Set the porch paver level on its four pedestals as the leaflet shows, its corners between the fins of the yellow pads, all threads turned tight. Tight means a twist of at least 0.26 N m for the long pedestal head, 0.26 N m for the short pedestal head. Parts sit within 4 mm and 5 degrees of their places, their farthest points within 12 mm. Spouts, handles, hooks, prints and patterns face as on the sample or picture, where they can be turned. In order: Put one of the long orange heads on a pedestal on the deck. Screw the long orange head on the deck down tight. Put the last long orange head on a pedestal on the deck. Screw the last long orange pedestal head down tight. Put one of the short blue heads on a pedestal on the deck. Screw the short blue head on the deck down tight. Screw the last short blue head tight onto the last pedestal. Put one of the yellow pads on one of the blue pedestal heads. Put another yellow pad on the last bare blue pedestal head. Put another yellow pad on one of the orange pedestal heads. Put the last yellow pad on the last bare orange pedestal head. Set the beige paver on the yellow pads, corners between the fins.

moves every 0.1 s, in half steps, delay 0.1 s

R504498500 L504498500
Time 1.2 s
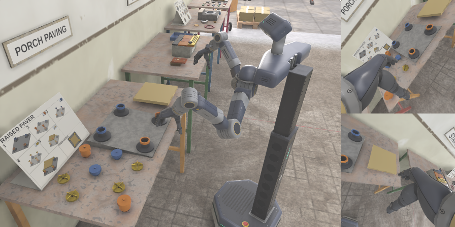C534 R553682668500600500423500564096t515488623i521606624m504606625r487607622l472604602e606684609 L501689502500600500577500436096t515512623i521394624m504394625r487393622l472396602e570690501

R504494500 L504494500
R504484500e500484500 L504482500e498484500
R504468500e500470500 L504466502e498468500
R504454500e498458500 L504454502e498456500
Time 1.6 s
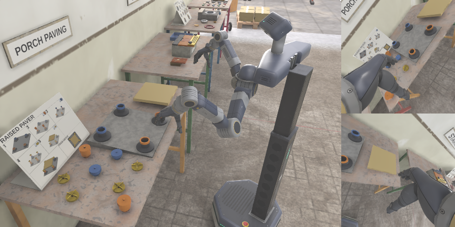C534 R553679668500600500423500564096t515488623i521606624m504606625r487607622l472604602e606683609 L501686502500600500577500436096t515512623i521394624m504394625r487393622l472396602e570689501

R504454500e498458502 L504454500e498456500
R504456500e500460500 L504456500e496458502
R504458500e500458500 L504456500e498458502
R504456502e500458500 L504456500e500458500
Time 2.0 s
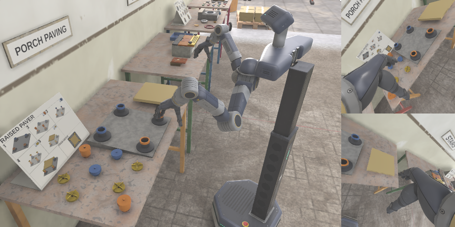C534 R553669668500600500423500564096t515488623i521606624m504606625r487607622l472604602e605673609 L501676502500600500577500436096t515512623i521394624m504394625r487393622l472396602e569679501

R504460502e500462500 L504460500e500460500
R504460500e500462498 L504460500e498460500
R504464500e502464498 L504462500e498464500
R504466500e502466498 L504464500e500466502
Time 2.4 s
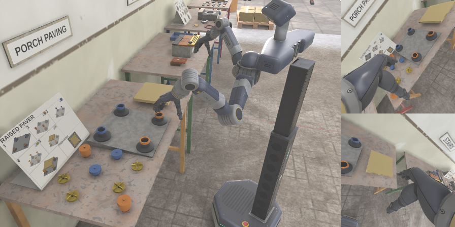C534 R553661668500600500423500564096t515488623i521606624m504606625r487607622l472604602e605664609 L501667502500600500577500436096t515512623i521394624m504394625r487393622l472396602e570670500

R504474500e504472498 L504472500e502470502
R504486500e504484496 L504486500e502484502
Le502496500
hold
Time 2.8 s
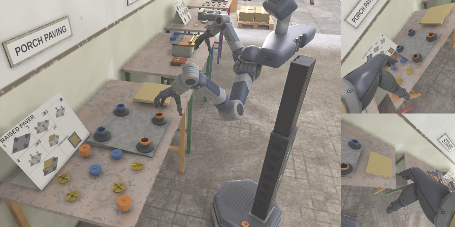C534 R553656668500600500423500564096t515488623i521606624m504606625r487607622l472604602e606658609 L501663502500600500577500436096t515512623i521394624m504394625r487393622l472396602e570665501

hold
hold
hold
B502503504
B506510511
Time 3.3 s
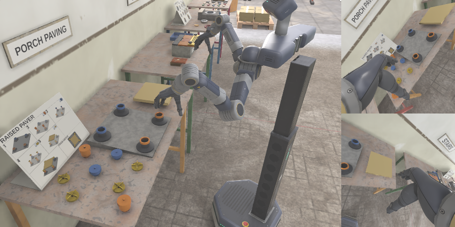C534 R553656668500600500423500564096t515488623i521606624m504606625r487607622l472604602e606658609 L501663502500600500577500436096t515512623i521394624m504394625r487393622l472396602e570665501

B511518519
B516526526
B520533534
B523539541
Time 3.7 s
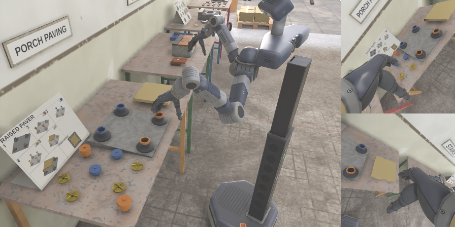C534 R540656658500600500419500559096t515488623i521606624m504606625r487607622l472604602e597658603 L498662490500600500581500441096t515512623i521394624m504394625r487393622l472396602e567664494

B526544546
L504498499 B528548550
B530552553
B530554555
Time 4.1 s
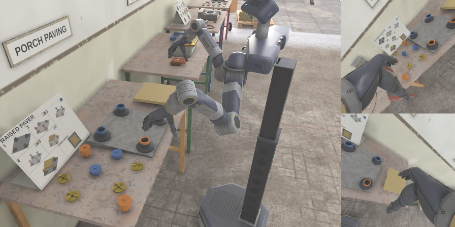C534 R508656632500600500411500546096t515488623i521606624m504606625r487607622l472604602e576658588 L492663459500600500589500454096t515512623i521394624m504394625r487393622l472396602e561664475

B531554556
B531554556
B530553555
B528550552
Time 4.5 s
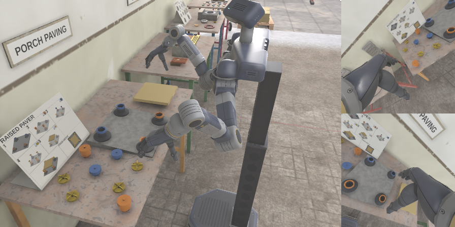C534 R478656596500600500405500530096t515488623i521606624m504606625r487607622l472604602e552658564 L492663423500600500595500470096t515512623i521394624m504394625r487393622l472396602e557664451

B527545548
B524541543
B521535537
B517528530
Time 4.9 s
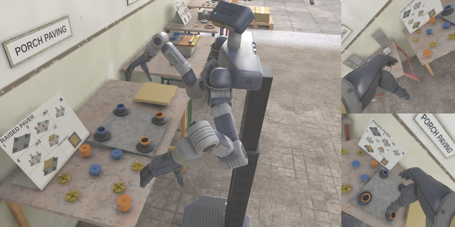C534 R458656563500600500401500517096t515488623i521606624m504606625r487607622l472604602e536658541 L496663394500600500599500484096t515512623i521394624m504394625r487393622l472396602e558665430

B513521523
B509514515
B504507506
hold
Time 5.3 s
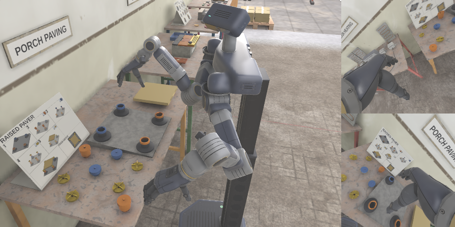C534 R451656548500600500401500510096t515488623i521606624m504606625r487607622l472604602e529658529 L500663381500600500599500490096t515512623i521394624m504394625r487393622l472396602e559665419

hold
hold
hold
hold
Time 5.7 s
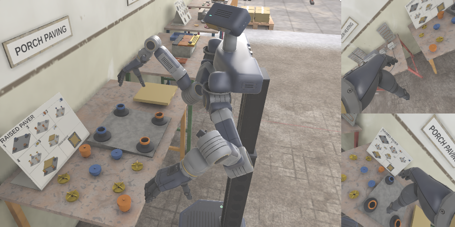C534 R452656549500600500401500511096t515488623i521606624m504606625r487607622l472604602e529658529 L501663383500600500599500489096t515512623i521394624m504394625r487393622l472396602e559665419

hold
hold
hold
hold
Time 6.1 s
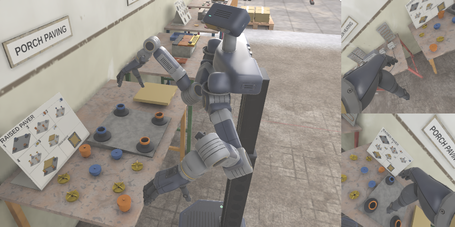C534 R451656548500600500401500511096t515488623i521606624m504606625r487607622l472604602e529658529 L500663381500600500599500489096t515512623i521394624m504394625r487393622l472396602e559664419

E495501
E477503
E447507
E413512
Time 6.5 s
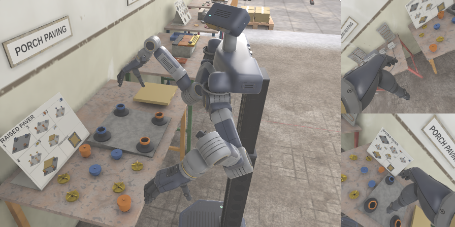C534 R452656549500600500401500511096t515488623i521606624m504606625r487607622l472604602e529658528 L500663382500600500599500489096t515512623i521394624m504394625r487393622l472396602e559664419

E384516
L503498504 E365519
E358520
E366518
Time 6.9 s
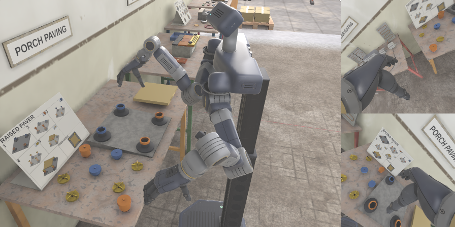C534 R452656548500600500401500511096t515488623i521606624m504606625r487607622l472604602e529658528 L500663382500600500599500489096t515512623i521394624m504394625r487393622l472396602e559664419

E386515
E417511
hold
hold
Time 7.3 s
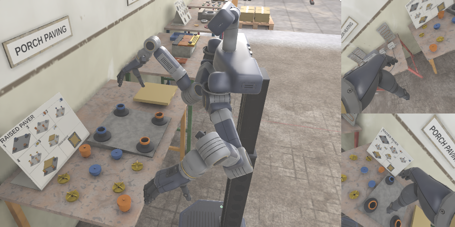C534 R452656549500600500401500511096t515488623i521606624m504606625r487607622l472604602e529658528 L500663382500600500599500489096t515512623i521394624m504394625r487393622l472396602e559665419

hold
hold
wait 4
Lr500504501
Li501500500m501500500r500524499l501512505
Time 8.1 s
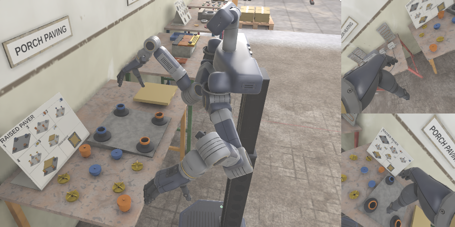C534 R452656549500600500401500511096t515488623i521606624m504606625r487607622l472604602e529658528 L500663382500600500599500489096t515512623i521394624m504394625r487393622l472396602e559665419

Li502500500m502500500r501557481l504543504
Li502500500r502559455l507562480
Lr503537450l505549456
Lr501510468l502521458
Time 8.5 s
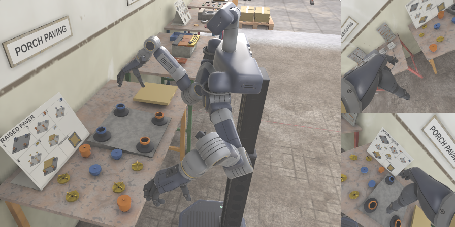C534 R452656549500600500401500511096t515488623i521606624m504606625r487607622l472604602e529658528 L500663382500600500599500489096t515512623i523395624m506394625r488450601l476441604e559665419

Lr501501489l500501477
Lr500501497l501499495
R507502510500502500500 L499504507t500495501i500509501m500506500r500499496l501499497
R515512535500506500500 L486522523500498500500t500488501i500515501m500512500
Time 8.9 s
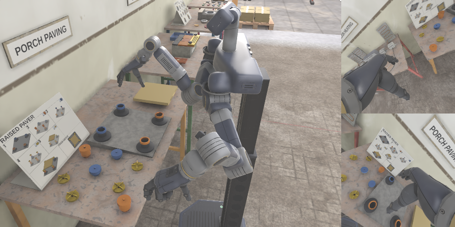C534 R452656549500600500401500511096t515488623i521606624m504606625r487607622l472604602e529658528 L500663382500600500599500489096t515512623i523394624m506394625r490461569l478461562e559665419

R524522561500510500500 L474544542t500488501m500512500r500499498
R532532584500512500500 L463560555500498500500t500494500i501504500m500505500l500500499
R537536597500512500500e496530511 L456568565500496500500t500495500i501501500m500505500
R539538601500512500500e494526511 L453572568t500494500i500503500m500503500r500500499l500500499
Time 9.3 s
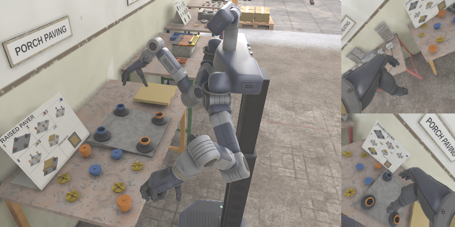C534 R456661560500600500401500517096t515488623i521606624m504606625r487607622l472604602e528663530 L494672389500600500600500491078t515500624i523409625m506406625r490460566l479461560e557674422

R538538599500512500500e487524516 L455572567500498500500t500498500i500501500m500501500r500500499
R540538598500512500500e482524519 L454574565500498500500m500501500r500500501
R540538598500512500500e478520520 L453574564501498502500r500500501
R538538599502512499500 L454572565501496502500
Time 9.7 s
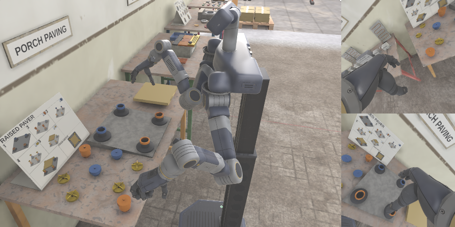C534 R464670582500600500403500526096t515488623i521606624m504606625r487607622l472604602e525669533 L483689403501600500600499493073t515497624i524410625m506408625r490460566l479461559e555689430

R538538599502512499500 L454572565
R539538601500512500500 L454572565498498501500
R539538601500512500500e457508538 L454572565498498501500
R540538598500512500500e455504543 L455572567500496500500e478546560
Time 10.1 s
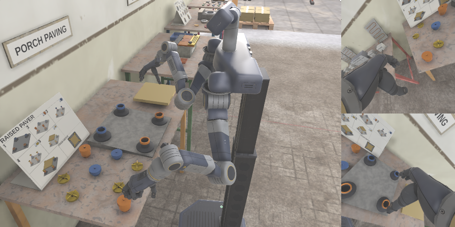C534 R472678603500600500406500535096t515488623i521606624m504606625r487607622l472604602e518672540 L472705417500600500600500495073t515497624i524410625m506409625r490460566l479461559e552700441

R540538598500512500500e452506551 L454572565
R538538599500512500500e450508561 L454572565
R538538599500512500500e452508566 L453574564498498501500
R540538598502512499500e456508571 L454574565499496503500
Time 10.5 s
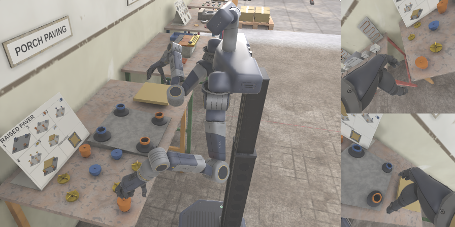C534 R480687625500600499410500543096t515488623i521606624m504606625r487607622l472604602e507673552 L461722432501600500600499497073t515497624i524410625m506409625r490460566l479461559e548709453

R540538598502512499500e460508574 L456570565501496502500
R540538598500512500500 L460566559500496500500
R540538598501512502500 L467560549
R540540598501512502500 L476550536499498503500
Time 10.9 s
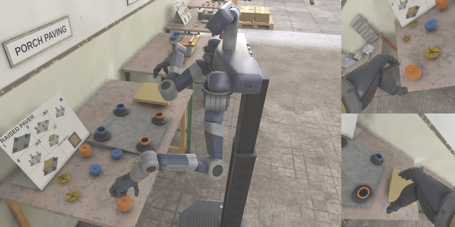C534 R488695646500600500414500551096t515488623i521606624m504606625r487607622l472604602e497675569 L451738445501600500600499500073t515497624i524410625m506409625r490460566l479461559e546713462

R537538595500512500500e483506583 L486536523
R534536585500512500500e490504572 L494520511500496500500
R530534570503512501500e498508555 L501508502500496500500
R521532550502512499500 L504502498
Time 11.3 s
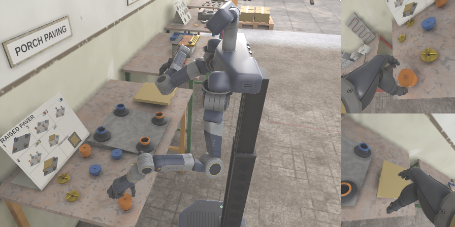C534 R495704667500600499419500559096t515488623i521606624m504606625r487607622l472604602e493677588 L447746451500600500600500502073t515497624i524410625m506409625r490460566l479461559e546714466

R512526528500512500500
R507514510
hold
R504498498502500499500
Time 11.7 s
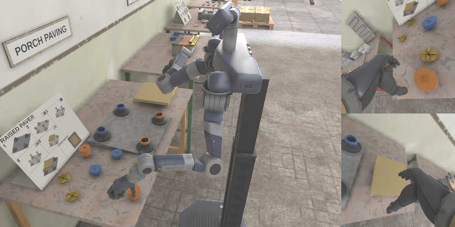C534 R498710674500600499424500564096t515488623i521606624m504606625r487607622l472604602e494678593 L447747451500600500600500503073t515497624i524410625m506409625r490460566l479461559e546715466

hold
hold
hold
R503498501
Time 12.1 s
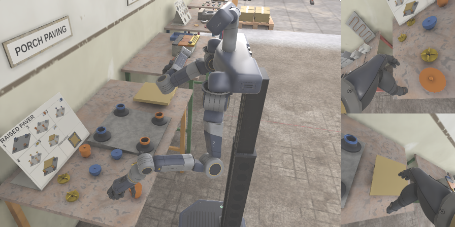C534 R498710674500600500424500564096t515488623i521606624m504606625r487607622l472604602e494679593 L447747451500600500600500502073t515497624i524410625m506409625r490460566l479461559e546715466

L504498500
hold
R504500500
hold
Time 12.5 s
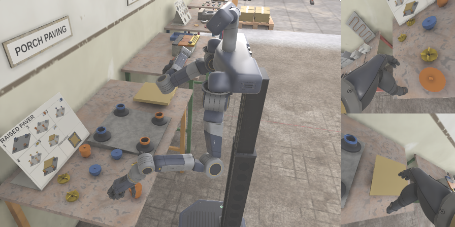C534 R498710674500600500423500564096t515488623i521606624m504606625r487607622l472604602e494679593 L447747451500600500600500502073t515497624i524410625m506409625r490460566l479461559e546715466

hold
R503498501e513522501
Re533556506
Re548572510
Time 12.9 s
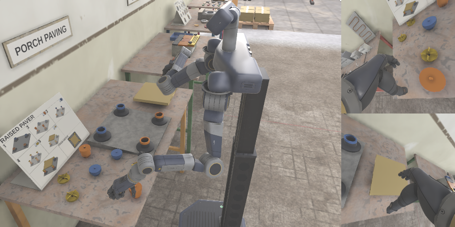C534 R499709674500600500424500564096t515488623i521606624m504606625r487607622l472604602e495681593 L447747451500600500600500502073t515497624i524410625m506409625r490460566l479461559e546715466

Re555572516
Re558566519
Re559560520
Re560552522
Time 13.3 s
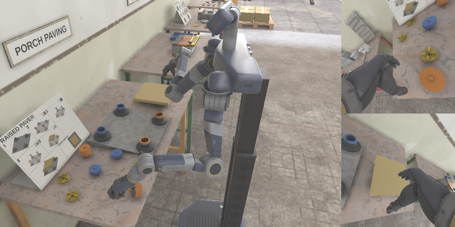C534 R499709674500600500423500564096t515488623i521606624m504606625r487607622l472604602e507696596 L447747451500600500600500502073t515497624i524410625m506409625r490460566l479461559e546715466

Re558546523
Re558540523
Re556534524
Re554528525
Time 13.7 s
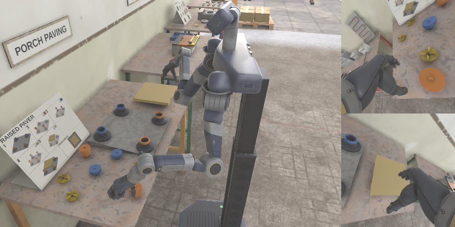C534 R499709674500600500423500564096t515488623i521606624m504606625r487607622l472604602e520706602 L447747451500600500600500502073t515497624i524410625m506409625r490460566l479461559e546715466

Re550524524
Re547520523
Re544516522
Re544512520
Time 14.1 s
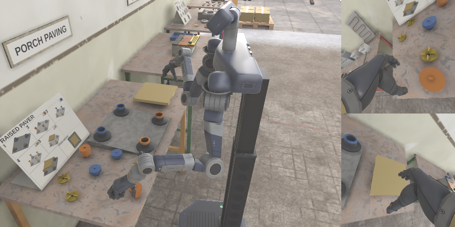C534 R499710674500600500423500564096t515488623i521606624m504606625r487607622l472604602e531712607 L447747451500600500600500502073t515497624i524410625m506409625r490460566l479461559e546715466

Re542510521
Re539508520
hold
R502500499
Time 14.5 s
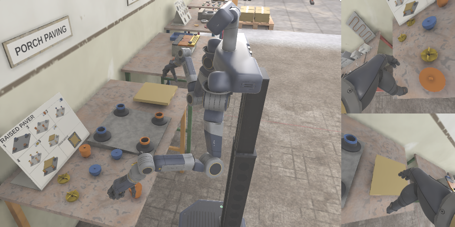C534 R499710674500600500423500564096t515488623i521606624m504606625r487607622l472604602e540714612 L447747451500600500600500502073t515497624i524410625m506409625r490460566l479461559e546715466

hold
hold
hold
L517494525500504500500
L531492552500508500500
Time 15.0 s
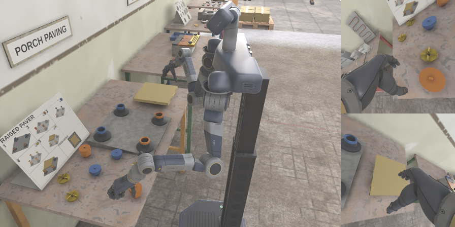C534 R499710674500600500423500564096t515488623i521606624m504606625r487607622l472604602e541714612 L447747451500600500600500502073t515497624i524410625m506409625r490460566l479461559e546715466

L540490568500508500500
L542492573500508500500
L535500561500510500500
L524508540500510500500
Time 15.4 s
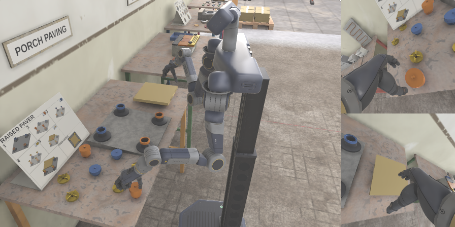C534 R499710674500600500423500564096t515488623i521606624m504606625r487607622l472604602e541714612 L455745464500600500600500497073t515497624i524410625m506409625r490460566l479461559e551718480

L512510519502510499500
L506506504502508499500
L503504497500504500500
L503502497500502500500
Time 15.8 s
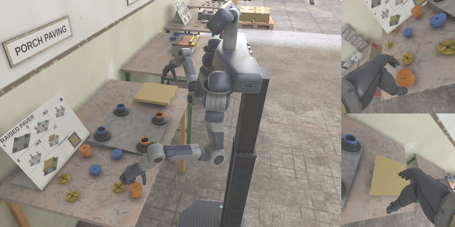C534 R499710674500600500423500564096t515488623i521606624m504606625r487607622l472604602e541714612 L458746470500600500599500489073t515497624i524410625m506409625r490460566l479461559e553719487

hold
hold
L502518499
L502536499t500497500i500502500m500503500
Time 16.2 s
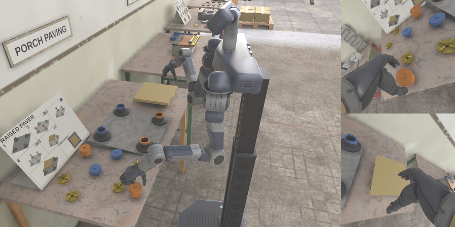C534 R499710674500600500423500564096t515488623i521606624m504606625r487607622l472604602e541714612 L458747470500600500599500489073t515497624i524410625m506409625r490460566l479461559e553719487

L502536499t500494500r500500499
R502498499 L502528499t500498500i500502500
L502516499
hold
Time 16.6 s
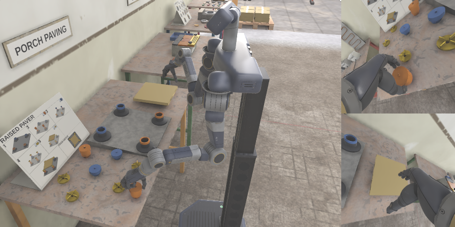C534 R499710674500600500423500564096t515488623i521606624m504606625r487607622l472604602e541714612 L458754470500600500599500489067t515493624i524411625m506412625r490460566l479461559e554719491

hold
Lt500496500i500504500m501504500
Lt500495500i500505500m501505500
Lt500495500i500505500m500505500
Lt500495500i500505500m500505500
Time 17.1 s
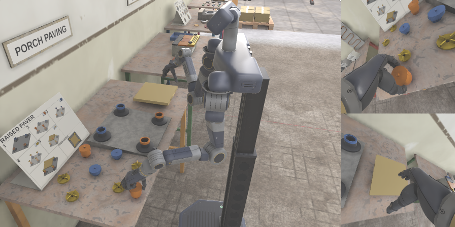C534 R499710674500600500423500564096t515488623i521606624m504606625r487607622l472604602e541714612 L458755470500600500599500489062t515492624i524415625m507415625r490460566l479461559e554719491

Lt500501500i500505500m499500500
Lt500495500i500502500m500502500
Lt500485499i499505500m500506499r500499498l500500498
Lt501477497i499508499m500510498r500500497l501500497
Lt501477497i499510499m500511498r500500497
Lt502477497i499512499m500513498r500500497l501499498
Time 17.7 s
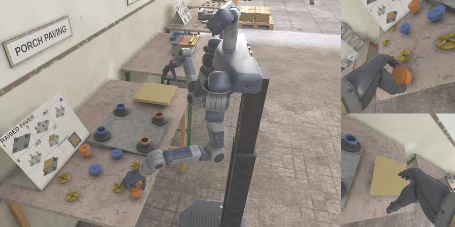C534 R499710674500600500423500564096t515488623i521606624m504606625r487607622l472604602e541714612 L458755470500600500599500489057t515489624i524418625m506417625r490460563l479461557e554719491

Lr500500497l501499498
Lr500500497l500500498
Lr500500497l500500498
hold
Lr500499497l500499498
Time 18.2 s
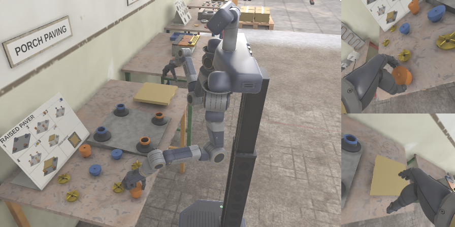C534 R499710674500600500423500564096t515488623i521606624m504606625r487607622l472604602e541714612 L458755470500600500599500489057t516489624i524418626m506417626r490460559l479460554e554719491

hold
L501500497
Lr499499499l500499499
hold
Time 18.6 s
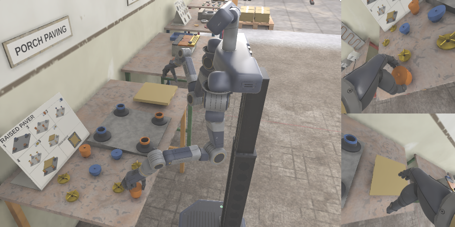C534 R499710674500600500423500564096t515488623i521606624m504606625r487607622l472604602e541714612 L458755469500600500599500489057t516489624i524418626m506417626r490459557l479459552e554719491

hold
L502478499500494500500r500498499
L503458507500488500500
L504452535500484500500
L506456569500484500500
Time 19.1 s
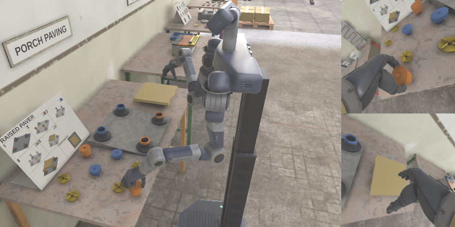C534 R499710674500600500423500564096t515488623i521606624m504606625r487607622l472604602e541714612 L458750470500600500600500493057t516489624i524418626m506417626r490457556l478458551e554719491

L506464589500486500500
L507472597500486500500e513498531
L507476597500486500500e511498521
L506478595500486500500
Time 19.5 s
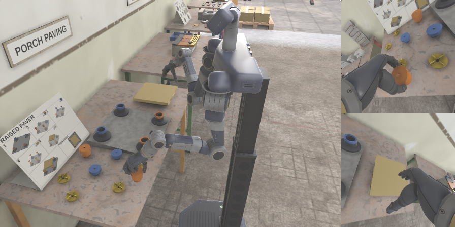C534 R499710674500600500423500564096t515488623i521606624m504606625r487607622l472604602e541714612 L458743488500600500600500504057t516489624i524418626m506417626r490457556l478458551e556718498

L506482589502486499500
L506486580502488499500e453504385
L508488575502488499500e420494380
L504484576503488501500e400484414
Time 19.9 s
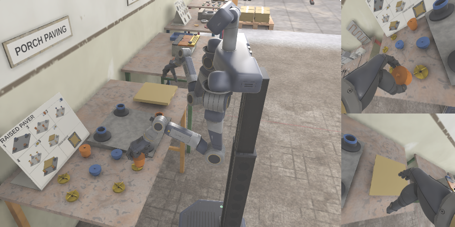C534 R499710675500600500423500564096t515488623i521606624m504606625r487607622l472604602e541714612 L460739508500600499599500514057t516489624i524418626m506417626r490457556l478458551e553719486

L503482579503486501500
L505482587502486499500
L508480595500486500500
L508480599500486500500
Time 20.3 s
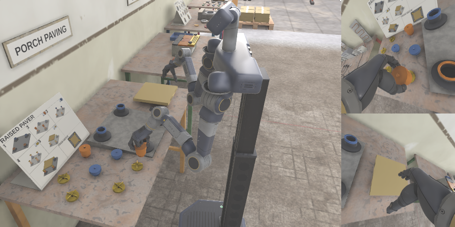C534 R498710674500600500423500564096t515488623i521606624m504606625r487607622l472604602e540714612 L460735526500600500597500524057t516489624i524418626m506417626r490457556l478458551e530715475

L508482601502488499500
L508486595502488499500e423466568
L508492584503486501500e439466570
L506502565503486501500t500477497
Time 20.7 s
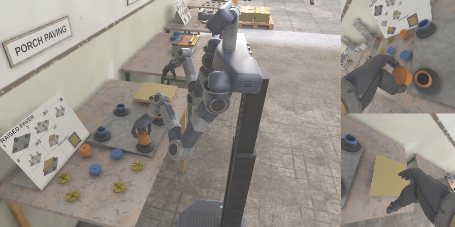C534 R499710675500600500423500564096t515488623i521606624m504606625r487607622l472604602e541714612 L461732547500600500594500534057t516489624i524418626m506417626r490457556l478458551e510708487

L506510543500486500500
L506512519500486500500
L503508503502486499500
hold
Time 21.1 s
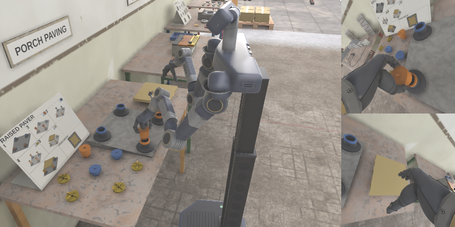C534 R499710675500600500423500564096t515488623i521606624m504606625r487607622l472604602e541714612 L462734558500600500589500545057t515489624i524418626m506417626r490457556l478458551e505704497

L503500497501498502500
hold
L502498499500500500500
hold
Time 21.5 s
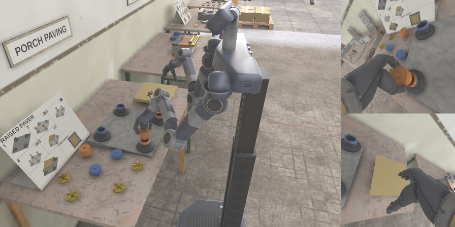C534 R499710674500600500423500564096t515488623i521606624m504606625r487607622l472604602e541714612 L462734558500600500588500548057t515489624i524418626m506417626r490457556l478458551e506704498

Lt502473496i499513499m499514497
L503508497t503459489i499520496m499520494r500500501
L501520497t504454486i498523496m499523493
L501522497t504453485i498524495m500524493
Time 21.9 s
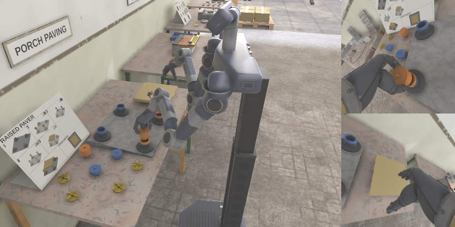C534 R499710675500600500423500564096t515488623i521606624m504606625r487607622l472604602e541714612 L462735558500600500588500548056t515489624i524419626m506418625r490457556l478458551e506704498

L503518497500504500500t504455487i498522496m500523494r500500499
L501510497500542500500t503463491i498518497m500519495l500500499
L501506497500584500500t502471495i499514498m500514497e524518424
L503508497500606500500t502480497i499509499m500510498r500499499
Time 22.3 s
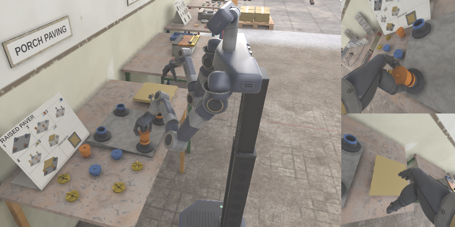C534 R499710675500600500423500564096t515488623i521606624m504606625r487607622l472604602e540714612 L461738558500600500593500537055t514489625i524419625m506418625r490457556l478458551e508706494

L503508497500610500500t502486499i499506500m500507499e535512413
L504506498500610500500t501489499i499505500m500506499e520498420
L504506498500612500500t500490500i500504500m500505500r500501501l501500501
L504506498500610500500t500486499i500506499m500506499
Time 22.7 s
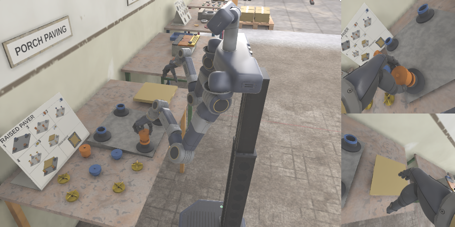C534 R499710674500600500423500564096t515488623i521606624m504606625r487607622l472604602e541714612 L462739558500600500591500459057t516490624i524418625m506418625r490456555l478458550e513708476

L504506498500606500500t500484499i500507500m500507499l500500501
L503508497501604497500t500493500i500503500m500503500
L503508497501602497500t500501500i500499500m500499500r500499499l500500499
L501504497502574499500t500502500i500498500m500498500l500500499
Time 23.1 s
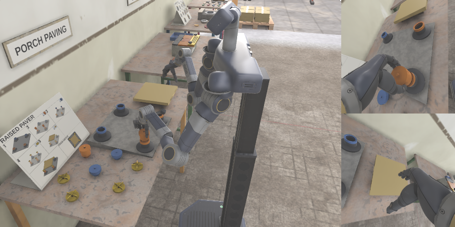C534 R499710674500600500423500564096t515488623i521606624m504606625r487607622l472604602e541714612 L462739558500600499534499406058t516491624i524419625m506418625r490457556l478458551e504698465

L501502497502534499500t500503500i499497500m500497500
Lt500503500i499497500m500497500
Li500498500
Lt499500500i500498500r500501502l500500502
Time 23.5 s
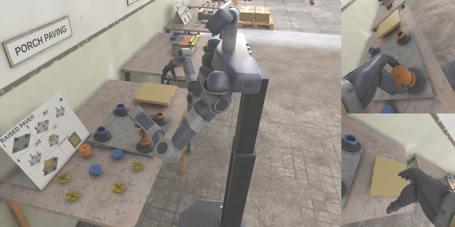C534 R498710675500600500423500564096t515488623i521606624m504606625r487607622l472604602e541714612 L462740558500600499500499400064t516494624i524415625m506415625r490456555l478458550e499694466

Lr500503504l501501503
L495498504500498500500r500502506l501502506
L474492520501488502500t500499500m501500500r500501503l501501503e478486516
L454488535501480502500t500499500r500500502l501502503
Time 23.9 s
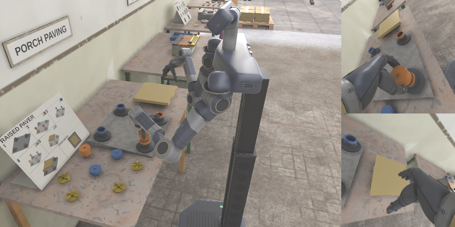C534 R499710674500600500423500564096t515488623i521606624m504606625r487607622l472604602e541714612 L461740558500600500501500400066t515494624i524413625m506414625r490459559l478460554e499694467

L456490545502476499500t499496500r500500502l501501503
L472494551502476499500t500492500
L492496553501476502500t503491501r500500502
L513496551499474503500t506491501r500500502l500500501
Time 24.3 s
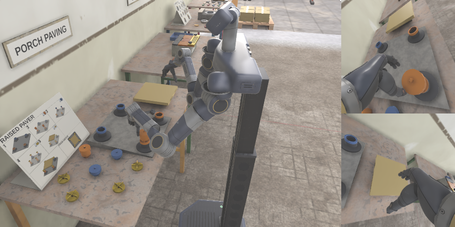C534 R498710674500600500423500564096t515488623i521606624m504606625r487607622l472604602e540714612 L452739566501600500518500402069t510498624i524413625m507414625r490459563l479461558e493691474

L532498539500474500500t507494501
L544500522500474500500t508498500r500501501
L549502498500474500500t507502500r500501501e518518492
L545502478500474500500t505505500
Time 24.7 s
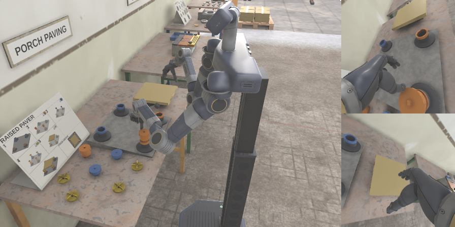C534 R499710675500600500424500564096t515488623i521606624m504606625r487607622l472604602e541714612 L456738575500600500535500406057t515486624i524413625m507414625r490459565l479461559e493692478

L531502461500474500500t502507500
L519502448500474500500t499509500
L502500443500476500500t496509500
L482500442500476500500t493508500
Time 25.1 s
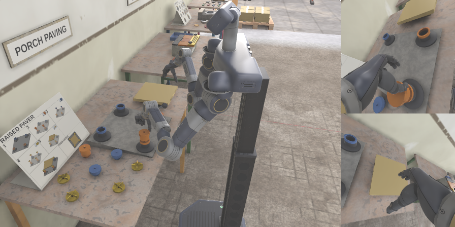C534 R499710675500600500423500564096t515488623i521606624m504606625r487607622l472604602e541714612 L464739569500600500553500415060t523489624i524413625m507414625r491460565l479461559e501698472

L463500449498476501500t491504500
L449500461498476501500t490499500e499496492
L440500482501476502500t491494500e483490505
L440500502501476502500t495491500
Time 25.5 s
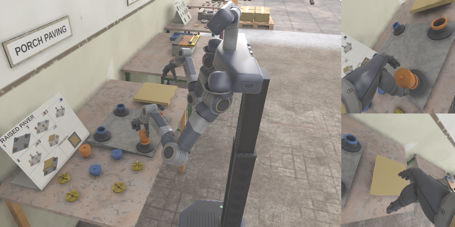C534 R499710674500600500423500564096t515488623i521606624m504606625r487607622l472604602e540714612 L457739558501600500568499427074t516502624i524413625m507414625r491460565l479461559e505700468

L452500520500478500500t499490500
L466498537500476500500t502491501
L487498545501476502500t504493501
L506498545501476502500t507495501
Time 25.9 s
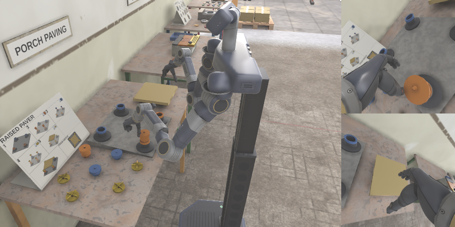C534 R498710674500600500423500564096t515488623i521606624m504606625r487607622l472604602e540714612 L446740561501600500581499441065t508494623i524413625m507414625r491460565l479461559e500698474

L525500539501476502500t508499501
L540502527500474500500t508503500
L551502507500474500500t506507500
L554502488500476500500t503510500e521516504
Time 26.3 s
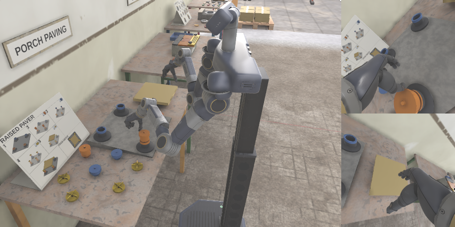C534 R499710675500600500423500564096t515488623i521606624m504606625r487607622l472604602e540714612 L449739569500600500590500457055t515483624i524413625m507414625r491460565l479461559e499699483

L547502467500476500500t500512500
L534502448500476500500t496511500
L515502439497476499500t493508500
L497502436497476499500t491503500
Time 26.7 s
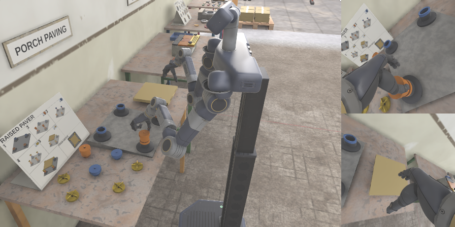C534 R499710675500600500423500564096t515488623i521606624m504606625r487607622l472604602e541714612 L459740564500600501597500475066t523495624i524413625m507414625r491460565l479461559e506704481

L477502442500476500500t491498500
L462500453500476500500t493494500e498498490
L450500469498476501500t496492500e477488503
L447500488498476501500t500490500e468482518
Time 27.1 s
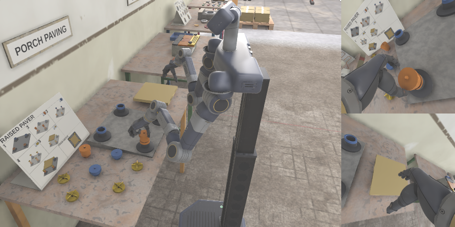C534 R499710674500600500423500564096t515488623i521606624m504606625r487607622l472604602e541714612 L455740552500600500600500494073t512502624i524413625m507414625r491460565l479461559e510706478

L452500510500476500500t503491501
L462500527500476500500t506492501
L470500546500476500500t507495501
L481498556500476500500t508499501
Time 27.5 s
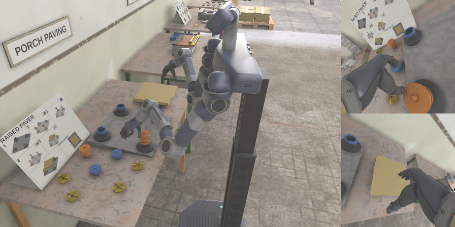C534 R498710674500600500423500564096t515488623i521606624m504606625r487607622l472604602e541714612 L444741552500600500599500512062t509490624i524413625m507414625r491460565l479461559e503702484

L514496557500476500500t504502500
L545498548501476502500t501503500l500500501
L567498524501476502500t499503500
L577498497500476500500r500500501e517514514
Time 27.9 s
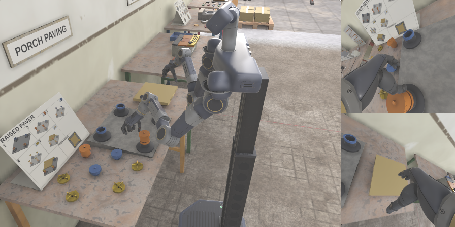C534 R499710675500600500423500564096t515488623i521606624m504606625r487607622l472604602e541714612 L446741564500600500595500530062t516491624i524413625m507414625r491460565l479461559e499698498

L573498467500476500500e522520491
L559500449500478500500
L530500463500486500500
L510500487
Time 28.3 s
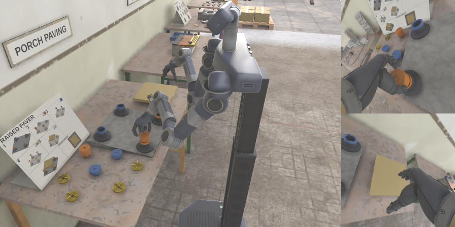C534 R499710675500600500423500564096t515488623i521606624m504606625r487607622l472604602e541714612 L461740559500600500588500547064t515492625i524413625m507414625r491460566l479461560e504703497

L502500499499500498500
hold
L501500491
L494500466
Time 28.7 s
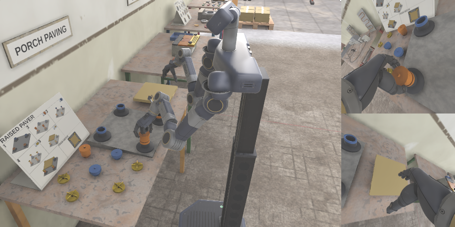C534 R498710675500600500423500564096t515488623i521606624m504606625r487607622l472604602e541714612 L462741558500600500587500549064t515492625i524413625m507414625r491460566l479461560e505704496

L486502443
L476502439t499497500
L465502448t500492500
L449500463t503490501e489492479
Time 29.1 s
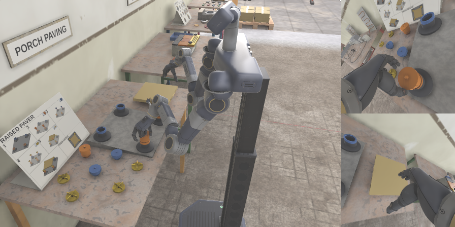C534 R499710675500600500423500564096t515488623i521606624m504606625r487607622l472604602e541714612 L460741549501600500588500548072t512500624i524413625m507414625r491460566l479461560e508706489

L439500478t506490501e475482491
L432498503
L438498529t505497500
L463498555t500502500
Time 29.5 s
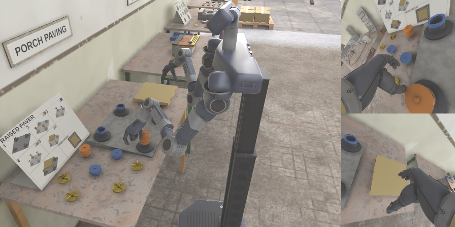C534 R498710674500600500423500564096t515488623i521606624m504606625r487607622l472604602e540714612 L447741544501600500587500548061t515490625i524413625m507414625r491460566l479461560e504703487

L491496571t499503500
L522496571t498503500
L547498558t499502500
L567498534e511506519
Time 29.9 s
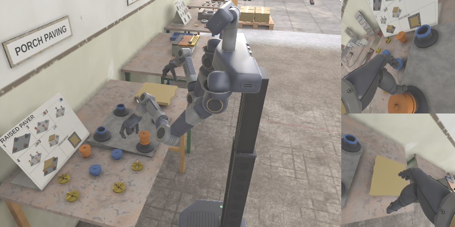C534 R499710675500600500423500564096t515488623i521606624m504606625r487607622l472604602e541714612 L443741559501600500587500549063t515492625i524413625m507414625r491460566l479461560e498698500

L575498507e518516497
L570500474e525528472
L555500457
L532500469
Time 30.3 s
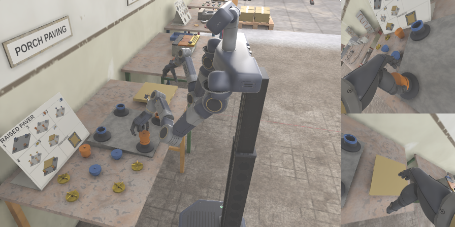C534 R499710675500600500423500564096t515488623i521606624m504606625r487607622l472604602e541714612 L458741561500600500587500549064t515493625i524413625m507414625r491460566l479461560e502701499

hold
hold
L500498500
L501498497t500496500i500505500m500505500
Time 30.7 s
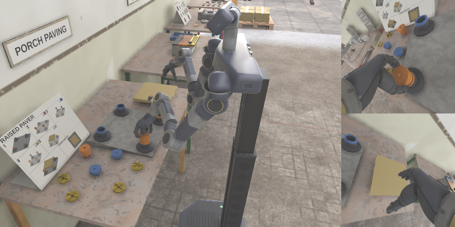C534 R499710674500600500423500564096t515488623i521606624m504606625r487607622l472604602e540714612 L462741558500600500587500549064t515493625i524413625m507414625r491460566l479461560e505704496

L503500497500504500500
L503502497500518500500t500496500i500505500m500505500
L503502497500552500500t500491500i500504500
L503502497500584500500t501474496i499512499m499512498r500500497l500499498e519512422
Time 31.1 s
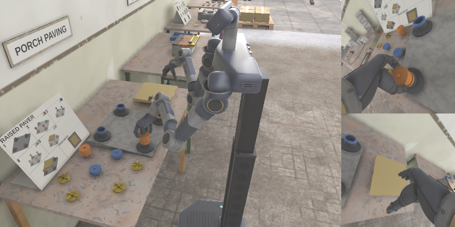C534 R499710675500600500423500564096t515488623i521606624m504606625r487607622l472604602e540714612 L462741558500600500590500543059t515491625i524417625m507416625r491460566l479461560e505704494

L503502497502600499500t503458489i498519497m499520495l501500497
L503502497502606499500t503458489i498520497r500500497l501500497e519496407
L501502497500604500500t502462490m500520495r500500497l501499497
L501502497500594500500t501463491i499520497l501500497e486468428
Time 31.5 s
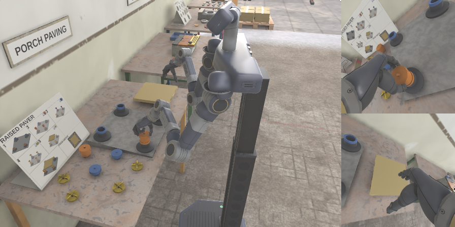C534 R499710675500600500423500564096t515488623i521606624m504606625r487607622l472604602e541714612 L462742558500600500597500475056t516488624i523418625m505417625r491460563l479461557e509706476

L501500497502568499500t501465491i499519497m500519495r499500497l500500498
L501500497502546499500t500468493i499517498m501517496r499500497l500500498
L502500499500542500500t498471494i499516498m501515497l500500498
L502500499500540500500t496473495i499514499m501514498r500499498l500499498
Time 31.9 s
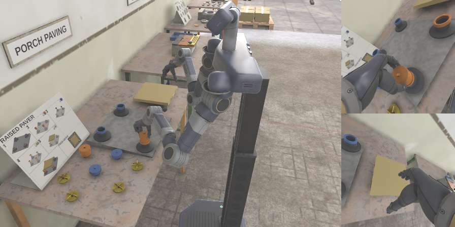C534 R498710674500600500423500564096t515488623i521606624m504606625r487607622l472604602e541714612 L462742558500600500570500429056t518488625i523418625m505418625r490460560l479461554e506700465

L502500499503526501500t495474495m501513497r500499498
Lt493475496i500513499m501512498l500499499
Lt490475496r500499499l500499499
Lt490472494i500515498m501513497
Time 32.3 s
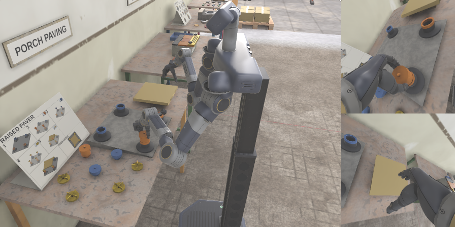C534 R499710674500600500423500564096t515488623i521606624m504606625r487607622l472604602e541714612 L461742557500600500556500417056t521489625i523418626m505418625r490459557l479459552e504696462

L504500498500502500500t494479497i500511499m501510498
L504500498500498500500t498494500i500503500m500503500
L504500498500494500500t500501500i500499500m500499500r500501500
L504500498500486500500t500502500i500498500m500498500e501504506
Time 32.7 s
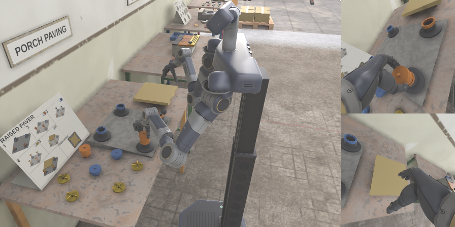C534 R499710675500600500423500564096t515488623i521606624m504606625r487607622l472604602e541714612 L461742558500600500558500418057t521489625i523417626m505418625r490459557l478459551e504697463

L504496498500478500500t501503500i500496500m500497500l500501501
L502478499500470500500t501505500i500495500m500496500r500500501
L502460499500464500500t497507500i500493500m501492500r500500503l501502503
L502452499500462500500t496505500i501496500m501495500r500501504l501501505
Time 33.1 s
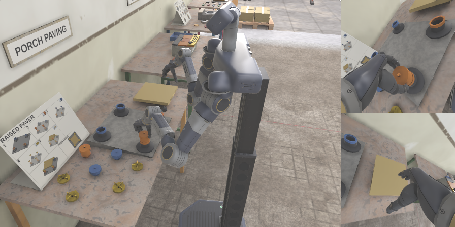C534 R499710674500600500423500564096t515488623i521606624m504606625r487607622l472604602e541714612 L462740558500600500570500429065t521493625i523413626m505414625r490460557l478460552e506699465

L501454497498466501500t495502500i501499500r500500506
L501472497498480501500l500501503
Lr500499503l500500502
Lt499499500r500500502l500500502
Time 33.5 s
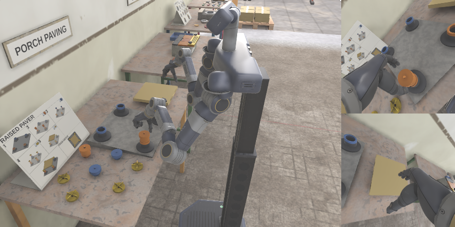C534 R499710675500600500423500564096t515488623i521606624m504606625r487607622l472604602e541714612 L462731558500600500585500447074t516498625i524409626m506409625r490460563l479461557e504700470

Lr500500502
hold
Ll500500501
B502497499
B507490496
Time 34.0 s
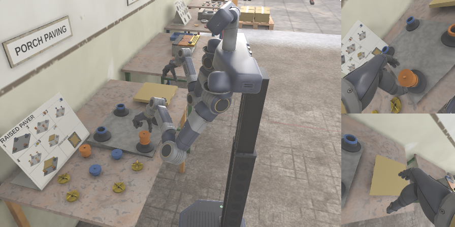C534 R499710675500600500423500564096t515488623i521606624m504606625r487607622l472604602e541714612 L462731558500600500585500447073t515497625i524410626m506409625r490460566l478461559e504700470

B514480491
L499502507500500500500 B522470487
L497502512 B528462484
B532455481
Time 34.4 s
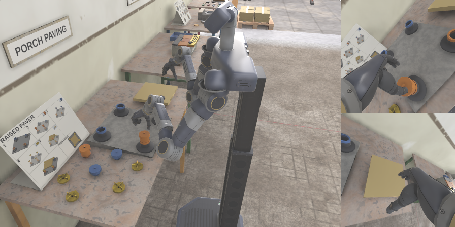C534 R498709683500600501425499566096t515488623i521606624m504606625r487607622l472604602e537714621 L458731567500600500584500445073t515497625i524410626m506409625r490460566l478461560e498700480

B534450479
B536448478
B536449478
B534451478
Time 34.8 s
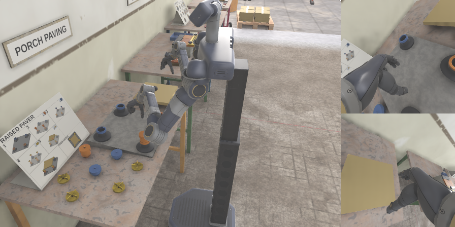C534 R493710713500600500429500571096t515488623i521606624m504606625r487607622l472604602e530714646 L446732599500600500580500440073t515497625i524410626m506409625r490460566l478461560e482700508

B531454480
B528460482
B524467486
B517476490
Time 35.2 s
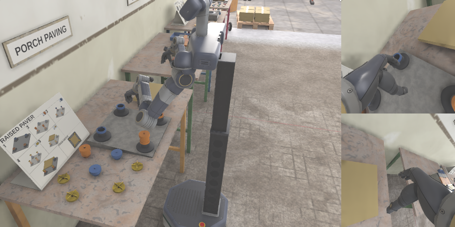C534 R493710739500600500434500575096t515488623i521606624m504606625r487607622l472604602e525714671 L439731629500600500576500435073t515497625i524410626m506409625r490460566l478461560e468700535

B510486494
hold
hold
hold
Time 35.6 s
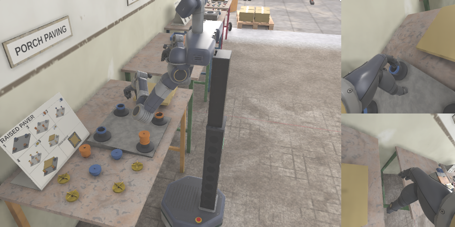C534 R493710749500600500435500576096t515488623i521606624m504606625r487607622l472604602e524714679 L437731640500600499575500434073t515497625i524410626m506409625r490460566l478461560e464700545

hold
hold
hold
hold
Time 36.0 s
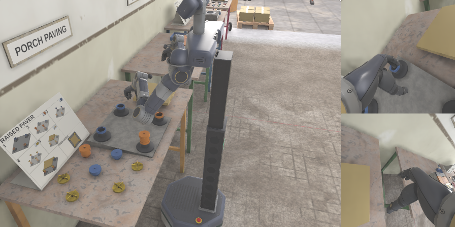C534 R493709747500600500435500576096t515488623i521606624m504606625r487607622l472604602e524714679 L437731638500600500575500434073t515497625i524410626m506409625r490460566l478461560e464700545

hold
hold
hold
E504501
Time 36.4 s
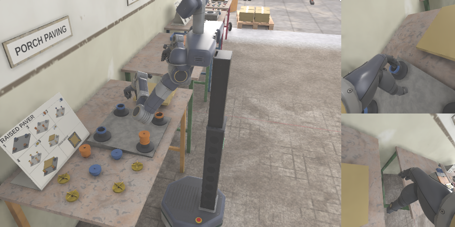C534 R493710748500600500435500576096t515488623i521606624m504606625r487607622l472604602e524714679 L437731639500600500575500434073t515497625i524410626m506409625r490460566l478461560e464700545

E524504
E555510
E585515
E603518
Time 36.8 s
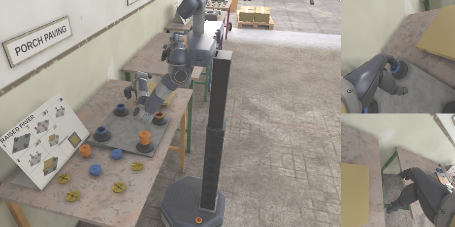C534 R493710748500600500435500576096t515488623i521606624m504606625r487607622l472604602e524714679 L437731639500600500575500434073t515497625i524410626m506409625r490460566l478461560e464700545

E601518
E579514
R502498498
hold
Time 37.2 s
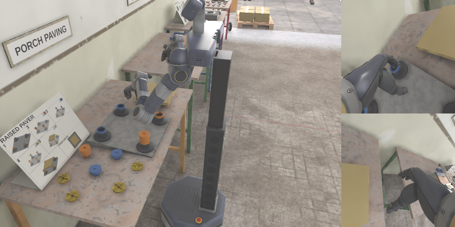C534 R493710748500600500435500576096t515488623i521606624m504606625r487607622l472604602e524714679 L437731639500600500575500434073t515497625i524410626m506409625r490460566l478461560e464700545

hold
hold
hold
hold
hold
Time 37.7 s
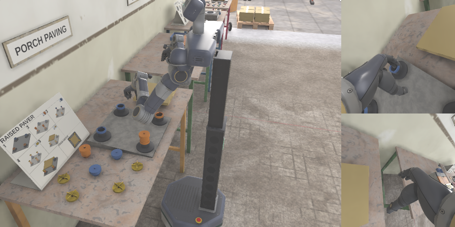C534 R493710748500600500435500576096t515488623i521606624m504606625r487607622l472604602e524714679 L437731639500600500575500434073t515497625i524410626m506409625r490460566l478461560e464700545

L486502474500496500500
L470506446500490500500
L459508424500488500500
L451510412500490500500e530502440
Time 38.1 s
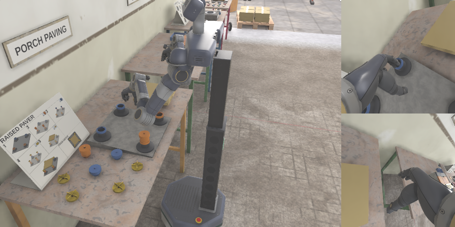C534 R493710748500600500435500576096t515488623i521606624m504606625r487607622l472604602e524714679 L432732632500600500578500437073t515497625i524410626m506409625r490460566l478461560e466701541

L447510408500490500500e528496440
L445510408500488500500e530496446
L447510410500488500500e530496452
L447510410500490500500e526494456
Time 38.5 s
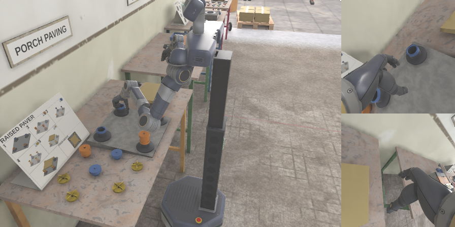C534 R493710748500600500435500576096t515488623i521606624m504606625r487607622l472604602e524714679 L420735612500600500583500444073t515497625i524410626m506409625r490460566l478461560e474701528

L447510410500490500500e522490460
L447512408500488500500e520488466
L447512410500488500500e516488470
L447510410500490502500e510486472
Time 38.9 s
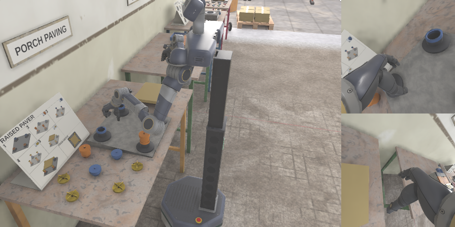C534 R493710748500600500435500576096t515488623i521606624m504606625r487607622l472604602e524714679 L408738592500600500587500451073t515497625i524410626m506409625r490460566l478461560e479699519

L447508410500490502500
L447510410500488500500
L447510410500488500500
L447510410500488500500e492480482
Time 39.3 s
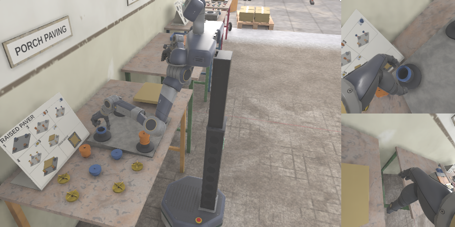C534 R493710748500600500435500576096t515488623i521606624m504606625r487607622l472604602e524714679 L396740572500600501591500458073t515497625i524410626m506409625r490460566l478461560e482696514

L447510410498488500500e486476484
L449512410498490502500e484480490
L451512418500490502500e484482494
L457512426500488500500
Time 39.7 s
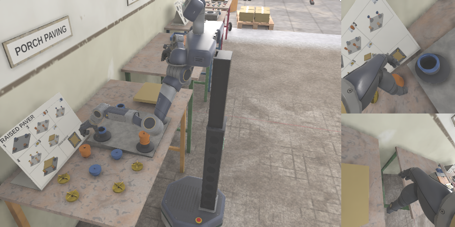C534 R493710748500600500435500576096t515488623i521606624m504606625r487607622l472604602e524714679 L384743552500600500594500466073t515497625i524410626m506409625r490460566l478461560e479692510

L468514444500488500500
L480516464500490502500
L490512482500490502500
L500506494500490500500
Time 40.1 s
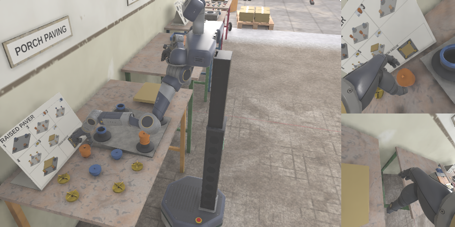C534 R493710748500600500435500576096t515488623i521606624m504606625r487607622l472604602e524714679 L377746541500600500597500474073t515497625i524410626m506409625r490460566l478461560e476690511

L502502500500492500500
hold
hold
hold
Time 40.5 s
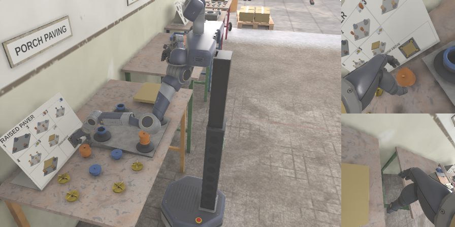C534 R493710748500600500435500576096t515488623i521606624m504606625r487607622l472604602e524714679 L376747541500600501598500478073t515497625i524410626m506409625r490460566l478461560e476691511

hold
hold
L504498502
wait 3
L504518502
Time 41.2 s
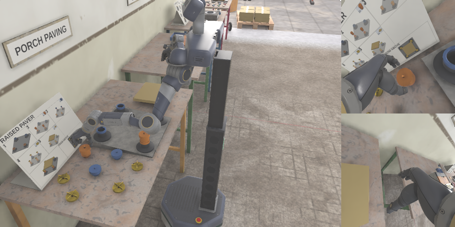C534 R493710748500600500435500576096t515488623i521606624m504606625r487607622l472604602e524714679 L377747541500600501598500478073t515497625i524410626m506409625r490460566l478461560e477691511

L504534504498500500500t500497500i500502500m500503500
L502536504t500496500
L502526500t500498500i500502500
L502514498t500495500i500503500m500503500
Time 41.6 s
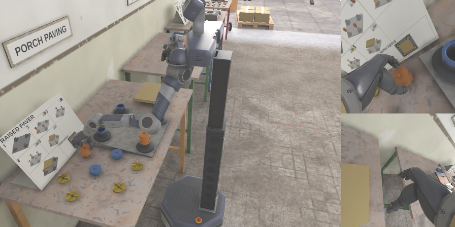C534 R493710748500600500435500576096t515488623i521606624m504606625r487607622l472604602e524714679 L377754542500600500598500478068t515494625i524411626m506412625r490460566l478461560e476693513

Lt499500500i500501500m501500500
Lm500499500
L504498500t500497500i500503500m500504500
Lt500497500i500504500
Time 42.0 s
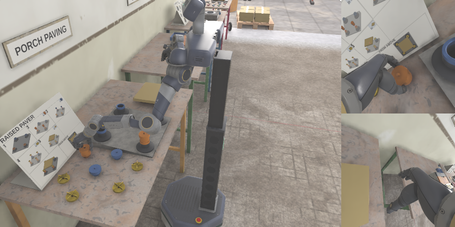C534 R493710748500600500435500576096t515488623i521606624m504606625r487607622l472604602e524714679 L377755542500600500598500478066t515493625i524413626m506412625r490460566l478461560e476693514

Lt500496500i500504500m500505500
Lt500501500i500504500m500499500
Li500500499m500499500
L502498500t500493500i500503500m500504499r500500499l501500499
Lt501483499i499506500m500509499r500500497l501500497
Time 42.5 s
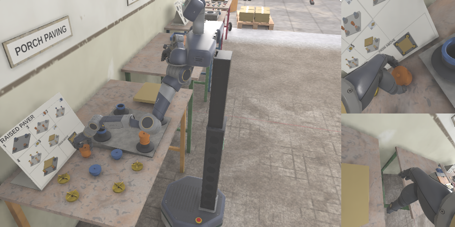C534 R493710748500600500435500576096t515488623i521606624m504606625r487607622l472604602e524714679 L377755542500600500598500478061t515492625i524416625m506415626r490460566l478461560e477693514

Lt501477497i499511500m500512498
Lt501479497i499511499r500500497l501500497
Lt501478497i499512499m500513498r500500497l501500497
hold
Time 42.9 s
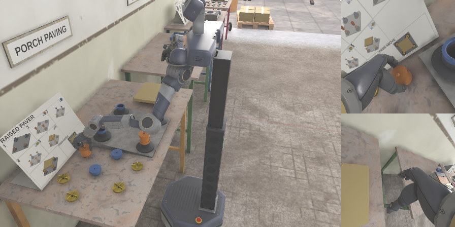C534 R493710748500600500435500576096t515488623i521606624m504606625r487607622l472604602e524714679 L377755542500600500598500478057t515489625i524417626m506417625r490460562l479461556e477693514

Lr500500497l500500498
Ll500500498
L502494500r499499497
L502476500500506502500e496488488
L504452502500510502500l500499499
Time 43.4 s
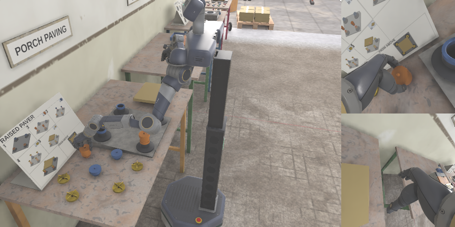C534 R493710748500600500435500576096t515488623i521606624m504606625r487607622l472604602e524714679 L377755542500600500598500478057t515489625i524418626m506418626r490460559l479461553e477693514

L512428508500512500500
L524412516500512500500r500499499l500499499
L546416532500512500500e516484474
L564434550500514498500e524492478
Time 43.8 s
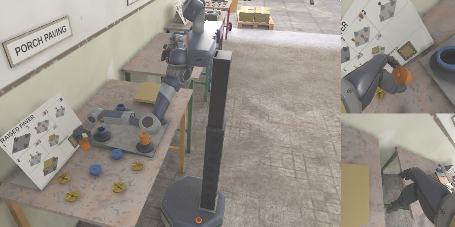C534 R493709747500600500435500576096t515488623i521606624m504606625r487607622l472604602e524714679 L379741543499600500595500470057t515489625i524418626m506418626r490459557l479460552e478689509

L578460561502514498500r500499499l500499499e532508488
L584480567502512498500e538520496
L586492569500512500500e536524502
L586496569500512500500e536524506
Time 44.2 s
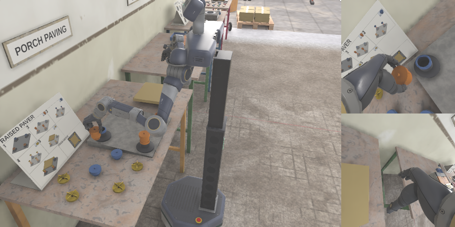C534 R493710748500600500435500576096t515488623i521606624m504606625r487607622l472604602e524714679 L394731556500600500592500461057t515489625i524418626m506418626r490458556l478459551e485691506

L588498569500512498500e534524510
L588498569500512498500e530524512
L586498569500514500500e528522512
L586498567500514500500e524520514
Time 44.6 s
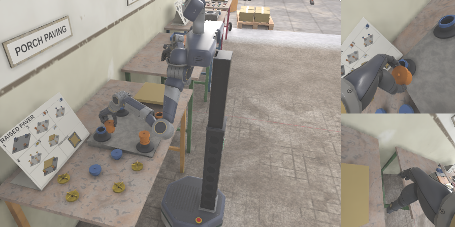C534 R493710748500600500435500576096t515488623i521606624m504606625r487607622l472604602e524714679 L413730571500600500588500453057t515489625i524418626m506418626r490458556l478459551e493696508

L586498567500512498500e520520516
L586498567500512498500e516520516
L586496567500512500500e512518518
L586496567500512500500
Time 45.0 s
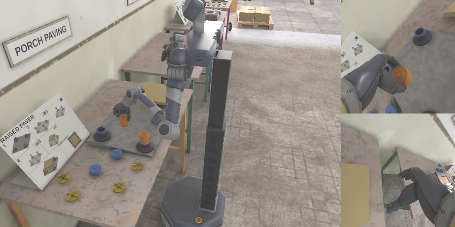C534 R493710748500600500435500576096t515488623i521606624m504606625r487607622l472604602e524714679 L432730586500600499583500445057t515489625i524418626m506418626r490458556l478459551e499701511

L586498567500512498500
L588498567502514498500
L588498567502514500500
L586498567500512500500
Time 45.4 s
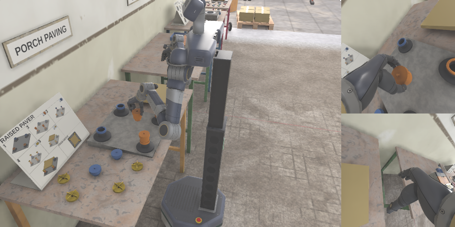C534 R493710748500600500435500576096t515488623i521606624m504606625r487607622l472604602e524714679 L450730601500600500578500437057t515489625i524418626m506418626r490458556l478459551e500705516

L586498567500512498500
L586500567500512498500
L580504561500512500500
L572508554500512500500
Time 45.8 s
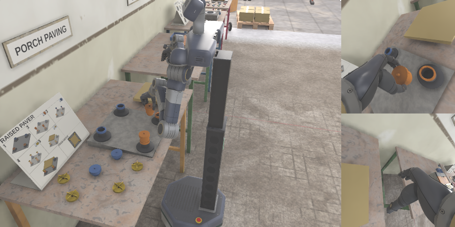C534 R493710748500600500435500576096t515488623i521606624m504606625r487607622l472604602e524714679 L469730616500600500571500430057t515489625i524418626m506418626r490458556l478459551e497710526

L554516540500514500500e488510528
L536520524500514500500e482500508
L516516508500512500500
L504508500502510498500
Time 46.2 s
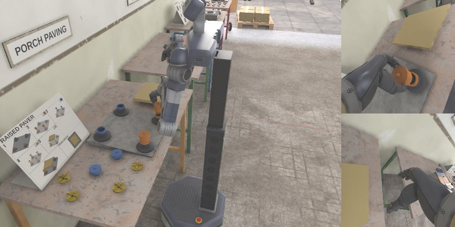C534 R493710748500600500435500576096t515488623i521606624m504606625r487607622l472604602e524714679 L481733625500600499564500423056t515489625i524418626m506418626r490458556l478459551e495712533

L500502498502506498500
hold
hold
hold
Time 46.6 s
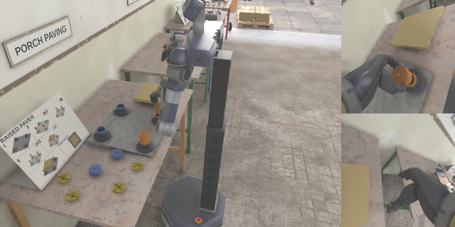C534 R493710748500600500435500576096t515488623i521606624m504606625r487607622l472604602e524714679 L481734626501600500560500420056t515489625i524418626m506418626r490458556l478459551e494712531

hold
L502500496500500502500
hold
L502500496
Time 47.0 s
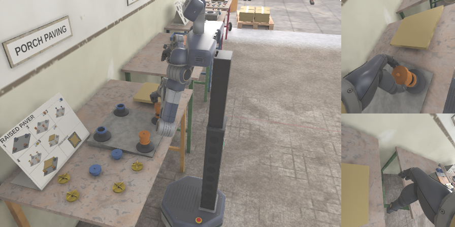C534 R493710748500600500435500576096t515488623i521606624m504606625r487607622l472604602e524714679 L481734626500600500560500420056t515489625i524418626m506418626r490458556l478459551e494712531

hold
hold
hold
L500508498t501466492i498518497m500517495
L500518496t503456487i498523496m500523494
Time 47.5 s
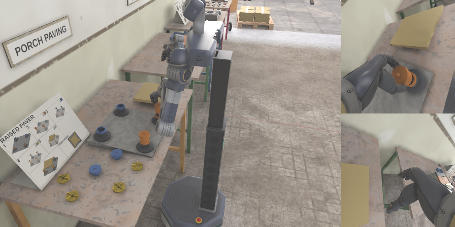C534 R493710748500600500435500576096t515488623i521606624m504606625r487607622l472604602e524714679 L481734626500600500560500420056t515489625i524418626m506418626r490458556l478459551e493711531

L500522496t503455486i498523495m500523493r500499500
L500518498500508500500t503457488i498523496m499523494
L502512498500546500500t502466492i498518497m499519496
L502508496498584500500t502474495i498514498m500514497r499499499l500499499e432454462
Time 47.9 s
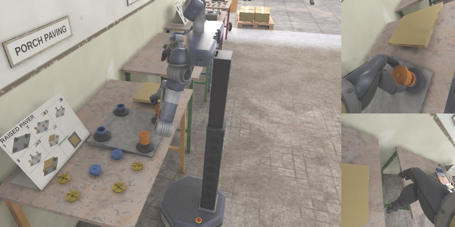C534 R493710748500600500435500576096t515488623i521606624m504606625r487607622l472604602e524714679 L481738626500600500558500419055t515488625i524418625m506418625r490457556l478459551e492710528

L502508496498600498500t502483498i499509499m501510498
L502508496500602498500t501490499i499506499m501507499
L502508494500600500500t502492500i499505500m500506500l500500501e382414507
L500506496500600500500r500501501l501501501e398424531
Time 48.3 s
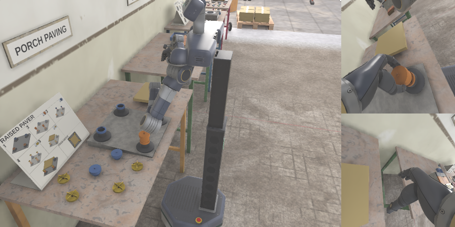C534 R493710748500600500435500576096t515488623i521606624m504606625r487607622l472604602e524714679 L481739626500600500494500400057t514489624i524418625m506417625r489456555l478458550e472697523

L500506496500602500500t501487499i499508500m500508499l501501502
L500506496500606500500t501480498i499511499m500511498
L500506496500610500500t500490500i500506500m500506500l500499500
L500506498500612498500t500501500i500499500m500499500r500499499
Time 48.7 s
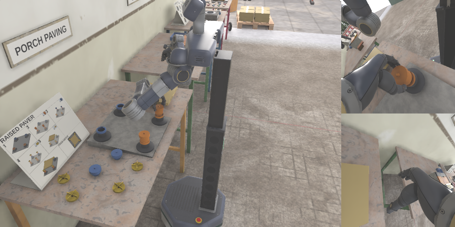C534 R493710748500600500435500576096t515488623i521606624m504606625r487607622l472604602e524714679 L481739626499600500427499432057t515490624i524418625m506418625r490457557l478459552e453683534

L502504498500588498500t500502500i500498500m500498500
L502504498500542500500t500503500i500497500m500497500
L502502496500512500500i500497500m500497500
Lt500502500
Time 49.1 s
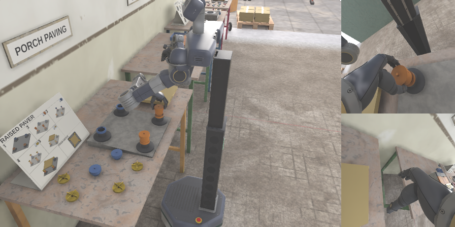C534 R493710748500600500435500576096t515488623i521606624m504606625r487607622l472604602e524714679 L480740626500600500401500485062t516492624i524415625m506415625r490456556l478458551e447680550

L504498496t500501500r500501502l500502502
Lr500503504l500501503
L504498504500498500500r500501503l501502505
L516494526500490500500t500499500r500501505l501501502e496496522
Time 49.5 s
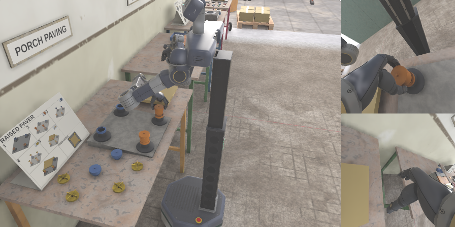C534 R493710748500600500435500576096t515488623i521606624m504606625r487607622l472604602e524714679 L481740625500600500401500486065t515494624i524413625m506413625r490458558l477459553e447680550

L532490548500484500500m501500500l501502503
L544490548500480500500t499497500r500500503l501501503
L554494536500478500500t500493500r500500502
L558498516500478500500t503491501r500500502
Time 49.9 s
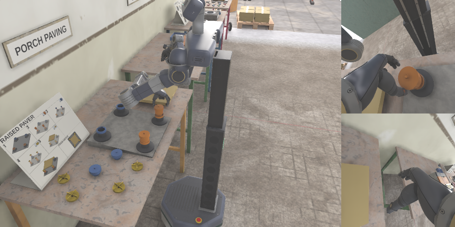C534 R492710748500600500435500576096t515488623i521606624m504606625r487607622l472604602e524714679 L485739634500600500403500476071t512500624i524413625m506413625r490459563l478461557e446680556

L558498494500478500500t506490501l500500501
L546498472500478500500t508493501r500501501e504506468
L528500456500478500500t508498500
L506500450500478500500t507502500
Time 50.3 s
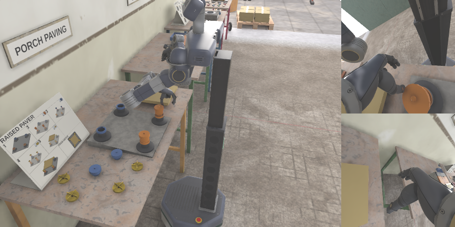C534 R493710748500600500435500576096t515488623i521606624m504606625r487607622l472604602e524714679 L496738635500600500408500461059t512487624i524413625m507413625r490459565l478461559e448683555

L488502452500478500500t505505500
L470502462500478500500t502507500
L456502474500478500500t499509500
L446502492500478502500t496509500
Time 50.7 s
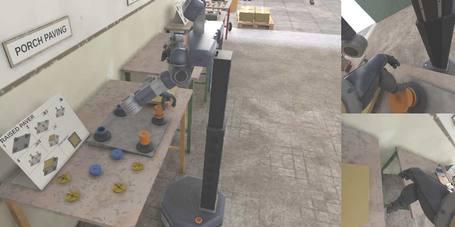C534 R493710748500600500435500576096t515488623i521606624m504606625r487607622l472604602e524714679 L495739626501600500416500447057t521486624i524413625m507413625r490460565l478461559e450683541

L442502510500478502500t494509500e500492484
L446502532500480502500t491506500e494494508
L460500548500480500500t489500500e492502526
L484500558502480500500t490496500e492506538
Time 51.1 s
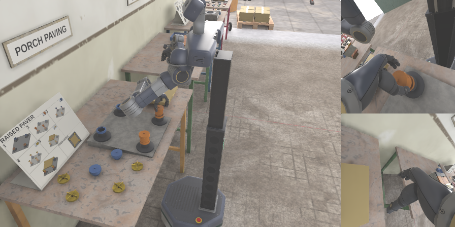C534 R493709747500600500435500576096t515488623i521606624m504606625r487607622l472604602e524714679 L483739627500600499425499433072t521500624i524413625m507413625r490460565l478461559e451682537

L504500560502480500500t493492500
L526500550500478500500t498491500
L540500536500478500500t502491501
L548500516502478500500t505492501
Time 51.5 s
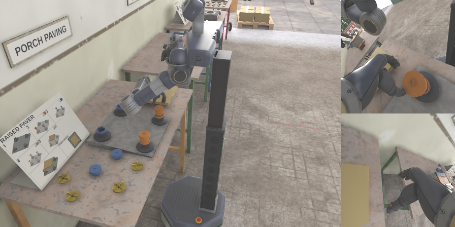C534 R493710748500600500435500576096t515488623i521606624m504606625r487607622l472604602e524714679 L482739639500600499437500422069t508498623i524413625m507413625r490460565l478461559e450684545

L550500496502478500500t508494501
L542502474500478500500t509498501
L530502460500478500500t509503501
L510502450500478500500t507506500
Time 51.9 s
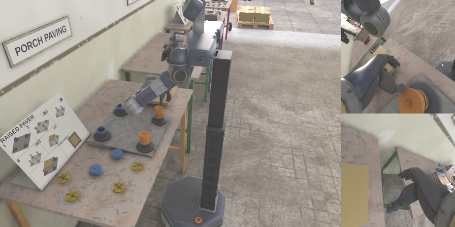C534 R493710748500600500435500576096t515488623i521606624m504606625r487607622l472604602e524714679 L491739640500600500450500414056t512485624i524413625m507413625r490460565l478461559e452688545

L490502446500478500500t504509500e522500436
L468502454500478500500t500510500e516490438
L452502466500478502500t497510500
L440502484500480502500t494508500
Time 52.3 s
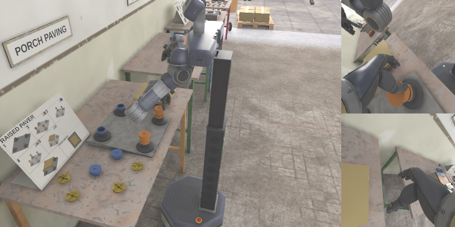C534 R493710748500600500435500576096t515488623i521606624m504606625r487607622l472604602e524714679 L490740631501600500465500406061t522489625i524413625m507413625r490460565l478461559e457688532

L438502504500480500500t491504499
L444502524500480500500t490498500
L456502540500478502500t492494500
L478500552500478500500t495492500
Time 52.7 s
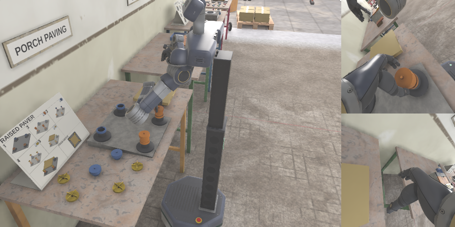C534 R493709747500600500435500576096t515488623i521606624m504606625r487607622l472604602e524714679 L478740630500600500480500402074t516502624i524413625m507413625r490460565l478461559e459688529

L500500554500480500500t499490500
L520500548502478500500t502491501
L536500536500478502500t505492501
L546500516500478502500t508496501
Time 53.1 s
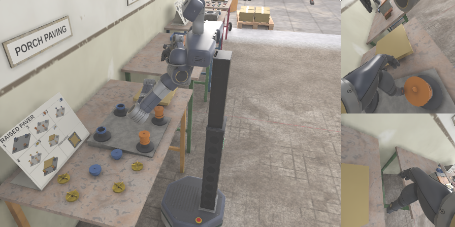C534 R493710748500600500435500576096t515488623i521606624m504606625r487607622l472604602e524714679 L475741641500600500496500400065t507493623i524413625m507413625r490460565l478461559e460694538

L552502496500478500500t509500501
L552502476500478500500t509504501
L546502460500478500500t506507500
L526500442502478500500t503508500e528504450
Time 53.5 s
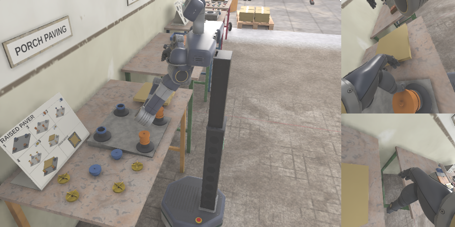C534 R493710748500600500435500576096t515488623i521606624m504606625r487607622l472604602e524714679 L485741642500600499511499401057t516486624i524413625m507413625r490460565l478461559e468702541

L504498430502478500500t499504500e514482434
L472498434500478500500t497502500r500500501l501500501
L448500450498480500500
L462500472t498500500
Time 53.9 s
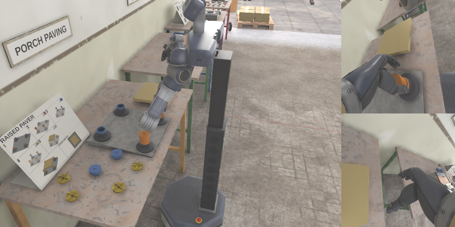C534 R493710748500600500435500576096t515488623i521606624m504606625r487607622l472604602e524714679 L486740629500600501528501404065t517493625i524413625m507413625r490460565l478461559e472700528

L488500490
L502500498500500500500
hold
hold
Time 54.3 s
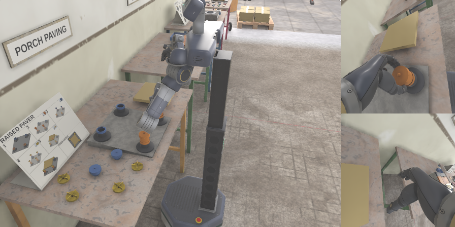C534 R493710748500600500435500576096t515488623i521606624m504606625r487607622l472604602e524714679 L481741625500600500533500406065t515493624i524413625m507413625r490460566l479461560e472697524

L500500500500504500500t500496500i500505500m500504500
L500502500500514500500t500495500i500506500m500505500
L502504498500544500500i500506500m500505500
L504504496500570500500t500493499
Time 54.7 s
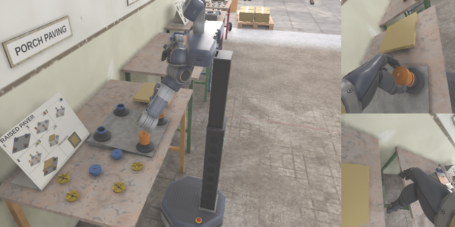C534 R493710748500600500435500576096t515488623i521606624m504606625r487607622l472604602e524714679 L481741626500600500528500404060t515491625i524417625m507416625r490460566l479461560e470696524

L502502496500576500500t501475497i499512499m499511498r500500497l500500498
L502502496500570500500t503461491i498520497m499519495
L502502498500566500500t503463491r500500497l501500497e422390555
L500502498500566500500t502465492r500500497l501499497e444412560
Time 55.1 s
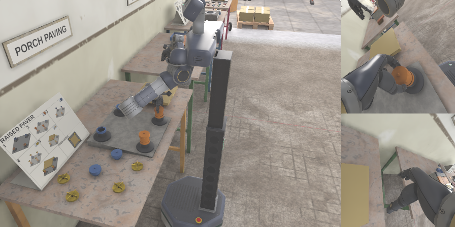C534 R493710748500600500435500576096t515488623i521606624m504606625r487607622l472604602e524714679 L481741625500600500476500403056t515488624i524418625m506417625r490460564l479461558e450674528

L500502498500568500500t501470494i499517498m500516497
L500504500500568500500t500474496i499514499m500514498r500500497l500500498e494514534
L500504500500578500500t500481497i499511499m501511498r500500497l500500498
L500504498500596500500t499485498i499508499m500508499l500500498
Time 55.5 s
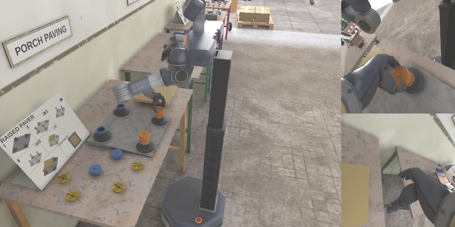C534 R493710748500600500435500576096t515488623i521606624m504606625r487607622l472604602e524714679 L481741625499600499432499427056t516489625i524418625m506417625r490460561l479460555e442664538

L500504498500602498500t498488499i499507500m500507499r500499497l500499498
L502502500500596498500m500507499l500499498
L502502500500578500500t497479497i499512499m501511498r500499499l500499499e495496582
L502502498500554500500t497464492i499519497m500517496r500498500
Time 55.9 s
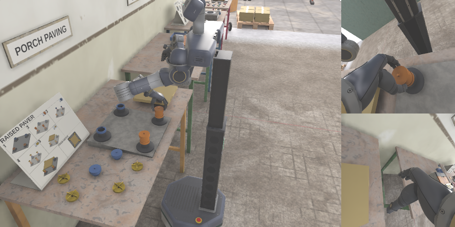C534 R493710748500600500435500576096t515488623i521606624m504606625r487607622l472604602e524714679 L481742626500600500401500488057t519490624i523417625m506418625r490459557l478460552e441668554

L502502496500542500500t497454486i499524495m500521494r500498500
L502502494500546500500t493456487r499499499
L502502494498540500500t488458488i500524496m502519495l500499499e502492544
L500502494498522500500t483461490i500522497m503516496
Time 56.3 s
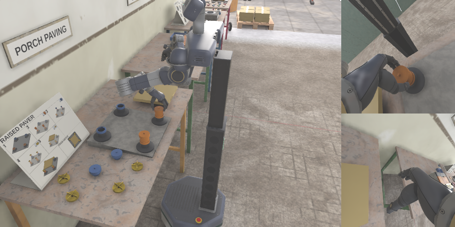C534 R493710748500600500435500576096t515488623i521606624m504606625r487607622l472604602e524714679 L481742626500600501403500523053t528487624i522418625m503420625r490457557l478459552e441667565

Lt477466492i501518498m504512497r500499499
L500502490t475472494i501515499m504510498
Lt477477496i501513499m504508498
L502502494500506502500t491489499i500506499m502505499
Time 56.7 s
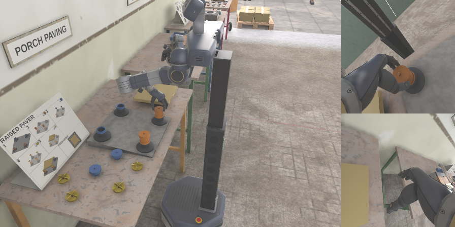C534 R493710748500600500435500576096t515488623i521606624m504606625r487607622l472604602e524714679 L481742626500600500404500529054t528487624i523418625m503420625r490457556l478458551e441666567

L502502494500502502500t505499500i499500500m500501500r500501500
L500502494500494500500t505500499i499498500m499500500
L500502494500484500500t504501499i499497500m499499500
L500488494500476500500t503502499i500496500m500497500
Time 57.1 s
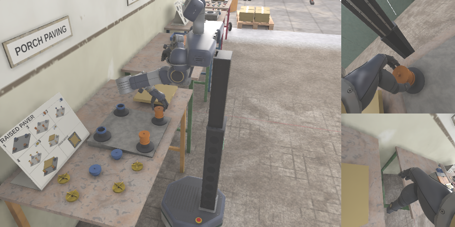C534 R493710748500600500435500576096t515488623i521606624m504606625r487607622l472604602e524714679 L481742626500600500404500526058t528490624i523416625m503419625r490458556l478458551e441667566

L500466494500468500500t498509500i500493500m501493500r500501502l500501501e492482464
L492452484500462500500t492509501i501493500m502490500r500503503l501503503
L478452462500462500500t489505501i501497500m502494500r500501506l500501504
L468462444500462500500t490501500i501501500m502498500r500501504l501501503
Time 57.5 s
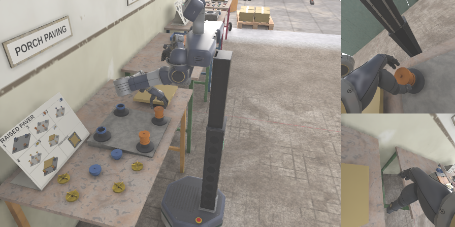C534 R493710748500600500435500576096t515488623i521606624m504606625r487607622l472604602e524714679 L480736624500600500400500503072t527497624i523409625m504411625r490459558l478460552e440664557

L460476434500462500500t493499500r500500503e515484392
L456488428500462500500t496499500r500500502l500500503e523480394
L456494428500462500500m501500500r500500502
L456498430500462500500r500500502l500500503
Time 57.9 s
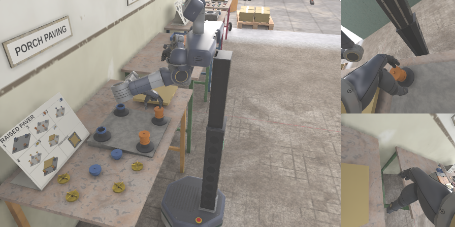C534 R493710748500600500435500576096t515488623i521606624m504606625r487607622l472604602e524714679 L471730611500600500403500474073t516498624i524410625m506409625r490460563l478460556e443660534

L456500430500462500500r500500502
L456500430498462500500r500500502e551488418
L456500430498462500500l501500501e550482428
L456500432500462500500e554486434
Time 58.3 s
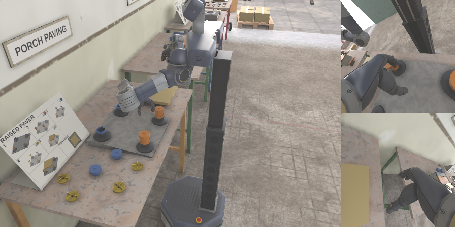C534 R493710748500600500435500576096t515488623i521606624m504606625r487607622l472604602e524714679 L461730596500600500415500447073t516497624i524410625m506409625r490460565l478461559e453658513

L456500432500462500500
L456498430500462500500
L456498430500462500500
L456500432498462500500e550488462
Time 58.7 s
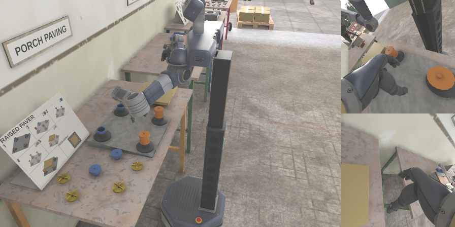C534 R493710748500600500435500576096t515488623i521606624m504606625r487607622l472604602e524714679 L451730580500600501434501425073t516497624i524410625m506409625r490460566l479461559e467656499

L456500432498462500500
L456500432500462502500
L456500432500462502500e546500476
L456500432500462500500e536494482
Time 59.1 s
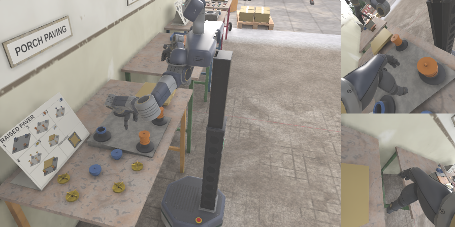C534 R493710748500600500435500576096t515488623i521606624m504606625r487607622l472604602e524714679 L441730565500600500459500409073t516497624i524410625m506409625r490460566l479461559e479655492

L456502432500464500500e532498486
L458510434498464500500e528506490
L460520436498462500500e526512492
L462534442500462500500e520520496
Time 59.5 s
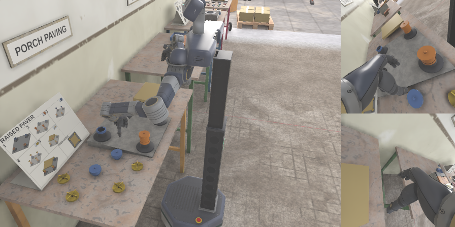C534 R493709748500600500435500576096t515488623i521606624m504606625r487607622l472604602e524714679 L431731550500600500486500401073t516497624i524410625m506409625r490460566l479461559e486655488

L468552452500462500500e516528500
L478562464498462502500e518534502
L488564476498462502500e520538504
L494556488500462502500e520528502
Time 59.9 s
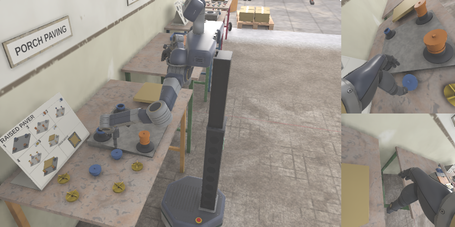C534 R493709747500600500435500576096t515488623i521606624m504606625r487607622l472604602e524714679 L424742539500600500516500401073t516497624i524410625m506409625r490460566l479461559e491661488

L500546496500462502500
L502530500500462500500
L502514502500462500500
L502504502500470502500
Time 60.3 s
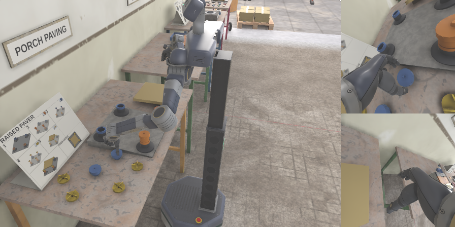C534 R493710747500600500435500576096t515488623i521606624m504606625r487607622l472604602e524714679 L422752537500600500544500410073t516497624i524410625m506409625r490460566l479461559e495666488

hold
hold
L502498500500500500500
hold
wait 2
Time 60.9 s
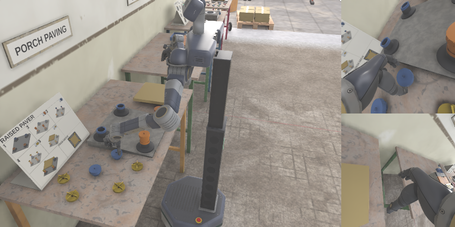C534 R493710748500600500435500576096t515488623i521606624m504606625r487607622l472604602e524714679 L422753537500600500556500417073t516497624i524410625m506409625r490460566l479461559e498666487

hold
L504498502
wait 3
L502518500
L504534500498500500500t499497500i500502500m500503500e490518508
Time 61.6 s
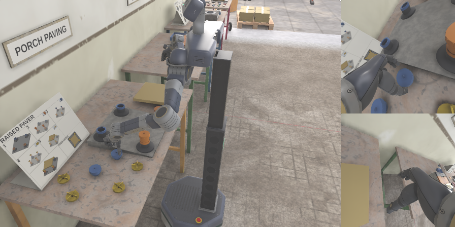C534 R493710748500600500435500576096t515488623i521606624m504606625r487607622l472604602e524714679 L423753538500600500555500417073t516497624i524410625m506409625r490460566l479461559e498666487

L504536502t500494500i500503500e490518508
L502528502500500500500t500498500i500502500e494518508
L502514500t500494500i500504500m500504500
Lt500501500i501500500m499500500
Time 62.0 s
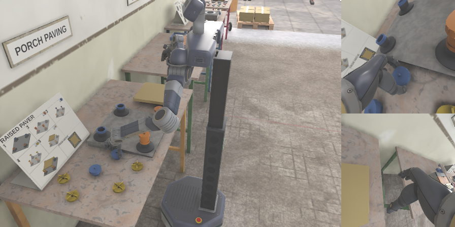C534 R493710748500600500435500576096t515488623i521606624m504606625r487607622l472604602e524714679 L423760538500600500555500417066t515493624i524412625m506412625r490460566l479461559e496670489

Li500499500m500499500
Lt500497500i500504500m500504500
L502500500
Li500505500m500505500
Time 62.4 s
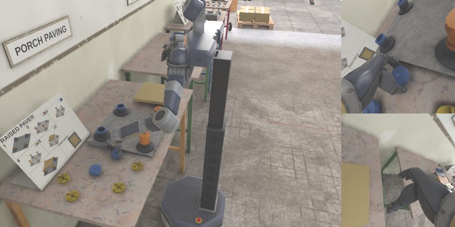C534 R493710748500600500435500576096t515488623i521606624m504606625r487607622l472604602e524714679 L423760538500600500555500417062t515492624i524415625m506415625r490460566l479461559e496670489

Lt500499500i499500500m500501500
Lt500491500i500503500m500503500r500500499l500500499
Lt501482499i499507500m500507499r500500497l500500497
Lt501477497i499511499m500510498
Lm500511498r500500497l501500497
Lt501478497i499512499m500512498r500500497
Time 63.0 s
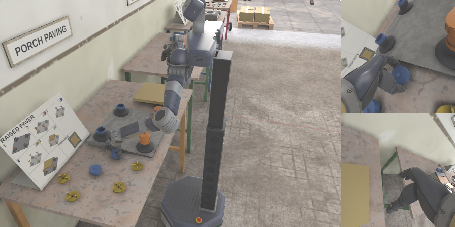C534 R493710747500600500435500576096t515488623i521606624m504606625r487607622l472604602e524714679 L423760538500600500555500417057t515489625i524417625m506417625r490460563l479460557e496670489

Ll501499498
Lr500500497l500500498
L502494500l500500498
L502476500500498500500r500499497l500500498
L502454506500496500500
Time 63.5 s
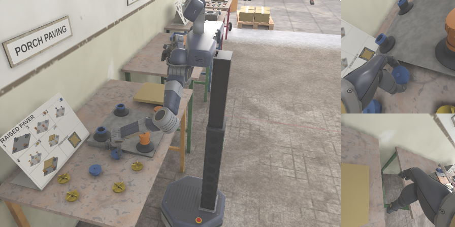C534 R493710748500600500435500576096t515488623i521606624m504606625r487607622l472604602e524714679 L423760538500600500555500417057t515489625i524417625m506417625r490460559l479460553e496670489

L500438532500496500500
L498434562500496500500r500499499l500499499e462434492
L493446588500496500500e430430506
L491462602500496500500e408430521
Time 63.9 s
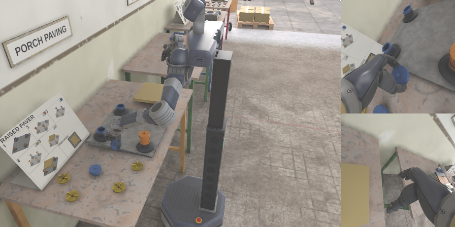C534 R493709747500600500435500576096t515488623i521606624m504606625r487607622l472604602e524714679 L422747547500600500558500419057t515489625i524417625m506417625r490459557l478459552e493660487

L491472608500496500500r499499499l500499499e394430539
L493478610500496500500e402454549
L495480612502496500500e434508542
L495480610502494500500e456550536
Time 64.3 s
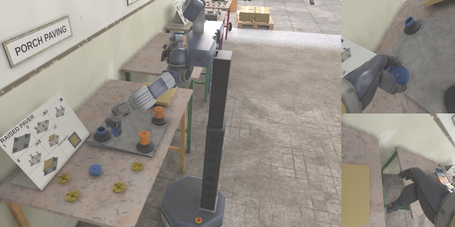C534 R493710748500600500435500576096t515488623i521606624m504606625r487607622l472604602e524714679 L420741571500600499560499420057t515489625i524417625m506417625r490458556l478458551e472646494

L493480608500494500500e456558542
L491480608500494502500e450554554
L491480608500494502500e446544564
L491480608500494500500e444532572
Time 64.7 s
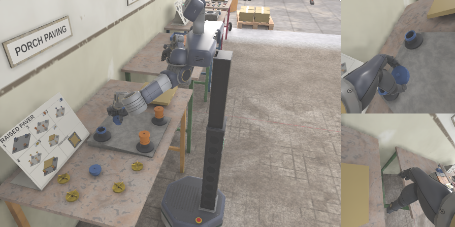C534 R493709747500600500435500576096t515488623i521606624m504606625r487607622l472604602e524714679 L418737595500600499563500422057t515489625i524417625m506417625r490458556l478458551e461657504

L491480610e445530582
L491482610502496500500e449522586
L493482608502496502500e451512594
L493482606500496502500e457508598
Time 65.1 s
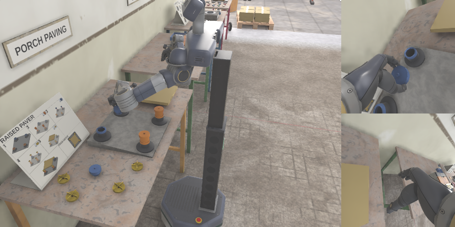C534 R493710748500600500435500576096t515488623i521606624m504606625r487607622l472604602e524714679 L415734619501600500565499424057t515489625i524417625m506417625r490458556l478458551e449663522

L493486600500496502500e467508594
L495492590502496500500e475504590
L498504566502496500500
L498512542500496502500
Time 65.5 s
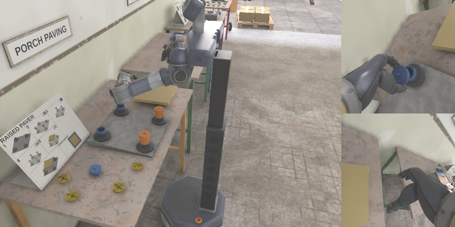C534 R493710748500600500435500576096t515488623i521606624m504606625r487607622l472604602e524714679 L414732641501600500568499426057t515489625i524417625m506417625r490458556l478458551e441664542

L500512518500496502500
L500506504502490500500
L502504496502466500500
L502500496500446502500e504520532
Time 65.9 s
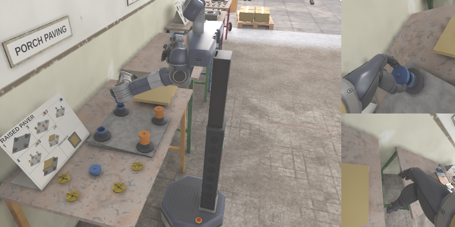C534 R493710748500600500435500576096t515488623i521606624m504606625r487607622l472604602e524714679 L413734645501600500573499432057t515489625i524417625m506417625r490458556l478458551e441666549

L502498498500460502500
hold
hold
L500498498500500500500
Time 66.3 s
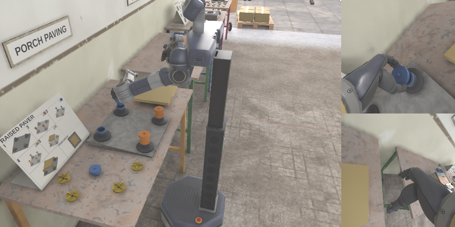C534 R493710748500600500435500576096t515488623i521606624m504606625r487607622l472604602e524714679 L413734645500600500587500451057t515489625i524417625m506417625r490458556l478458551e442669553

hold
hold
L504498498e512530498
Le526560496
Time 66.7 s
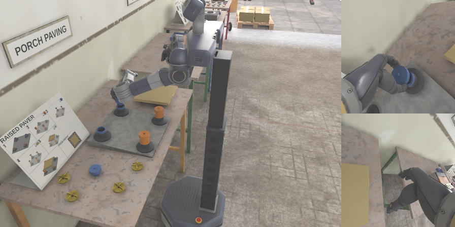C534 R493710748500600500435500576096t515488623i521606624m504606625r487607622l472604602e524714679 L413734645500600500587500451057t515489625i524417625m506417625r490458556l478458551e442669553

Lt500478497r500499499e534570500
Le538568504
Le540566510
L502498498e542562514
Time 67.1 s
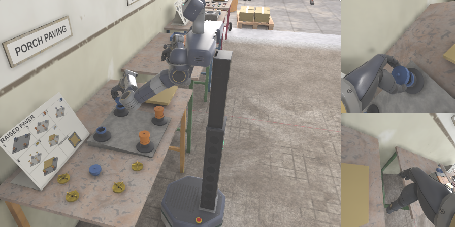C534 R493710748500600500435500576096t515488623i521606624m504606625r487607622l472604602e524714679 L413734645500600500587500451057t515489625i524417625m506417625r490457556l478458551e448683553

Le544556518
Le544550522
Le544546524
Le544542528
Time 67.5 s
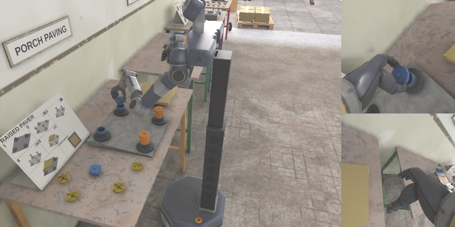C534 R493710748500600500435500576096t515488623i521606624m504606625r487607622l472604602e524714679 L413734645500600500587500451057t515489625i524417625m506417625r490457556l478458551e458696557

Le544536530
Le544530530
Le542526532
Le538524532
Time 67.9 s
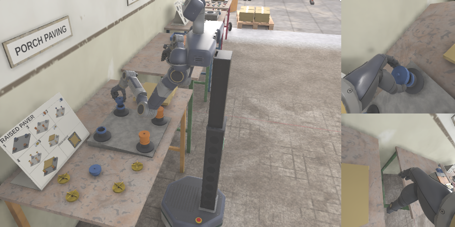C534 R493710748500600500435500576096t515488623i521606624m504606625r487607622l472604602e524714679 L413734645500600500587500451057t515489625i524417625m506417625r490457556l478458551e468704563

Le528516524
L500498496
L500498496
hold
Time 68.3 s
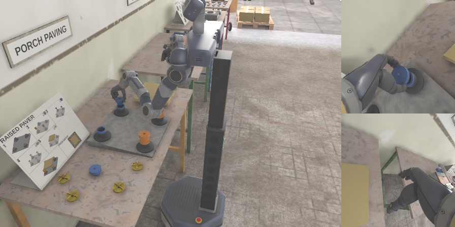C534 R493710748500600500435500576096t515488623i521606624m504606625r487607622l472604602e524714679 L413734645500600500587500451057t515489625i524417625m506417625r490457556l478458551e474708568

hold
L502498498500476500500
L502498498500448500500t503466492i499517498m500517496r500500501
L502498500500420500500t504456487i498523496m500523494
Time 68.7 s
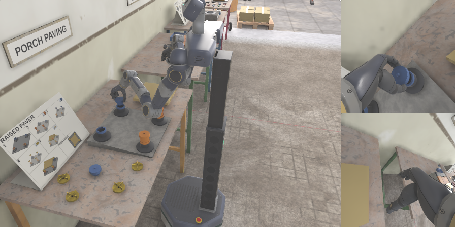C534 R493710748500600500435500576096t515488623i521606624m504606625r487607622l472604602e524714679 L413734645500600500593499462057t515489625i524417625m506417625r490457556l478458551e474708568

L502498498500400500500t504455486
L502496498500392502500t504454485i498525495m499525493
L500496498498394502500r500500499
L502496498498412500500
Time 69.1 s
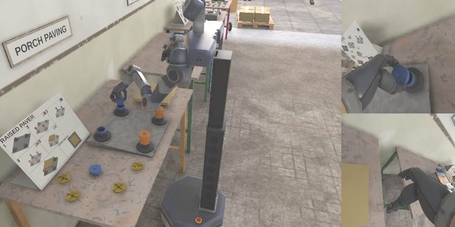C534 R493710748500600500435500576096t515488623i521606624m504606625r487607622l472604602e524714679 L413734645500600500594500534055t515487625i525418625m506417625r490457556l478458551e473703582

L502498498500436500500
L502508496500466500500
L502516494500488500500
L502520496
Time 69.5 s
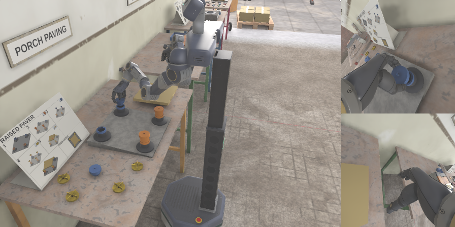C534 R493710748500600500435500576096t515488623i521606624m504606625r487607622l472604602e524714679 L413736645500600499573500569055t515488625i525418625m506417625r490457556l478458551e471694595

L502518498502508500500t503465491i498519497m500519495
L500510498502548500500t501488499i499507500m500507499
L502506496500588500500t500501500i500499500m500499500e509554418
L504506496500608500500t500501500i500498500m500498500
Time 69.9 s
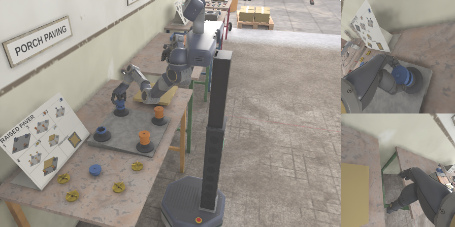C534 R493710748500600500435500576096t515488623i521606624m504606625r487607622l472604602e524714679 L413738645500600500587500550057t515489625i524417625m505417625r490457556l478458551e472698591

L504506498500612500500
L504502498500612500500t500491500i499504500m501503500r500502510l501503509
L504500498500610500500t501479498i499510500m501510499r500502508l501502507
L504498498502608500500t502466493i498517498m500517497r500501504l501501503
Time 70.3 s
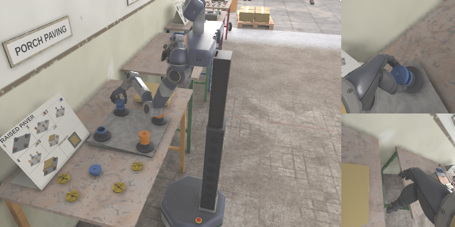C534 R493710748500600500435500576096t515488623i521606624m504606625r487607622l472604602e524714679 L413739645501600499595499470058t515489625i524416625m506415625r490459561l479460555e476708572

L502498496502606500500r500500498
L502498496502606500500t501488499i500506500m500506499r500500498e460480468
L502498498502602500500t500502500i500499500m500499500r500500499
L502496498502568500500t500503500i500497500m500497500r500500501
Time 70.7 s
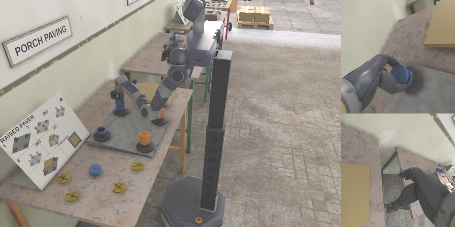C534 R493710748500600500435500576096t515488623i521606624m504606625r487607622l472604602e524714679 L413740644500600499545499411057t515488625i524416626m506416625r490459562l479460556e472707563

L502496498502528500500t500502500i500497500m500497500l500500501
hold
Lm501500500
Lm500501500
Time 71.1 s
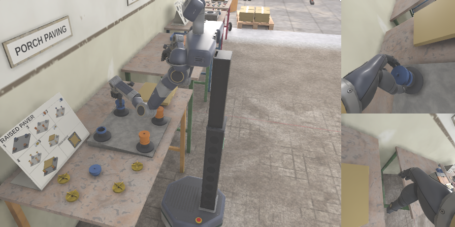C534 R493710748500600500435500576096t515488623i521606624m504606625r487607622l472604602e524714679 L413739644500600500525500403063t516492625i524413626m506413625r490459562l479460557e467704562

hold
hold
L500502496
hold
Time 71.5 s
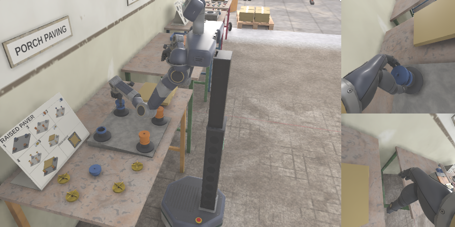C534 R493710748500600500435500576096t515488623i521606624m504606625r487607622l472604602e524714679 L413739644500600500525500403063t516491625i524413626m506414625r490459563l479460557e467704562

hold
Lt500501500r500500501l500500501
Lm501500500r500500502l500500502
L492496502500496500500r500500502
L464492514500486500500t499501500r500500502
L446488526500480500500l500500501
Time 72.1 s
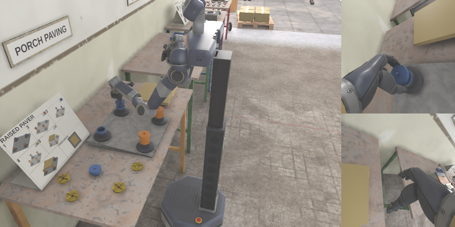C534 R493710748500600500435500576096t515488623i521606624m504606625r487607622l472604602e524714679 L412739644500600500526500403064t516492625i524413626m506414625r490459564l478460558e467704563

L446490534502476502500
L462494542502474502500t501492500
L484496550500474502500t504491500
L506496550500474500500t506492500
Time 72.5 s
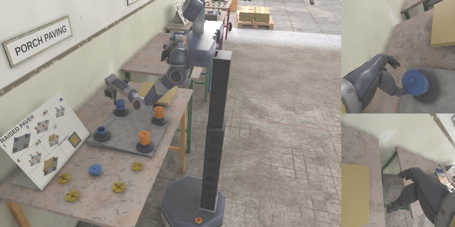C534 R492710747500600500435500576096t515488623i521606624m504606625r487607622l472604602e524714679 L401739650500600500542500409069t510497624i524413626m507414625r490459565l478460559e461698569

L526496542500474500500t508495501
L540498526500474500500t509500501
L548502506500474500500t508504501
L548504484500474500500t505507500
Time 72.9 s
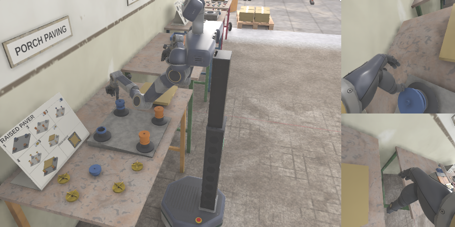C534 R493710748500600500435500576096t515488623i521606624m504606625r487607622l472604602e524714679 L403738660500600500558500419056t515485624i524413626m507414625r490459565l478460559e462698575

L540504466500476500500t502509500
L526502450500476500500t499510500
L510502440500474500500t496509500
L492500440498476500500t493506500
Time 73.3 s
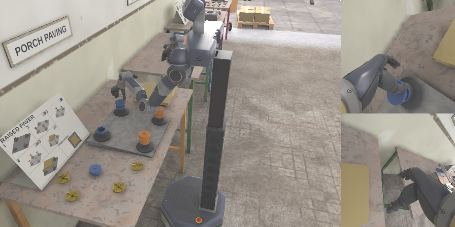C534 R493710748500600500435500576096t515488623i521606624m504606625r487607622l472604602e524714679 L412739655500600500573500431062t523490625i524413626m507414625r490459565l478460559e470705570

L472500444498476500500t491503500
L456500454500476500500t491498500e492496488
L446500470500476502500t492495500
L442500490500476502500t495492500
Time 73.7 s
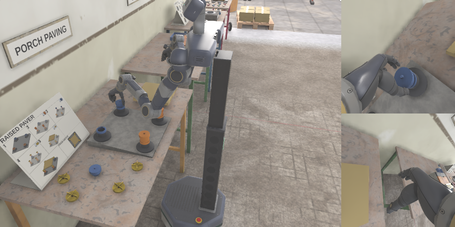C534 R493710748500600500435500576096t515488623i521606624m504606625r487607622l472604602e524714679 L408739643501600500584499446073t516502624i524413626m507414625r490459565l478460559e473707566

L448498512500476500500t499491500
L462498528500476500500t502491500
L480498540500476502500t505492500
L500498542500476502500t507495501
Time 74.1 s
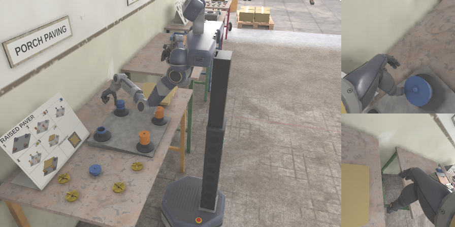C534 R493710748500600500435500576096t515488623i521606624m504606625r487607622l472604602e524714679 L396740644501600499593499463065t508494623i524413626m507414625r490459565l478460559e467702572

L520498540502474502500t508499501
L536500530502474500500t507504501
L550502514500474500500t506508501
L556502494498476500500t503511501
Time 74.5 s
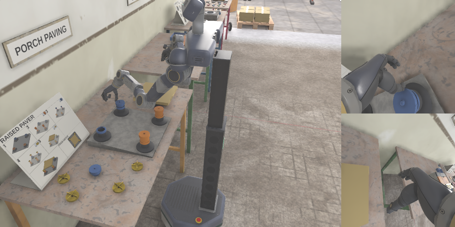C534 R493710748500600500435500576096t515488623i521606624m504606625r487607622l472604602e524714679 L398739652500600500598500481054t516483624i524413626m507414625r490459565l478460559e466699580

L554502472498476500500t498512500
L542504452500476500500t495511500
L526504440500476500500t492507499
L508502434498476498500t491502500
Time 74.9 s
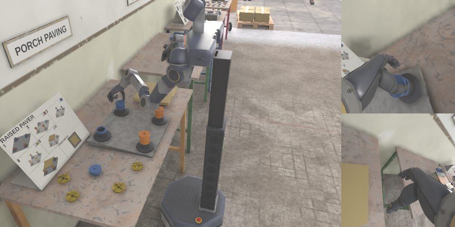C534 R493710748500600500435500576096t515488623i521606624m504606625r487607622l472604602e524714679 L408740649500600500600500500067t523496624i524413626m507414625r490459565l478460559e471703579

L488502436498476498500t491497500
L470500446500476500500t493494500
L458500462500476500500t496491500
L454500480500474500500t500490500
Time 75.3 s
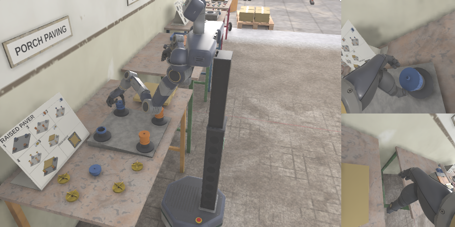C534 R493710748500600500435500576096t515488623i521606624m504606625r487607622l472604602e524714679 L407740636500600500598500518073t511501624i524413626m507414625r490459565l478460559e474706575

L454500500500474500500t504491501
L460500518500476500500t506493501
L474500534500476500500t508496501
L488498548500476502500t508500501
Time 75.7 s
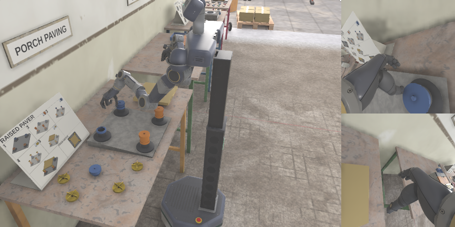C534 R493710748500600500435500576096t515488623i521606624m504606625r487607622l472604602e524714679 L397741635501600500593499537061t508489624i524413626m507414625r490459565l478460559e468700581

L504498560500476502500t507504501
L524498558500474500500t505505500
L554496538500474500500t500504500
L574496510500476500500t498503500
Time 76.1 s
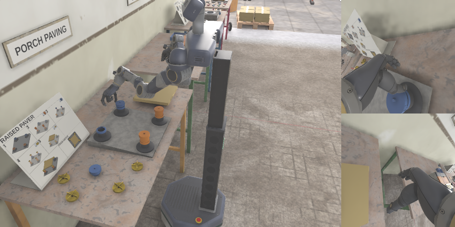C534 R493710748500600500435500576096t515488623i521606624m504606625r487607622l472604602e524714679 L397741647500600500584500554061t517490625i524413626m507414625r490459565l478460559e465689596

L578498476500476500500
L562498460500480500500r500500501e516536472
L532500472500490500500
hold
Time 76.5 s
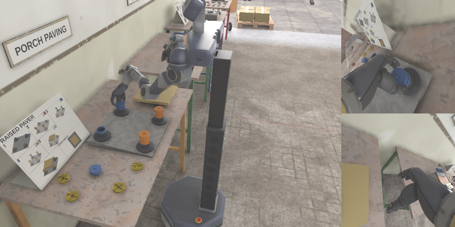C534 R493710748500600500435500576096t515488623i521606624m504606625r487607622l472604602e524714679 L412740645500600500574501568064t516493625i524413626m507414625r490459566l478460559e470694594

L502500498500500498500
hold
hold
hold
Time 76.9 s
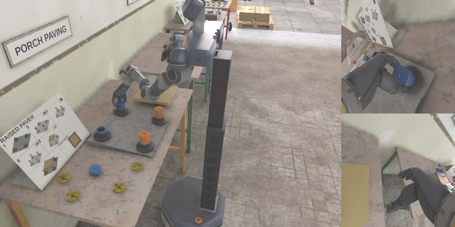C534 R493710748500600500435500576096t515488623i521606624m504606625r487607622l472604602e524714679 L413741644500600500573500568064t516493625i524413626m507414625r490459566l478460559e471695594

hold
L500498494
hold
hold
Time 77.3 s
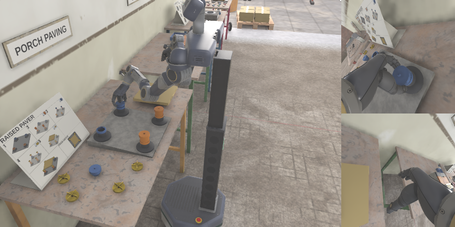C534 R493710748500600500435500576096t515488623i521606624m504606625r487607622l472604602e524714679 L413740644500600500573500568064t516493625i524413626m507414625r490459566l478460559e470695593

hold
hold
L502500466
L500502438
L492502432t499497500
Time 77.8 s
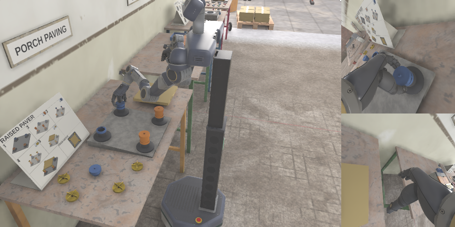C534 R493710748500600500435500576096t515488623i521606624m504606625r487607622l472604602e524714679 L413740642500600500573500568067t516496625i524413626m507414625r490459566l478460559e471697591

L478502438t500492500
L460500446t502491500
L448500456t504491500
L438500484t504494500
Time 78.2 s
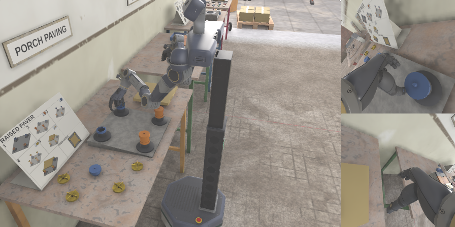C534 R493709748500600500435500576096t515488623i521606624m504606625r487607622l472604602e524714679 L409741629500600500573500568066t513494624i524413626m507414625r490459566l478460559e471702582

L434500514t501500500
L448498544t500503501
L470496564t499503500
L501496574
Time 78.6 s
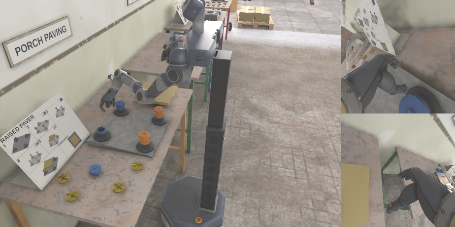C534 R493710748500600500435500576096t515488623i521606624m504606625r487607622l472604602e524714679 L395741631501600500573500568062t516491624i524413626m507414625r490459566l478460559e464693588

L530496570t500501500
L556498550
L570498528
L574500495
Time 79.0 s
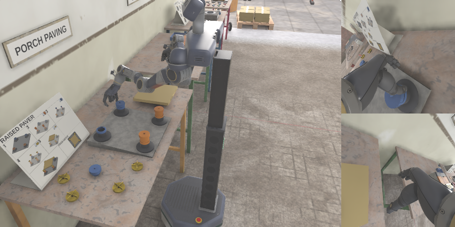C534 R493710748500600500435500576096t515488623i521606624m504606625r487607622l472604602e524714679 L400741646500600500573500568064t515493624i524413626m507414625r490459566l478460559e466685600

L566498470
L540500470
hold
hold
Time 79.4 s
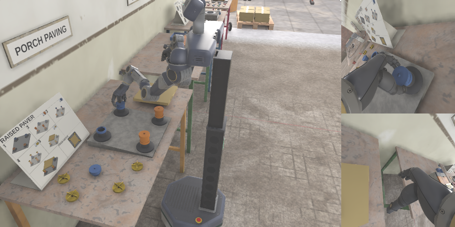C534 R493710748500600500435500576096t515488623i521606624m504606625r487607622l472604602e524714679 L413741644500600500573500568065t515493624i524413626m507414625r490459566l478460559e471696594

hold
hold
hold
L502498496500504500500t500495500i500505500m500505500
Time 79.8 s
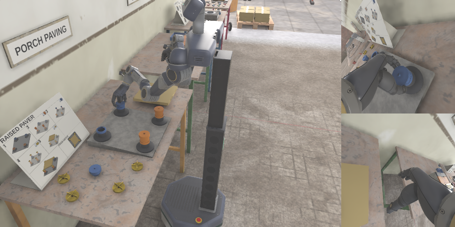C534 R493710748500600500435500576096t515488623i521606624m504606625r487607622l472604602e524714679 L413741644500600500573500568065t515493624i524413626m507414625r490459566l478460559e471696594

L502500496500512500500
L502502496500532500500i500505500m500505500
L502502496500556500500t500492500r500500499e502534444
L502502496502582500500t501474497i499511499m500511498r500500497l501500498
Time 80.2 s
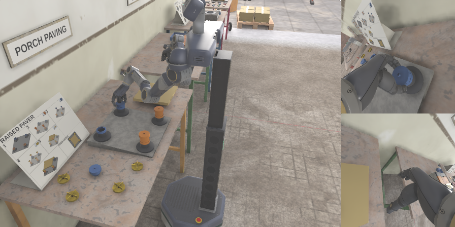C534 R493710748500600500435500576096t515488623i521606624m504606625r487607622l472604602e524714679 L413741644500600500581500559060t516492625i524417626m506417625r490459566l478460559e472698591

L502502496502600500500t502459490i498519497m499519495
L502502496500608500500t503458489i498520497m499520494r500500497l501500497
L502502498500608500500t502461490i498521497r500500497
L502500498500592500500t501467493i499518498m500518496r500500497l500500498
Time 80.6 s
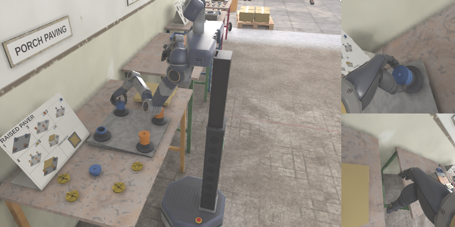C534 R493710748500600500435500576096t515488623i521606624m504606625r487607622l472604602e524714679 L413742644500600500600499493056t516488625i524417625m506418625r490460563l479460557e475707573

L504500498502572500500t499469493m501517496r500500497l500500498
L504500498502552500500t497471494i499518498m501516497r500500497l500499498
L504500498502540500500t496472494i499517498m501515497l500499498
L506500500500540500500t494473495i500516498m501514497r500499497l500499498
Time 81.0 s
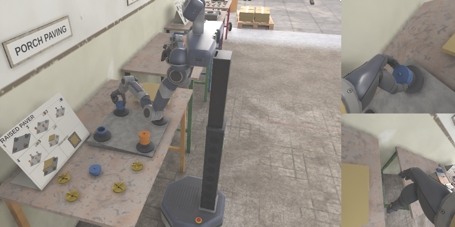C534 R493710748500600500435500576096t515488623i521606624m504606625r487607622l472604602e524714679 L412742644500600500581500442056t520488625i523417625m506418625r490460560l479460554e476709565

L508500500500544500500t490473495l500499498e480490484
L510500502502532500500t487473494i501517498l500499498
Lt485473494i502518498r499499499
L512498504500508498500t482472494i502519498
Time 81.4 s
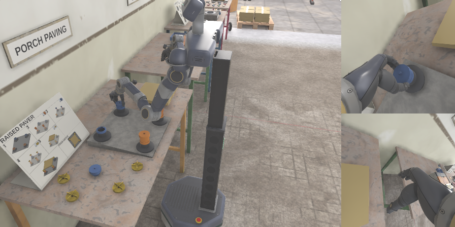C534 R492710748500600500435500576096t515488623i521606624m504606625r487607622l472604602e524714679 L411742643499600500565500424055t526488624i521416625m505421625r490459557l478459552e474708562

Lt482470493i502520498m502513497r500499499
Lt481470493r500499499
Lt488476496i501515499m501510498
L512500504500504500500t495492500i501505500m501503500
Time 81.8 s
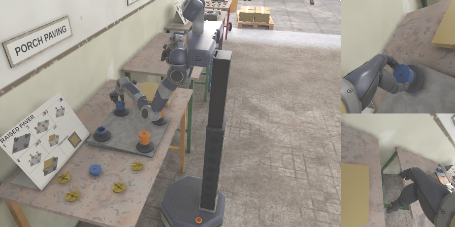C534 R493710748500600500435500576096t515488623i521606624m504606625r487607622l472604602e524714679 L411742643500600500565500424055t525487624i521415625m504420625r490458556l478458551e474708562

L510500504500498500500t501501500i499499500m501499500r500501501
L510500504500490498500t501502500i499498500m501498500
L508496502500482498500t502503500i500497500m501498500
L506480500500472498500t501504500i500496500m501497500
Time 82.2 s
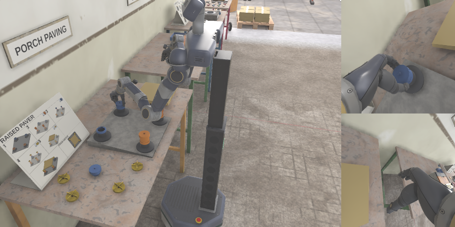C534 R493710748500600500435500576096t515488623i521606624m504606625r487607622l472604602e524714679 L412742643500600500569500428059t524489625i521413625m504417626r490458556l478458551e474709562

L504462500500466500500t496508500i501493500m502492499r500501504l500501504
L502452498500462500500t493506500i502495500m502492499l500501503
L500452498500464500500t492504500i502500500m501495500r500501507l501502506
L500470498500478500500i501503500m501500500
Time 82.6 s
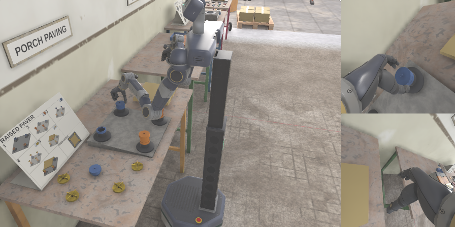C534 R493710748500600500435500576096t515488623i521606624m504606625r487607622l472604602e524714679 L413735644500600500584500446073t522496625i522407625m505409625r490459560l478459554e474708566

Lt497500500r500500504l500500503
L500498496t498500500i501501500l500500502
L502498496500500500500r500500501
Lr500500501
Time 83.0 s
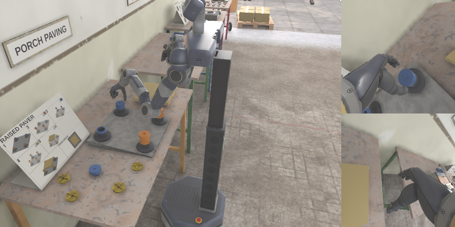C534 R493710748500600500435500576096t515488623i521606624m504606625r487607622l472604602e524714679 L413731644500600500589500455073t516497625i524409625m506409625r490460565l478460559e473707567

B503508505
B507521514
Ll500500501 B511535524
L490502482 B515546531
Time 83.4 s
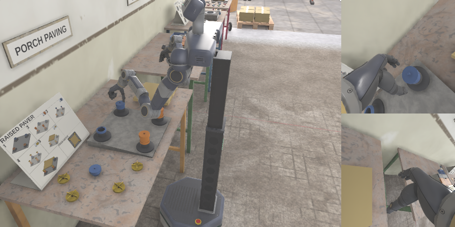C534 R487710743499600499433500575096t515488623i521606624m504606625r487607622l472604602e520714675 L410731637500600499590500457073t515497625i524409625m506409625r490460566l479461559e471707563

B517553535
B517555536
B515550534
B513541528
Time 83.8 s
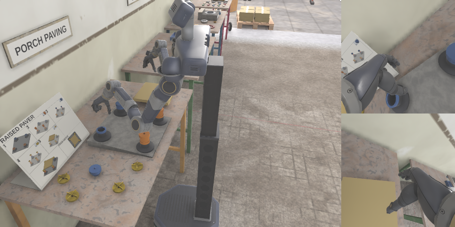C534 R457709712501600500426500567096t515488623i521606624m504606625r487607622l472604602e500714652 L392732598501600500595499468073t515497625i524409625m506409625r490460566l478461560e464707535

B509529520
B505515510
hold
hold
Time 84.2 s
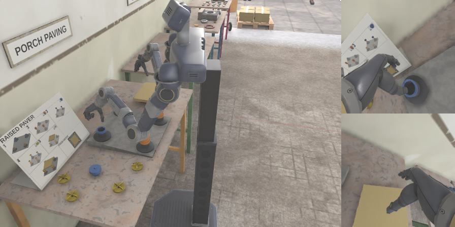C534 R446709698500600500422500563096t515488623i521606624m504606625r487607622l472604602e490714638 L387731581500600501596500472073t515497625i524409625m506409625r490460566l478461560e460707518

hold
hold
hold
hold
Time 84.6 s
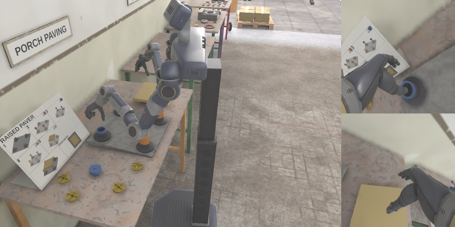C534 R447710701500600500423500563096t515488623i521606624m504606625r487607622l472604602e490714638 L387731584500600500596500472073t515497625i524409625m506409625r490460566l478461560e460707519

hold
hold
hold
hold
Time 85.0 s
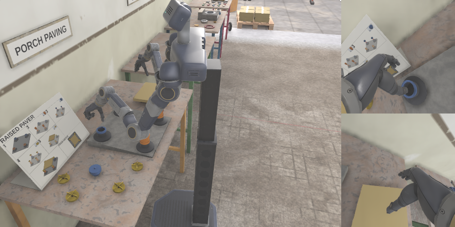C534 R447710700500600500422500563096t515488623i521606624m504606625r487607622l472604602e490714638 L387731582500600500596500472073t515497625i524409625m506409625r490460566l478461560e460707519

E491500
E466500
E433500
E404500
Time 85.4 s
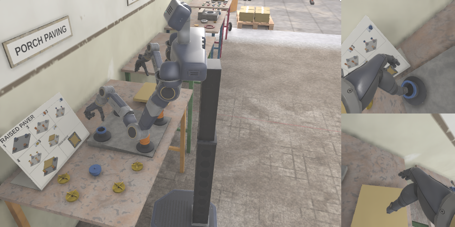C534 R447710700500600500423500563096t515488623i521606624m504606625r487607622l472604602e490714638 L387731583500600500596500472073t515497625i524409625m506409625r490460566l478461560e460707519

E390500
E396500
E420500
hold
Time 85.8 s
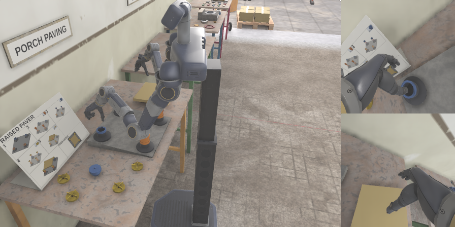C534 R447710700500600500422500563096t515488623i521606624m504606625r487607622l472604602e490714638 L387731583500600500596500472073t515497625i524409625m506409625r490460566l478461560e460707519

hold
hold
hold
hold
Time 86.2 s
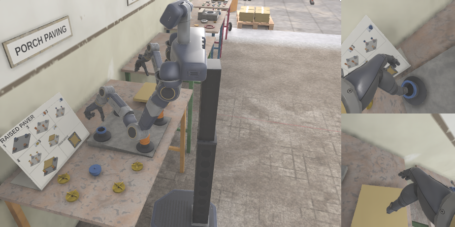C534 R447710700500600500422500563096t515488623i521606624m504606625r487607622l472604602e490714638 L387731583500600500596500472073t515497625i524409625m506409625r490460566l478461560e460707519

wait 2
L508506470
L511512439
L515518415500498500500
L517522401
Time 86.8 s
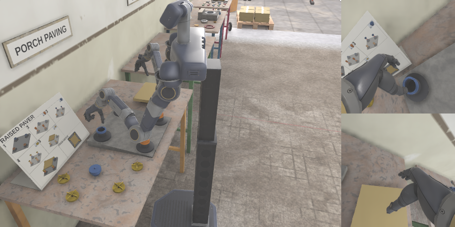C534 R447710700500600500422500563096t515488623i521606624m504606625r487607622l472604602e490714638 L388733577500600500596500472073t515497625i524409625m506409625r490460566l478461560e464709516

L519524396500498500500
L519524396
L518524398
L518524398500498500500
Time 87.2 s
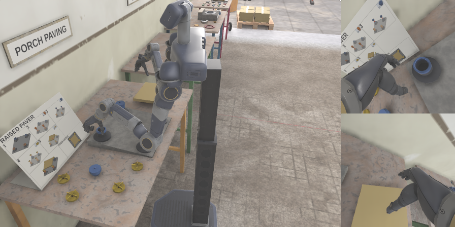C534 R447710700500600500422500563096t515488623i521606624m504606625r487607622l472604602e490714638 L392738555500600500596500474073t515497625i524409625m506409625r490460566l478461560e479715510

L518524398
L518524398
L518524398
L516524399498498501500
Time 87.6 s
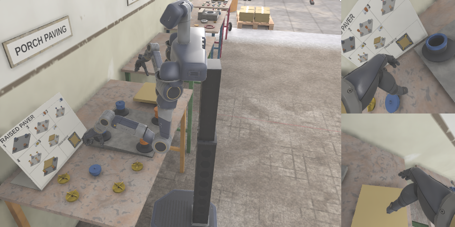C534 R447710700500600500422500563096t515488623i521606624m504606625r487607622l472604602e490714638 L395743533500600500597500474073t515497625i524409625m506409625r490460566l478461560e492718510

L517524405
L516524417
L512524437500498500500
L508522456
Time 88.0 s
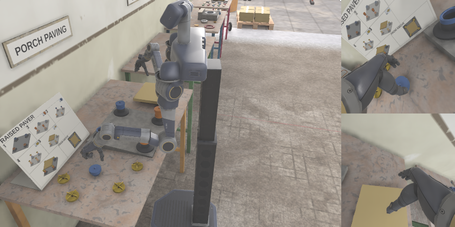C534 R447710700500600500422500563096t515488623i521606624m504606625r487607622l472604602e490714638 L398749512500600500597500475073t515497625i524409625m506409625r490460566l478461560e497719512

L505516478
L503508492
hold
L503500501
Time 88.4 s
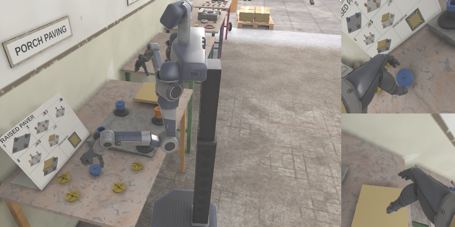C534 R447710700500600500422500563096t515488623i521606624m504606625r487607622l472604602e490714638 L399752506500600500597500476073t515497625i524409625m506409625r490460566l478461560e498719512

hold
hold
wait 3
L501500502
hold
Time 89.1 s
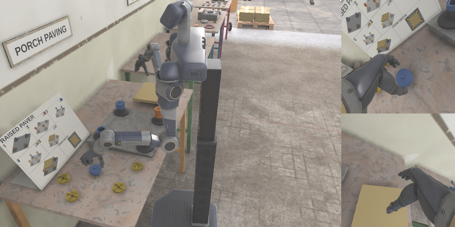C534 R447710700500600500422500563096t515488623i521606624m504606625r487607622l472604602e490714638 L399753507500600500597500476073t515497625i524409625m506409625r490460566l478461560e498719513

hold
hold
L503516496
L502534495t500497500i500503500m500503500
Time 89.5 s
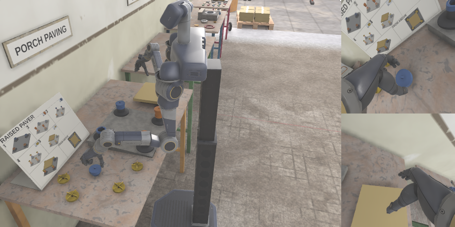C534 R447710700500600500422500563096t515488623i521606624m504606625r487607622l472604602e490714638 L399753507500600500597500476073t515497625i524409625m506409625r490460566l478461560e498719513

L503536496i500501500m500502500l501500499
L501528497500498500500t500490500i499505500m500505500r500500498l501500498
L502516499t500498500i500501500m500502500r499500500l501500500
Lt500492500i500506500m500505500r500500499l500500499
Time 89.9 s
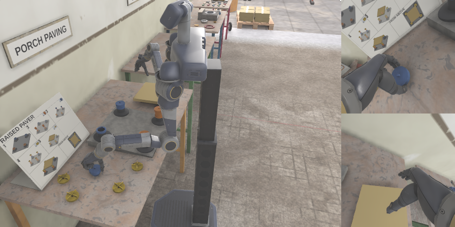C534 R447710700500600500422500563096t515488623i521606624m504606625r487607622l472604602e490714638 L399760506500600500597500477064t515492625i524413625m506413625r490460565l479461559e499719513

Lt500504500i500499500m500498500r500500501l500500501
Lt500499500i500503500m500504500
Lt500502500i500505500m500501500
Lt500502500i500505500m500500501
Lt500501500i500499500m500501500
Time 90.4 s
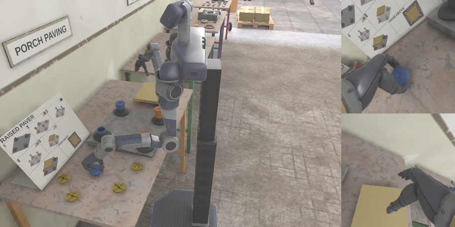C534 R447710700500600500423500563096t515488623i521606624m504606625r487607622l472604602e490714638 L399760507500600500597500477061t515492625i524417626m506415625r490460566l479461560e499719513

Lt500492500i500503500m500505500r500500499l500500499
Lt501483498i499507499m500509498r500500497l500500497
Lt501477497i499511499m500510498
Lt501479498m500510498r500500497l501500497
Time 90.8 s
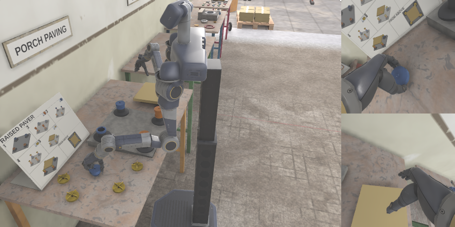C534 R447710700500600500423500563096t515488623i521606624m504606625r487607622l472604602e490714638 L399760507500600500597500477057t515490625i524418625m506417625r490460564l479461558e499719513

Lt501477497i499513499m500513498r500500497l501499498
Ll501499498
Li499512499r500500497l500500498
L502494499
L502476499500490500500r500499497l500500498
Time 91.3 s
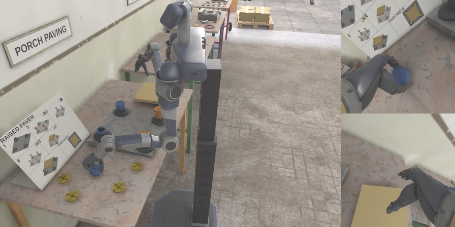C534 R447710700500600500422500563096t515488623i521606624m504606625r487607622l472604602e490714638 L399760507500600500597500477056t515490625i524419626m507418625r490460560l479460554e499719513

L501456506500478500500
L499448540500474500500
L498446574500476500500r500499498l500499499
L496452593500476500500
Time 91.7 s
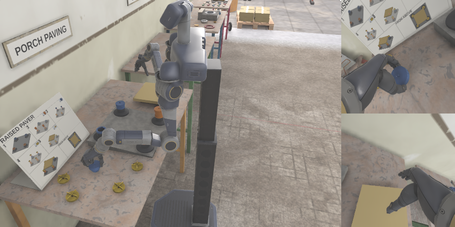C534 R447710700500600500422500563096t515488623i521606624m504606625r487607622l472604602e490714638 L399753510500600500599500490056t515490625i524419626m507418626r490459558l479460553e499719514

L493458601500474500500
L494464603500474500500r499498499l500499499
L494464603500474500500e437492484
L494466603502474499500
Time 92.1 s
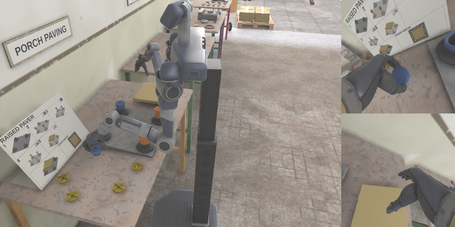C534 R447710700500600500423500563096t515488623i521606624m504606625r487607622l472604602e490714638 L397743532500600499600500509056t515490625i524419626m507418626r490458556l478459551e494718512

L493466601502474499500
L494466605502474499500
L494466605502474499500
L495472597501474502500
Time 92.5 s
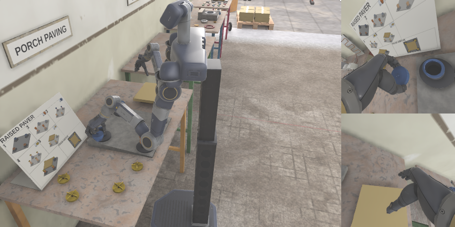C534 R447710700500600500422500563096t515488623i521606624m504606625r487607622l472604602e490714638 L395736555501600500596500528056t515490625i524419626m507418626r490457556l478458551e475714513

L495478587501474502500
L498492565502474499500
R503498496 L500506542502474499500
L501510520502474499500
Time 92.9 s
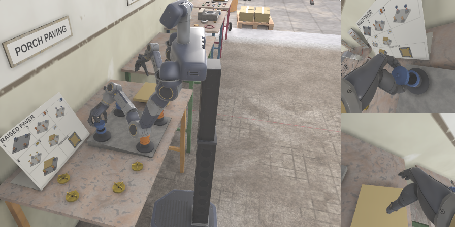C534 R447710700500600500423500563096t515488623i521606624m504606625r487607622l472604602e490714638 L394732574500600499589500546056t515490625i524419626m507418626r490457556l478458551e461707525

L502506504500476500500
L501502497501486502500
hold
L503500496
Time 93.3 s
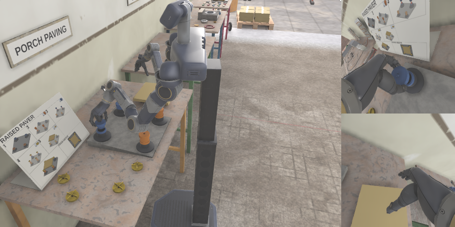C534 R447710700500600500423500563096t515488623i521606624m504606625r487607622l472604602e490714638 L394734577500600500580500560056t515490625i524419626m507418626r490457556l478458551e458704531

hold
L501500497t502472495i499514498m499514496
L501508497t503458489i498521496m499521494r500500501
L500518496t504454486i498524495m499523493
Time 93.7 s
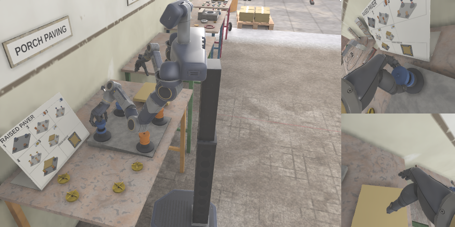C534 R447710700500600500422500563096t515488623i521606624m504606625r487607622l472604602e490714638 L394734577500600500580500560056t515490625i524419625m506418625r490457556l478458551e459705530

L500522496t504453486i498525495m500524493
L501520497500508500500t503457488i497523496m500522494r500500499
L504512498499546498500t502465492i497518497m500518496
L504508498499586498500t502473495i498514498m500514497r500499499l500500499e531528434
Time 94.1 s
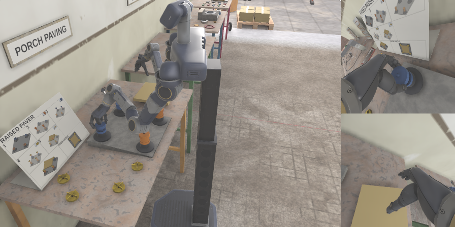C534 R447710700500600500422500563096t515488623i521606624m504606625r487607622l472604602e490714638 L393738577500600500581500558055t515489625i525420625m506418625r490457556l478458551e460706530

L505508497500606500500t501482498i499510499m500510498r500499499
L505508497502610499500t501486499i499507500m500507499
L506506499502610499500t500489499i499505499m500506499
L508506498500608500500t500491500i499504500m501505500r500501501l501500501
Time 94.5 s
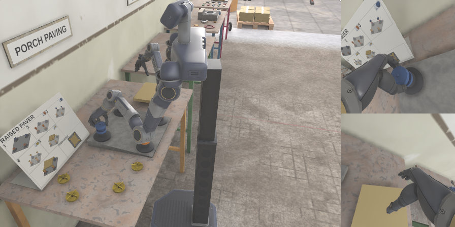C534 R447710700500600500422500563096t515488623i521606624m504606625r487607622l472604602e490714638 L393739577500600500600500490057t516491625i524419625m506418625r490456555l478458550e467711516

L507506497500606500500t500487499i499507499m501506499
L505506497500606500500t500485499m500508499
L505506496500608500500t500494500i500503500m500503500
L505506496501606497500t500501500i500499500m500499500r500499499l499500499
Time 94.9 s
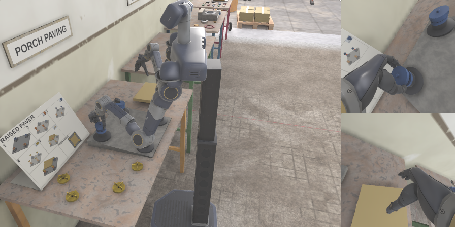C534 R447710700500600500422500563096t515488623i521606624m504606625r487607622l472604602e490714638 L394739577500600499563500422057t515491624i524419625m506418625r490457556l478458551e465710508

L505504496502574499500t500502500i500498500m500498500e447462490
L503502496502530499500t500503500i500497500m500497500
L503500496502506499500t500502500i500497500m500497500
hold
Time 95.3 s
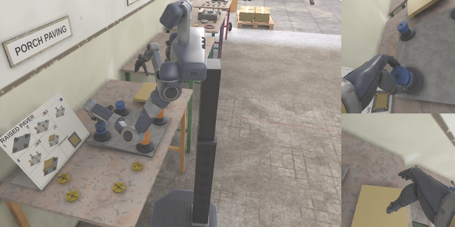C534 R446710700500600500422500563096t515488623i521606624m504606625r487607622l472604602e490714638 L394740577500600500515500401062t516493624i524417625m506416625r490456555l477458550e456703505

L502496499t499500500i500498500r500502502l501500501
L478494510500492500500r500501504l501502505
L450490526500482500500t500499500r500503507l502503505
L446492535500476500500r500501505l501502505
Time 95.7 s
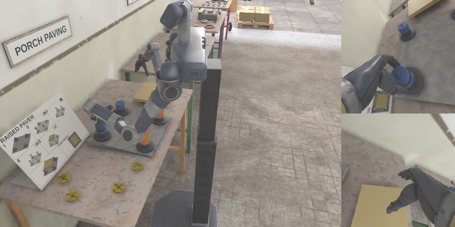C534 R447710700500600500423500563096t515488623i521606624m504606625r487607622l472604602e490714638 L393739578500600500517500401067t515495624i524414625m506414625r490458557l478459552e454702506

L456494543501476502500t500492500r500500503l501500504
L479494550501476502500t503490500r500500502
L501496553500474500500t505490501
L522496545500474500500
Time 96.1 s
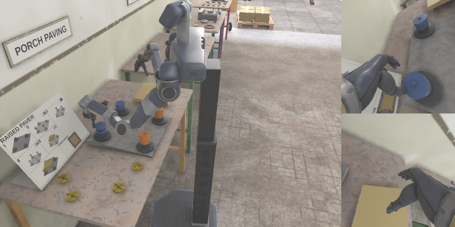C534 R446710699500600500422500563096t515488623i521606624m504606625r487607622l472604602e490714638 L382739585500600500534500406066t510495624i524414625m506414625r490459563l479460557e448698512

L538498533498474501500t507498501
L545500512498474501500t507502500
L547502491500474500500t505504500
L541502469500474500500t503506500
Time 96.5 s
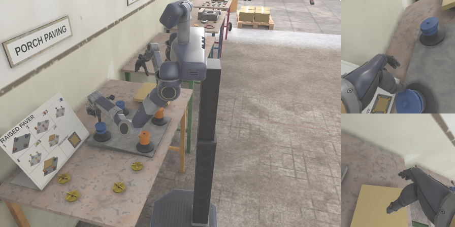C534 R447710700500600500423500563096t515488623i521606624m504606625r487607622l472604602e490714638 L388738593500600499551499414057t516486624i524414625m506414625r490459564l479460558e452701515

L532502456500474500500t500508500
L514502445500476500500t497509500
L496502440500476500500t495508500
L475500443500476500500t492506500e509506482
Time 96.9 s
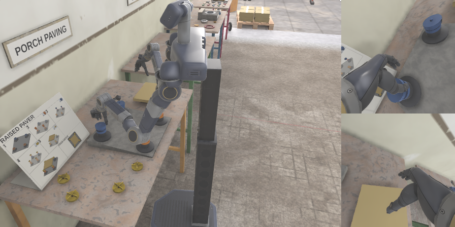C534 R447710700500600500422500563096t515488623i521606624m504606625r487607622l472604602e490714638 L395739586500600500567500426063t523492624i524414625m506414625r490459564l479460558e462708511

L459500451500476500500t491501500
L445500469500476500500t492497500
L440500486500476500500t494493500
L446498508499476503500t498491500
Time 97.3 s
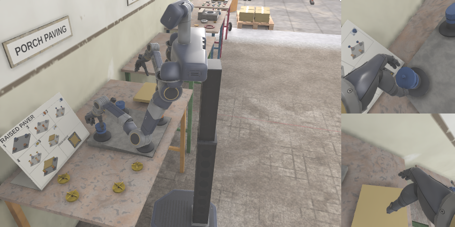C534 R447710699500600500422500563096t515488623i521606624m504606625r487607622l472604602e489714638 L387739575501600500580499440073t514502624i524414625m506414625r490459564l479460558e463708509

L457498527499476503500t501490500
L475498541501476502500t504491500
L494498547501476502500t506494501
L514498544500476500500t508498501
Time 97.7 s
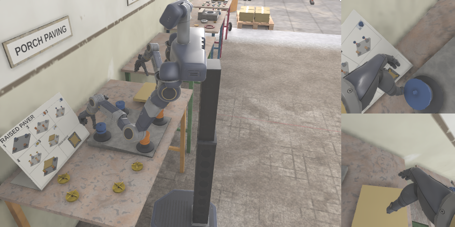C534 R446710700500600500422500563096t515488623i521606624m504606625r487607622l472604602e489714638 L377740579500600500590500456062t508491623i524414625m506414625r490459564l479460558e456704514

L531500536500476500500t508503501
L545502521500476500500t507507501
L554502501500476500500t504509501
L553502477500474500500t500511500
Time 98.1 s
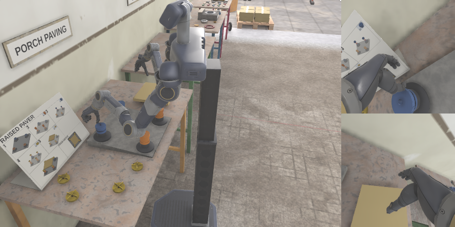C534 R447710700500600500423500563096t515488623i521606624m504606625r487607622l472604602e490714638 L381739587500600500596500473055t518484624i524414625m506414625r490459564l479460558e456705519

L545502461500474500500t496511500
L530502446500476500500t493509500
L510502438499476498500t492505500
L490502438499476498500t492500500
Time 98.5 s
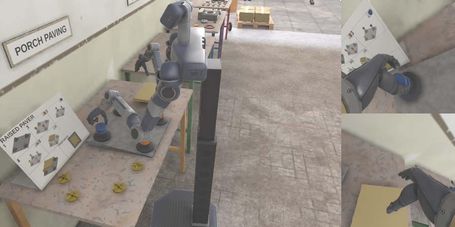C534 R447710700500600500423500563096t515488623i521606624m504606625r487607622l472604602e490714638 L391740580500600500600500492069t521498624i524414625m506414625r490459564l479460558e465710517

L473502444500478500500t493495500e495496489
L461500459500478500500t496492500
L450500475498476501500t499490500
L451500499498476501500t502490500
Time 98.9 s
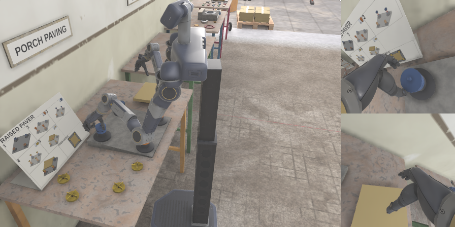C534 R447710700500600500422500563096t515488623i521606624m504606625r487607622l472604602e490714638 L386740568501600500599499510072t510501624i524414625m506414625r490459564l479460558e465710515

L457498516500476500500t505492500
L472498533501476502500t507495501
L488500545501474502500t508499501
L510500548500476500500t508502501
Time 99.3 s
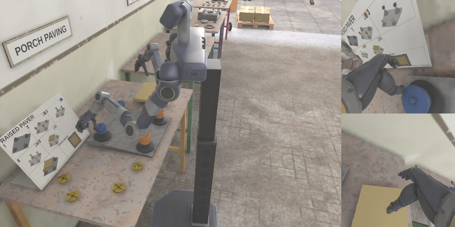C534 R446710700500600500422500563096t515488623i521606624m504606625r487607622l472604602e490714638 L377741570500600500596500529059t510488623i524414625m506414625r490459564l479460558e456705521

L528500549500476500500t506506501
L547500542500476500500t502509500
L562500532500476500500t499509500
L570498502500476500500t498505500
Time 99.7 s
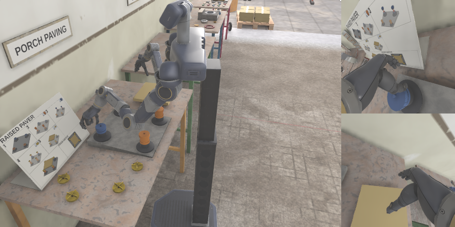C534 R447710700500600500423500563096t515488623i521606624m504606625r487607622l472604602e490714638 L381741580500600500589500546060t519489625i524414625m506414625r490459564l479460558e454701530

L566498466500476500500t497501500r500500501l500501501
L543500464502484499500r500500502
L516500483t498499500
Ll500500501
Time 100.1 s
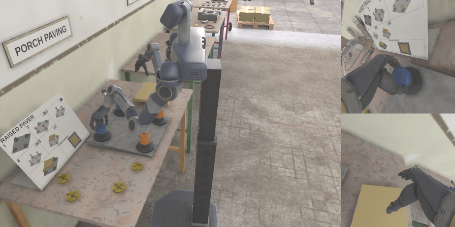C534 R447710700500600500423500563096t515488623i521606624m504606625r487607622l472604602e490714638 L394741577499600500580500560065t516494624i524414625m506414625r490459565l479461559e460706529

L500498500499500498500
hold
Lt500498500i500503500m500502500
L503500496500504500500t500495500i500506500m500505500
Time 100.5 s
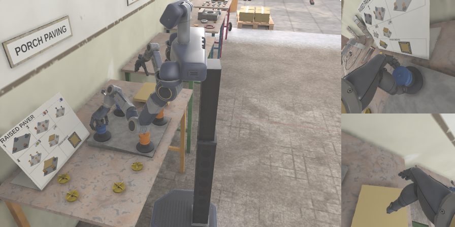C534 R447710700500600500422500563096t515488623i521606624m504606625r487607622l472604602e490714638 L394741577500600500580500561064t515493624i524414625m506414625r490459566l478461560e460706530

L503502496500512500500
L503502496500544500500t499500500i500500501m501500500e513514463
L504504498500582500500t500486499i499506500m500505499l501500499
L504504498502602499500t502469495i499515498m500513497r500500497l501500497
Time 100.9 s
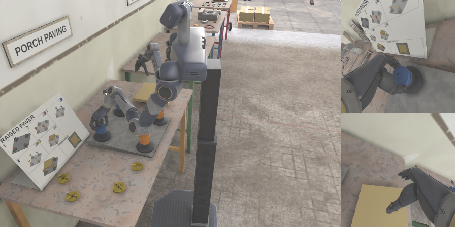C534 R447710700500600500423500563096t515488623i521606624m504606625r487607622l472604602e490714638 L394741576500600500588500548060t515491624i524416625m506416625r490459566l478461560e461707526

L504502498502608499500t503455488i498523496m499521495
L503502496501608502500t503460490i498521497m500520496r500500497l501500497
L501504497501604502500i498522497r500500497l501500497e506500453
L502502499501582502500t502462490
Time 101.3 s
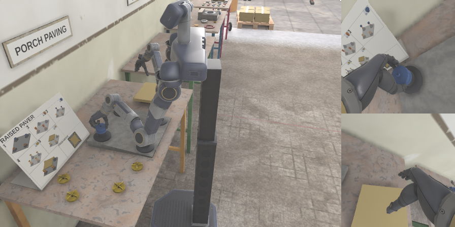C534 R447710700500600500422500563096t515488623i521606624m504606625r487607622l472604602e490714638 L394741576501600500596499471056t516488624i524417625m505417625r490459563l479461557e470712513

L502502499502554499500t500463491i499521497m500518496r500500497l500500498
L503502501502542499500t498466492i499519497m500517496r500500497l500500498
L505502502500544500500t493469493i499518498m501514497l500499498
L505502502500536500500t488471494i500517498m502512497r499499498
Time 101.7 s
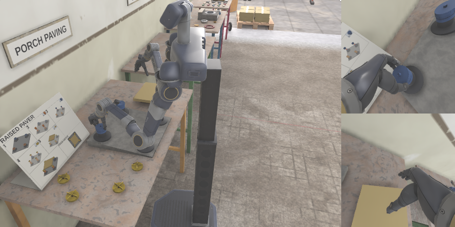C534 R446710700500600500422500563096t515488623i521606624m504606625r487607622l472604602e490714638 L393741576500600500572500431055t524488625i523417625m504420625r491460559l479461553e467710507

L508502503t483474495i501516498m503510498l500499499
Lt479475495i501515498m504509498r500499498l500499499
Lt478476495i502515498m504508498r500499499
Lt486478497i501513499m502508499r500499499
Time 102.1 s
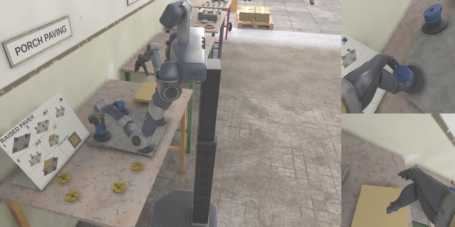C534 R447710700500600500422500563096t515488623i521606624m504606625r487607622l472604602e490714638 L393741576500600500563500422054t528488624i522417625m503421625r490459557l479460552e466710506

L507502501500504500500t493490500i501506500m501504500
L501502497500498500500t505500500i498498500m499502500r500501501
L501502497499490498500t505501499i498497500m499500499
L501502497499482498500t504502499i499496500m499499499
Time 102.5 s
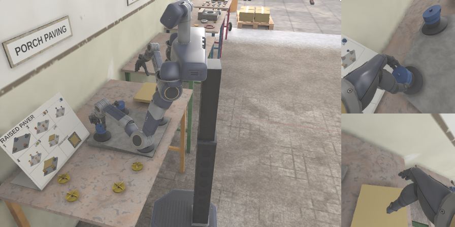C534 R447710700500600500423500563096t515488623i521606624m504606625r487607622l472604602e490714638 L394741577500600500564500423056t525489625i523417625m503418626r490458557l479459551e466710506

L503488496500472500500t502503500i499496500m499498500
L504466498501466502500t496510500i500491500m501492500r500500502l500501502
L504452498500464500500t492507500i501495500m503492500r500500504l500501505
L504450498500462500500t490504500i502499500m503495500r500501503l500501505
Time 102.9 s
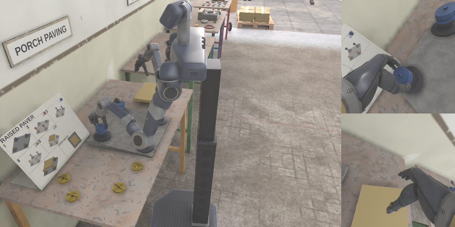C534 R447710700500600500422500563096t515488623i521606624m504606625r487607622l472604602e490714638 L394739576500600500578500437066t528494624i522411626m503414625r490459558l479460552e468711508

L502464499500474500500t492500500r500500502l500500503
L499484498500490500500t495499500i501501500m501500500r500500502l500500502
Lt497499500r500500502
Lr500500502l500500502
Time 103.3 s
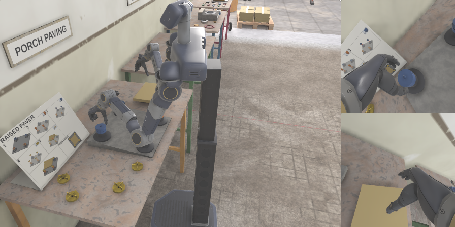C534 R447710700500600500423500563096t515488623i521606624m504606625r487607622l472604602e490714638 L394731577500600500588500453073t517497624i524410626m506409625r490460562l478460557e465710510

L504500498r500500502
Lr500500502l501500501
Lr500500502l501500501
L505500497
hold
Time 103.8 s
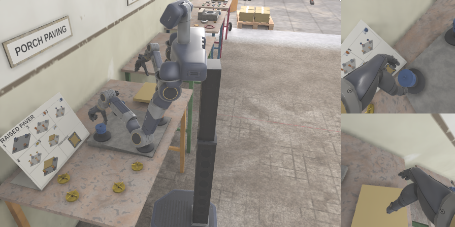C534 R447710700500600500422500563096t515488623i521606624m504606625r487607622l472604602e490714638 L394731576500600500588500453072t516497624i524410626m506409625r490460565l479461559e465710510

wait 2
Lt499501500i499498500m500502500
Lt499505500i497494500m499518495
Lt499510500i494489499m499538478
Lt500513499i493488498m500540460
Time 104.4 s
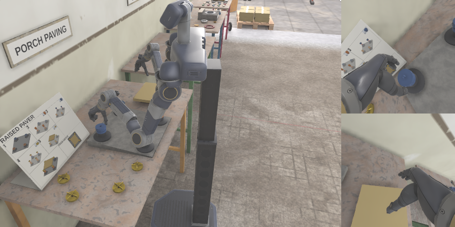C534 R447710700500600500422500563096t515488623i521606624m504606625r487607622l472604602e490714638 L394731576500600500588500453072t515500624i522405626m505422622r490460565l479460559e466710510

Lt501510499i495491498m501526458
hold
hold
Lm500500496
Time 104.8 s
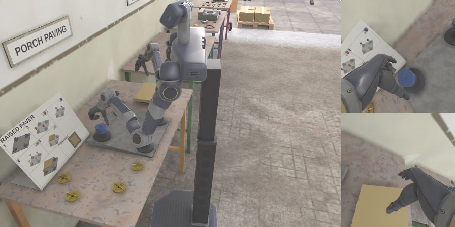C534 R447710700500600500422500563096t515488623i521606624m504606625r487607622l472604602e490714638 L394731576500600500588500453072t515512623i516394623m506456577r490460565l479460559e466710510

hold
hold
L493506477500490500500t499497501i499508502
L483514455500482500500t499489501i499518499
L474520437500478500500t500489501i500517497
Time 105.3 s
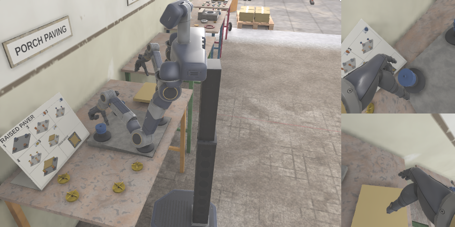C534 R447710700500600500422500563096t515488623i521606624m504606625r487607622l472604602e490714638 L393732575500600500589500455071t515512623i515396624m506456574r490460565l479460559e466710510

L470524428500478500500t500489500i500513490
L470526423500478500500t500491496i501512484
L469526422501480502500t500489490i501511488e514504482
L469526422499480503500t501488483i502510493
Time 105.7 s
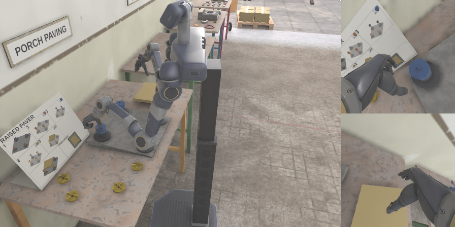C534 R447710700500600500422500563096t515488623i521606624m504606625r487607622l472604602e490714638 L387737560501600500596499471044t515497624i515419614m506456574r490460566l479460559e471712508

L470526423498478501500t501490486i501509499
L468526424500478500500t501489492i502512500
L468524424500478500500t501489497i501505500
L470524423500478500500t501488499i500506500
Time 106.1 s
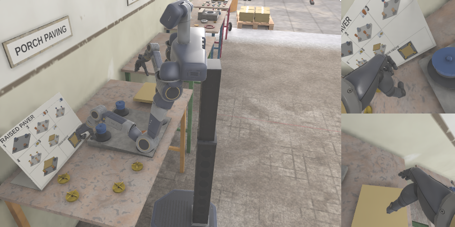C534 R447710700500600500422500563096t515488623i521606624m504606625r487607622l472604602e490714638 L380743543500600500599500486023t516482607i517432608m506456574r490460566l479460559e473713505

L470524423500480500500i500503500
L468524424498480501500t500494500
L468524424499478503500t500503499i501504498
L468524424501478502500t501496497i502510495m500500498r500500498l500500498
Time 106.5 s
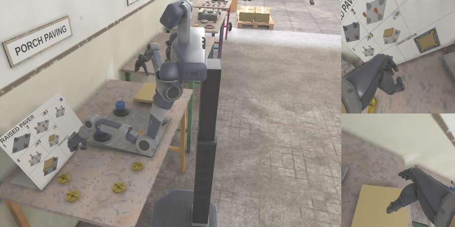C534 R447710700500600500422500563096t515488623i521606624m504606625r487607622l472604602e490714638 L372749527501600500600499502008t517470606i518437608m506456574r490460566l479460559e472712503

L470526423500478500500t501499500i499500500m500500501r500500501l500501500
L471526425498478501500t500498501i499497502m500500501
L471526425498480501500t500500501l500500501e474482483
L472526431500480500500e472480482
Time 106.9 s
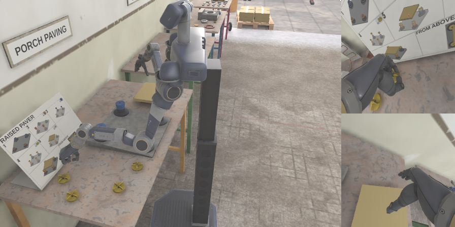C534 R447710700500600500422500563096t515488623i521606624m504606625r487607622l472604602e490714638 L365755510500600500598500519006t518469606i518440607m506456574r490460566l479461559e468710501

L475524439501478502500i500499500
L483522455499478503500
L491520471498480501500
L496514487500486500500
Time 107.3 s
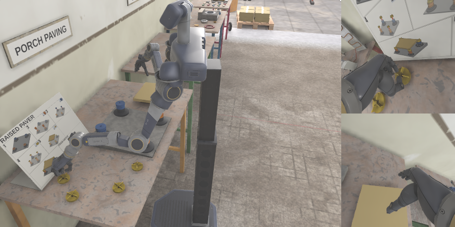C534 R447710700500600500422500563096t515488623i521606624m504606625r487607622l472604602e490714638 L359761497500600500594500535006t518468606i518438608m506456574r490460566l478461559e463706499

L500506496500492500500
hold
hold
hold
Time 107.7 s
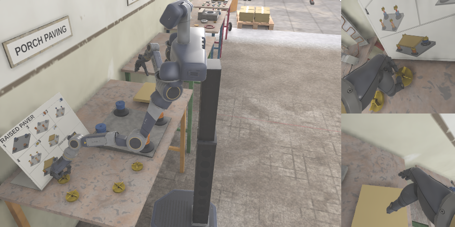C534 R447710700500600500423500563096t515488623i521606624m504606625r487607622l472604602e490714638 L358763495500600500591500541006t518468606i518438608m506456574r490460566l478461559e461705499

hold
hold
L501498502
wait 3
L502514499
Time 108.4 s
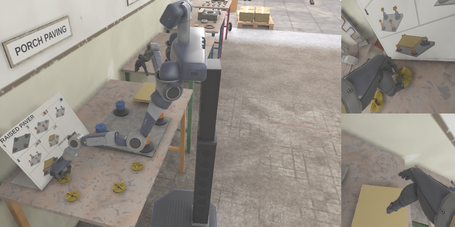C534 R447710700500600500422500563096t515488623i521606624m504606625r487607622l472604602e490714638 L358763496501600500591500541006t518468606i518438608m506456574r490460566l478461559e461705499

L502528499
L502528499
L502518499
L502508499499500503500
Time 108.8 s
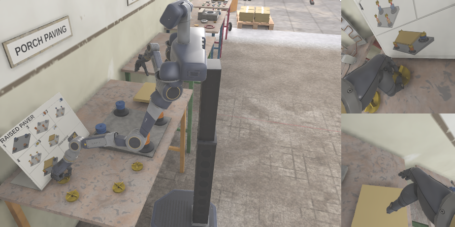C534 R447710700500600500423500563096t515488623i521606624m504606625r487607622l472604602e490714638 L358768496501600500591499541006t518468606i518438608m506456574r490460566l479461559e460705500

L504502498
hold
Lt499496501i500504500
Li500505500
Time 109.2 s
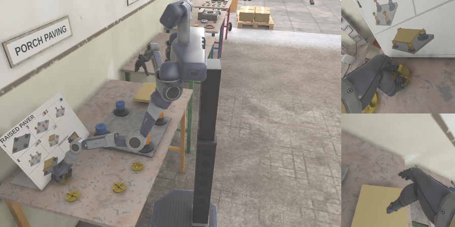C534 R447710700500600500422500563096t515488623i521606624m504606625r487607622l472604602e490714638 L358769495500600500591501541006t518468606i518438608m506456574r490460566l478461559e461705500

Lt500496500i501505500
Lt500502500i500505500
Lt500501499i500501499r500500499
Lt501497498i501502498m500500498r500500498l500500498
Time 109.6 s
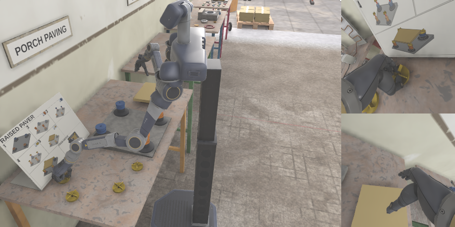C534 R447710700500600500422500563096t515488623i521606624m504606625r487607622l472604602e490714638 L358769495500600500591501541002t517466607i518443608m506456574r490460566l479461559e461705500

Li501502498m500500497r500500497l501500497
Lt501495498i501503499m500500497r500500497
Lt500497499i500503499m500500497r500500497l501499497
Lm500500497r500500497
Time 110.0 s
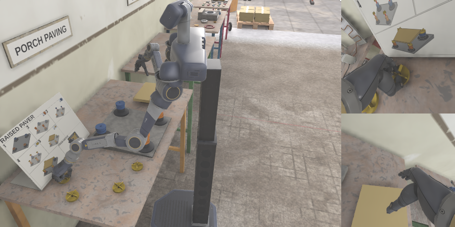C534 R447710700500600500422500563096t515488623i521606624m504606625r487607622l472604602e490714638 L358769495500600500591500541000t518465606i519443607m506456571r490460563l479461557e461705500

Lt500497499i500503499m500500497r500500497l500500498
L502496499500502500500m500500497r500500497l500500498
L502482499500510500500i501504498m500500497
L503466505500518500500t501496498m500500497r499499498l500499498
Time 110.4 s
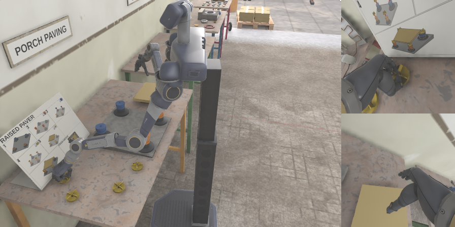C534 R447710700500600500423500563096t515488623i521606624m504606625r487607622l472604602e490714638 L358769495500600500591500541000t517465606i519444608m506456568r491460560l479460554e461705500

L507460534500524500500
L509464566500524500500m500499498r500499499l500499499
L512470590500524500500i500504498r500499499l500499499
L513476602500524500500
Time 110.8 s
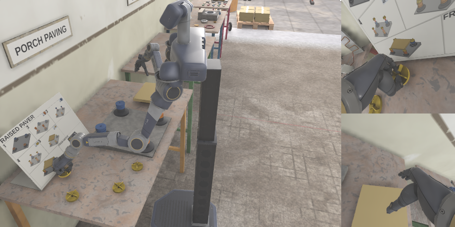C534 R447710699500600500422500563096t515488623i521606624m504606625r487607622l472604602e490714638 L359762503500600500597501526000t518465606i519444607m506456565r490459558l479459552e463707500

L513482607502524499500t500496498m500500499r500499499
L513484607502524499500r500499499e492498515
L515484606500524500500i501505498e487496515
L515484606500524500500e483494519
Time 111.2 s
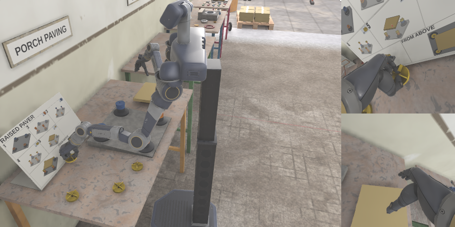C534 R447710700500600500423500563096t515488623i521606624m504606625r487607622l472604602e490714638 L362758526500600500600500508000t517464606i519444607m506455563r490458557l478458551e463708504

L515484606502524499500t501495498
L513482607502524499500r500499499
L513482607500524500500i501505498
L515484606500524500500
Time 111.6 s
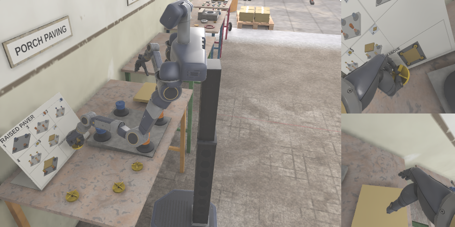C534 R447710700500600500422500563096t515488623i521606624m504606625r487607622l472604602e490714638 L364754550500600500599500489000t517464606i519445607m506455563r490457556l478458551e460706509

L514484604501524502500t501494498
L514484604501524502500i501505497
L514484604502524499500i501506497
L517482605502524499500
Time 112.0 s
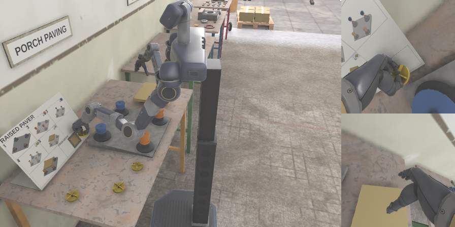C534 R447710700500600500423500563096t515488623i521606624m504606625r487607622l472604602e490714638 L367751574500600499596500471000t518464606i519445608m506455563r490457556l478458551e454703517

L524482602500522500500e472470544
L532480600500522500500
L541478596503524501500
L550476591503524501500
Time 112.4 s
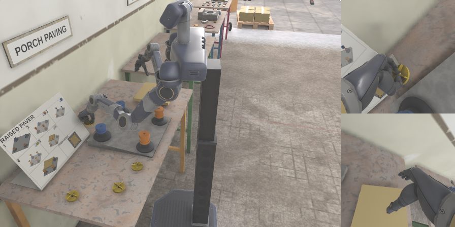C534 R447710700500600500423500563096t515488623i521606624m504606625r487607622l472604602e490714638 L372748597500600499589499455000t518463606i520446607m506455563r490457556l478458551e448697527

L560474584500524500500
L567472581500524500500
L572472576500524500500t500494498
L576472572500524500500
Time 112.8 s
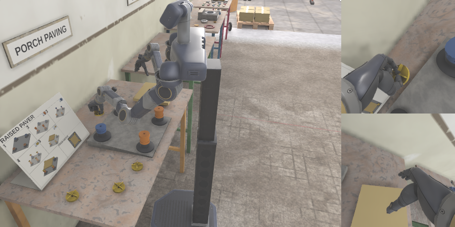C534 R447710700500600500423500563096t515488623i521606624m504606625r487607622l472604602e490714638 L384742617500600500579500439000t518463606i520447607m506455563r490457556l478458551e448695535

L578472571502524499500
L576474570502524499500e500486533
L571478566500524500500e500482533
L565484558500524500500
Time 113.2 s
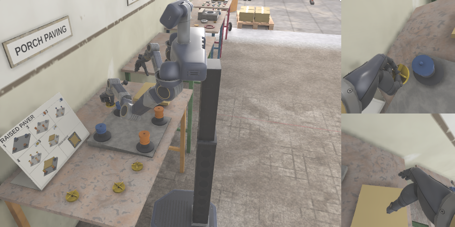C534 R447710700500600500422500563096t515488623i521606624m504606625r487607622l472604602e490714638 L401737633500600500567500426000t517462606i520447607m506455563r490457556l478458551e449693542

L552498544502524499500t501495497i501506498
L533508528502522499500
L517510512500514500500
L505506502500508500500
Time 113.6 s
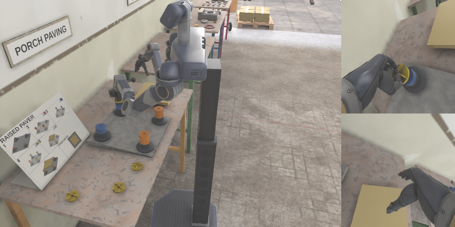C534 R447710700500600500423500563096t515488623i521606624m504606625r487607622l472604602e490714638 L412736644500600500552500415000t518461606i520448607m506455563r490457556l478458551e451691547

L503504496
hold
hold
hold
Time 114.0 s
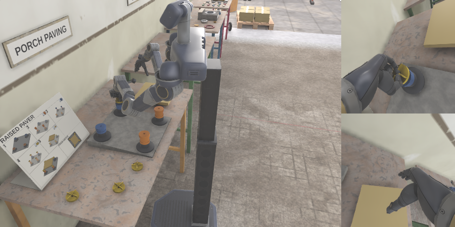C534 R447710700500600500422500563096t515488623i521606624m504606625r487607622l472604602e490714638 L412737644500600499549499413000t518461606i520448607m506455563r490457556l478458551e451691548

hold
hold
L502498495
hold
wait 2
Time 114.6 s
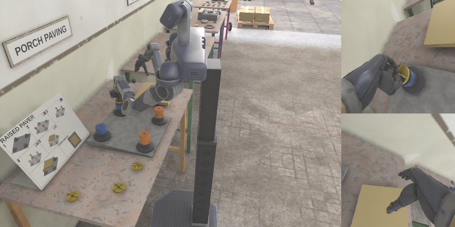C534 R447710700500600500423500563096t515488623i521606624m504606625r487607622l472604602e490714638 L412737644500600499549499413000t518461606i520448607m506455563r490457556l478458551e451691547

L503498496504492503500
L504498494505482506500
L505498491506478508500
L505498493505480506500
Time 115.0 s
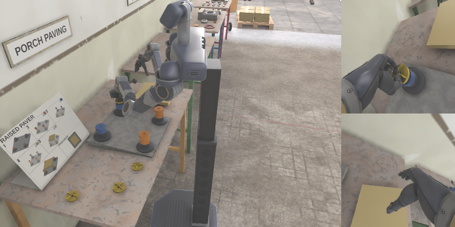C534 R447710700500600500422500563096t515488623i521606624m504606625r487607622l472604602e490714638 L412737644497600502557503418000t518461606i520448607m506455563r490457556l478458551e452693546

L502504495504488505500
L503512496501496502500
L501512497
L502506499
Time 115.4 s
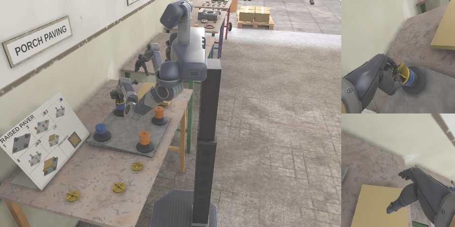C534 R447710700500600500423500563096t515488623i521606624m504606625r487607622l472604602e490714638 L412739643494600503563506422000t518461606i520448607m506455563r490457556l478458551e454695545

hold
hold
hold
L503500496t501488494i501510493m500500501r500501501
Lt502485492i502513491l500500501
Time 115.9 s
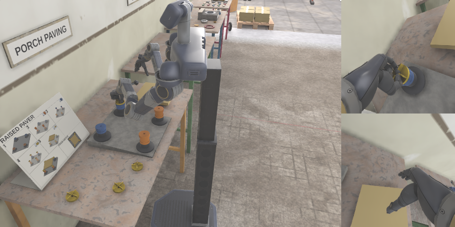C534 R447710700500600500422500563096t515488623i521606624m504606625r487607622l472604602e490714638 L412740643494600503563506422000t518461605i520448607m506455563r490457556l478458551e454695545

Lt501491495i501507494m500501503r499501502l501501502
Lt501502500i499495499m500500503r500502506l501502503
Lt500510502i498487501m500500506r500501504l500501504
Lt500512503i498486502m500500505l500501503
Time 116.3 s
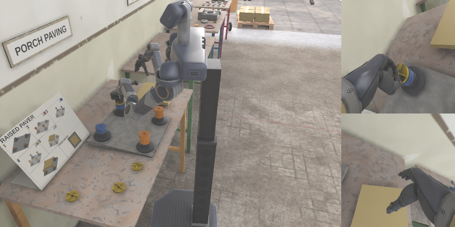C534 R447710700500600500422500563096t515488623i521606624m504606625r487607622l472604602e490714638 L412740643494600503563506422000t518460605i519447606m506456566r490459560l479460554e454695545

Lt500512503i498487502m500500503r500500502
Lt500509502i498489502m500500502l500500502
Lt500508501i498489502m500500502r500500502l500500502
Li498489503m500500502r500500502
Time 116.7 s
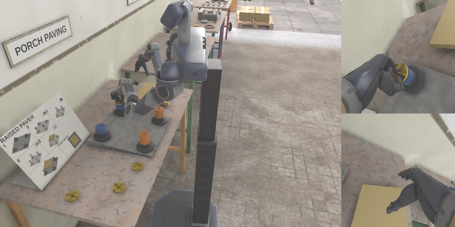C534 R447710700500600500422500563096t515488623i521606624m504606625r487607622l472604602e490714638 L413740643495600503562506422008t517471606i518440606m506456571r490459563l478460557e454695545

Li498488503m500500502r500500502l501500502
Lt500502500i500499501m500500502r500501502l501501502
Lt500493498i502511497m500501500r500501500l501500500
Lt501484495i503520492m500500497r500500497l500500497
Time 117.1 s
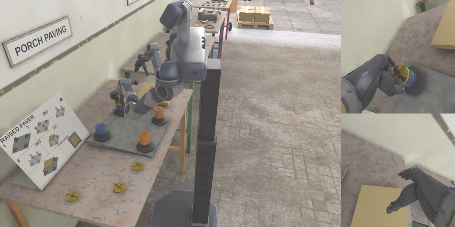C534 R446710700500600500423500563096t515488623i521606624m504606625r487607622l472604602e490714638 L412740644495600503562506422017t517475606i517431608m506456573r490460565l479461559e454695545

Lt502478491i504522488m500500497l501500497
Lt502486494i503513493m500500497r500500497l501500497
Lt500509503i498488506m500500502r500500502l500500502
Lt499513505i497483508m500501503
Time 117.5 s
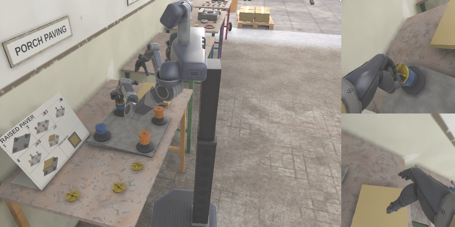C534 R447710700500600500423500563096t515488623i521606624m504606625r487607622l472604602e490714638 L412740643494600503563506422000t518461602i520448602m506457570r490460562l479461556e454695545

Lt499514505i497482507r500499503
Lt499507502i497485504m500500502r500500502l500500502
Lt500501501i499496501l500500501
L502500499500502500500t500497500i500504499m500499501
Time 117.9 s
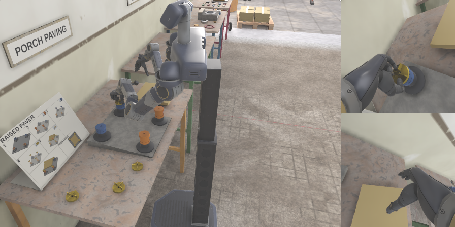C534 R447710700500600500423500563096t515488623i521606624m504606625r487607622l472604602e490714638 L412740643494600503563506422017t517474607i516428610m506457574r490460566l479461559e454695545

L502500499498508496500i501506499
L501498502496516495500i501506498
L499498503495518494500t501498500
L500498504497516493500t500506500i500495499
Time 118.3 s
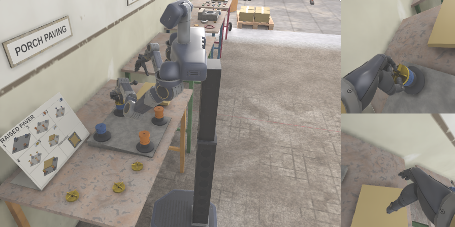C534 R447710700500600500422500563096t515488623i521606624m504606625r487607622l472604602e490714638 L412740644497600501556503417011t517471607i517435608m506456574r490460566l479461560e453694546

L501496502498510496500t499507500
hold
L503498496i499498500
hold
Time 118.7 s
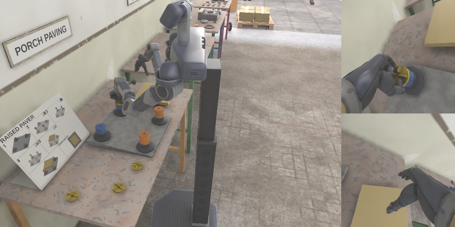C534 R447710700500600500422500563096t515488623i521606624m504606625r487607622l472604602e490714638 L412740645500600500551500414020t517477607i517429607m506456574r490460566l479461560e452692548

hold
hold
L501498497500502500500t500498500
L503498496500504500500t500497499i500502499m500500499r500500499l500500499
Li500503500m499500500r499500500l501500500
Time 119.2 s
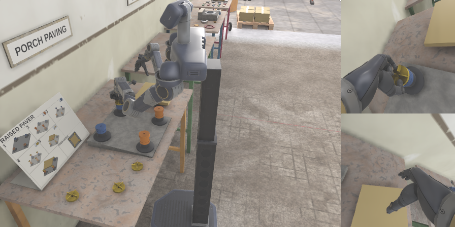C534 R447710700500600500422500563096t515488623i521606624m504606625r487607622l472604602e490714638 L412740644500600500551500414020t516477607i517429607m506456574r490460566l479461560e452692548

Lt501490500i501511501m500500501
Lt501490500i501511501m500500501r500500501
Li501505500
Lt500497500i500501499
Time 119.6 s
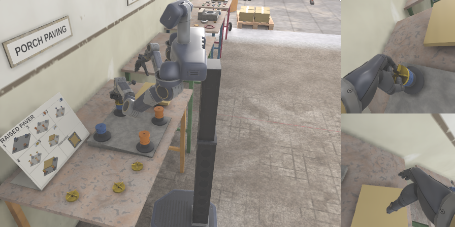C534 R447710700500600500422500563096t515488623i521606624m504606625r487607622l472604602e490714638 L412740644500600500550500413007t517469606i518438608m506457574r490460566l479461560e451692548

Lt500505499i501503498m500500499r500500499l500500499
Lt500503499i501506498m500500497r500500497l500500497
Lt500499498i501508497
Li501506498m500500497r500500497l501500497
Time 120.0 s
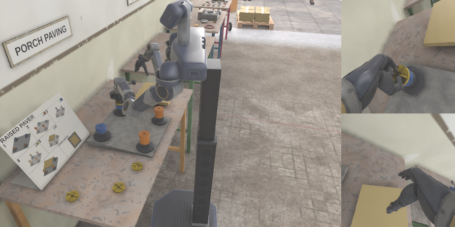C534 R447710700500600500422500563096t515488623i521606624m504606625r487607622l472604602e490714638 L412740644500600500550500413005t517469606i519442607m506457573r490460565l479461558e451692548

Lt501497499i501504499m500500497r500500497l501499497
Lt500499500i500502501m500500497r500500497
Lm500500497r500500497l500500498
Lm500500497r500499498l500499499
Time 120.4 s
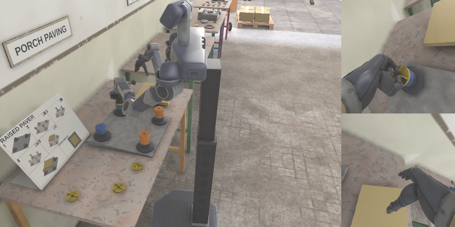C534 R447710700500600500422500563096t515488623i521606624m504606625r487607622l472604602e490714638 L412740644500600500550500413001t518467605i519445607m506456569r490460561l479460555e451692548

hold
hold
L503500496500492500500m500500501r499499501l500500501
L503500496500486500500
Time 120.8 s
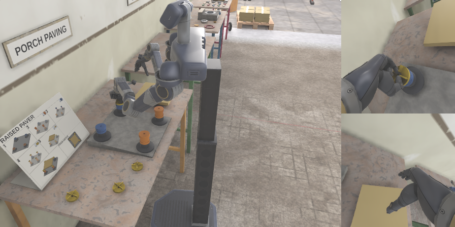C534 R447710700500600500423500563096t515488623i521606624m504606625r487607622l472604602e490714638 L412740644500600500550500413001t517467606i519445607m506456566r491459559l479459554e451692548

L503500496500490500500
Lt501500500i500501500
Lt501500500
Lt500501500i500499500
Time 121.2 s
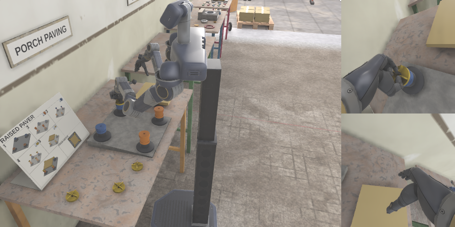C534 R447710700500600500422500563096t515488623i521606624m504606625r487607622l472604602e490714638 L412740644500600500555500417002t517467606i519445607m506456567r490459560l478459555e452692548

Lt500502500i500498500
Lt500504500i500496500
Lt500505500i499496500
Lt500502500i499496500
Lt500499500i499495500m500500502r500500502l500500501
Lm500501503l500502503
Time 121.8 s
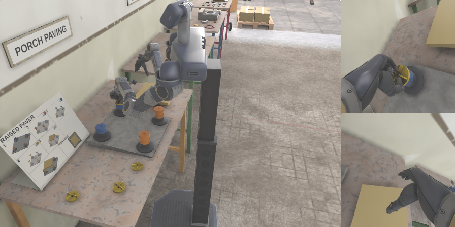C534 R447710700500600500422500563096t515488623i521606624m504606625r487607622l472604602e490714638 L412740644500600500555500417009t517472606i518440607m506456567r490459560l478459555e452692548

Lm500500505r500500502
Lt501500501m500500504r500500502l501501503
Lm500499503r500500502
Lr500500502l501500502
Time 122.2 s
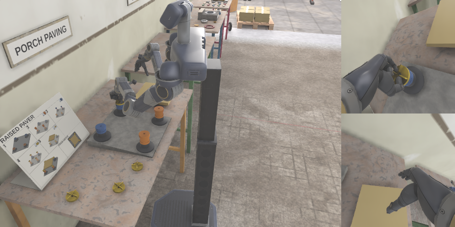C534 R447710700500600500422500563096t515488623i521606624m504606625r487607622l472604602e490714638 L412740644500600500555500417009t517470606i518436607m506457572r490459563l478461558e452692548

L501494497m500500501l500500501
L503478496r500501501
L501464493500498500500t500499500r500501501
L498462477500490500500t500496498i500502499
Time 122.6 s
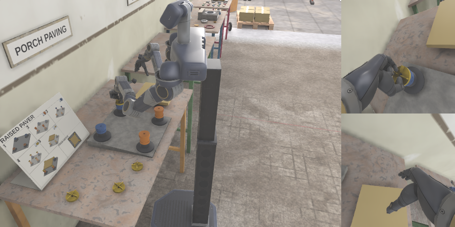C534 R447710700500600500422500563096t515488623i521606624m504606625r487607622l472604602e490714638 L412737644500600500555500417009t518470607i518436607m506457574r490459565l478461559e452692548

L495470452500484500500t499498500i500502501
L489486421500480500500t500496499i501503499m500500499e499530443
L483500399500478500500t500493497i501507497m500500497r500500497l501500497e508538428
L483506391500478500500t500500499i500502500m500500501r500500501l501500500e518542427
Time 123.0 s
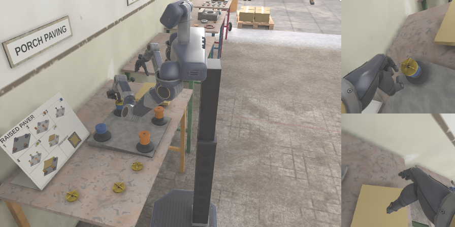C534 R447710700500600500422500563096t515488623i521606624m504606625r487607622l472604602e490714638 L409733632500600500566500425004t518467606i518439607m506457573r490460566l478461559e451695540

L482506389500480500500t500503502i499498502r500500501l500500501
L483508391500480500500t500504502
L483508391497480499500
L481508391497480499500t500501500i500499500
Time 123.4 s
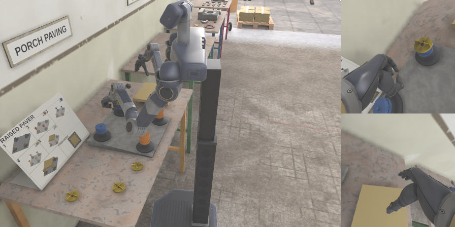C534 R447710700500600500422500563096t515488623i521606624m504606625r487607622l472604602e490714638 L405734608500600501577501436005t518467606i518438608m507457574r490460566l478461560e457705524

L481508390500480500500
L481510390500478500500
L482508389498478501500
L483508391498480501500
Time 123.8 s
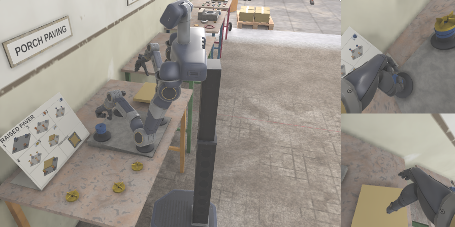C534 R447710700500600500423500563096t515488623i521606624m504606625r487607622l472604602e490714638 L401736584500600501586501449006t518468606i518438608m507457575r490460566l478461560e468712514

L481508391499480498500e541512474
L481508391499480498500e536510478
L481508391498480501500
L481508391498478501500
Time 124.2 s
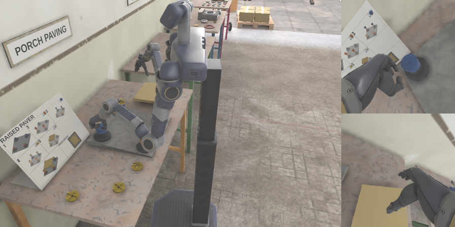C534 R447710700500600500422500563096t515488623i521606624m504606625r487607622l472604602e490714638 L396738560500600500593500463006t518468606i518438608m507457575r490460566l478461560e479715508

L481506391500478500500
L481506391500480500500
L481508391500480500500
L483510391500478500500
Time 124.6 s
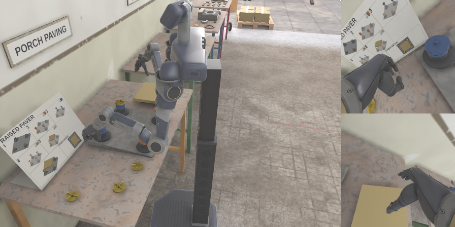C534 R447710700500600500422500563096t515488623i521606624m504606625r487607622l472604602e490714638 L392740536500600501598500479006t518468606i518438608m507457575r490460566l478461560e486717507

L481508391498478501500
L481506391498480501500
L481506391500480500500
L481508391500478500500
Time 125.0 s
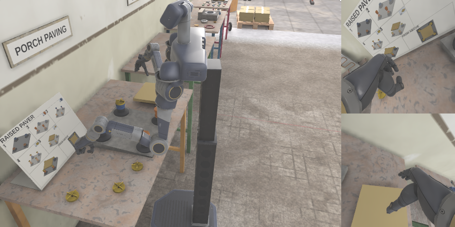C534 R447710700500600500422500563096t515488623i521606624m504606625r487607622l472604602e490714638 L387742512500600500600500495006t518468606i518438608m507457575r490460566l478461560e487717506

L481508391500478500500e482490471
L483508391500478500500
L481510391498478501500
L481522396498480501500
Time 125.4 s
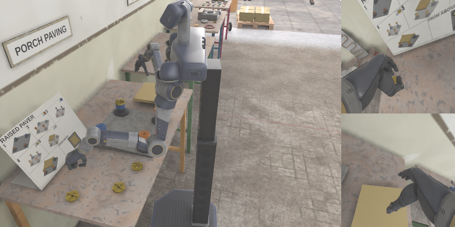C534 R447710700500600500422500563096t515488623i521606624m504606625r487607622l472604602e490714638 L383744488500600501599500512006t518468606i518438608m507457575r490460566l478461560e483715500

L485536403498480501500
L490554423500478500500
L492566446500478500500
L495562471498480501500
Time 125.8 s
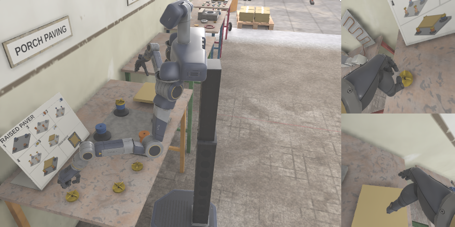C534 R447710700500600500422500563096t515488623i521606624m504606625r487607622l472604602e490714638 L379754469500600501596499527006t518468606i518438608m507457575r490460566l478461560e479713496

L500550491498480501500
L503530501498486501500
L503512501498494501500
hold
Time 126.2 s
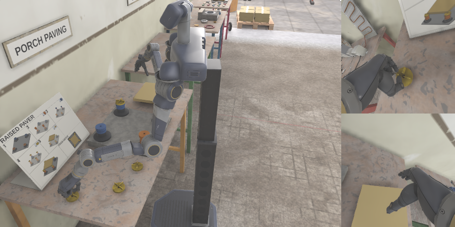C534 R447710700500600500422500563096t515488623i521606624m504606625r487607622l472604602e490714638 L379763467500600500592500538006t518468606i518438608m507457575r490460566l478461560e478713497

L502500499
hold
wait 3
L503498501
L502498504
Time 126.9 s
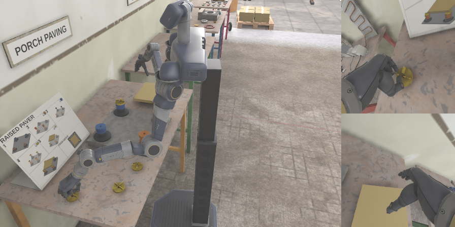C534 R447710700500600500422500563096t515488623i521606624m504606625r487607622l472604602e490714638 L379763467500600500592500539006t518468606i518438608m507457575r490460566l478461560e478713497

hold
hold
hold
L504514498500498500500
L504526498
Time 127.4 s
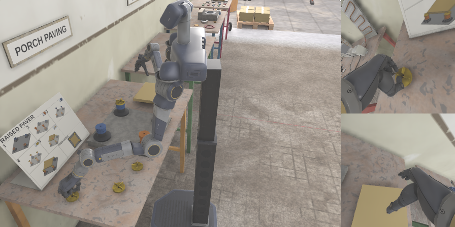C534 R447710700500600500423500563096t515488623i521606624m504606625r487607622l472604602e490714638 L379763467500600500592500539006t518468606i518438608m507457575r490460566l478461560e478713497

L503528501
L503520501501500502500
L503510501
hold
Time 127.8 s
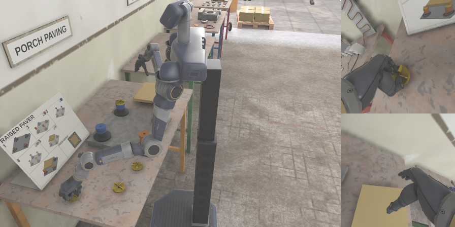C534 R447710700500600500422500563096t515488623i521606624m504606625r487607622l472604602e490714638 L379769467500600500592500540006t518468606i518438608m507457575r490460566l478461560e478713498

hold
Lt500496500i500504500
Lt500498499i500502499m500500499
Lt500496498i500504498m500500497r500500498l501500498
Lt501495498i501504498r500500497
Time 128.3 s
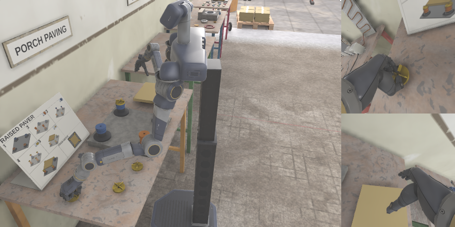C534 R447710700500600500423500563096t515488623i521606624m504606625r487607622l472604602e490714638 L379769467500600500592500540003t518466606i518440608m507457574r490460566l478461560e479713498

L502498499t500498500i500502500m500500497r500500497l501499497
Lm500500497r500500497
Lm500500497r500500497l500500498
Li500502499m500500497l500500498
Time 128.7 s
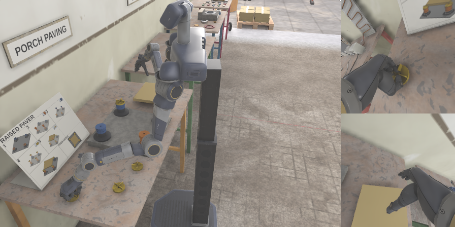C534 R447710700500600500422500563096t515488623i521606624m504606625r487607622l472604602e490714638 L379769467500600500592500540000t518464606i518441607m507457570r490460563l479460557e479713498

Lt500498499r500499498
L502496499500502500500
L502482499500514500500
L503468505500526500500
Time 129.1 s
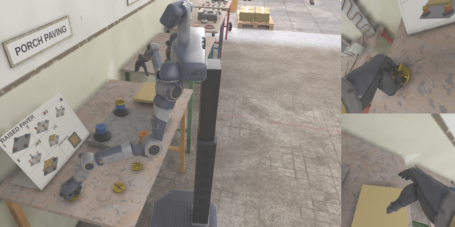C534 R447710700500600500423500563096t515488623i521606624m504606625r487607622l472604602e490714638 L379769467500600500593500538000t517464605i518442607m507457567r490459560l479460555e479713498

L505458529500530500500
L510456557500530500500
L515460582500532500500
L515466597500532500500i500503499m500499499l500499499
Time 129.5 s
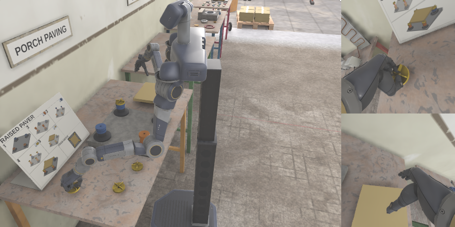C534 R447710699500600500422500563096t515488623i521606624m504606625r487607622l472604602e490714638 L380760476500600500599500516000t517464605i518442607m507457567r490459560l479460555e481714498

L514468600500530500500t501497499m500499498r500499498e516506510
L514470600502532499500t501496499i501504499m500499498l500499498
L515472597502532499500t501496498i501504498m500499497r500499498l500499498
L514472600500532500500t500497499i500503499r500499498l500499498
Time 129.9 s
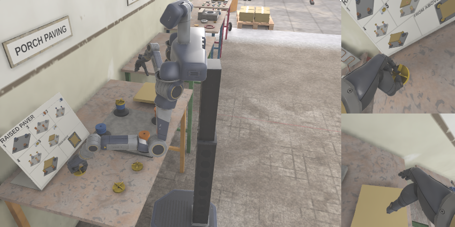C534 R447710700500600500423500563096t515488623i521606624m504606625r487607622l472604602e490714638 L383753498500600500600500492000t518464606i519442607m507455565r490458558l478459553e484715501

L514472600500530500500t500499500i500501500m500500499
L514472600502530499500m500501502r500500501l501501501
L514472600502532499500i500501499m500501503r500501502l501501502
L514472600500532500500r500501503l501501502
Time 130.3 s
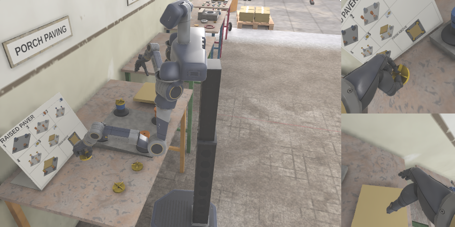C534 R447710700500600500422500563096t515488623i521606624m504606625r487607622l472604602e490714638 L386747520500600500595500469000t518464606i518442608m507456565r490458558l478459552e485716503

L515472597501530502500
L515472597503530501500
L516472599502532499500m500500501l500500501
L514470600500532500500e455486495
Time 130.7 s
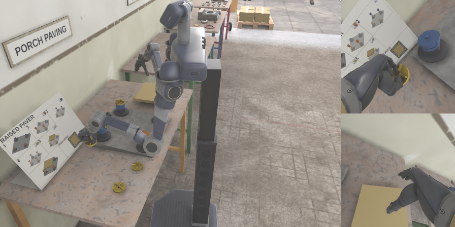C534 R447710700500600500422500563096t515488623i521606624m504606625r487607622l472604602e490714638 L389741542500600500585500447000t518464606i518442608m507456566r490458560l479460554e480715504

L513472598500530500500
L514474595502530499500
L515478592502532499500
L513486583500532500500
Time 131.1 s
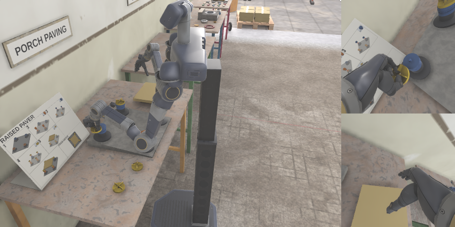C534 R447710700500600500422500563096t515488623i521606624m504606625r487607622l472604602e490714638 L391736564500600500570500428000t518464606i518442607m507456567r490458560l478460555e470712504

L510498562501530502500
L508508540503528501500
L507512519502520499500
L504508503500512500500
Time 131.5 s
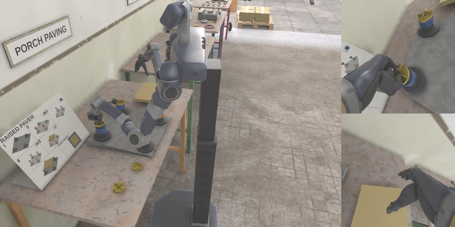C534 R447710700500600500423500563096t515488623i521606624m504606625r487607622l472604602e490714638 L393736576500600500552500415000t518464606i518442607m507456567r490458560l478460555e463708507

hold
hold
hold
L502498499
L502500499
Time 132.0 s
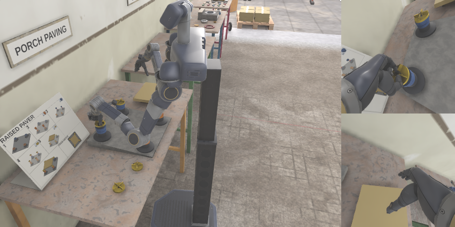C534 R447710700500600500423500563096t515488623i521606624m504606625r487607622l472604602e490714638 L393737576500600500549500413000t518464606i518442607m507456567r490458560l478460555e462708507

L503504496501496502500
L504508494501492502500
L504508494501492502500
L503508496
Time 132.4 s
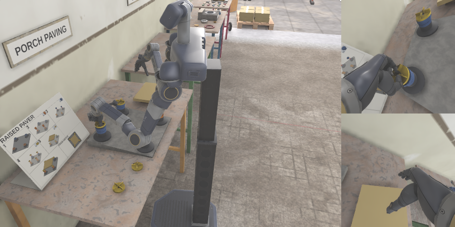C534 R447710700500600500422500563096t515488623i521606624m504606625r487607622l472604602e490714638 L393738576499600500553500415000t518464606i518442607m507456567r490458560l478460555e463709507

L504510498
L502508499
hold
hold
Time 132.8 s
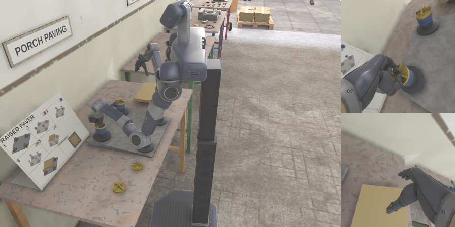C534 R447710700500600500423500563096t515488623i521606624m504606625r487607622l472604602e490714638 L393740576499600500553501415000t518464606i518442607m507456567r490458560l478460555e465709507

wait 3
L503498496
hold
L503500496
hold
hold
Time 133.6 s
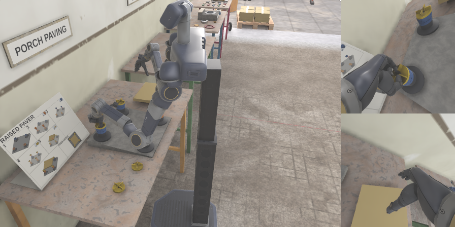C534 R447710700500600500422500563096t515488623i521606624m504606625r487607622l472604602e490714638 L393740576499600500553501415000t518464606i518442607m507456567r490458560l478460555e465709507

hold
Lm500500501r500500501
Lt500502500i500498500m500501503r500500502l501501502
Lt500505502i499495500m500500505l500501504
Lt500506500i499495500m499500505r500500502l500501504
Lt500504500m499500504r500500502
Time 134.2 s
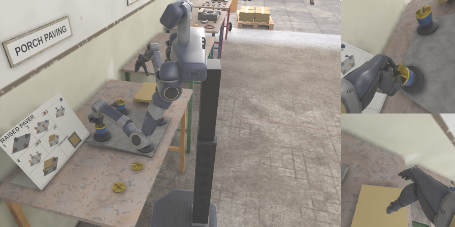C534 R447710700500600500422500563096t515488623i521606624m504606625r487607622l472604602e490714638 L393740576499600500553501415005t518467607i518438608m507457571r490458562l479461557e465709507

Lm500500502
L504490498r500500502
L504476498
L501458497r500501501
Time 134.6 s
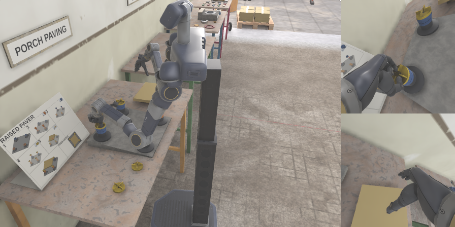C534 R447710700500600500422500563096t515488623i521606624m504606625r487607622l472604602e490714638 L393739576499600500553501415008t517470606i518436608m506457574r490459564l478461559e465709507

L501444497r500501501
L502450499
L504474498
hold
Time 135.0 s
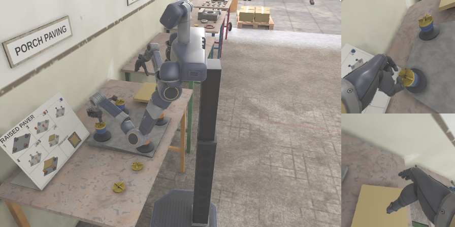C534 R447710700500600500423500563096t515488623i521606624m504606625r487607622l472604602e490714638 L393729576499600500553501415008t518470606i518436608m506457574r490460565l479461559e461707507

hold
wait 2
B499500500
B492500500
B478499500
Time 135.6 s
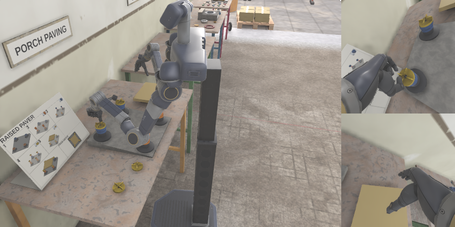C534 R447710700500600500422500563096t515488623i521606624m504606625r487607622l472604602e490714638 L393729576499600500553501415008t518470606i518436608m506457574r490460566l479461559e461707507

B463499500
B452498500
B445498500
B443498500
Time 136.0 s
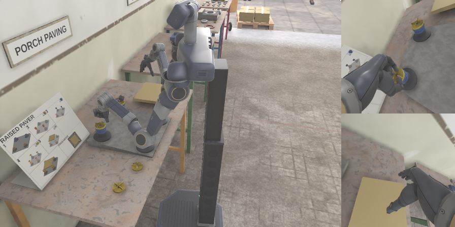C534 R460710699500600500423500563096t515488623i521606624m504606625r487607622l472604602e504714637 L407729575499600500553500415008t518470606i518436608m506457574r490460566l479461559e476707506

B446498500
B454498500
B466499500
B481500500
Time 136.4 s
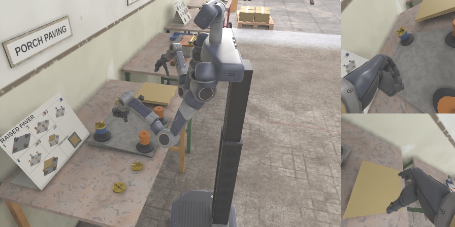C534 R486709698500600500422500563096t515488623i521606624m504606625r487607622l472604602e527714636 L433728573498600500553501415008t518470606i518436608m506457574r490460566l479461559e499707505

hold
hold
hold
hold
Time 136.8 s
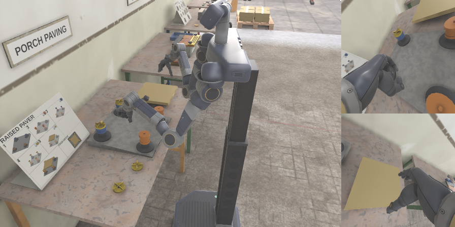C534 R490710697500600500422500563096t515488623i521606624m504606625r487607622l472604602e532714636 L436729573499600500553501415008t518470606i518436608m506457574r490460566l479461559e503707504

hold
hold
hold
hold
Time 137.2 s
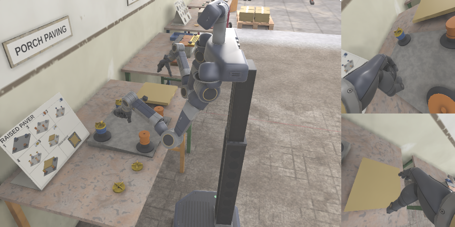C534 R489710697500600500423500563096t515488623i521606624m504606625r487607622l472604602e532714636 L436729573499600500553501415008t518470606i518436608m506457574r490460566l479461559e504707504

hold
hold
L510512475500496500500t500499500i500501500
L520526448500490500500t500497499i500503499m500500499r500500499l500500499
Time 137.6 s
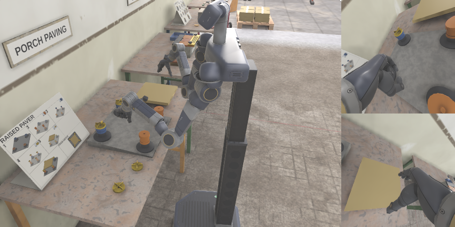C534 R489710697500600500422500563096t515488623i521606624m504606625r487607622l472604602e532714636 L436729573499600500553501415008t518470606i518436608m506457574r490460566l479461559e504707504

L527538427500488500500t500499500i500501500m499500500r500500501l501500500
L528544416500488500500t500497499i500503499m500500499r500500499l500500499
L527548412500490500500t500500499i500501500m500500501r500500501l500500501
L525550413500490500500t500501500i500500501l500500501
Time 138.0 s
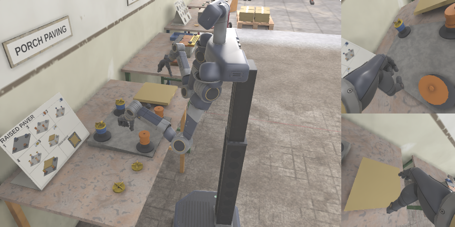C534 R490710697500600500422500563096t515488623i521606624m504606625r487607622l472604602e532714636 L441737559499600500560501420005t518468606i518438607m506457573r490460566l479461559e518713502

L528550414499488498500t500501501i500499501
L528548414499488498500
L528548414499490498500
L528548414500490500500
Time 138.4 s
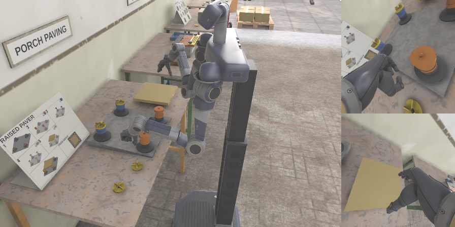C534 R489710697500600500422500563096t515488623i521606624m504606625r487607622l472604602e532714636 L446748540499600500567501425006t518468606i518438608m506457574r490460566l479461560e534718505

R504498498 L527548421500488500500
L522544430499488498500
L517538448497490499500
L512532465498490501500
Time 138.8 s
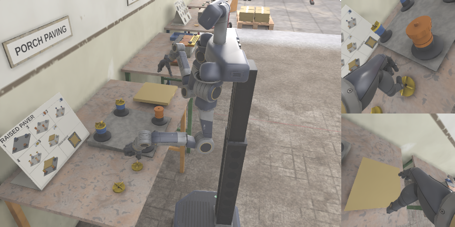C534 R490710697500600500422500563096t515488623i521606624m504606625r487607622l472604602e532714636 L451758523500600501573501432006t518468606i518438608m506457574r490460566l479461560e543719511

L507520481500492500500
L504508494
hold
L502500499
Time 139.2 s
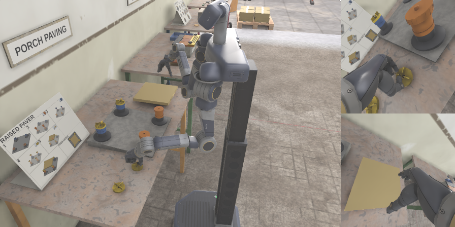C534 R489710697500600500422500563096t515488623i521606624m504606625r487607622l472604602e532714636 L453763518500600500576500435006t518468606i518438608m506457574r490460566l479461560e546719513

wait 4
L501500502
hold
hold
hold
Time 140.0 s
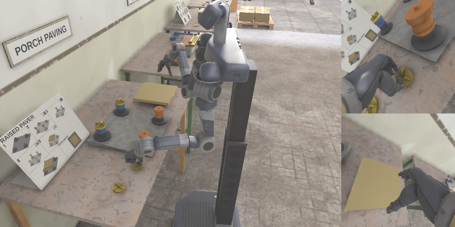C534 R489710697500600500422500563096t515488623i521606624m504606625r487607622l472604602e532714636 L453763518500600500576500435006t518468606i518438608m506457574r490460566l479461560e546719513

L504512498
L505526497
L504526498
L502520499
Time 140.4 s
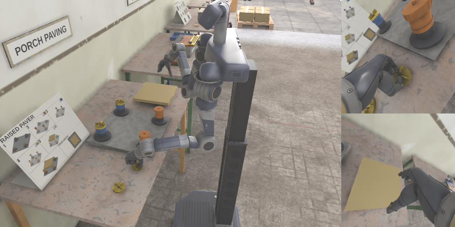C534 R489710697500600500422500563096t515488623i521606624m504606625r487607622l472604602e532714636 L453767518500600500576500435006t518468606i518438608m506457574r490460566l479461560e546719513

L502510499
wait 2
Lt500499500i500501500
Lt500496499i500504499m500500499r500500499l500500499
Lt501494497i501506497m500500497r500500497l501500497
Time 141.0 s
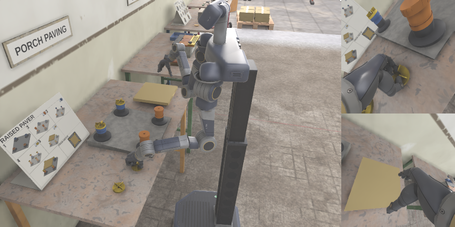C534 R489710697500600500422500563096t515488623i521606624m504606625r487607622l472604602e532714636 L453769518500600500576500435005t518468606i518438608m506457574r490460566l479461560e546719513

Lt501494497i501506497
Lm500500497r500500497l501500497
Lm500500497r500500497l500500497
Lt500498500i500502500m500500497
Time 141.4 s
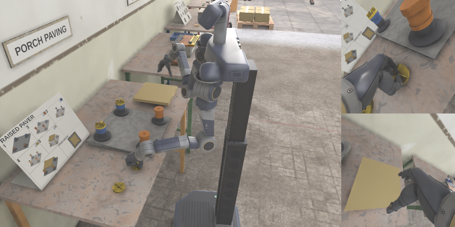C534 R489710697500600500422500563096t515488623i521606624m504606625r487607622l472604602e532714636 L453769518500600500576500435000t518463605i519442606m506457570r491460563l479461556e546719513

Lt500500501i500500501m500500497r499500497l500500498
Lm500500497r499499498l500499499
Lm500499498
Lt500498499i500502499
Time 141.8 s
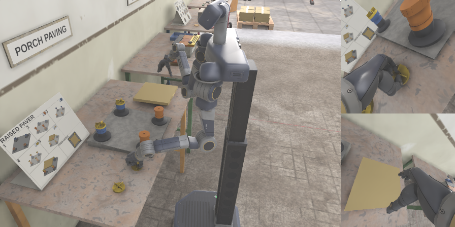C534 R490710697500600500422500563096t515488623i521606624m504606625r487607622l472604602e532714636 L453769518500600500576500435000t518464606i518441607m506457566r490459559l479460554e546719513

L502492499
L502474499500504500500
L502450499500506500500
L502428499500508500500
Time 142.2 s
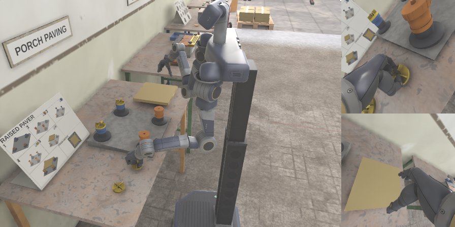C534 R489710697500600500422500563096t515488623i521606624m504606625r487607622l472604602e532714636 L453765518500600500575500434000t518464606i518442607m506456566r490459559l479460554e546719513

L504410503500508500500
L507400514500506500500m500500501
L510404535500506500500t500497499i500503499
L517416558501508497500t500496499m500500499r500499499l500499499
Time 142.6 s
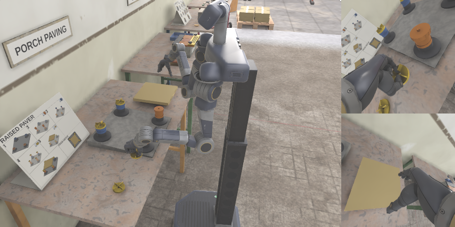C534 R489710697500600500422500563096t515488623i521606624m504606625r487607622l472604602e532714636 L454745521499600500572500430000t518464606i518442607m506456566r490459559l479460554e543719510

L523438580501508497500i501504498m500499498r500499498l500499498
L526464596500508500500t501496498m500500497
L528482604500508500500t501495498i501505498m500499498r500499498
L530492605500506500500t500497499i500503499
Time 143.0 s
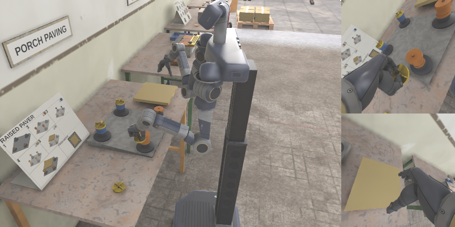C534 R489710697500600500422500563096t515488623i521606624m504606625r487607622l472604602e532714636 L458734540500600499567499426000t518463606i519442607m506455564r490458558l478459552e540719509

L529496603503506501500t500499500i500501500m500500501r500499500
L528498604503508501500m500501503r500500502l501500502e479498488
L528498604500508500500m500501503r500501502l501501502
L527498602500506500500m500501503r500501502
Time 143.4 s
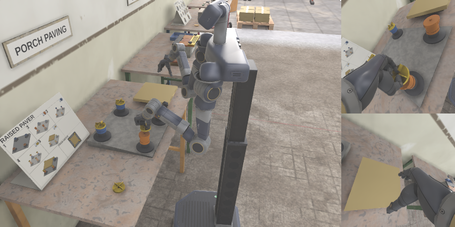C534 R490710697500600500423500563096t515488623i521606624m504606625r487607622l472604602e532714636 L464733563500600499563499423000t517463606i518442608m506456565r490458558l479459553e538719508

L528496604503506501500
L529496603503508501500
L530496605502508499500
L530496605500506500500
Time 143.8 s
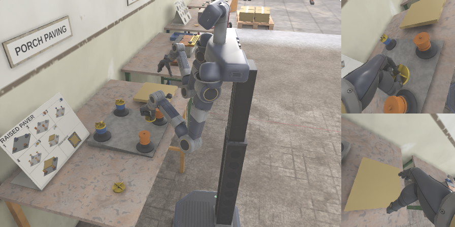C534 R489710697500600500422500563096t515488623i521606624m504606625r487607622l472604602e532714636 L470733586500600499559499419000t517463606i518442608m506456568r490458559l479460554e526717507

L528496604501506502500
L528498604503506501500t500499499m500500501r500500501l500500501
L527500598502506499500
L525504590502508499500l500500501
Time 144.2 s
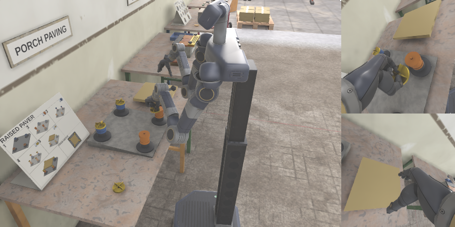C534 R489710697500600500423500563096t515488623i521606624m504606625r487607622l472604602e532714636 L476733610500600499555499416000t517464606i518442608m506457568r490458560l479460554e510711516

L520510575503508501500t500498499i500503499
L515518550503506501500m500499499r500500499l500500499e482482531
L508518525502504499500t501497499m500499498
L503512507502504499500r500500498
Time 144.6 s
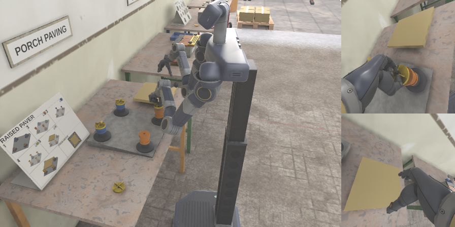C534 R490710698500600500423500563096t515488623i521606624m504606625r487607622l472604602e532714636 L480736625500600499550500414000t517464606i518442608m507456568r490458560l478460554e503706527

Lr500500499
L502502495t500498500i500502499
Lm500501501r500500501l501500501
hold
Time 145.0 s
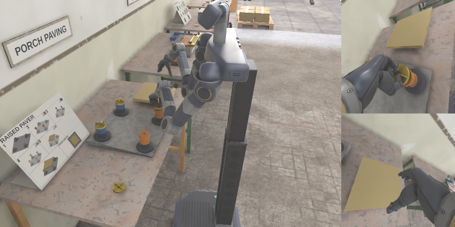C534 R489710697500600500422500563096t515488623i521606624m504606625r487607622l472604602e532714635 L480737626500600500549500413000t518463606i518442608m507456566r490458559l478460554e502706527

Lt500499499i500501499m500500502r500500502
L503500496501498502500m500500502l500500501
L504502494503494507500t500500499m500500502r500501502l500500502
L506504493503492507500t500499499m500500502r500501502
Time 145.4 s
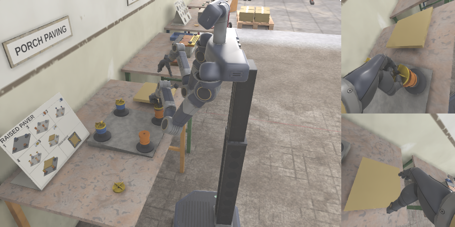C534 R489710698500600500423500563096t515488623i521606624m504606625r487607622l472604602e532714635 L480737626499600500550501414000t517464606i518442608m507456569r490458561l479460555e503706527

L504508494t500498499i500502499m500500501
L501510497r500500499
L501510497m500500499l500500499
L504506498
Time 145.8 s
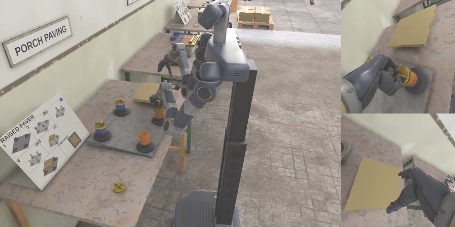C534 R490710697500600500422500563096t515488623i521606624m504606625r487607622l472604602e532714635 L480739625497600502553503415000t517464606i518442608m507456570r490459562l479460556e505707526

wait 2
L501498497
hold
L501498497i500501499
Lt501502500i500498500m500500502r500500502l501500501
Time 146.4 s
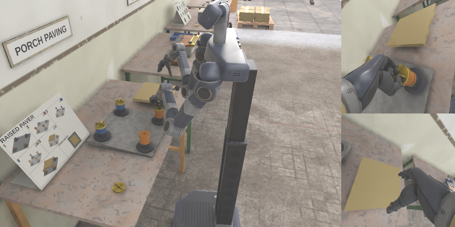C534 R490710697500600500422500563096t515488623i521606624m504606625r487607622l472604602e532714635 L480740625497600501553503415000t517464606i518442608m507456569r490459561l478460555e505708526

Lt500505501i499495500r499499503l500500502
Lt500506502i499495500m500500502r499499503l500500503
Lt500505500i500496500m500500502r500500502
Li500498500m500500502r500500502
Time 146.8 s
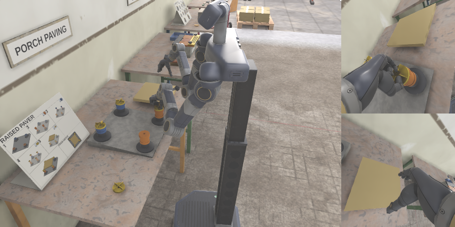C534 R489710697500600500422500563096t515488623i521606624m504606625r487607622l472604602e532714635 L480740625497600502553503415007t517469607i518437608m507457571r490459564l478460558e505708526

L503490496m500500503r500501501
L503476496r500501501l501501501
L498468487501496502500t500499500i500501500
L492468469500488500500t500495498i500505498m500500498r500500499l501500499
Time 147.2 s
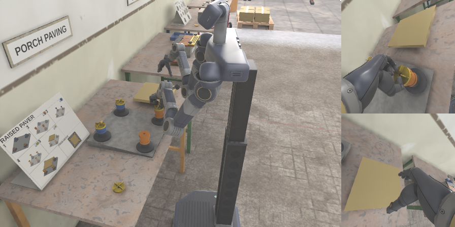C534 R489710697500600500422500563096t515488623i521606624m504606625r487607622l472604602e532714635 L480737625496600502553503415009t518470606i518436608m507457574r490460566l479461559e505707526

L484478439499482498500t500498499i500502499m499500500r501500500l501500500
L475490410500480500500t500494498i501505498m500500498r500500498l500500499
L471500397500482500500t500501501i500500501m500500501r500500501l500500501
L469504393499482498500t500497500i500504499m500500499r499500499l500500499
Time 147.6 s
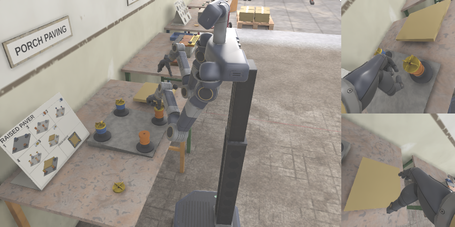C534 R489710698500600500422500563096t515488623i521606624m504606625r487607622l472604602e532714635 L475733610496600502564504423002t518466604i518440606m506457573r490460565l479461559e509711519

L469506393499480498500t500503502i499498502m500500502r500500501l500500501
L468506396498480501500r500500501
L468506396498482501500
L469504393497482499500i500499500
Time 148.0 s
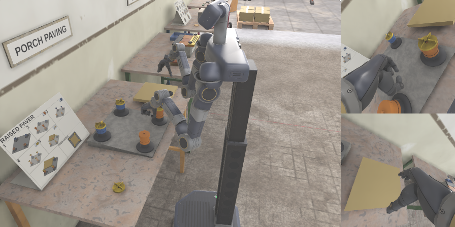C534 R490710697500600500422500563096t515488623i521606624m504606625r487607622l472604602e532714636 L468734587497600501574503433005t518468606i518439608m507457574r490460566l479461559e525717510

L469504393499482498500
L468506396500482500500
L468506396498480501500
L469506393497480499500
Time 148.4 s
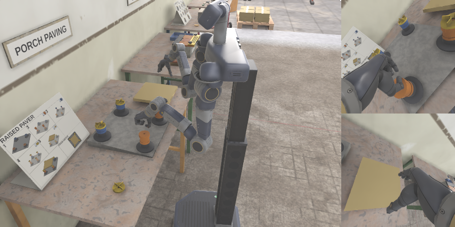C534 R490710697500600500422500563096t515488623i521606624m504606625r487607622l472604602e532714636 L460736564497600501583503444006t518468606i518438608m507457574r490460566l479461560e540719510

L469504393499482498500
L470504395500482500500
L468504396500480500500
L467506394500480500500
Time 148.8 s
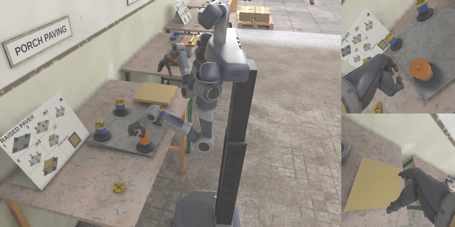C534 R489710697500600500422500563096t515488623i521606624m504606625r487607622l472604602e532714636 L453737541498600500590502457006t518468606i518438608m507457574r490460566l479461560e545719512

L467504394500482500500
L470506395499482498500
L470504395499480498500e474498477
L470504395500480500500e473498471
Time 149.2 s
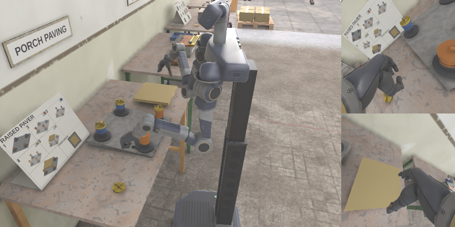C534 R489710697500600500422500563096t515488623i521606624m504606625r487607622l472604602e532714636 L446738518499600500595501470006t518468606i518438608m507457574r490460566l479461560e541719510

L470508395500480500500
L468512396500482500500
L469524402498482501500
L473546411498480501500
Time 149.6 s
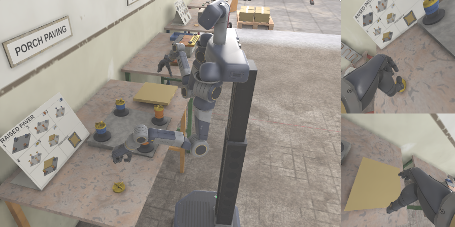C534 R490710697500600500422500563096t515488623i521606624m504606625r487607622l472604602e532714636 L438741495499600500599501484006t518468606i518438608m507457574r490460566l479461560e535718504

L480564430500480500500
L488576451500480500500
L496574473500480500500
L500562491498482501500
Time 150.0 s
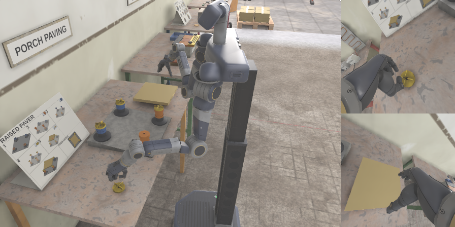C534 R489710697500600500422500563096t515488623i521606624m504606625r487607622l472604602e532714636 L434755481500600500600500499006t518468606i518438608m507457574r490460566l479461560e532717501

L502542499498486501500
L503520501500490500500
L503508501
hold
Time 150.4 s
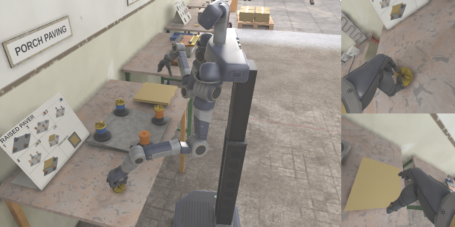C534 R490710697500600500422500563096t515488623i521606624m504606625r487607622l472604602e532714636 L434763480500600500600500509006t518468606i518438608m507457574r490460566l479461560e534718503

hold
L502498499
hold
L502506499
L502520499
L503528501
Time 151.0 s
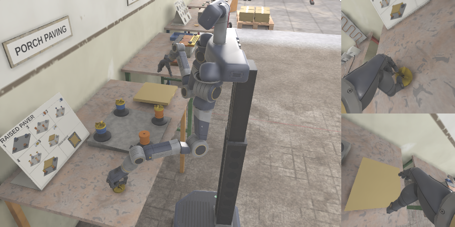C534 R489710697500600500422500563096t515488623i521606624m504606625r487607622l472604602e532714636 L434764480500600500600500509006t518468606i518438608m507457574r490460566l479461560e534718503

L503524501
L502516499
hold
hold
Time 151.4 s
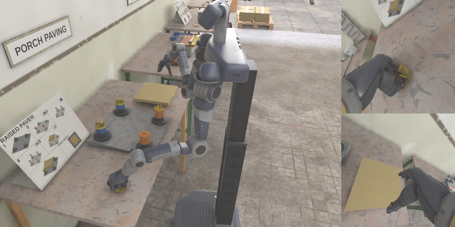C534 R489710697500600500422500563096t515488623i521606624m504606625r487607622l472604602e532714636 L434769480500600500600500509006t518468606i518438608m507457574r490460566l479461560e534718504

Lt500496500i500504500
Lt500498499i500502499m500500499
Lt500497500i500503500m499500500
Lt500500499i500501499
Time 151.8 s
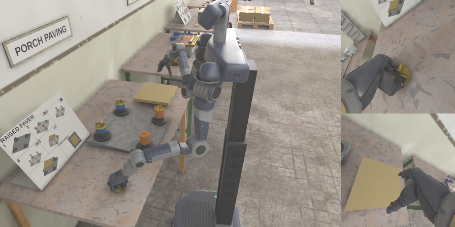C534 R489710697500600500422500563096t515488623i521606624m504606625r487607622l472604602e532714636 L434769480500600500600500509002t518466606i518440607m507457574r490460566l479461560e534718504

Lt500497499i500503499m500500498r500500498l500500498
Lt500495497i501505497m500500497r500500497l501500497
Lm500500497r500500497
Lt501495498i501505498m500500497r500500497l501499497
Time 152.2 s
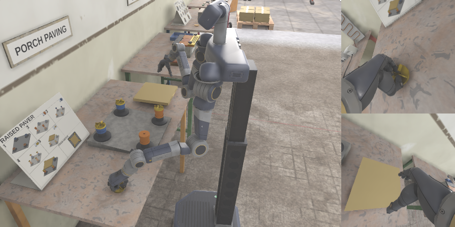C534 R489710697500600500422500563096t515488623i521606624m504606625r487607622l472604602e532714636 L434769480500600500600500509000t517464605i519442607m506457572r490460564l479461557e534718504

Lm500500497r500500497
Lm500500497r500500497l500500498
Li501505498m500500497r500500497l500500498
L502496499500502500500m500500497l500500498
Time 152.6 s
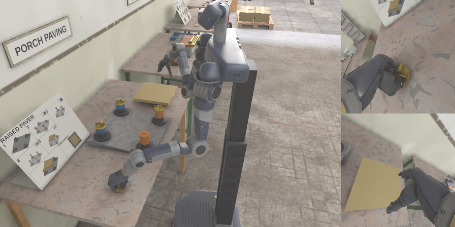C534 R489710697500600500422500563096t515488623i521606624m504606625r487607622l472604602e532714636 L434769480500600500600500509000t518464605i519443607m506457568r490460560l479460555e534718504

L502482499498512501500i500504499m500500497r500499497l500499498
L504466503498524501500t500497499i500503499m500500497l500499498
L508450516500528500500i500502499m500499498
L515438535502530499500t500499499i500501499m500499500r499498500
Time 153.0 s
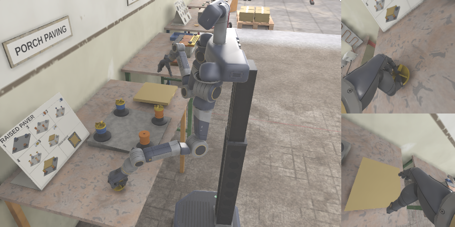C534 R489710697500600500422500563096t515488623i521606624m504606625r487607622l472604602e532714636 L434764481500600499600500497000t518464606i519443607m506457564r490459557l478459552e533718503

L523440558500530500500t500499500m500499502r499499501l500500501
L530450577500528500500i500501500m500500503r500500502l500501502
L533460588502530499500t500499500m500500503r500501503l501501503
L533464593502530499500
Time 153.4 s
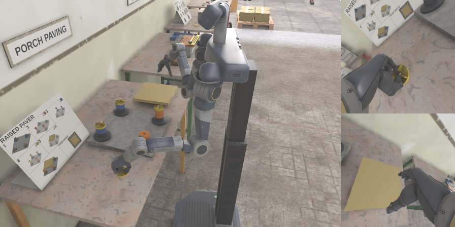C534 R489710697500600500422500563096t515488623i521606624m504606625r487607622l472604602e532714636 L439752495500600499597500475000t517464606i518443608m506456566r490459559l478460553e536718505

L533468593500528500500m500500502
L534470590500528500500r500500501l500500501
L534472590502530499500m500500502
L534470590502530499500r500500501l500500501
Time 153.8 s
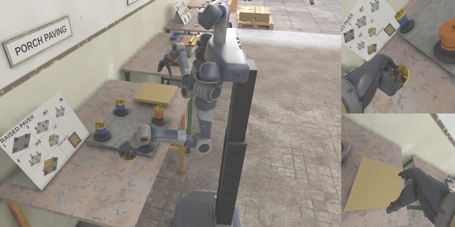C534 R489710697500600500422500563096t515488623i521606624m504606625r487607622l472604602e532714636 L446745515499600499589500454000t517464606i518442608m506456568r490459561l479460555e540719509

L534470590500530500500
L534470590500530500500m500500501r500500501
L535472592502528499500l501500501
L534472590502528499500
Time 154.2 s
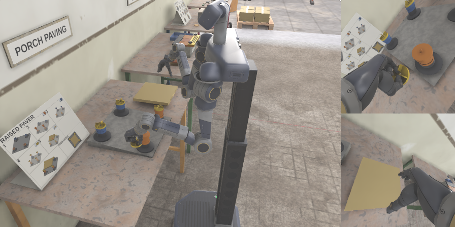C534 R489710697500600500422500563096t515488623i521606624m504606625r487607622l472604602e532714636 L453739536500600499576500435000t517464606i518442608m506456570r490459562l478460556e541719510

L532476585500530500500
L529484575500530500500e474496483
L523498558502528499500
L515510537502526499500
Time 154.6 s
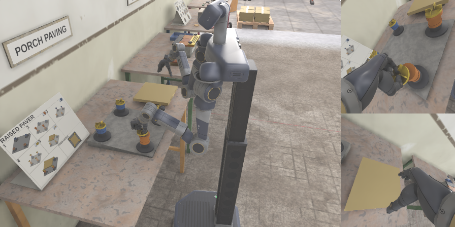C534 R489710697500600500423500563096t515488623i521606624m504606625r487607622l472604602e532714636 L460735554500600499560499420000t517464606i518442608m506456570r490459562l479460556e537719508

L509510518502520499500
L504506503503510501500
L501504497501504502500
hold
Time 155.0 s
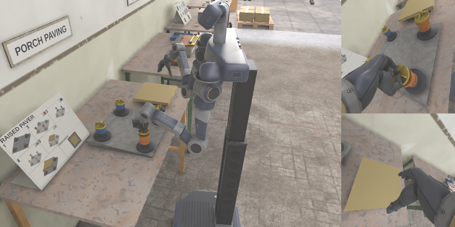C534 R489710697500600500422500563096t515488623i521606624m504606625r487607622l472604602e532714636 L461737558500600500550500413000t517464606i518442608m506456570r490459562l479460556e535718507

L504498498500500500500
hold
hold
L503502496503494501500
L504504494504488505500
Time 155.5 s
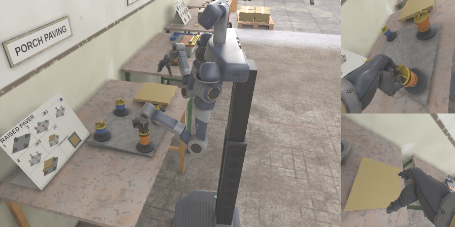C534 R489710697500600500422500563096t515488623i521606624m504606625r487607622l472604602e532714636 L461737558500600500550500413000t517464606i518442608m506456570r490459562l479460556e535718507

L504508494502490504500
L504510498
L502510499
L501508497
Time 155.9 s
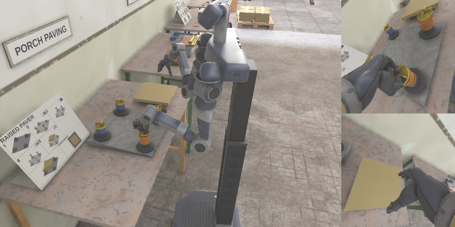C534 R490710697500600500422500563096t515488623i521606624m504606625r487607622l472604602e532714636 L461739557498600501555502416000t517464606i518442608m506456570r490459562l479460556e540719509

L501504497
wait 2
Lt500500499i500501499m500500501
Lt500501500i500499500m500500502r500500501l500500501
Lt500504501i499496500m500500502r500500502l500500502
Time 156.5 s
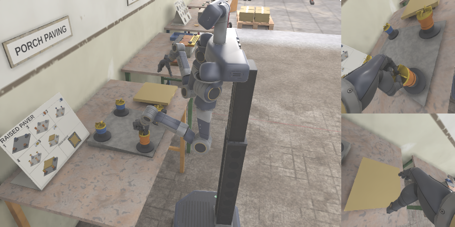C534 R490710697500600500422500563096t515488623i521606624m504606625r487607622l472604602e532714636 L461740557498600501554502416000t517465606i518442608m506456570r490459562l479460557e540719509

Lt500505500i499494500m500500503l500501502
Lt500504500r500500502l500500502
Lm500500502l500500501
L502496499r500501501
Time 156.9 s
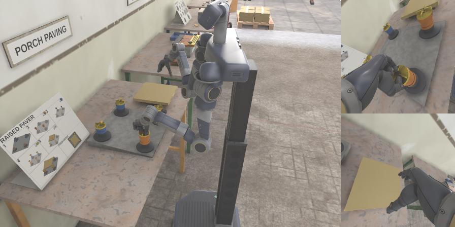C534 R489710697500600500422500563096t515488623i521606624m504606625r487607622l472604602e532714636 L461740557498600501554502416008t517469606i518437608m506456573r490459565l478461559e540719509

L502484499r500501501
L504468498
L503452496
L501444497
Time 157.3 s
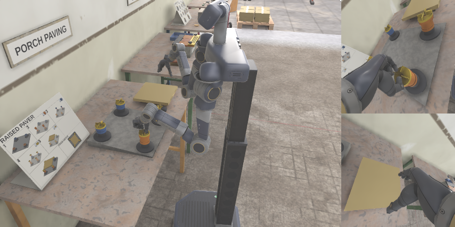C534 R490710697500600500422500563096t515488623i521606624m504606625r487607622l472604602e532714636 L461735557498600501554502416008t517470606i518436608m506456574r490460566l478461559e539719508

L502462499
hold
L504498498
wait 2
B504493496
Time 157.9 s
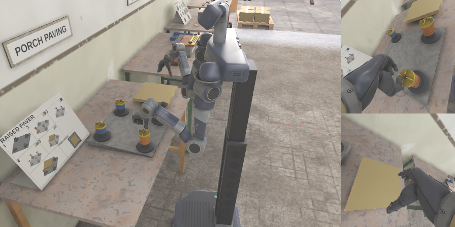C534 R489710697500600500422500563096t515488623i521606624m504606625r487607622l472604602e532714636 L461729557498600501554502416008t517470606i518436608m506456574r490460566l478461559e534718506

B511481488
B518469481
B523459475
B527452471
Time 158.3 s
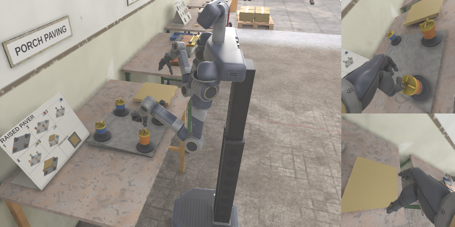C534 R491708705500600501425499566096t515488623i521606624m504606625r487607622l472604602e531714644 L458728566498600502552503415008t517470606i518436608m506456574r490460566l478461559e528718515

B529449469
B528450469
B525455472
B520463477
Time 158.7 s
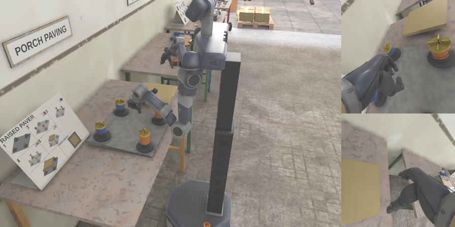C534 R493710738500600500431501572096t515488623i521606624m504606625r487607622l472604602e529714670 L448729602498600501544502410008t517470606i518436608m506456574r490460566l478461559e514718542

B514474484
B507487492
hold
hold
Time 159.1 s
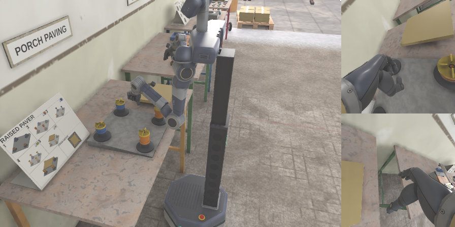C534 R498710755500600499435500576096t515488623i521606624m504606625r487607622l472604602e529714685 L445729622498600501539501408008t517470606i518436608m506456574r490460566l478461559e508718557

hold
hold
hold
hold
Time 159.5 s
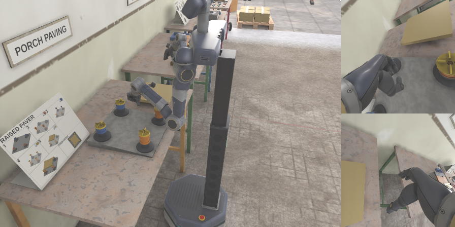C534 R498709751500600500435500576096t515488623i521606624m504606625r487607622l472604602e529714684 L445729619498600502539502408008t517470606i518436608m506456574r490460566l478461559e508718557

hold
hold
hold
hold
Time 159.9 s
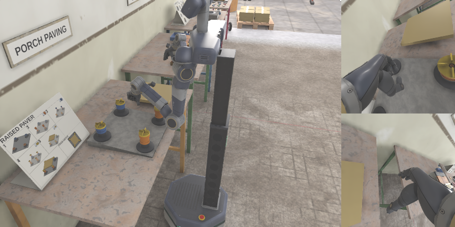C534 R497710754500600500435500576096t515488623i521606624m504606625r487607622l472604602e529714685 L445729621498600501539502408008t517470606i518436608m506456574r490460566l478461559e507718557

Lt500501502i500498503m500500502
Lt501509510i498489512m499501512r500500504l500501501
Lt501522517i499474517m498487534r499497528l502503517
Lt501534515i501467512m497457546r496470552l499489540
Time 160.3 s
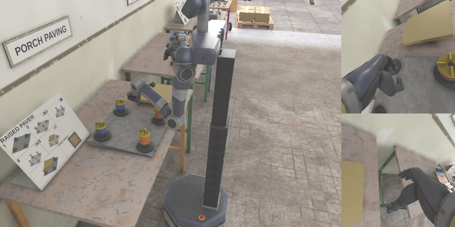C534 R498710753500600500435500576096t515488623i521606624m504606625r487607622l472604602e529714685 L445729620498600501539502408012t517472610i517432613m506457578r490460567l478461559e508718557

Lt500532506i504472503m499446535r497441548l494454546
Lt497520500i504488500m500456515r499444525l492434524
Lt497509498i503495499m500475502r501464504l492449501
Lm500488500r501484498l499476493
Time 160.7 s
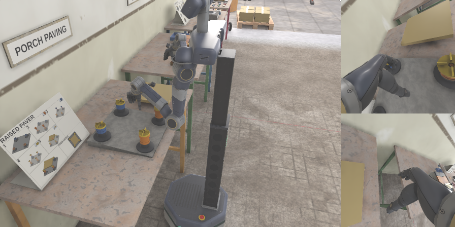C534 R498710753500600500435500576096t515488623i521606624m504606625r487607622l472604602e529714685 L445729620498600501539502408093t517509624i519396625m504406625r487410624l473420610e507718557

hold
Ll501497499
Rt500502501i500498501m500498500r500498500l500498501 L502500499500498500500t500494502i500502501m500502500r500502500l500501500
R502490499495506496500t500510501i500490501m500489500r500489500l500492504 L502500499500462500500t500484502i500511501m500511500r500511500l500508504
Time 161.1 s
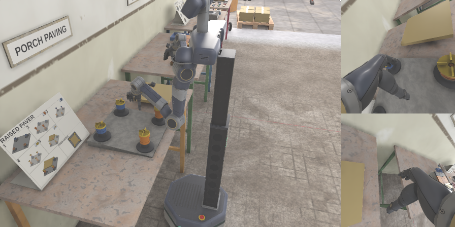C534 R498710753500600500435500576096t515488623i521606624m504606625r487607622l472604602e529714685 L445729620498600501539502408096t515512623i521395624m504394625r488394622l472396602e508718557

R500482500487514489500t500511501i500489501m500488500r500488500l500492504 L503500498500420500500t500484501i500511501m500512500r500512500l500510505
R493492497483516487500t500513500i500488500m500488500r500489500 L504498499500400500500i500511500m500511500r500511500l500512504
R488508494485518489500t500512500i500489500m500488500r500488500l501494503 L503498500500398500500t500493499i500510500m500512500r500511500l500512502
R484518492485518489500t500513500i500489500m500488500r500488500l501487503 L502498499500400500500t500488500i500511500m500512500r500512500l500512501
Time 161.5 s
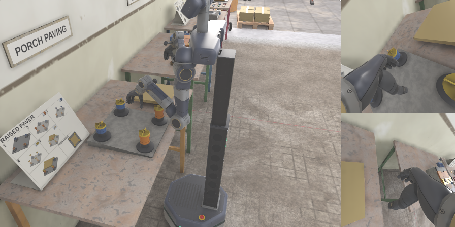C534 R497708753506600492441510580078t515500624i521593626m504594625r488594622l472596606e525712689 L445729620499600500578501437074t515496625i521407626m504406625r488406622l472408608e515719559

R483522490483516490500t500514500i500489500m500488500r500488500l500483502 L499498498501400502500t500488500i500511500m500512500r500511500l500505500
R484524492484514492500t500504500i500499500m500499500r500495500l500492501 L499498498501406502500t500495500i500510500m500506500r500506500l500504500
R487520492487514492500t501516498i500493499m500496499r500495500l500497500 L500498497500416500500t500498500i500504500m500505500r500505500
R491518494488512494500t500502500i500495500m500495500r500496500l500498500 L500498497500426500500m500501500r500504500
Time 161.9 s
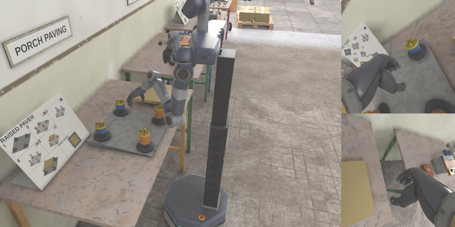C534 R494713751511597478453524585051t515515624i521581626m504581625r488580622l472580609e522710690 L445729620498600500600502506049t515484625i521421626m504420626r488420622l472420609e504718561

R494518495489510495500t500501500m500495500 L500496500500438497500t499500500i500502500m500502500r500502500e460486551
R495516493489510495500t500501500m500499500 L502490503503462493500t500494499i500505499m500502499r500502500e503496556
R495512493492510496500t500499500m500499500 L503486505506482488500t501482497i500511498m500506499e531502557
R495510493492508496500 L501486502508490487500t500498500i500501500m500501500e538502556
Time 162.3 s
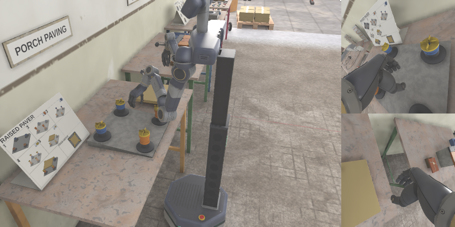C534 R491717750514594469462534586042t515519624i521576626m504577625r488577622l472579609e520709691 L445728621501600500587500549045t515483624i521425625m504423625r488423622l472421609e497715572

R493514493490508497500 L502490506508490487500t500505501i500496501e536496558
R490520493487514495500m500499500 L506502523512486482500e530488567
R488528494481518494500 L510512542517482478500t500504500e524482571
R485530493479518495500 L514518551518480477500e515480563
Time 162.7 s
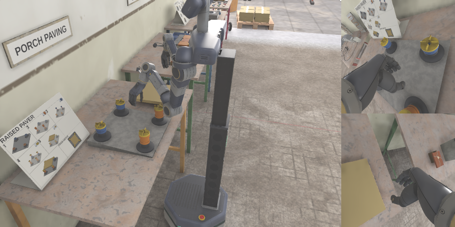C534 R489720748514591460470542586042t515518624i521576626m504576625r488577622l472578609e518708692 L446726624512599508582486556042t515481624i521425626m504424625r488424622l472421609e504714585

R485530493481518494500 L514520551520478476500e505480548
R489530491481518494500 L512522548521478478500
R487528489480518497500 L513522545522478479500
R487528489480518500500 L514522547522478479500
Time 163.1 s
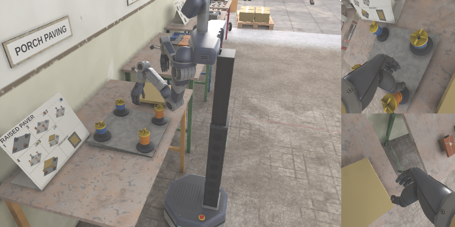C534 R486728747511582444485557581042t515518624i521576626m504576625r488577622l472578609e515706693 L449731637527593525567464564043t515482624i521424626m504424625r488424622l472421609e506710596

R489530491480518500500 L514522547523480481500
R490530493479518498500 L515522548524480483500
R490530493479518498500 L515522548524478483500
R490530493480518500500 L514524547526478484500
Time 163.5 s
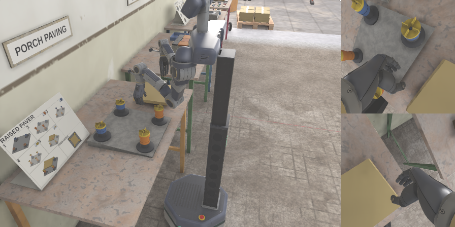C534 R483734745504572431496569572042t515518624i521576626m504576625r488577622l472578609e513704695 L452735648534582545550443566043t515482624i521424626m504424625r488424622l472421609e507708600

R490530493481518501500 L514526547527480486500
R490530490481518501500 L515526546527480486500
R490530490480518502500 L516526543527478486500
R494528492481518504500 L514526537528478487500
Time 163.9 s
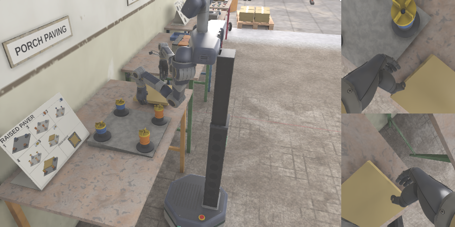C534 R480741743493560420505580560042t515518624i521576626m504576625r488577622l472578609e512702697 L455741661535567565531426559043t515482624i521424626m504424625r488424622l472421609e509708601

R498524494481518504500 L513524528529478489500
R500516497481520504500 L510522515527480490500
R503510498482518503500 L507518503526482491500
R503506498490510503500 L502508496517488496500
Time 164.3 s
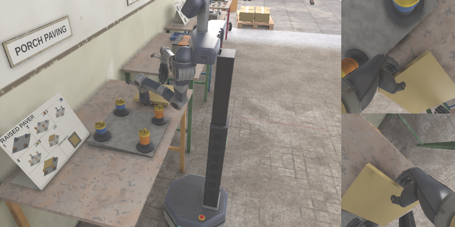C534 R478746742480547414510589545042t515518624i521576626m504576625r488577622l472578609e511700701 L458746668528549583515413546043t515482624i521424626m504424625r488424622l472421609e514711597

hold
hold
R502500499 L502502499
R502514499 L502516499
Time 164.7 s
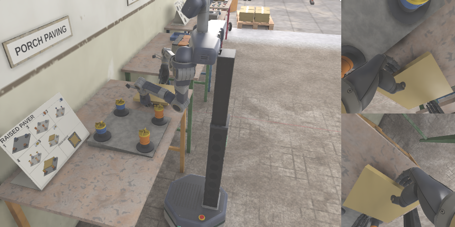C534 R478747742476542413511591540042t515518624i521576626m504576625r488577622l472578609e512699702 L457747668524542588511409541043t515482624i521424626m504424625r488424622l472421609e516712595

R503530498 L502532499
R501536492 L504538502
R498534487 L506536508
R494522475 L508522521
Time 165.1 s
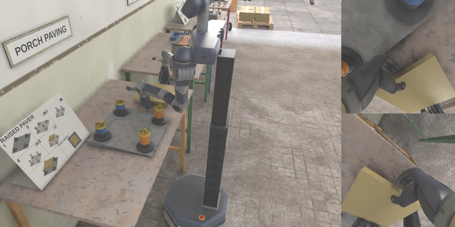C534 R478752742476542413511591540042t515518624i521576626m504576625r488577622l472578609e513699702 L458753669524542587511409541043t515482624i521424626m504424625r488424622l472421609e516712594

R492508461 L510508532
R493500463 L511500529
R495498472 L508498521
R498496484 L505498511
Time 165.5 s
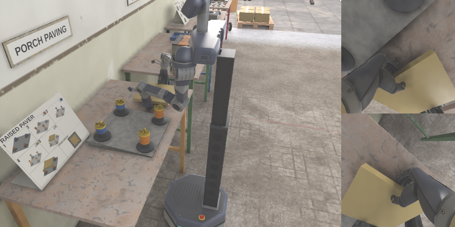C534 R476756736476542413511591541042t515518624i521576626m504576625r488577622l472578609e513703697 L459756675524542587511409541043t515482624i521424626m504424625r488424622l472421609e515711596

hold
hold
Rt500503500i500495500m500496500r500495500l500496500 Lt500496500i500505500m500504500r500505500l500504500
Rt500504500m500495500l500495500 Lt500495500i500506500m500505500
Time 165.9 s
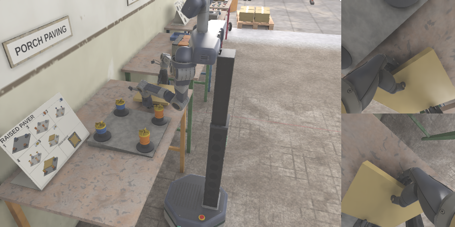C534 R476755734476542413511591541042t515518624i521576626m504576625r488576622l472578609e513704695 L460756677524542587511409541043t515482624i521424626m504424625r488424622l472422609e515711597

Ri500494500m500495500r500495500l500495500 Li500506500m500505500r500505500l500504500
Rt500504500i500494500m500495500r500495500l500495500 Lt500496500i500506500m500505500r499505500l500505500
Ri500494500m500495500r500495500l500495500 Lt500497500i500506500m500505500r499506500
Rt500503500i500494500m500495500r500495500l501500500 Lt500497500i500506500m500505500r500506500l500505500
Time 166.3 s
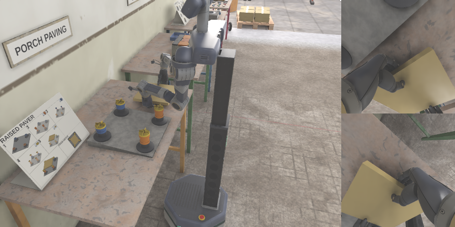C534 R476755734476542413511591541030t515523624i521568626m504569625r488569622l472572609e513704695 L460756677524542587511409541030t515477624i521433626m504431625r487431622l472428609e515711597

R502498496t500503500i500494500m500495500r500494500 Lt500496500i500507500m500505500r500506500l501500500
Rt499504500i500499499m500495500r500499500l500501500 Lt500496500i500502499m500505500r500500499
Ri500500499m500501500r500501499 Lt500501500m500505500
Rt500499500i500497499m500499499r500498499 Lt500495499i500506498m500501499r500503499
Rt501509498i500490498m500495498 Lt501485496i500513497m500504498r501503499
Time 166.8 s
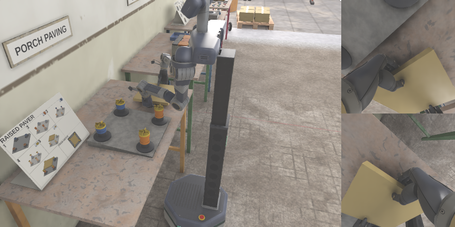C534 R476756734476542413511591541024t515527624i521566625m504566626r487568622l472573609e513704695 L460756677524542587511409541024t515475624i521435625m504436626r487433621l473428609e515711597

Rt502519494i499485496m500492497l500499500 Lt502475492i500518495m500507497r501504499l500501500
Rt503527491i499482495m500491497r500496499 Lt503473491i499519494m500508497r501505499
Rr500495499l500498500 Lm500508497r500504499
Ri499483494 Lr500505499
Rt502525491m501491497
Rr501495498 Lm501509496l500501500
R502494496i500483494 L502494496
R502486496 L502484496
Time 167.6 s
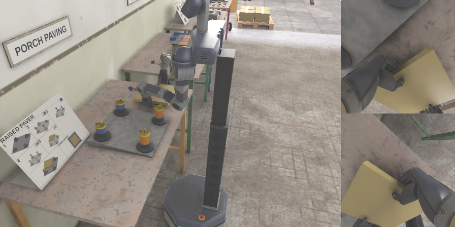C534 R476756734476542412511591540020t515529624i520564626m504564626r487566622l472572609e513704695 L460756677524542588511409540020t515472624i520437626m504436625r487435622l473428609e515711597

R502472496 L502472496
R500446497 L500446497
R502426496 L504428495e500488524
R503428498e470482499 L504430492
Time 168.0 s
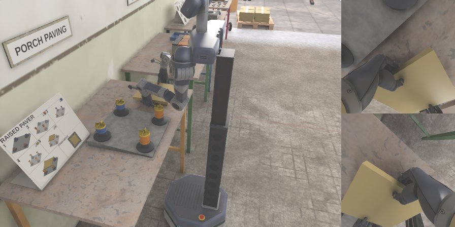C534 R475751735476542412511591540020t515530624i521564626m505565626r488567622l472573609e512704694 L459751677524542587511409541020t515471624i521436626m504436626r487434622l473427610e515711597

R506446501504500499500e444466493 L504450492
R503462500e422448487 L501464492
R499468496500500497500e426444489 L499470491
R500468493e448454496 L497468490
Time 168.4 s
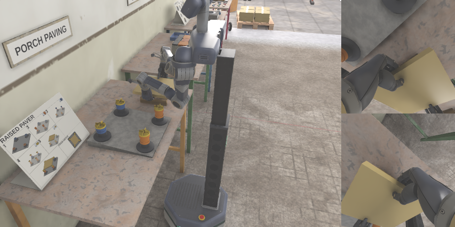C534 R476740735475543413511590541020t515530624i521564626m505565626r488567622l472573609e502698692 L460741677524542588512409540020t515471624i521437626m504436626r487434622l473427610e516709600

R504466495e460460499 L500466490
R501456487t503523492i499481494m500490496r500494498e451450490 L500456483
R495436469e433426474 L496438463
R487430448502498499500e429418455 L487432443
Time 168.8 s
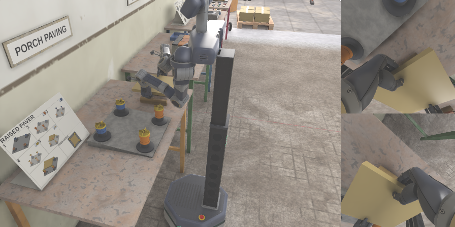C534 R475734733475542413511591541020t515530624i522564626m504565626r488568622l472573609e491689689 L459734676524542587511409540020t515471624i521436626m504436626r487434622l473427610e516709601

R479446426502498499500e441430439 L478450425
R476468414e453440428 L474470413
R474482413e462440426 L474484408
R476490414e469436426 L475492410
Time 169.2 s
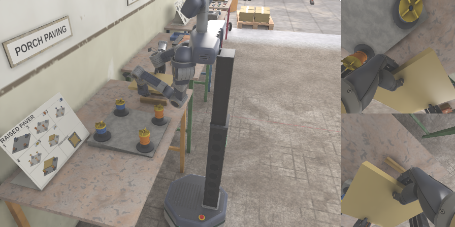C534 R470724719475542413511591541020t515530624i522564626m504565626r487568622l472573609e478674676 L454724662524542588511409540020t515471624i521436626m504436626r487434622l473427610e513709600

R477492416e476432429 L476494411
R478494417e482428434 L478494415
R479494422e492446434 L478494417
R479492426e502470434 L477492423498500501500e465512461
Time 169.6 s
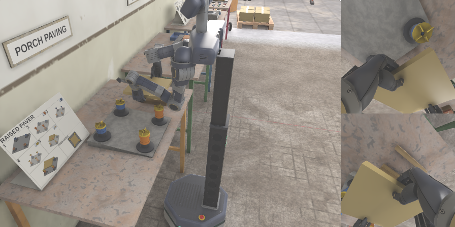C534 R464724701475542413511591541020t515530624i522564626m504565626r487568622l472573609e473660659 L448724643524542588511409540020t515471624i521436626m504436626r487434622l473427610e510711596

R483492436e508486443 L481492432e457520425
R486492446e510490451 L487494440e461518417
R487494450e509490457 L489496447e466512428
R488494449e512488455 L486494446e468506434
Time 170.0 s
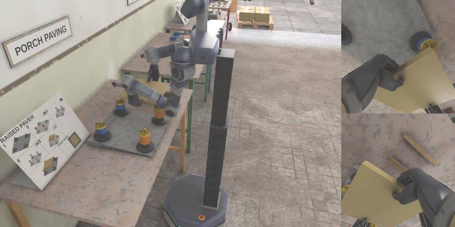C534 R460724686475542413511591541020t515530624i522564626m504565626r487568622l472573609e474655646 L443724629524542587512409540020t515471624i521436626m504435626r487434622l473427610e503715582

R487494443e514488451 L485494442e469502436
R484492440e517486448 L483494436e472498437
R483492431e522484445 L480494428e472496434
R479494422e527482441 L476494419499500498500e472492429
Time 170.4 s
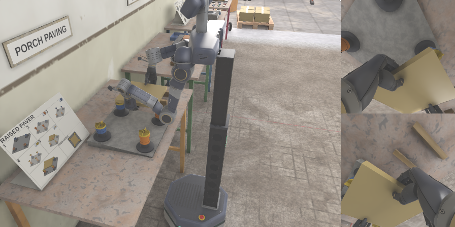C534 R456724674475542413511591541020t515530624i522564626m504565626r487568622l472573609e477653635 L440724617524542588512409540020t515471624i521436626m504435626r487434622l473427610e498716567

R477494416e531482441 L477494413e474488430
R477492416e536490440 L476494411e477484433
R477494416t504523492i498480493m500489495l501498500 L476492411e478482435
R478494417 L476492414e479480439
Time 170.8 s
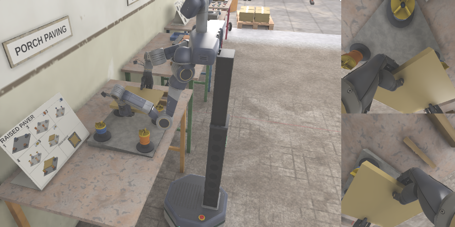C534 R450724656476542413511591541020t515530624i522564626m504565626r487568622l472573609e485649622 L434724599524541588512409540020t515471624i521436626m504435626r487434622l473427610e494714553

R479496419 L477494416e480476438
R477498420 L477498416e483472431
R481504432 L482504430e489472439
R488510452 L488510449e495478455
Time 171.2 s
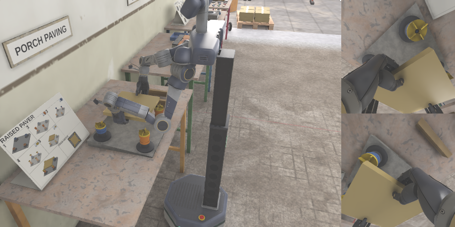C534 R444725637476542413511591541020t515530624i521564626m504565626r487568622l473573610e493647611 L427725580524541588512409540020t515471624i521436626m504435626r487434622l473427610e491709539

R497512478 L494508475t504476492i499520493r501507498e496484471
R503506498 L501504494e497490482
R506498508 Le496494491
hold
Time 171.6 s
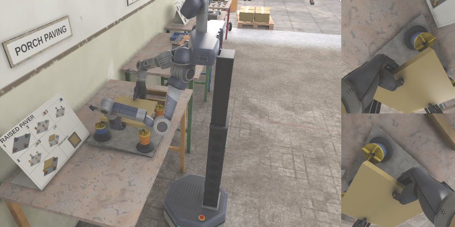C534 R441728630476542413511591541020t515530624i521565626m504565626r487567622l473573610e496647609 L425728572524541588512409540020t515471624i520436626m504435626r487434622l473428610e491706532

hold
Rt503522492l500499500
R506494501 L505494497
R507498503500500497500 L506498498
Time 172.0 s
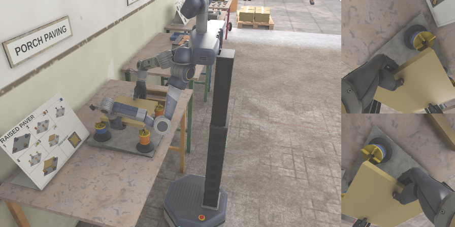C534 R441728630476542413511591541020t515530624i521565626m504565626r487567622l473573610e496648609 L425728573524541588512409540020t515471624i520436626m504435626r488434622l473428610e491706532

R507504507499500496500 L507502503498500497500
R509506509 L508504504
R507504507 L505504504
R507506503 L506504501
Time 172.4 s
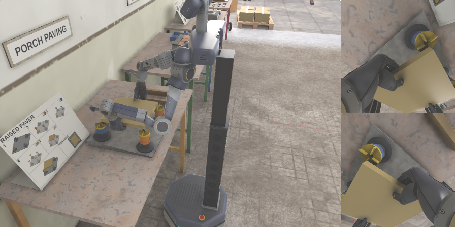C534 R441730631476542412512591540020t515530624i521564626m504565626r487567622l472573610e495649609 L425730573525541588511409540020t515471624i520436626m504435626r488434622l473428610e491707532

R507508503 L506506498
R506508501 L506508498
R505508504 L504508499
R505508504 L504506499
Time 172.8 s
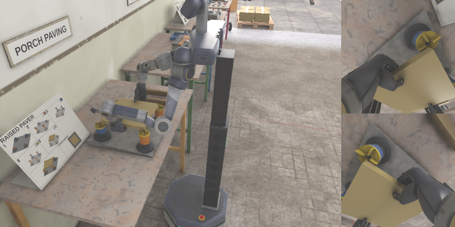C534 R441733631476542412512591540020t515530624i521564626m504565626r487568622l472573610e495651610 L425733573525541588510409540020t515471624i520436626m504435626r488434622l473428610e492707533

R506506505 L506506501
R506502505 L506502501
hold
L504492499
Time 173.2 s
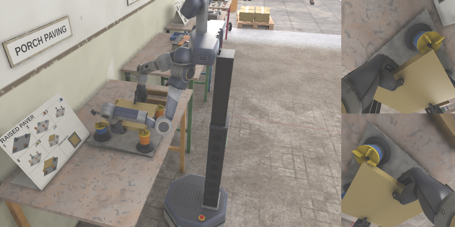C534 R441736631476542412512591540020t515530624i521564626m504565626r487567622l472573610e495652610 L425736573525541588511409540020t515471624i520436626m504436626r488434622l473428610e493708533

hold
R506500501t503520493i499482493m500490496r501496499l499499500 L504498502t504478493i500518494r500506498l501502500
Rt501509498i500492498m500496499r500498500l500499500 Lt502490497i500508498m500504498r500502499l500501500
R506500501t500501500i500501500m500501500r500501500l500501500 Lt500500499i500499500m500499500r500499500l500499500
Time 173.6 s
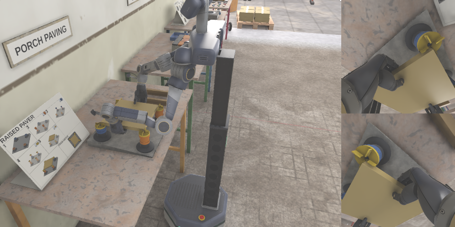C534 R441736631476542413512591540020t515529624i520563626m504564625r487567622l472572610e495652610 L425736573525541588511409540020t515471624i520437626m504436625r487434622l473428610e493708533

Rt500499500i500502500m500502500r500502500l501503500 Lt500501500i500498500m500498500r500498500l500498500
Rt500498500i500503500m500503500r500504500l500504500 Lt500502500i499497500m500497500r500497500l500496500
Rt500497500i500504500m500504500r500504500l500505500 Lt500504501i499497500m500496500r500496500l500496500
Rt500492500i500509500m500508500r500508500l500507500 Lt500509500i500490499m500492500r500492500l500492500
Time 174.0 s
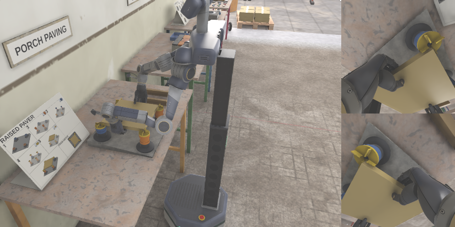C534 R442736631476542413512591540026t515526624i521567626m504567626r487570622l472576610e494653610 L425736573525542587511409540026t515473624i520433626m504432626r487431622l473425610e492708533

Rt500491500m500506500r500504500l500504500 Lt500507500i501492499m500494500r500495500l500495500
Rt500496500i500504499l500500499 Lt500504500i501496499l500499500
Rl500496500 Li501500500l500504500
Rt500500501i500501499m500501499r500501500l500497500 L503498500t500501500i501500500m500499500r500499499l500503500
R508498514t500491500i500510500m500510499r500509500l500507500 L500498490t500509500i501491500m500491500r500491499l500493500
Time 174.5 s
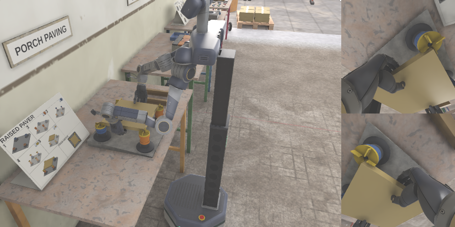C534 R442736631477543413513590541040t515519624i521574625m504574626r487575622l473579609e494653610 L425736573525542587510409541040t515481624i520426625m504426626r487425622l473421610e492708533

R512498531t500490500r500510500l500507500 L496496473t500510500i500490500m500490500r500490500l500493500
R516492550 L490492451l500494499
R520484566l500503500 L483484436l500497499e481474467
R520464569 L485462437e478468462
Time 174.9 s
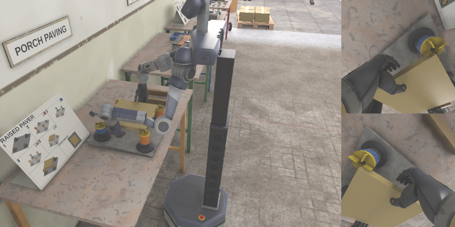C534 R444735637476543413513590541058t515510624i521583625m504583625r487584622l472585609e492654613 L424735567525542587510409541058t515490624i521416626m504417626r487416622l473415610e491706531

R518440556 L487440448e477460455
R515436541 L492436461e481456452
R511446529 L496446471e485458459
R508466519 L500466483e491472474
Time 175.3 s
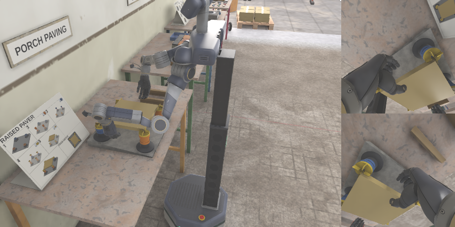C534 R447725649476543413513590541059t515509624i521584625m504584625r487585622l472587609e488650617 L420725555525542587510409541060t515491624i521416626m504416626r487415622l473413609e487698522

L501486494
hold
R501498502 L502498503
hold
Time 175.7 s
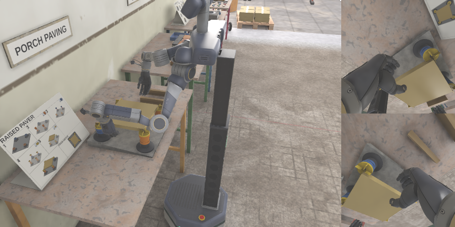C534 R448721651476543413513590541059t515509624i521584625m504584625r487585622l472587609e487648618 L420721552525542587510409541060t515491624i521416626m504416626r487415622l473413609e486695518

hold
hold
L505498504
hold
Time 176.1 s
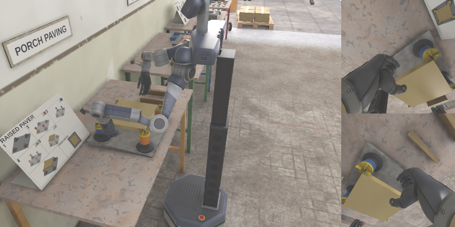C534 R448721651476543413513590541059t515509624i521584625m504584625r487585622l472587609e487648618 L420721553525542587510409541060t515491624i521416626m504416626r487415622l473413609e486695518

R502500503
hold
hold
hold
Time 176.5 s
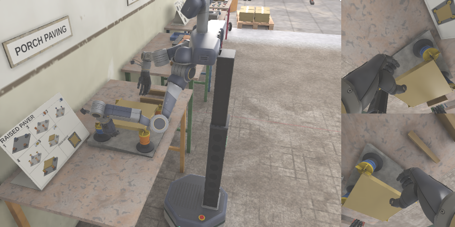C534 R447721651476543413513590541059t515509624i521584625m504584625r487585622l472587609e487648618 L420721553525542587510409541060t515491624i521416626m504416626r487415622l473413609e486695518

hold
hold
hold
hold
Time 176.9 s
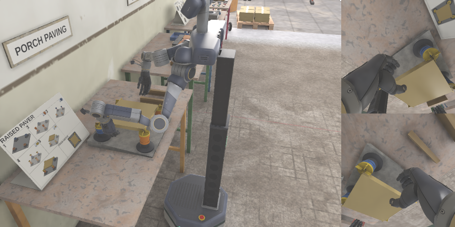C534 R447721651476543413513590541059t515509624i521584625m504584625r487585622l472587609e487648618 L420721553525542587510409541060t515491624i521416626m504416626r487415622l473413609e486695518

hold
hold
hold
hold
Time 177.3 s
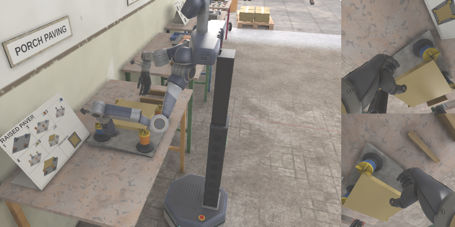C534 R447721651476543413513590541059t515509624i521584625m504584625r487585622l472587609e487648618 L420721553525542587510409541060t515491624i521416626m504416626r487415622l473413609e486695518

done
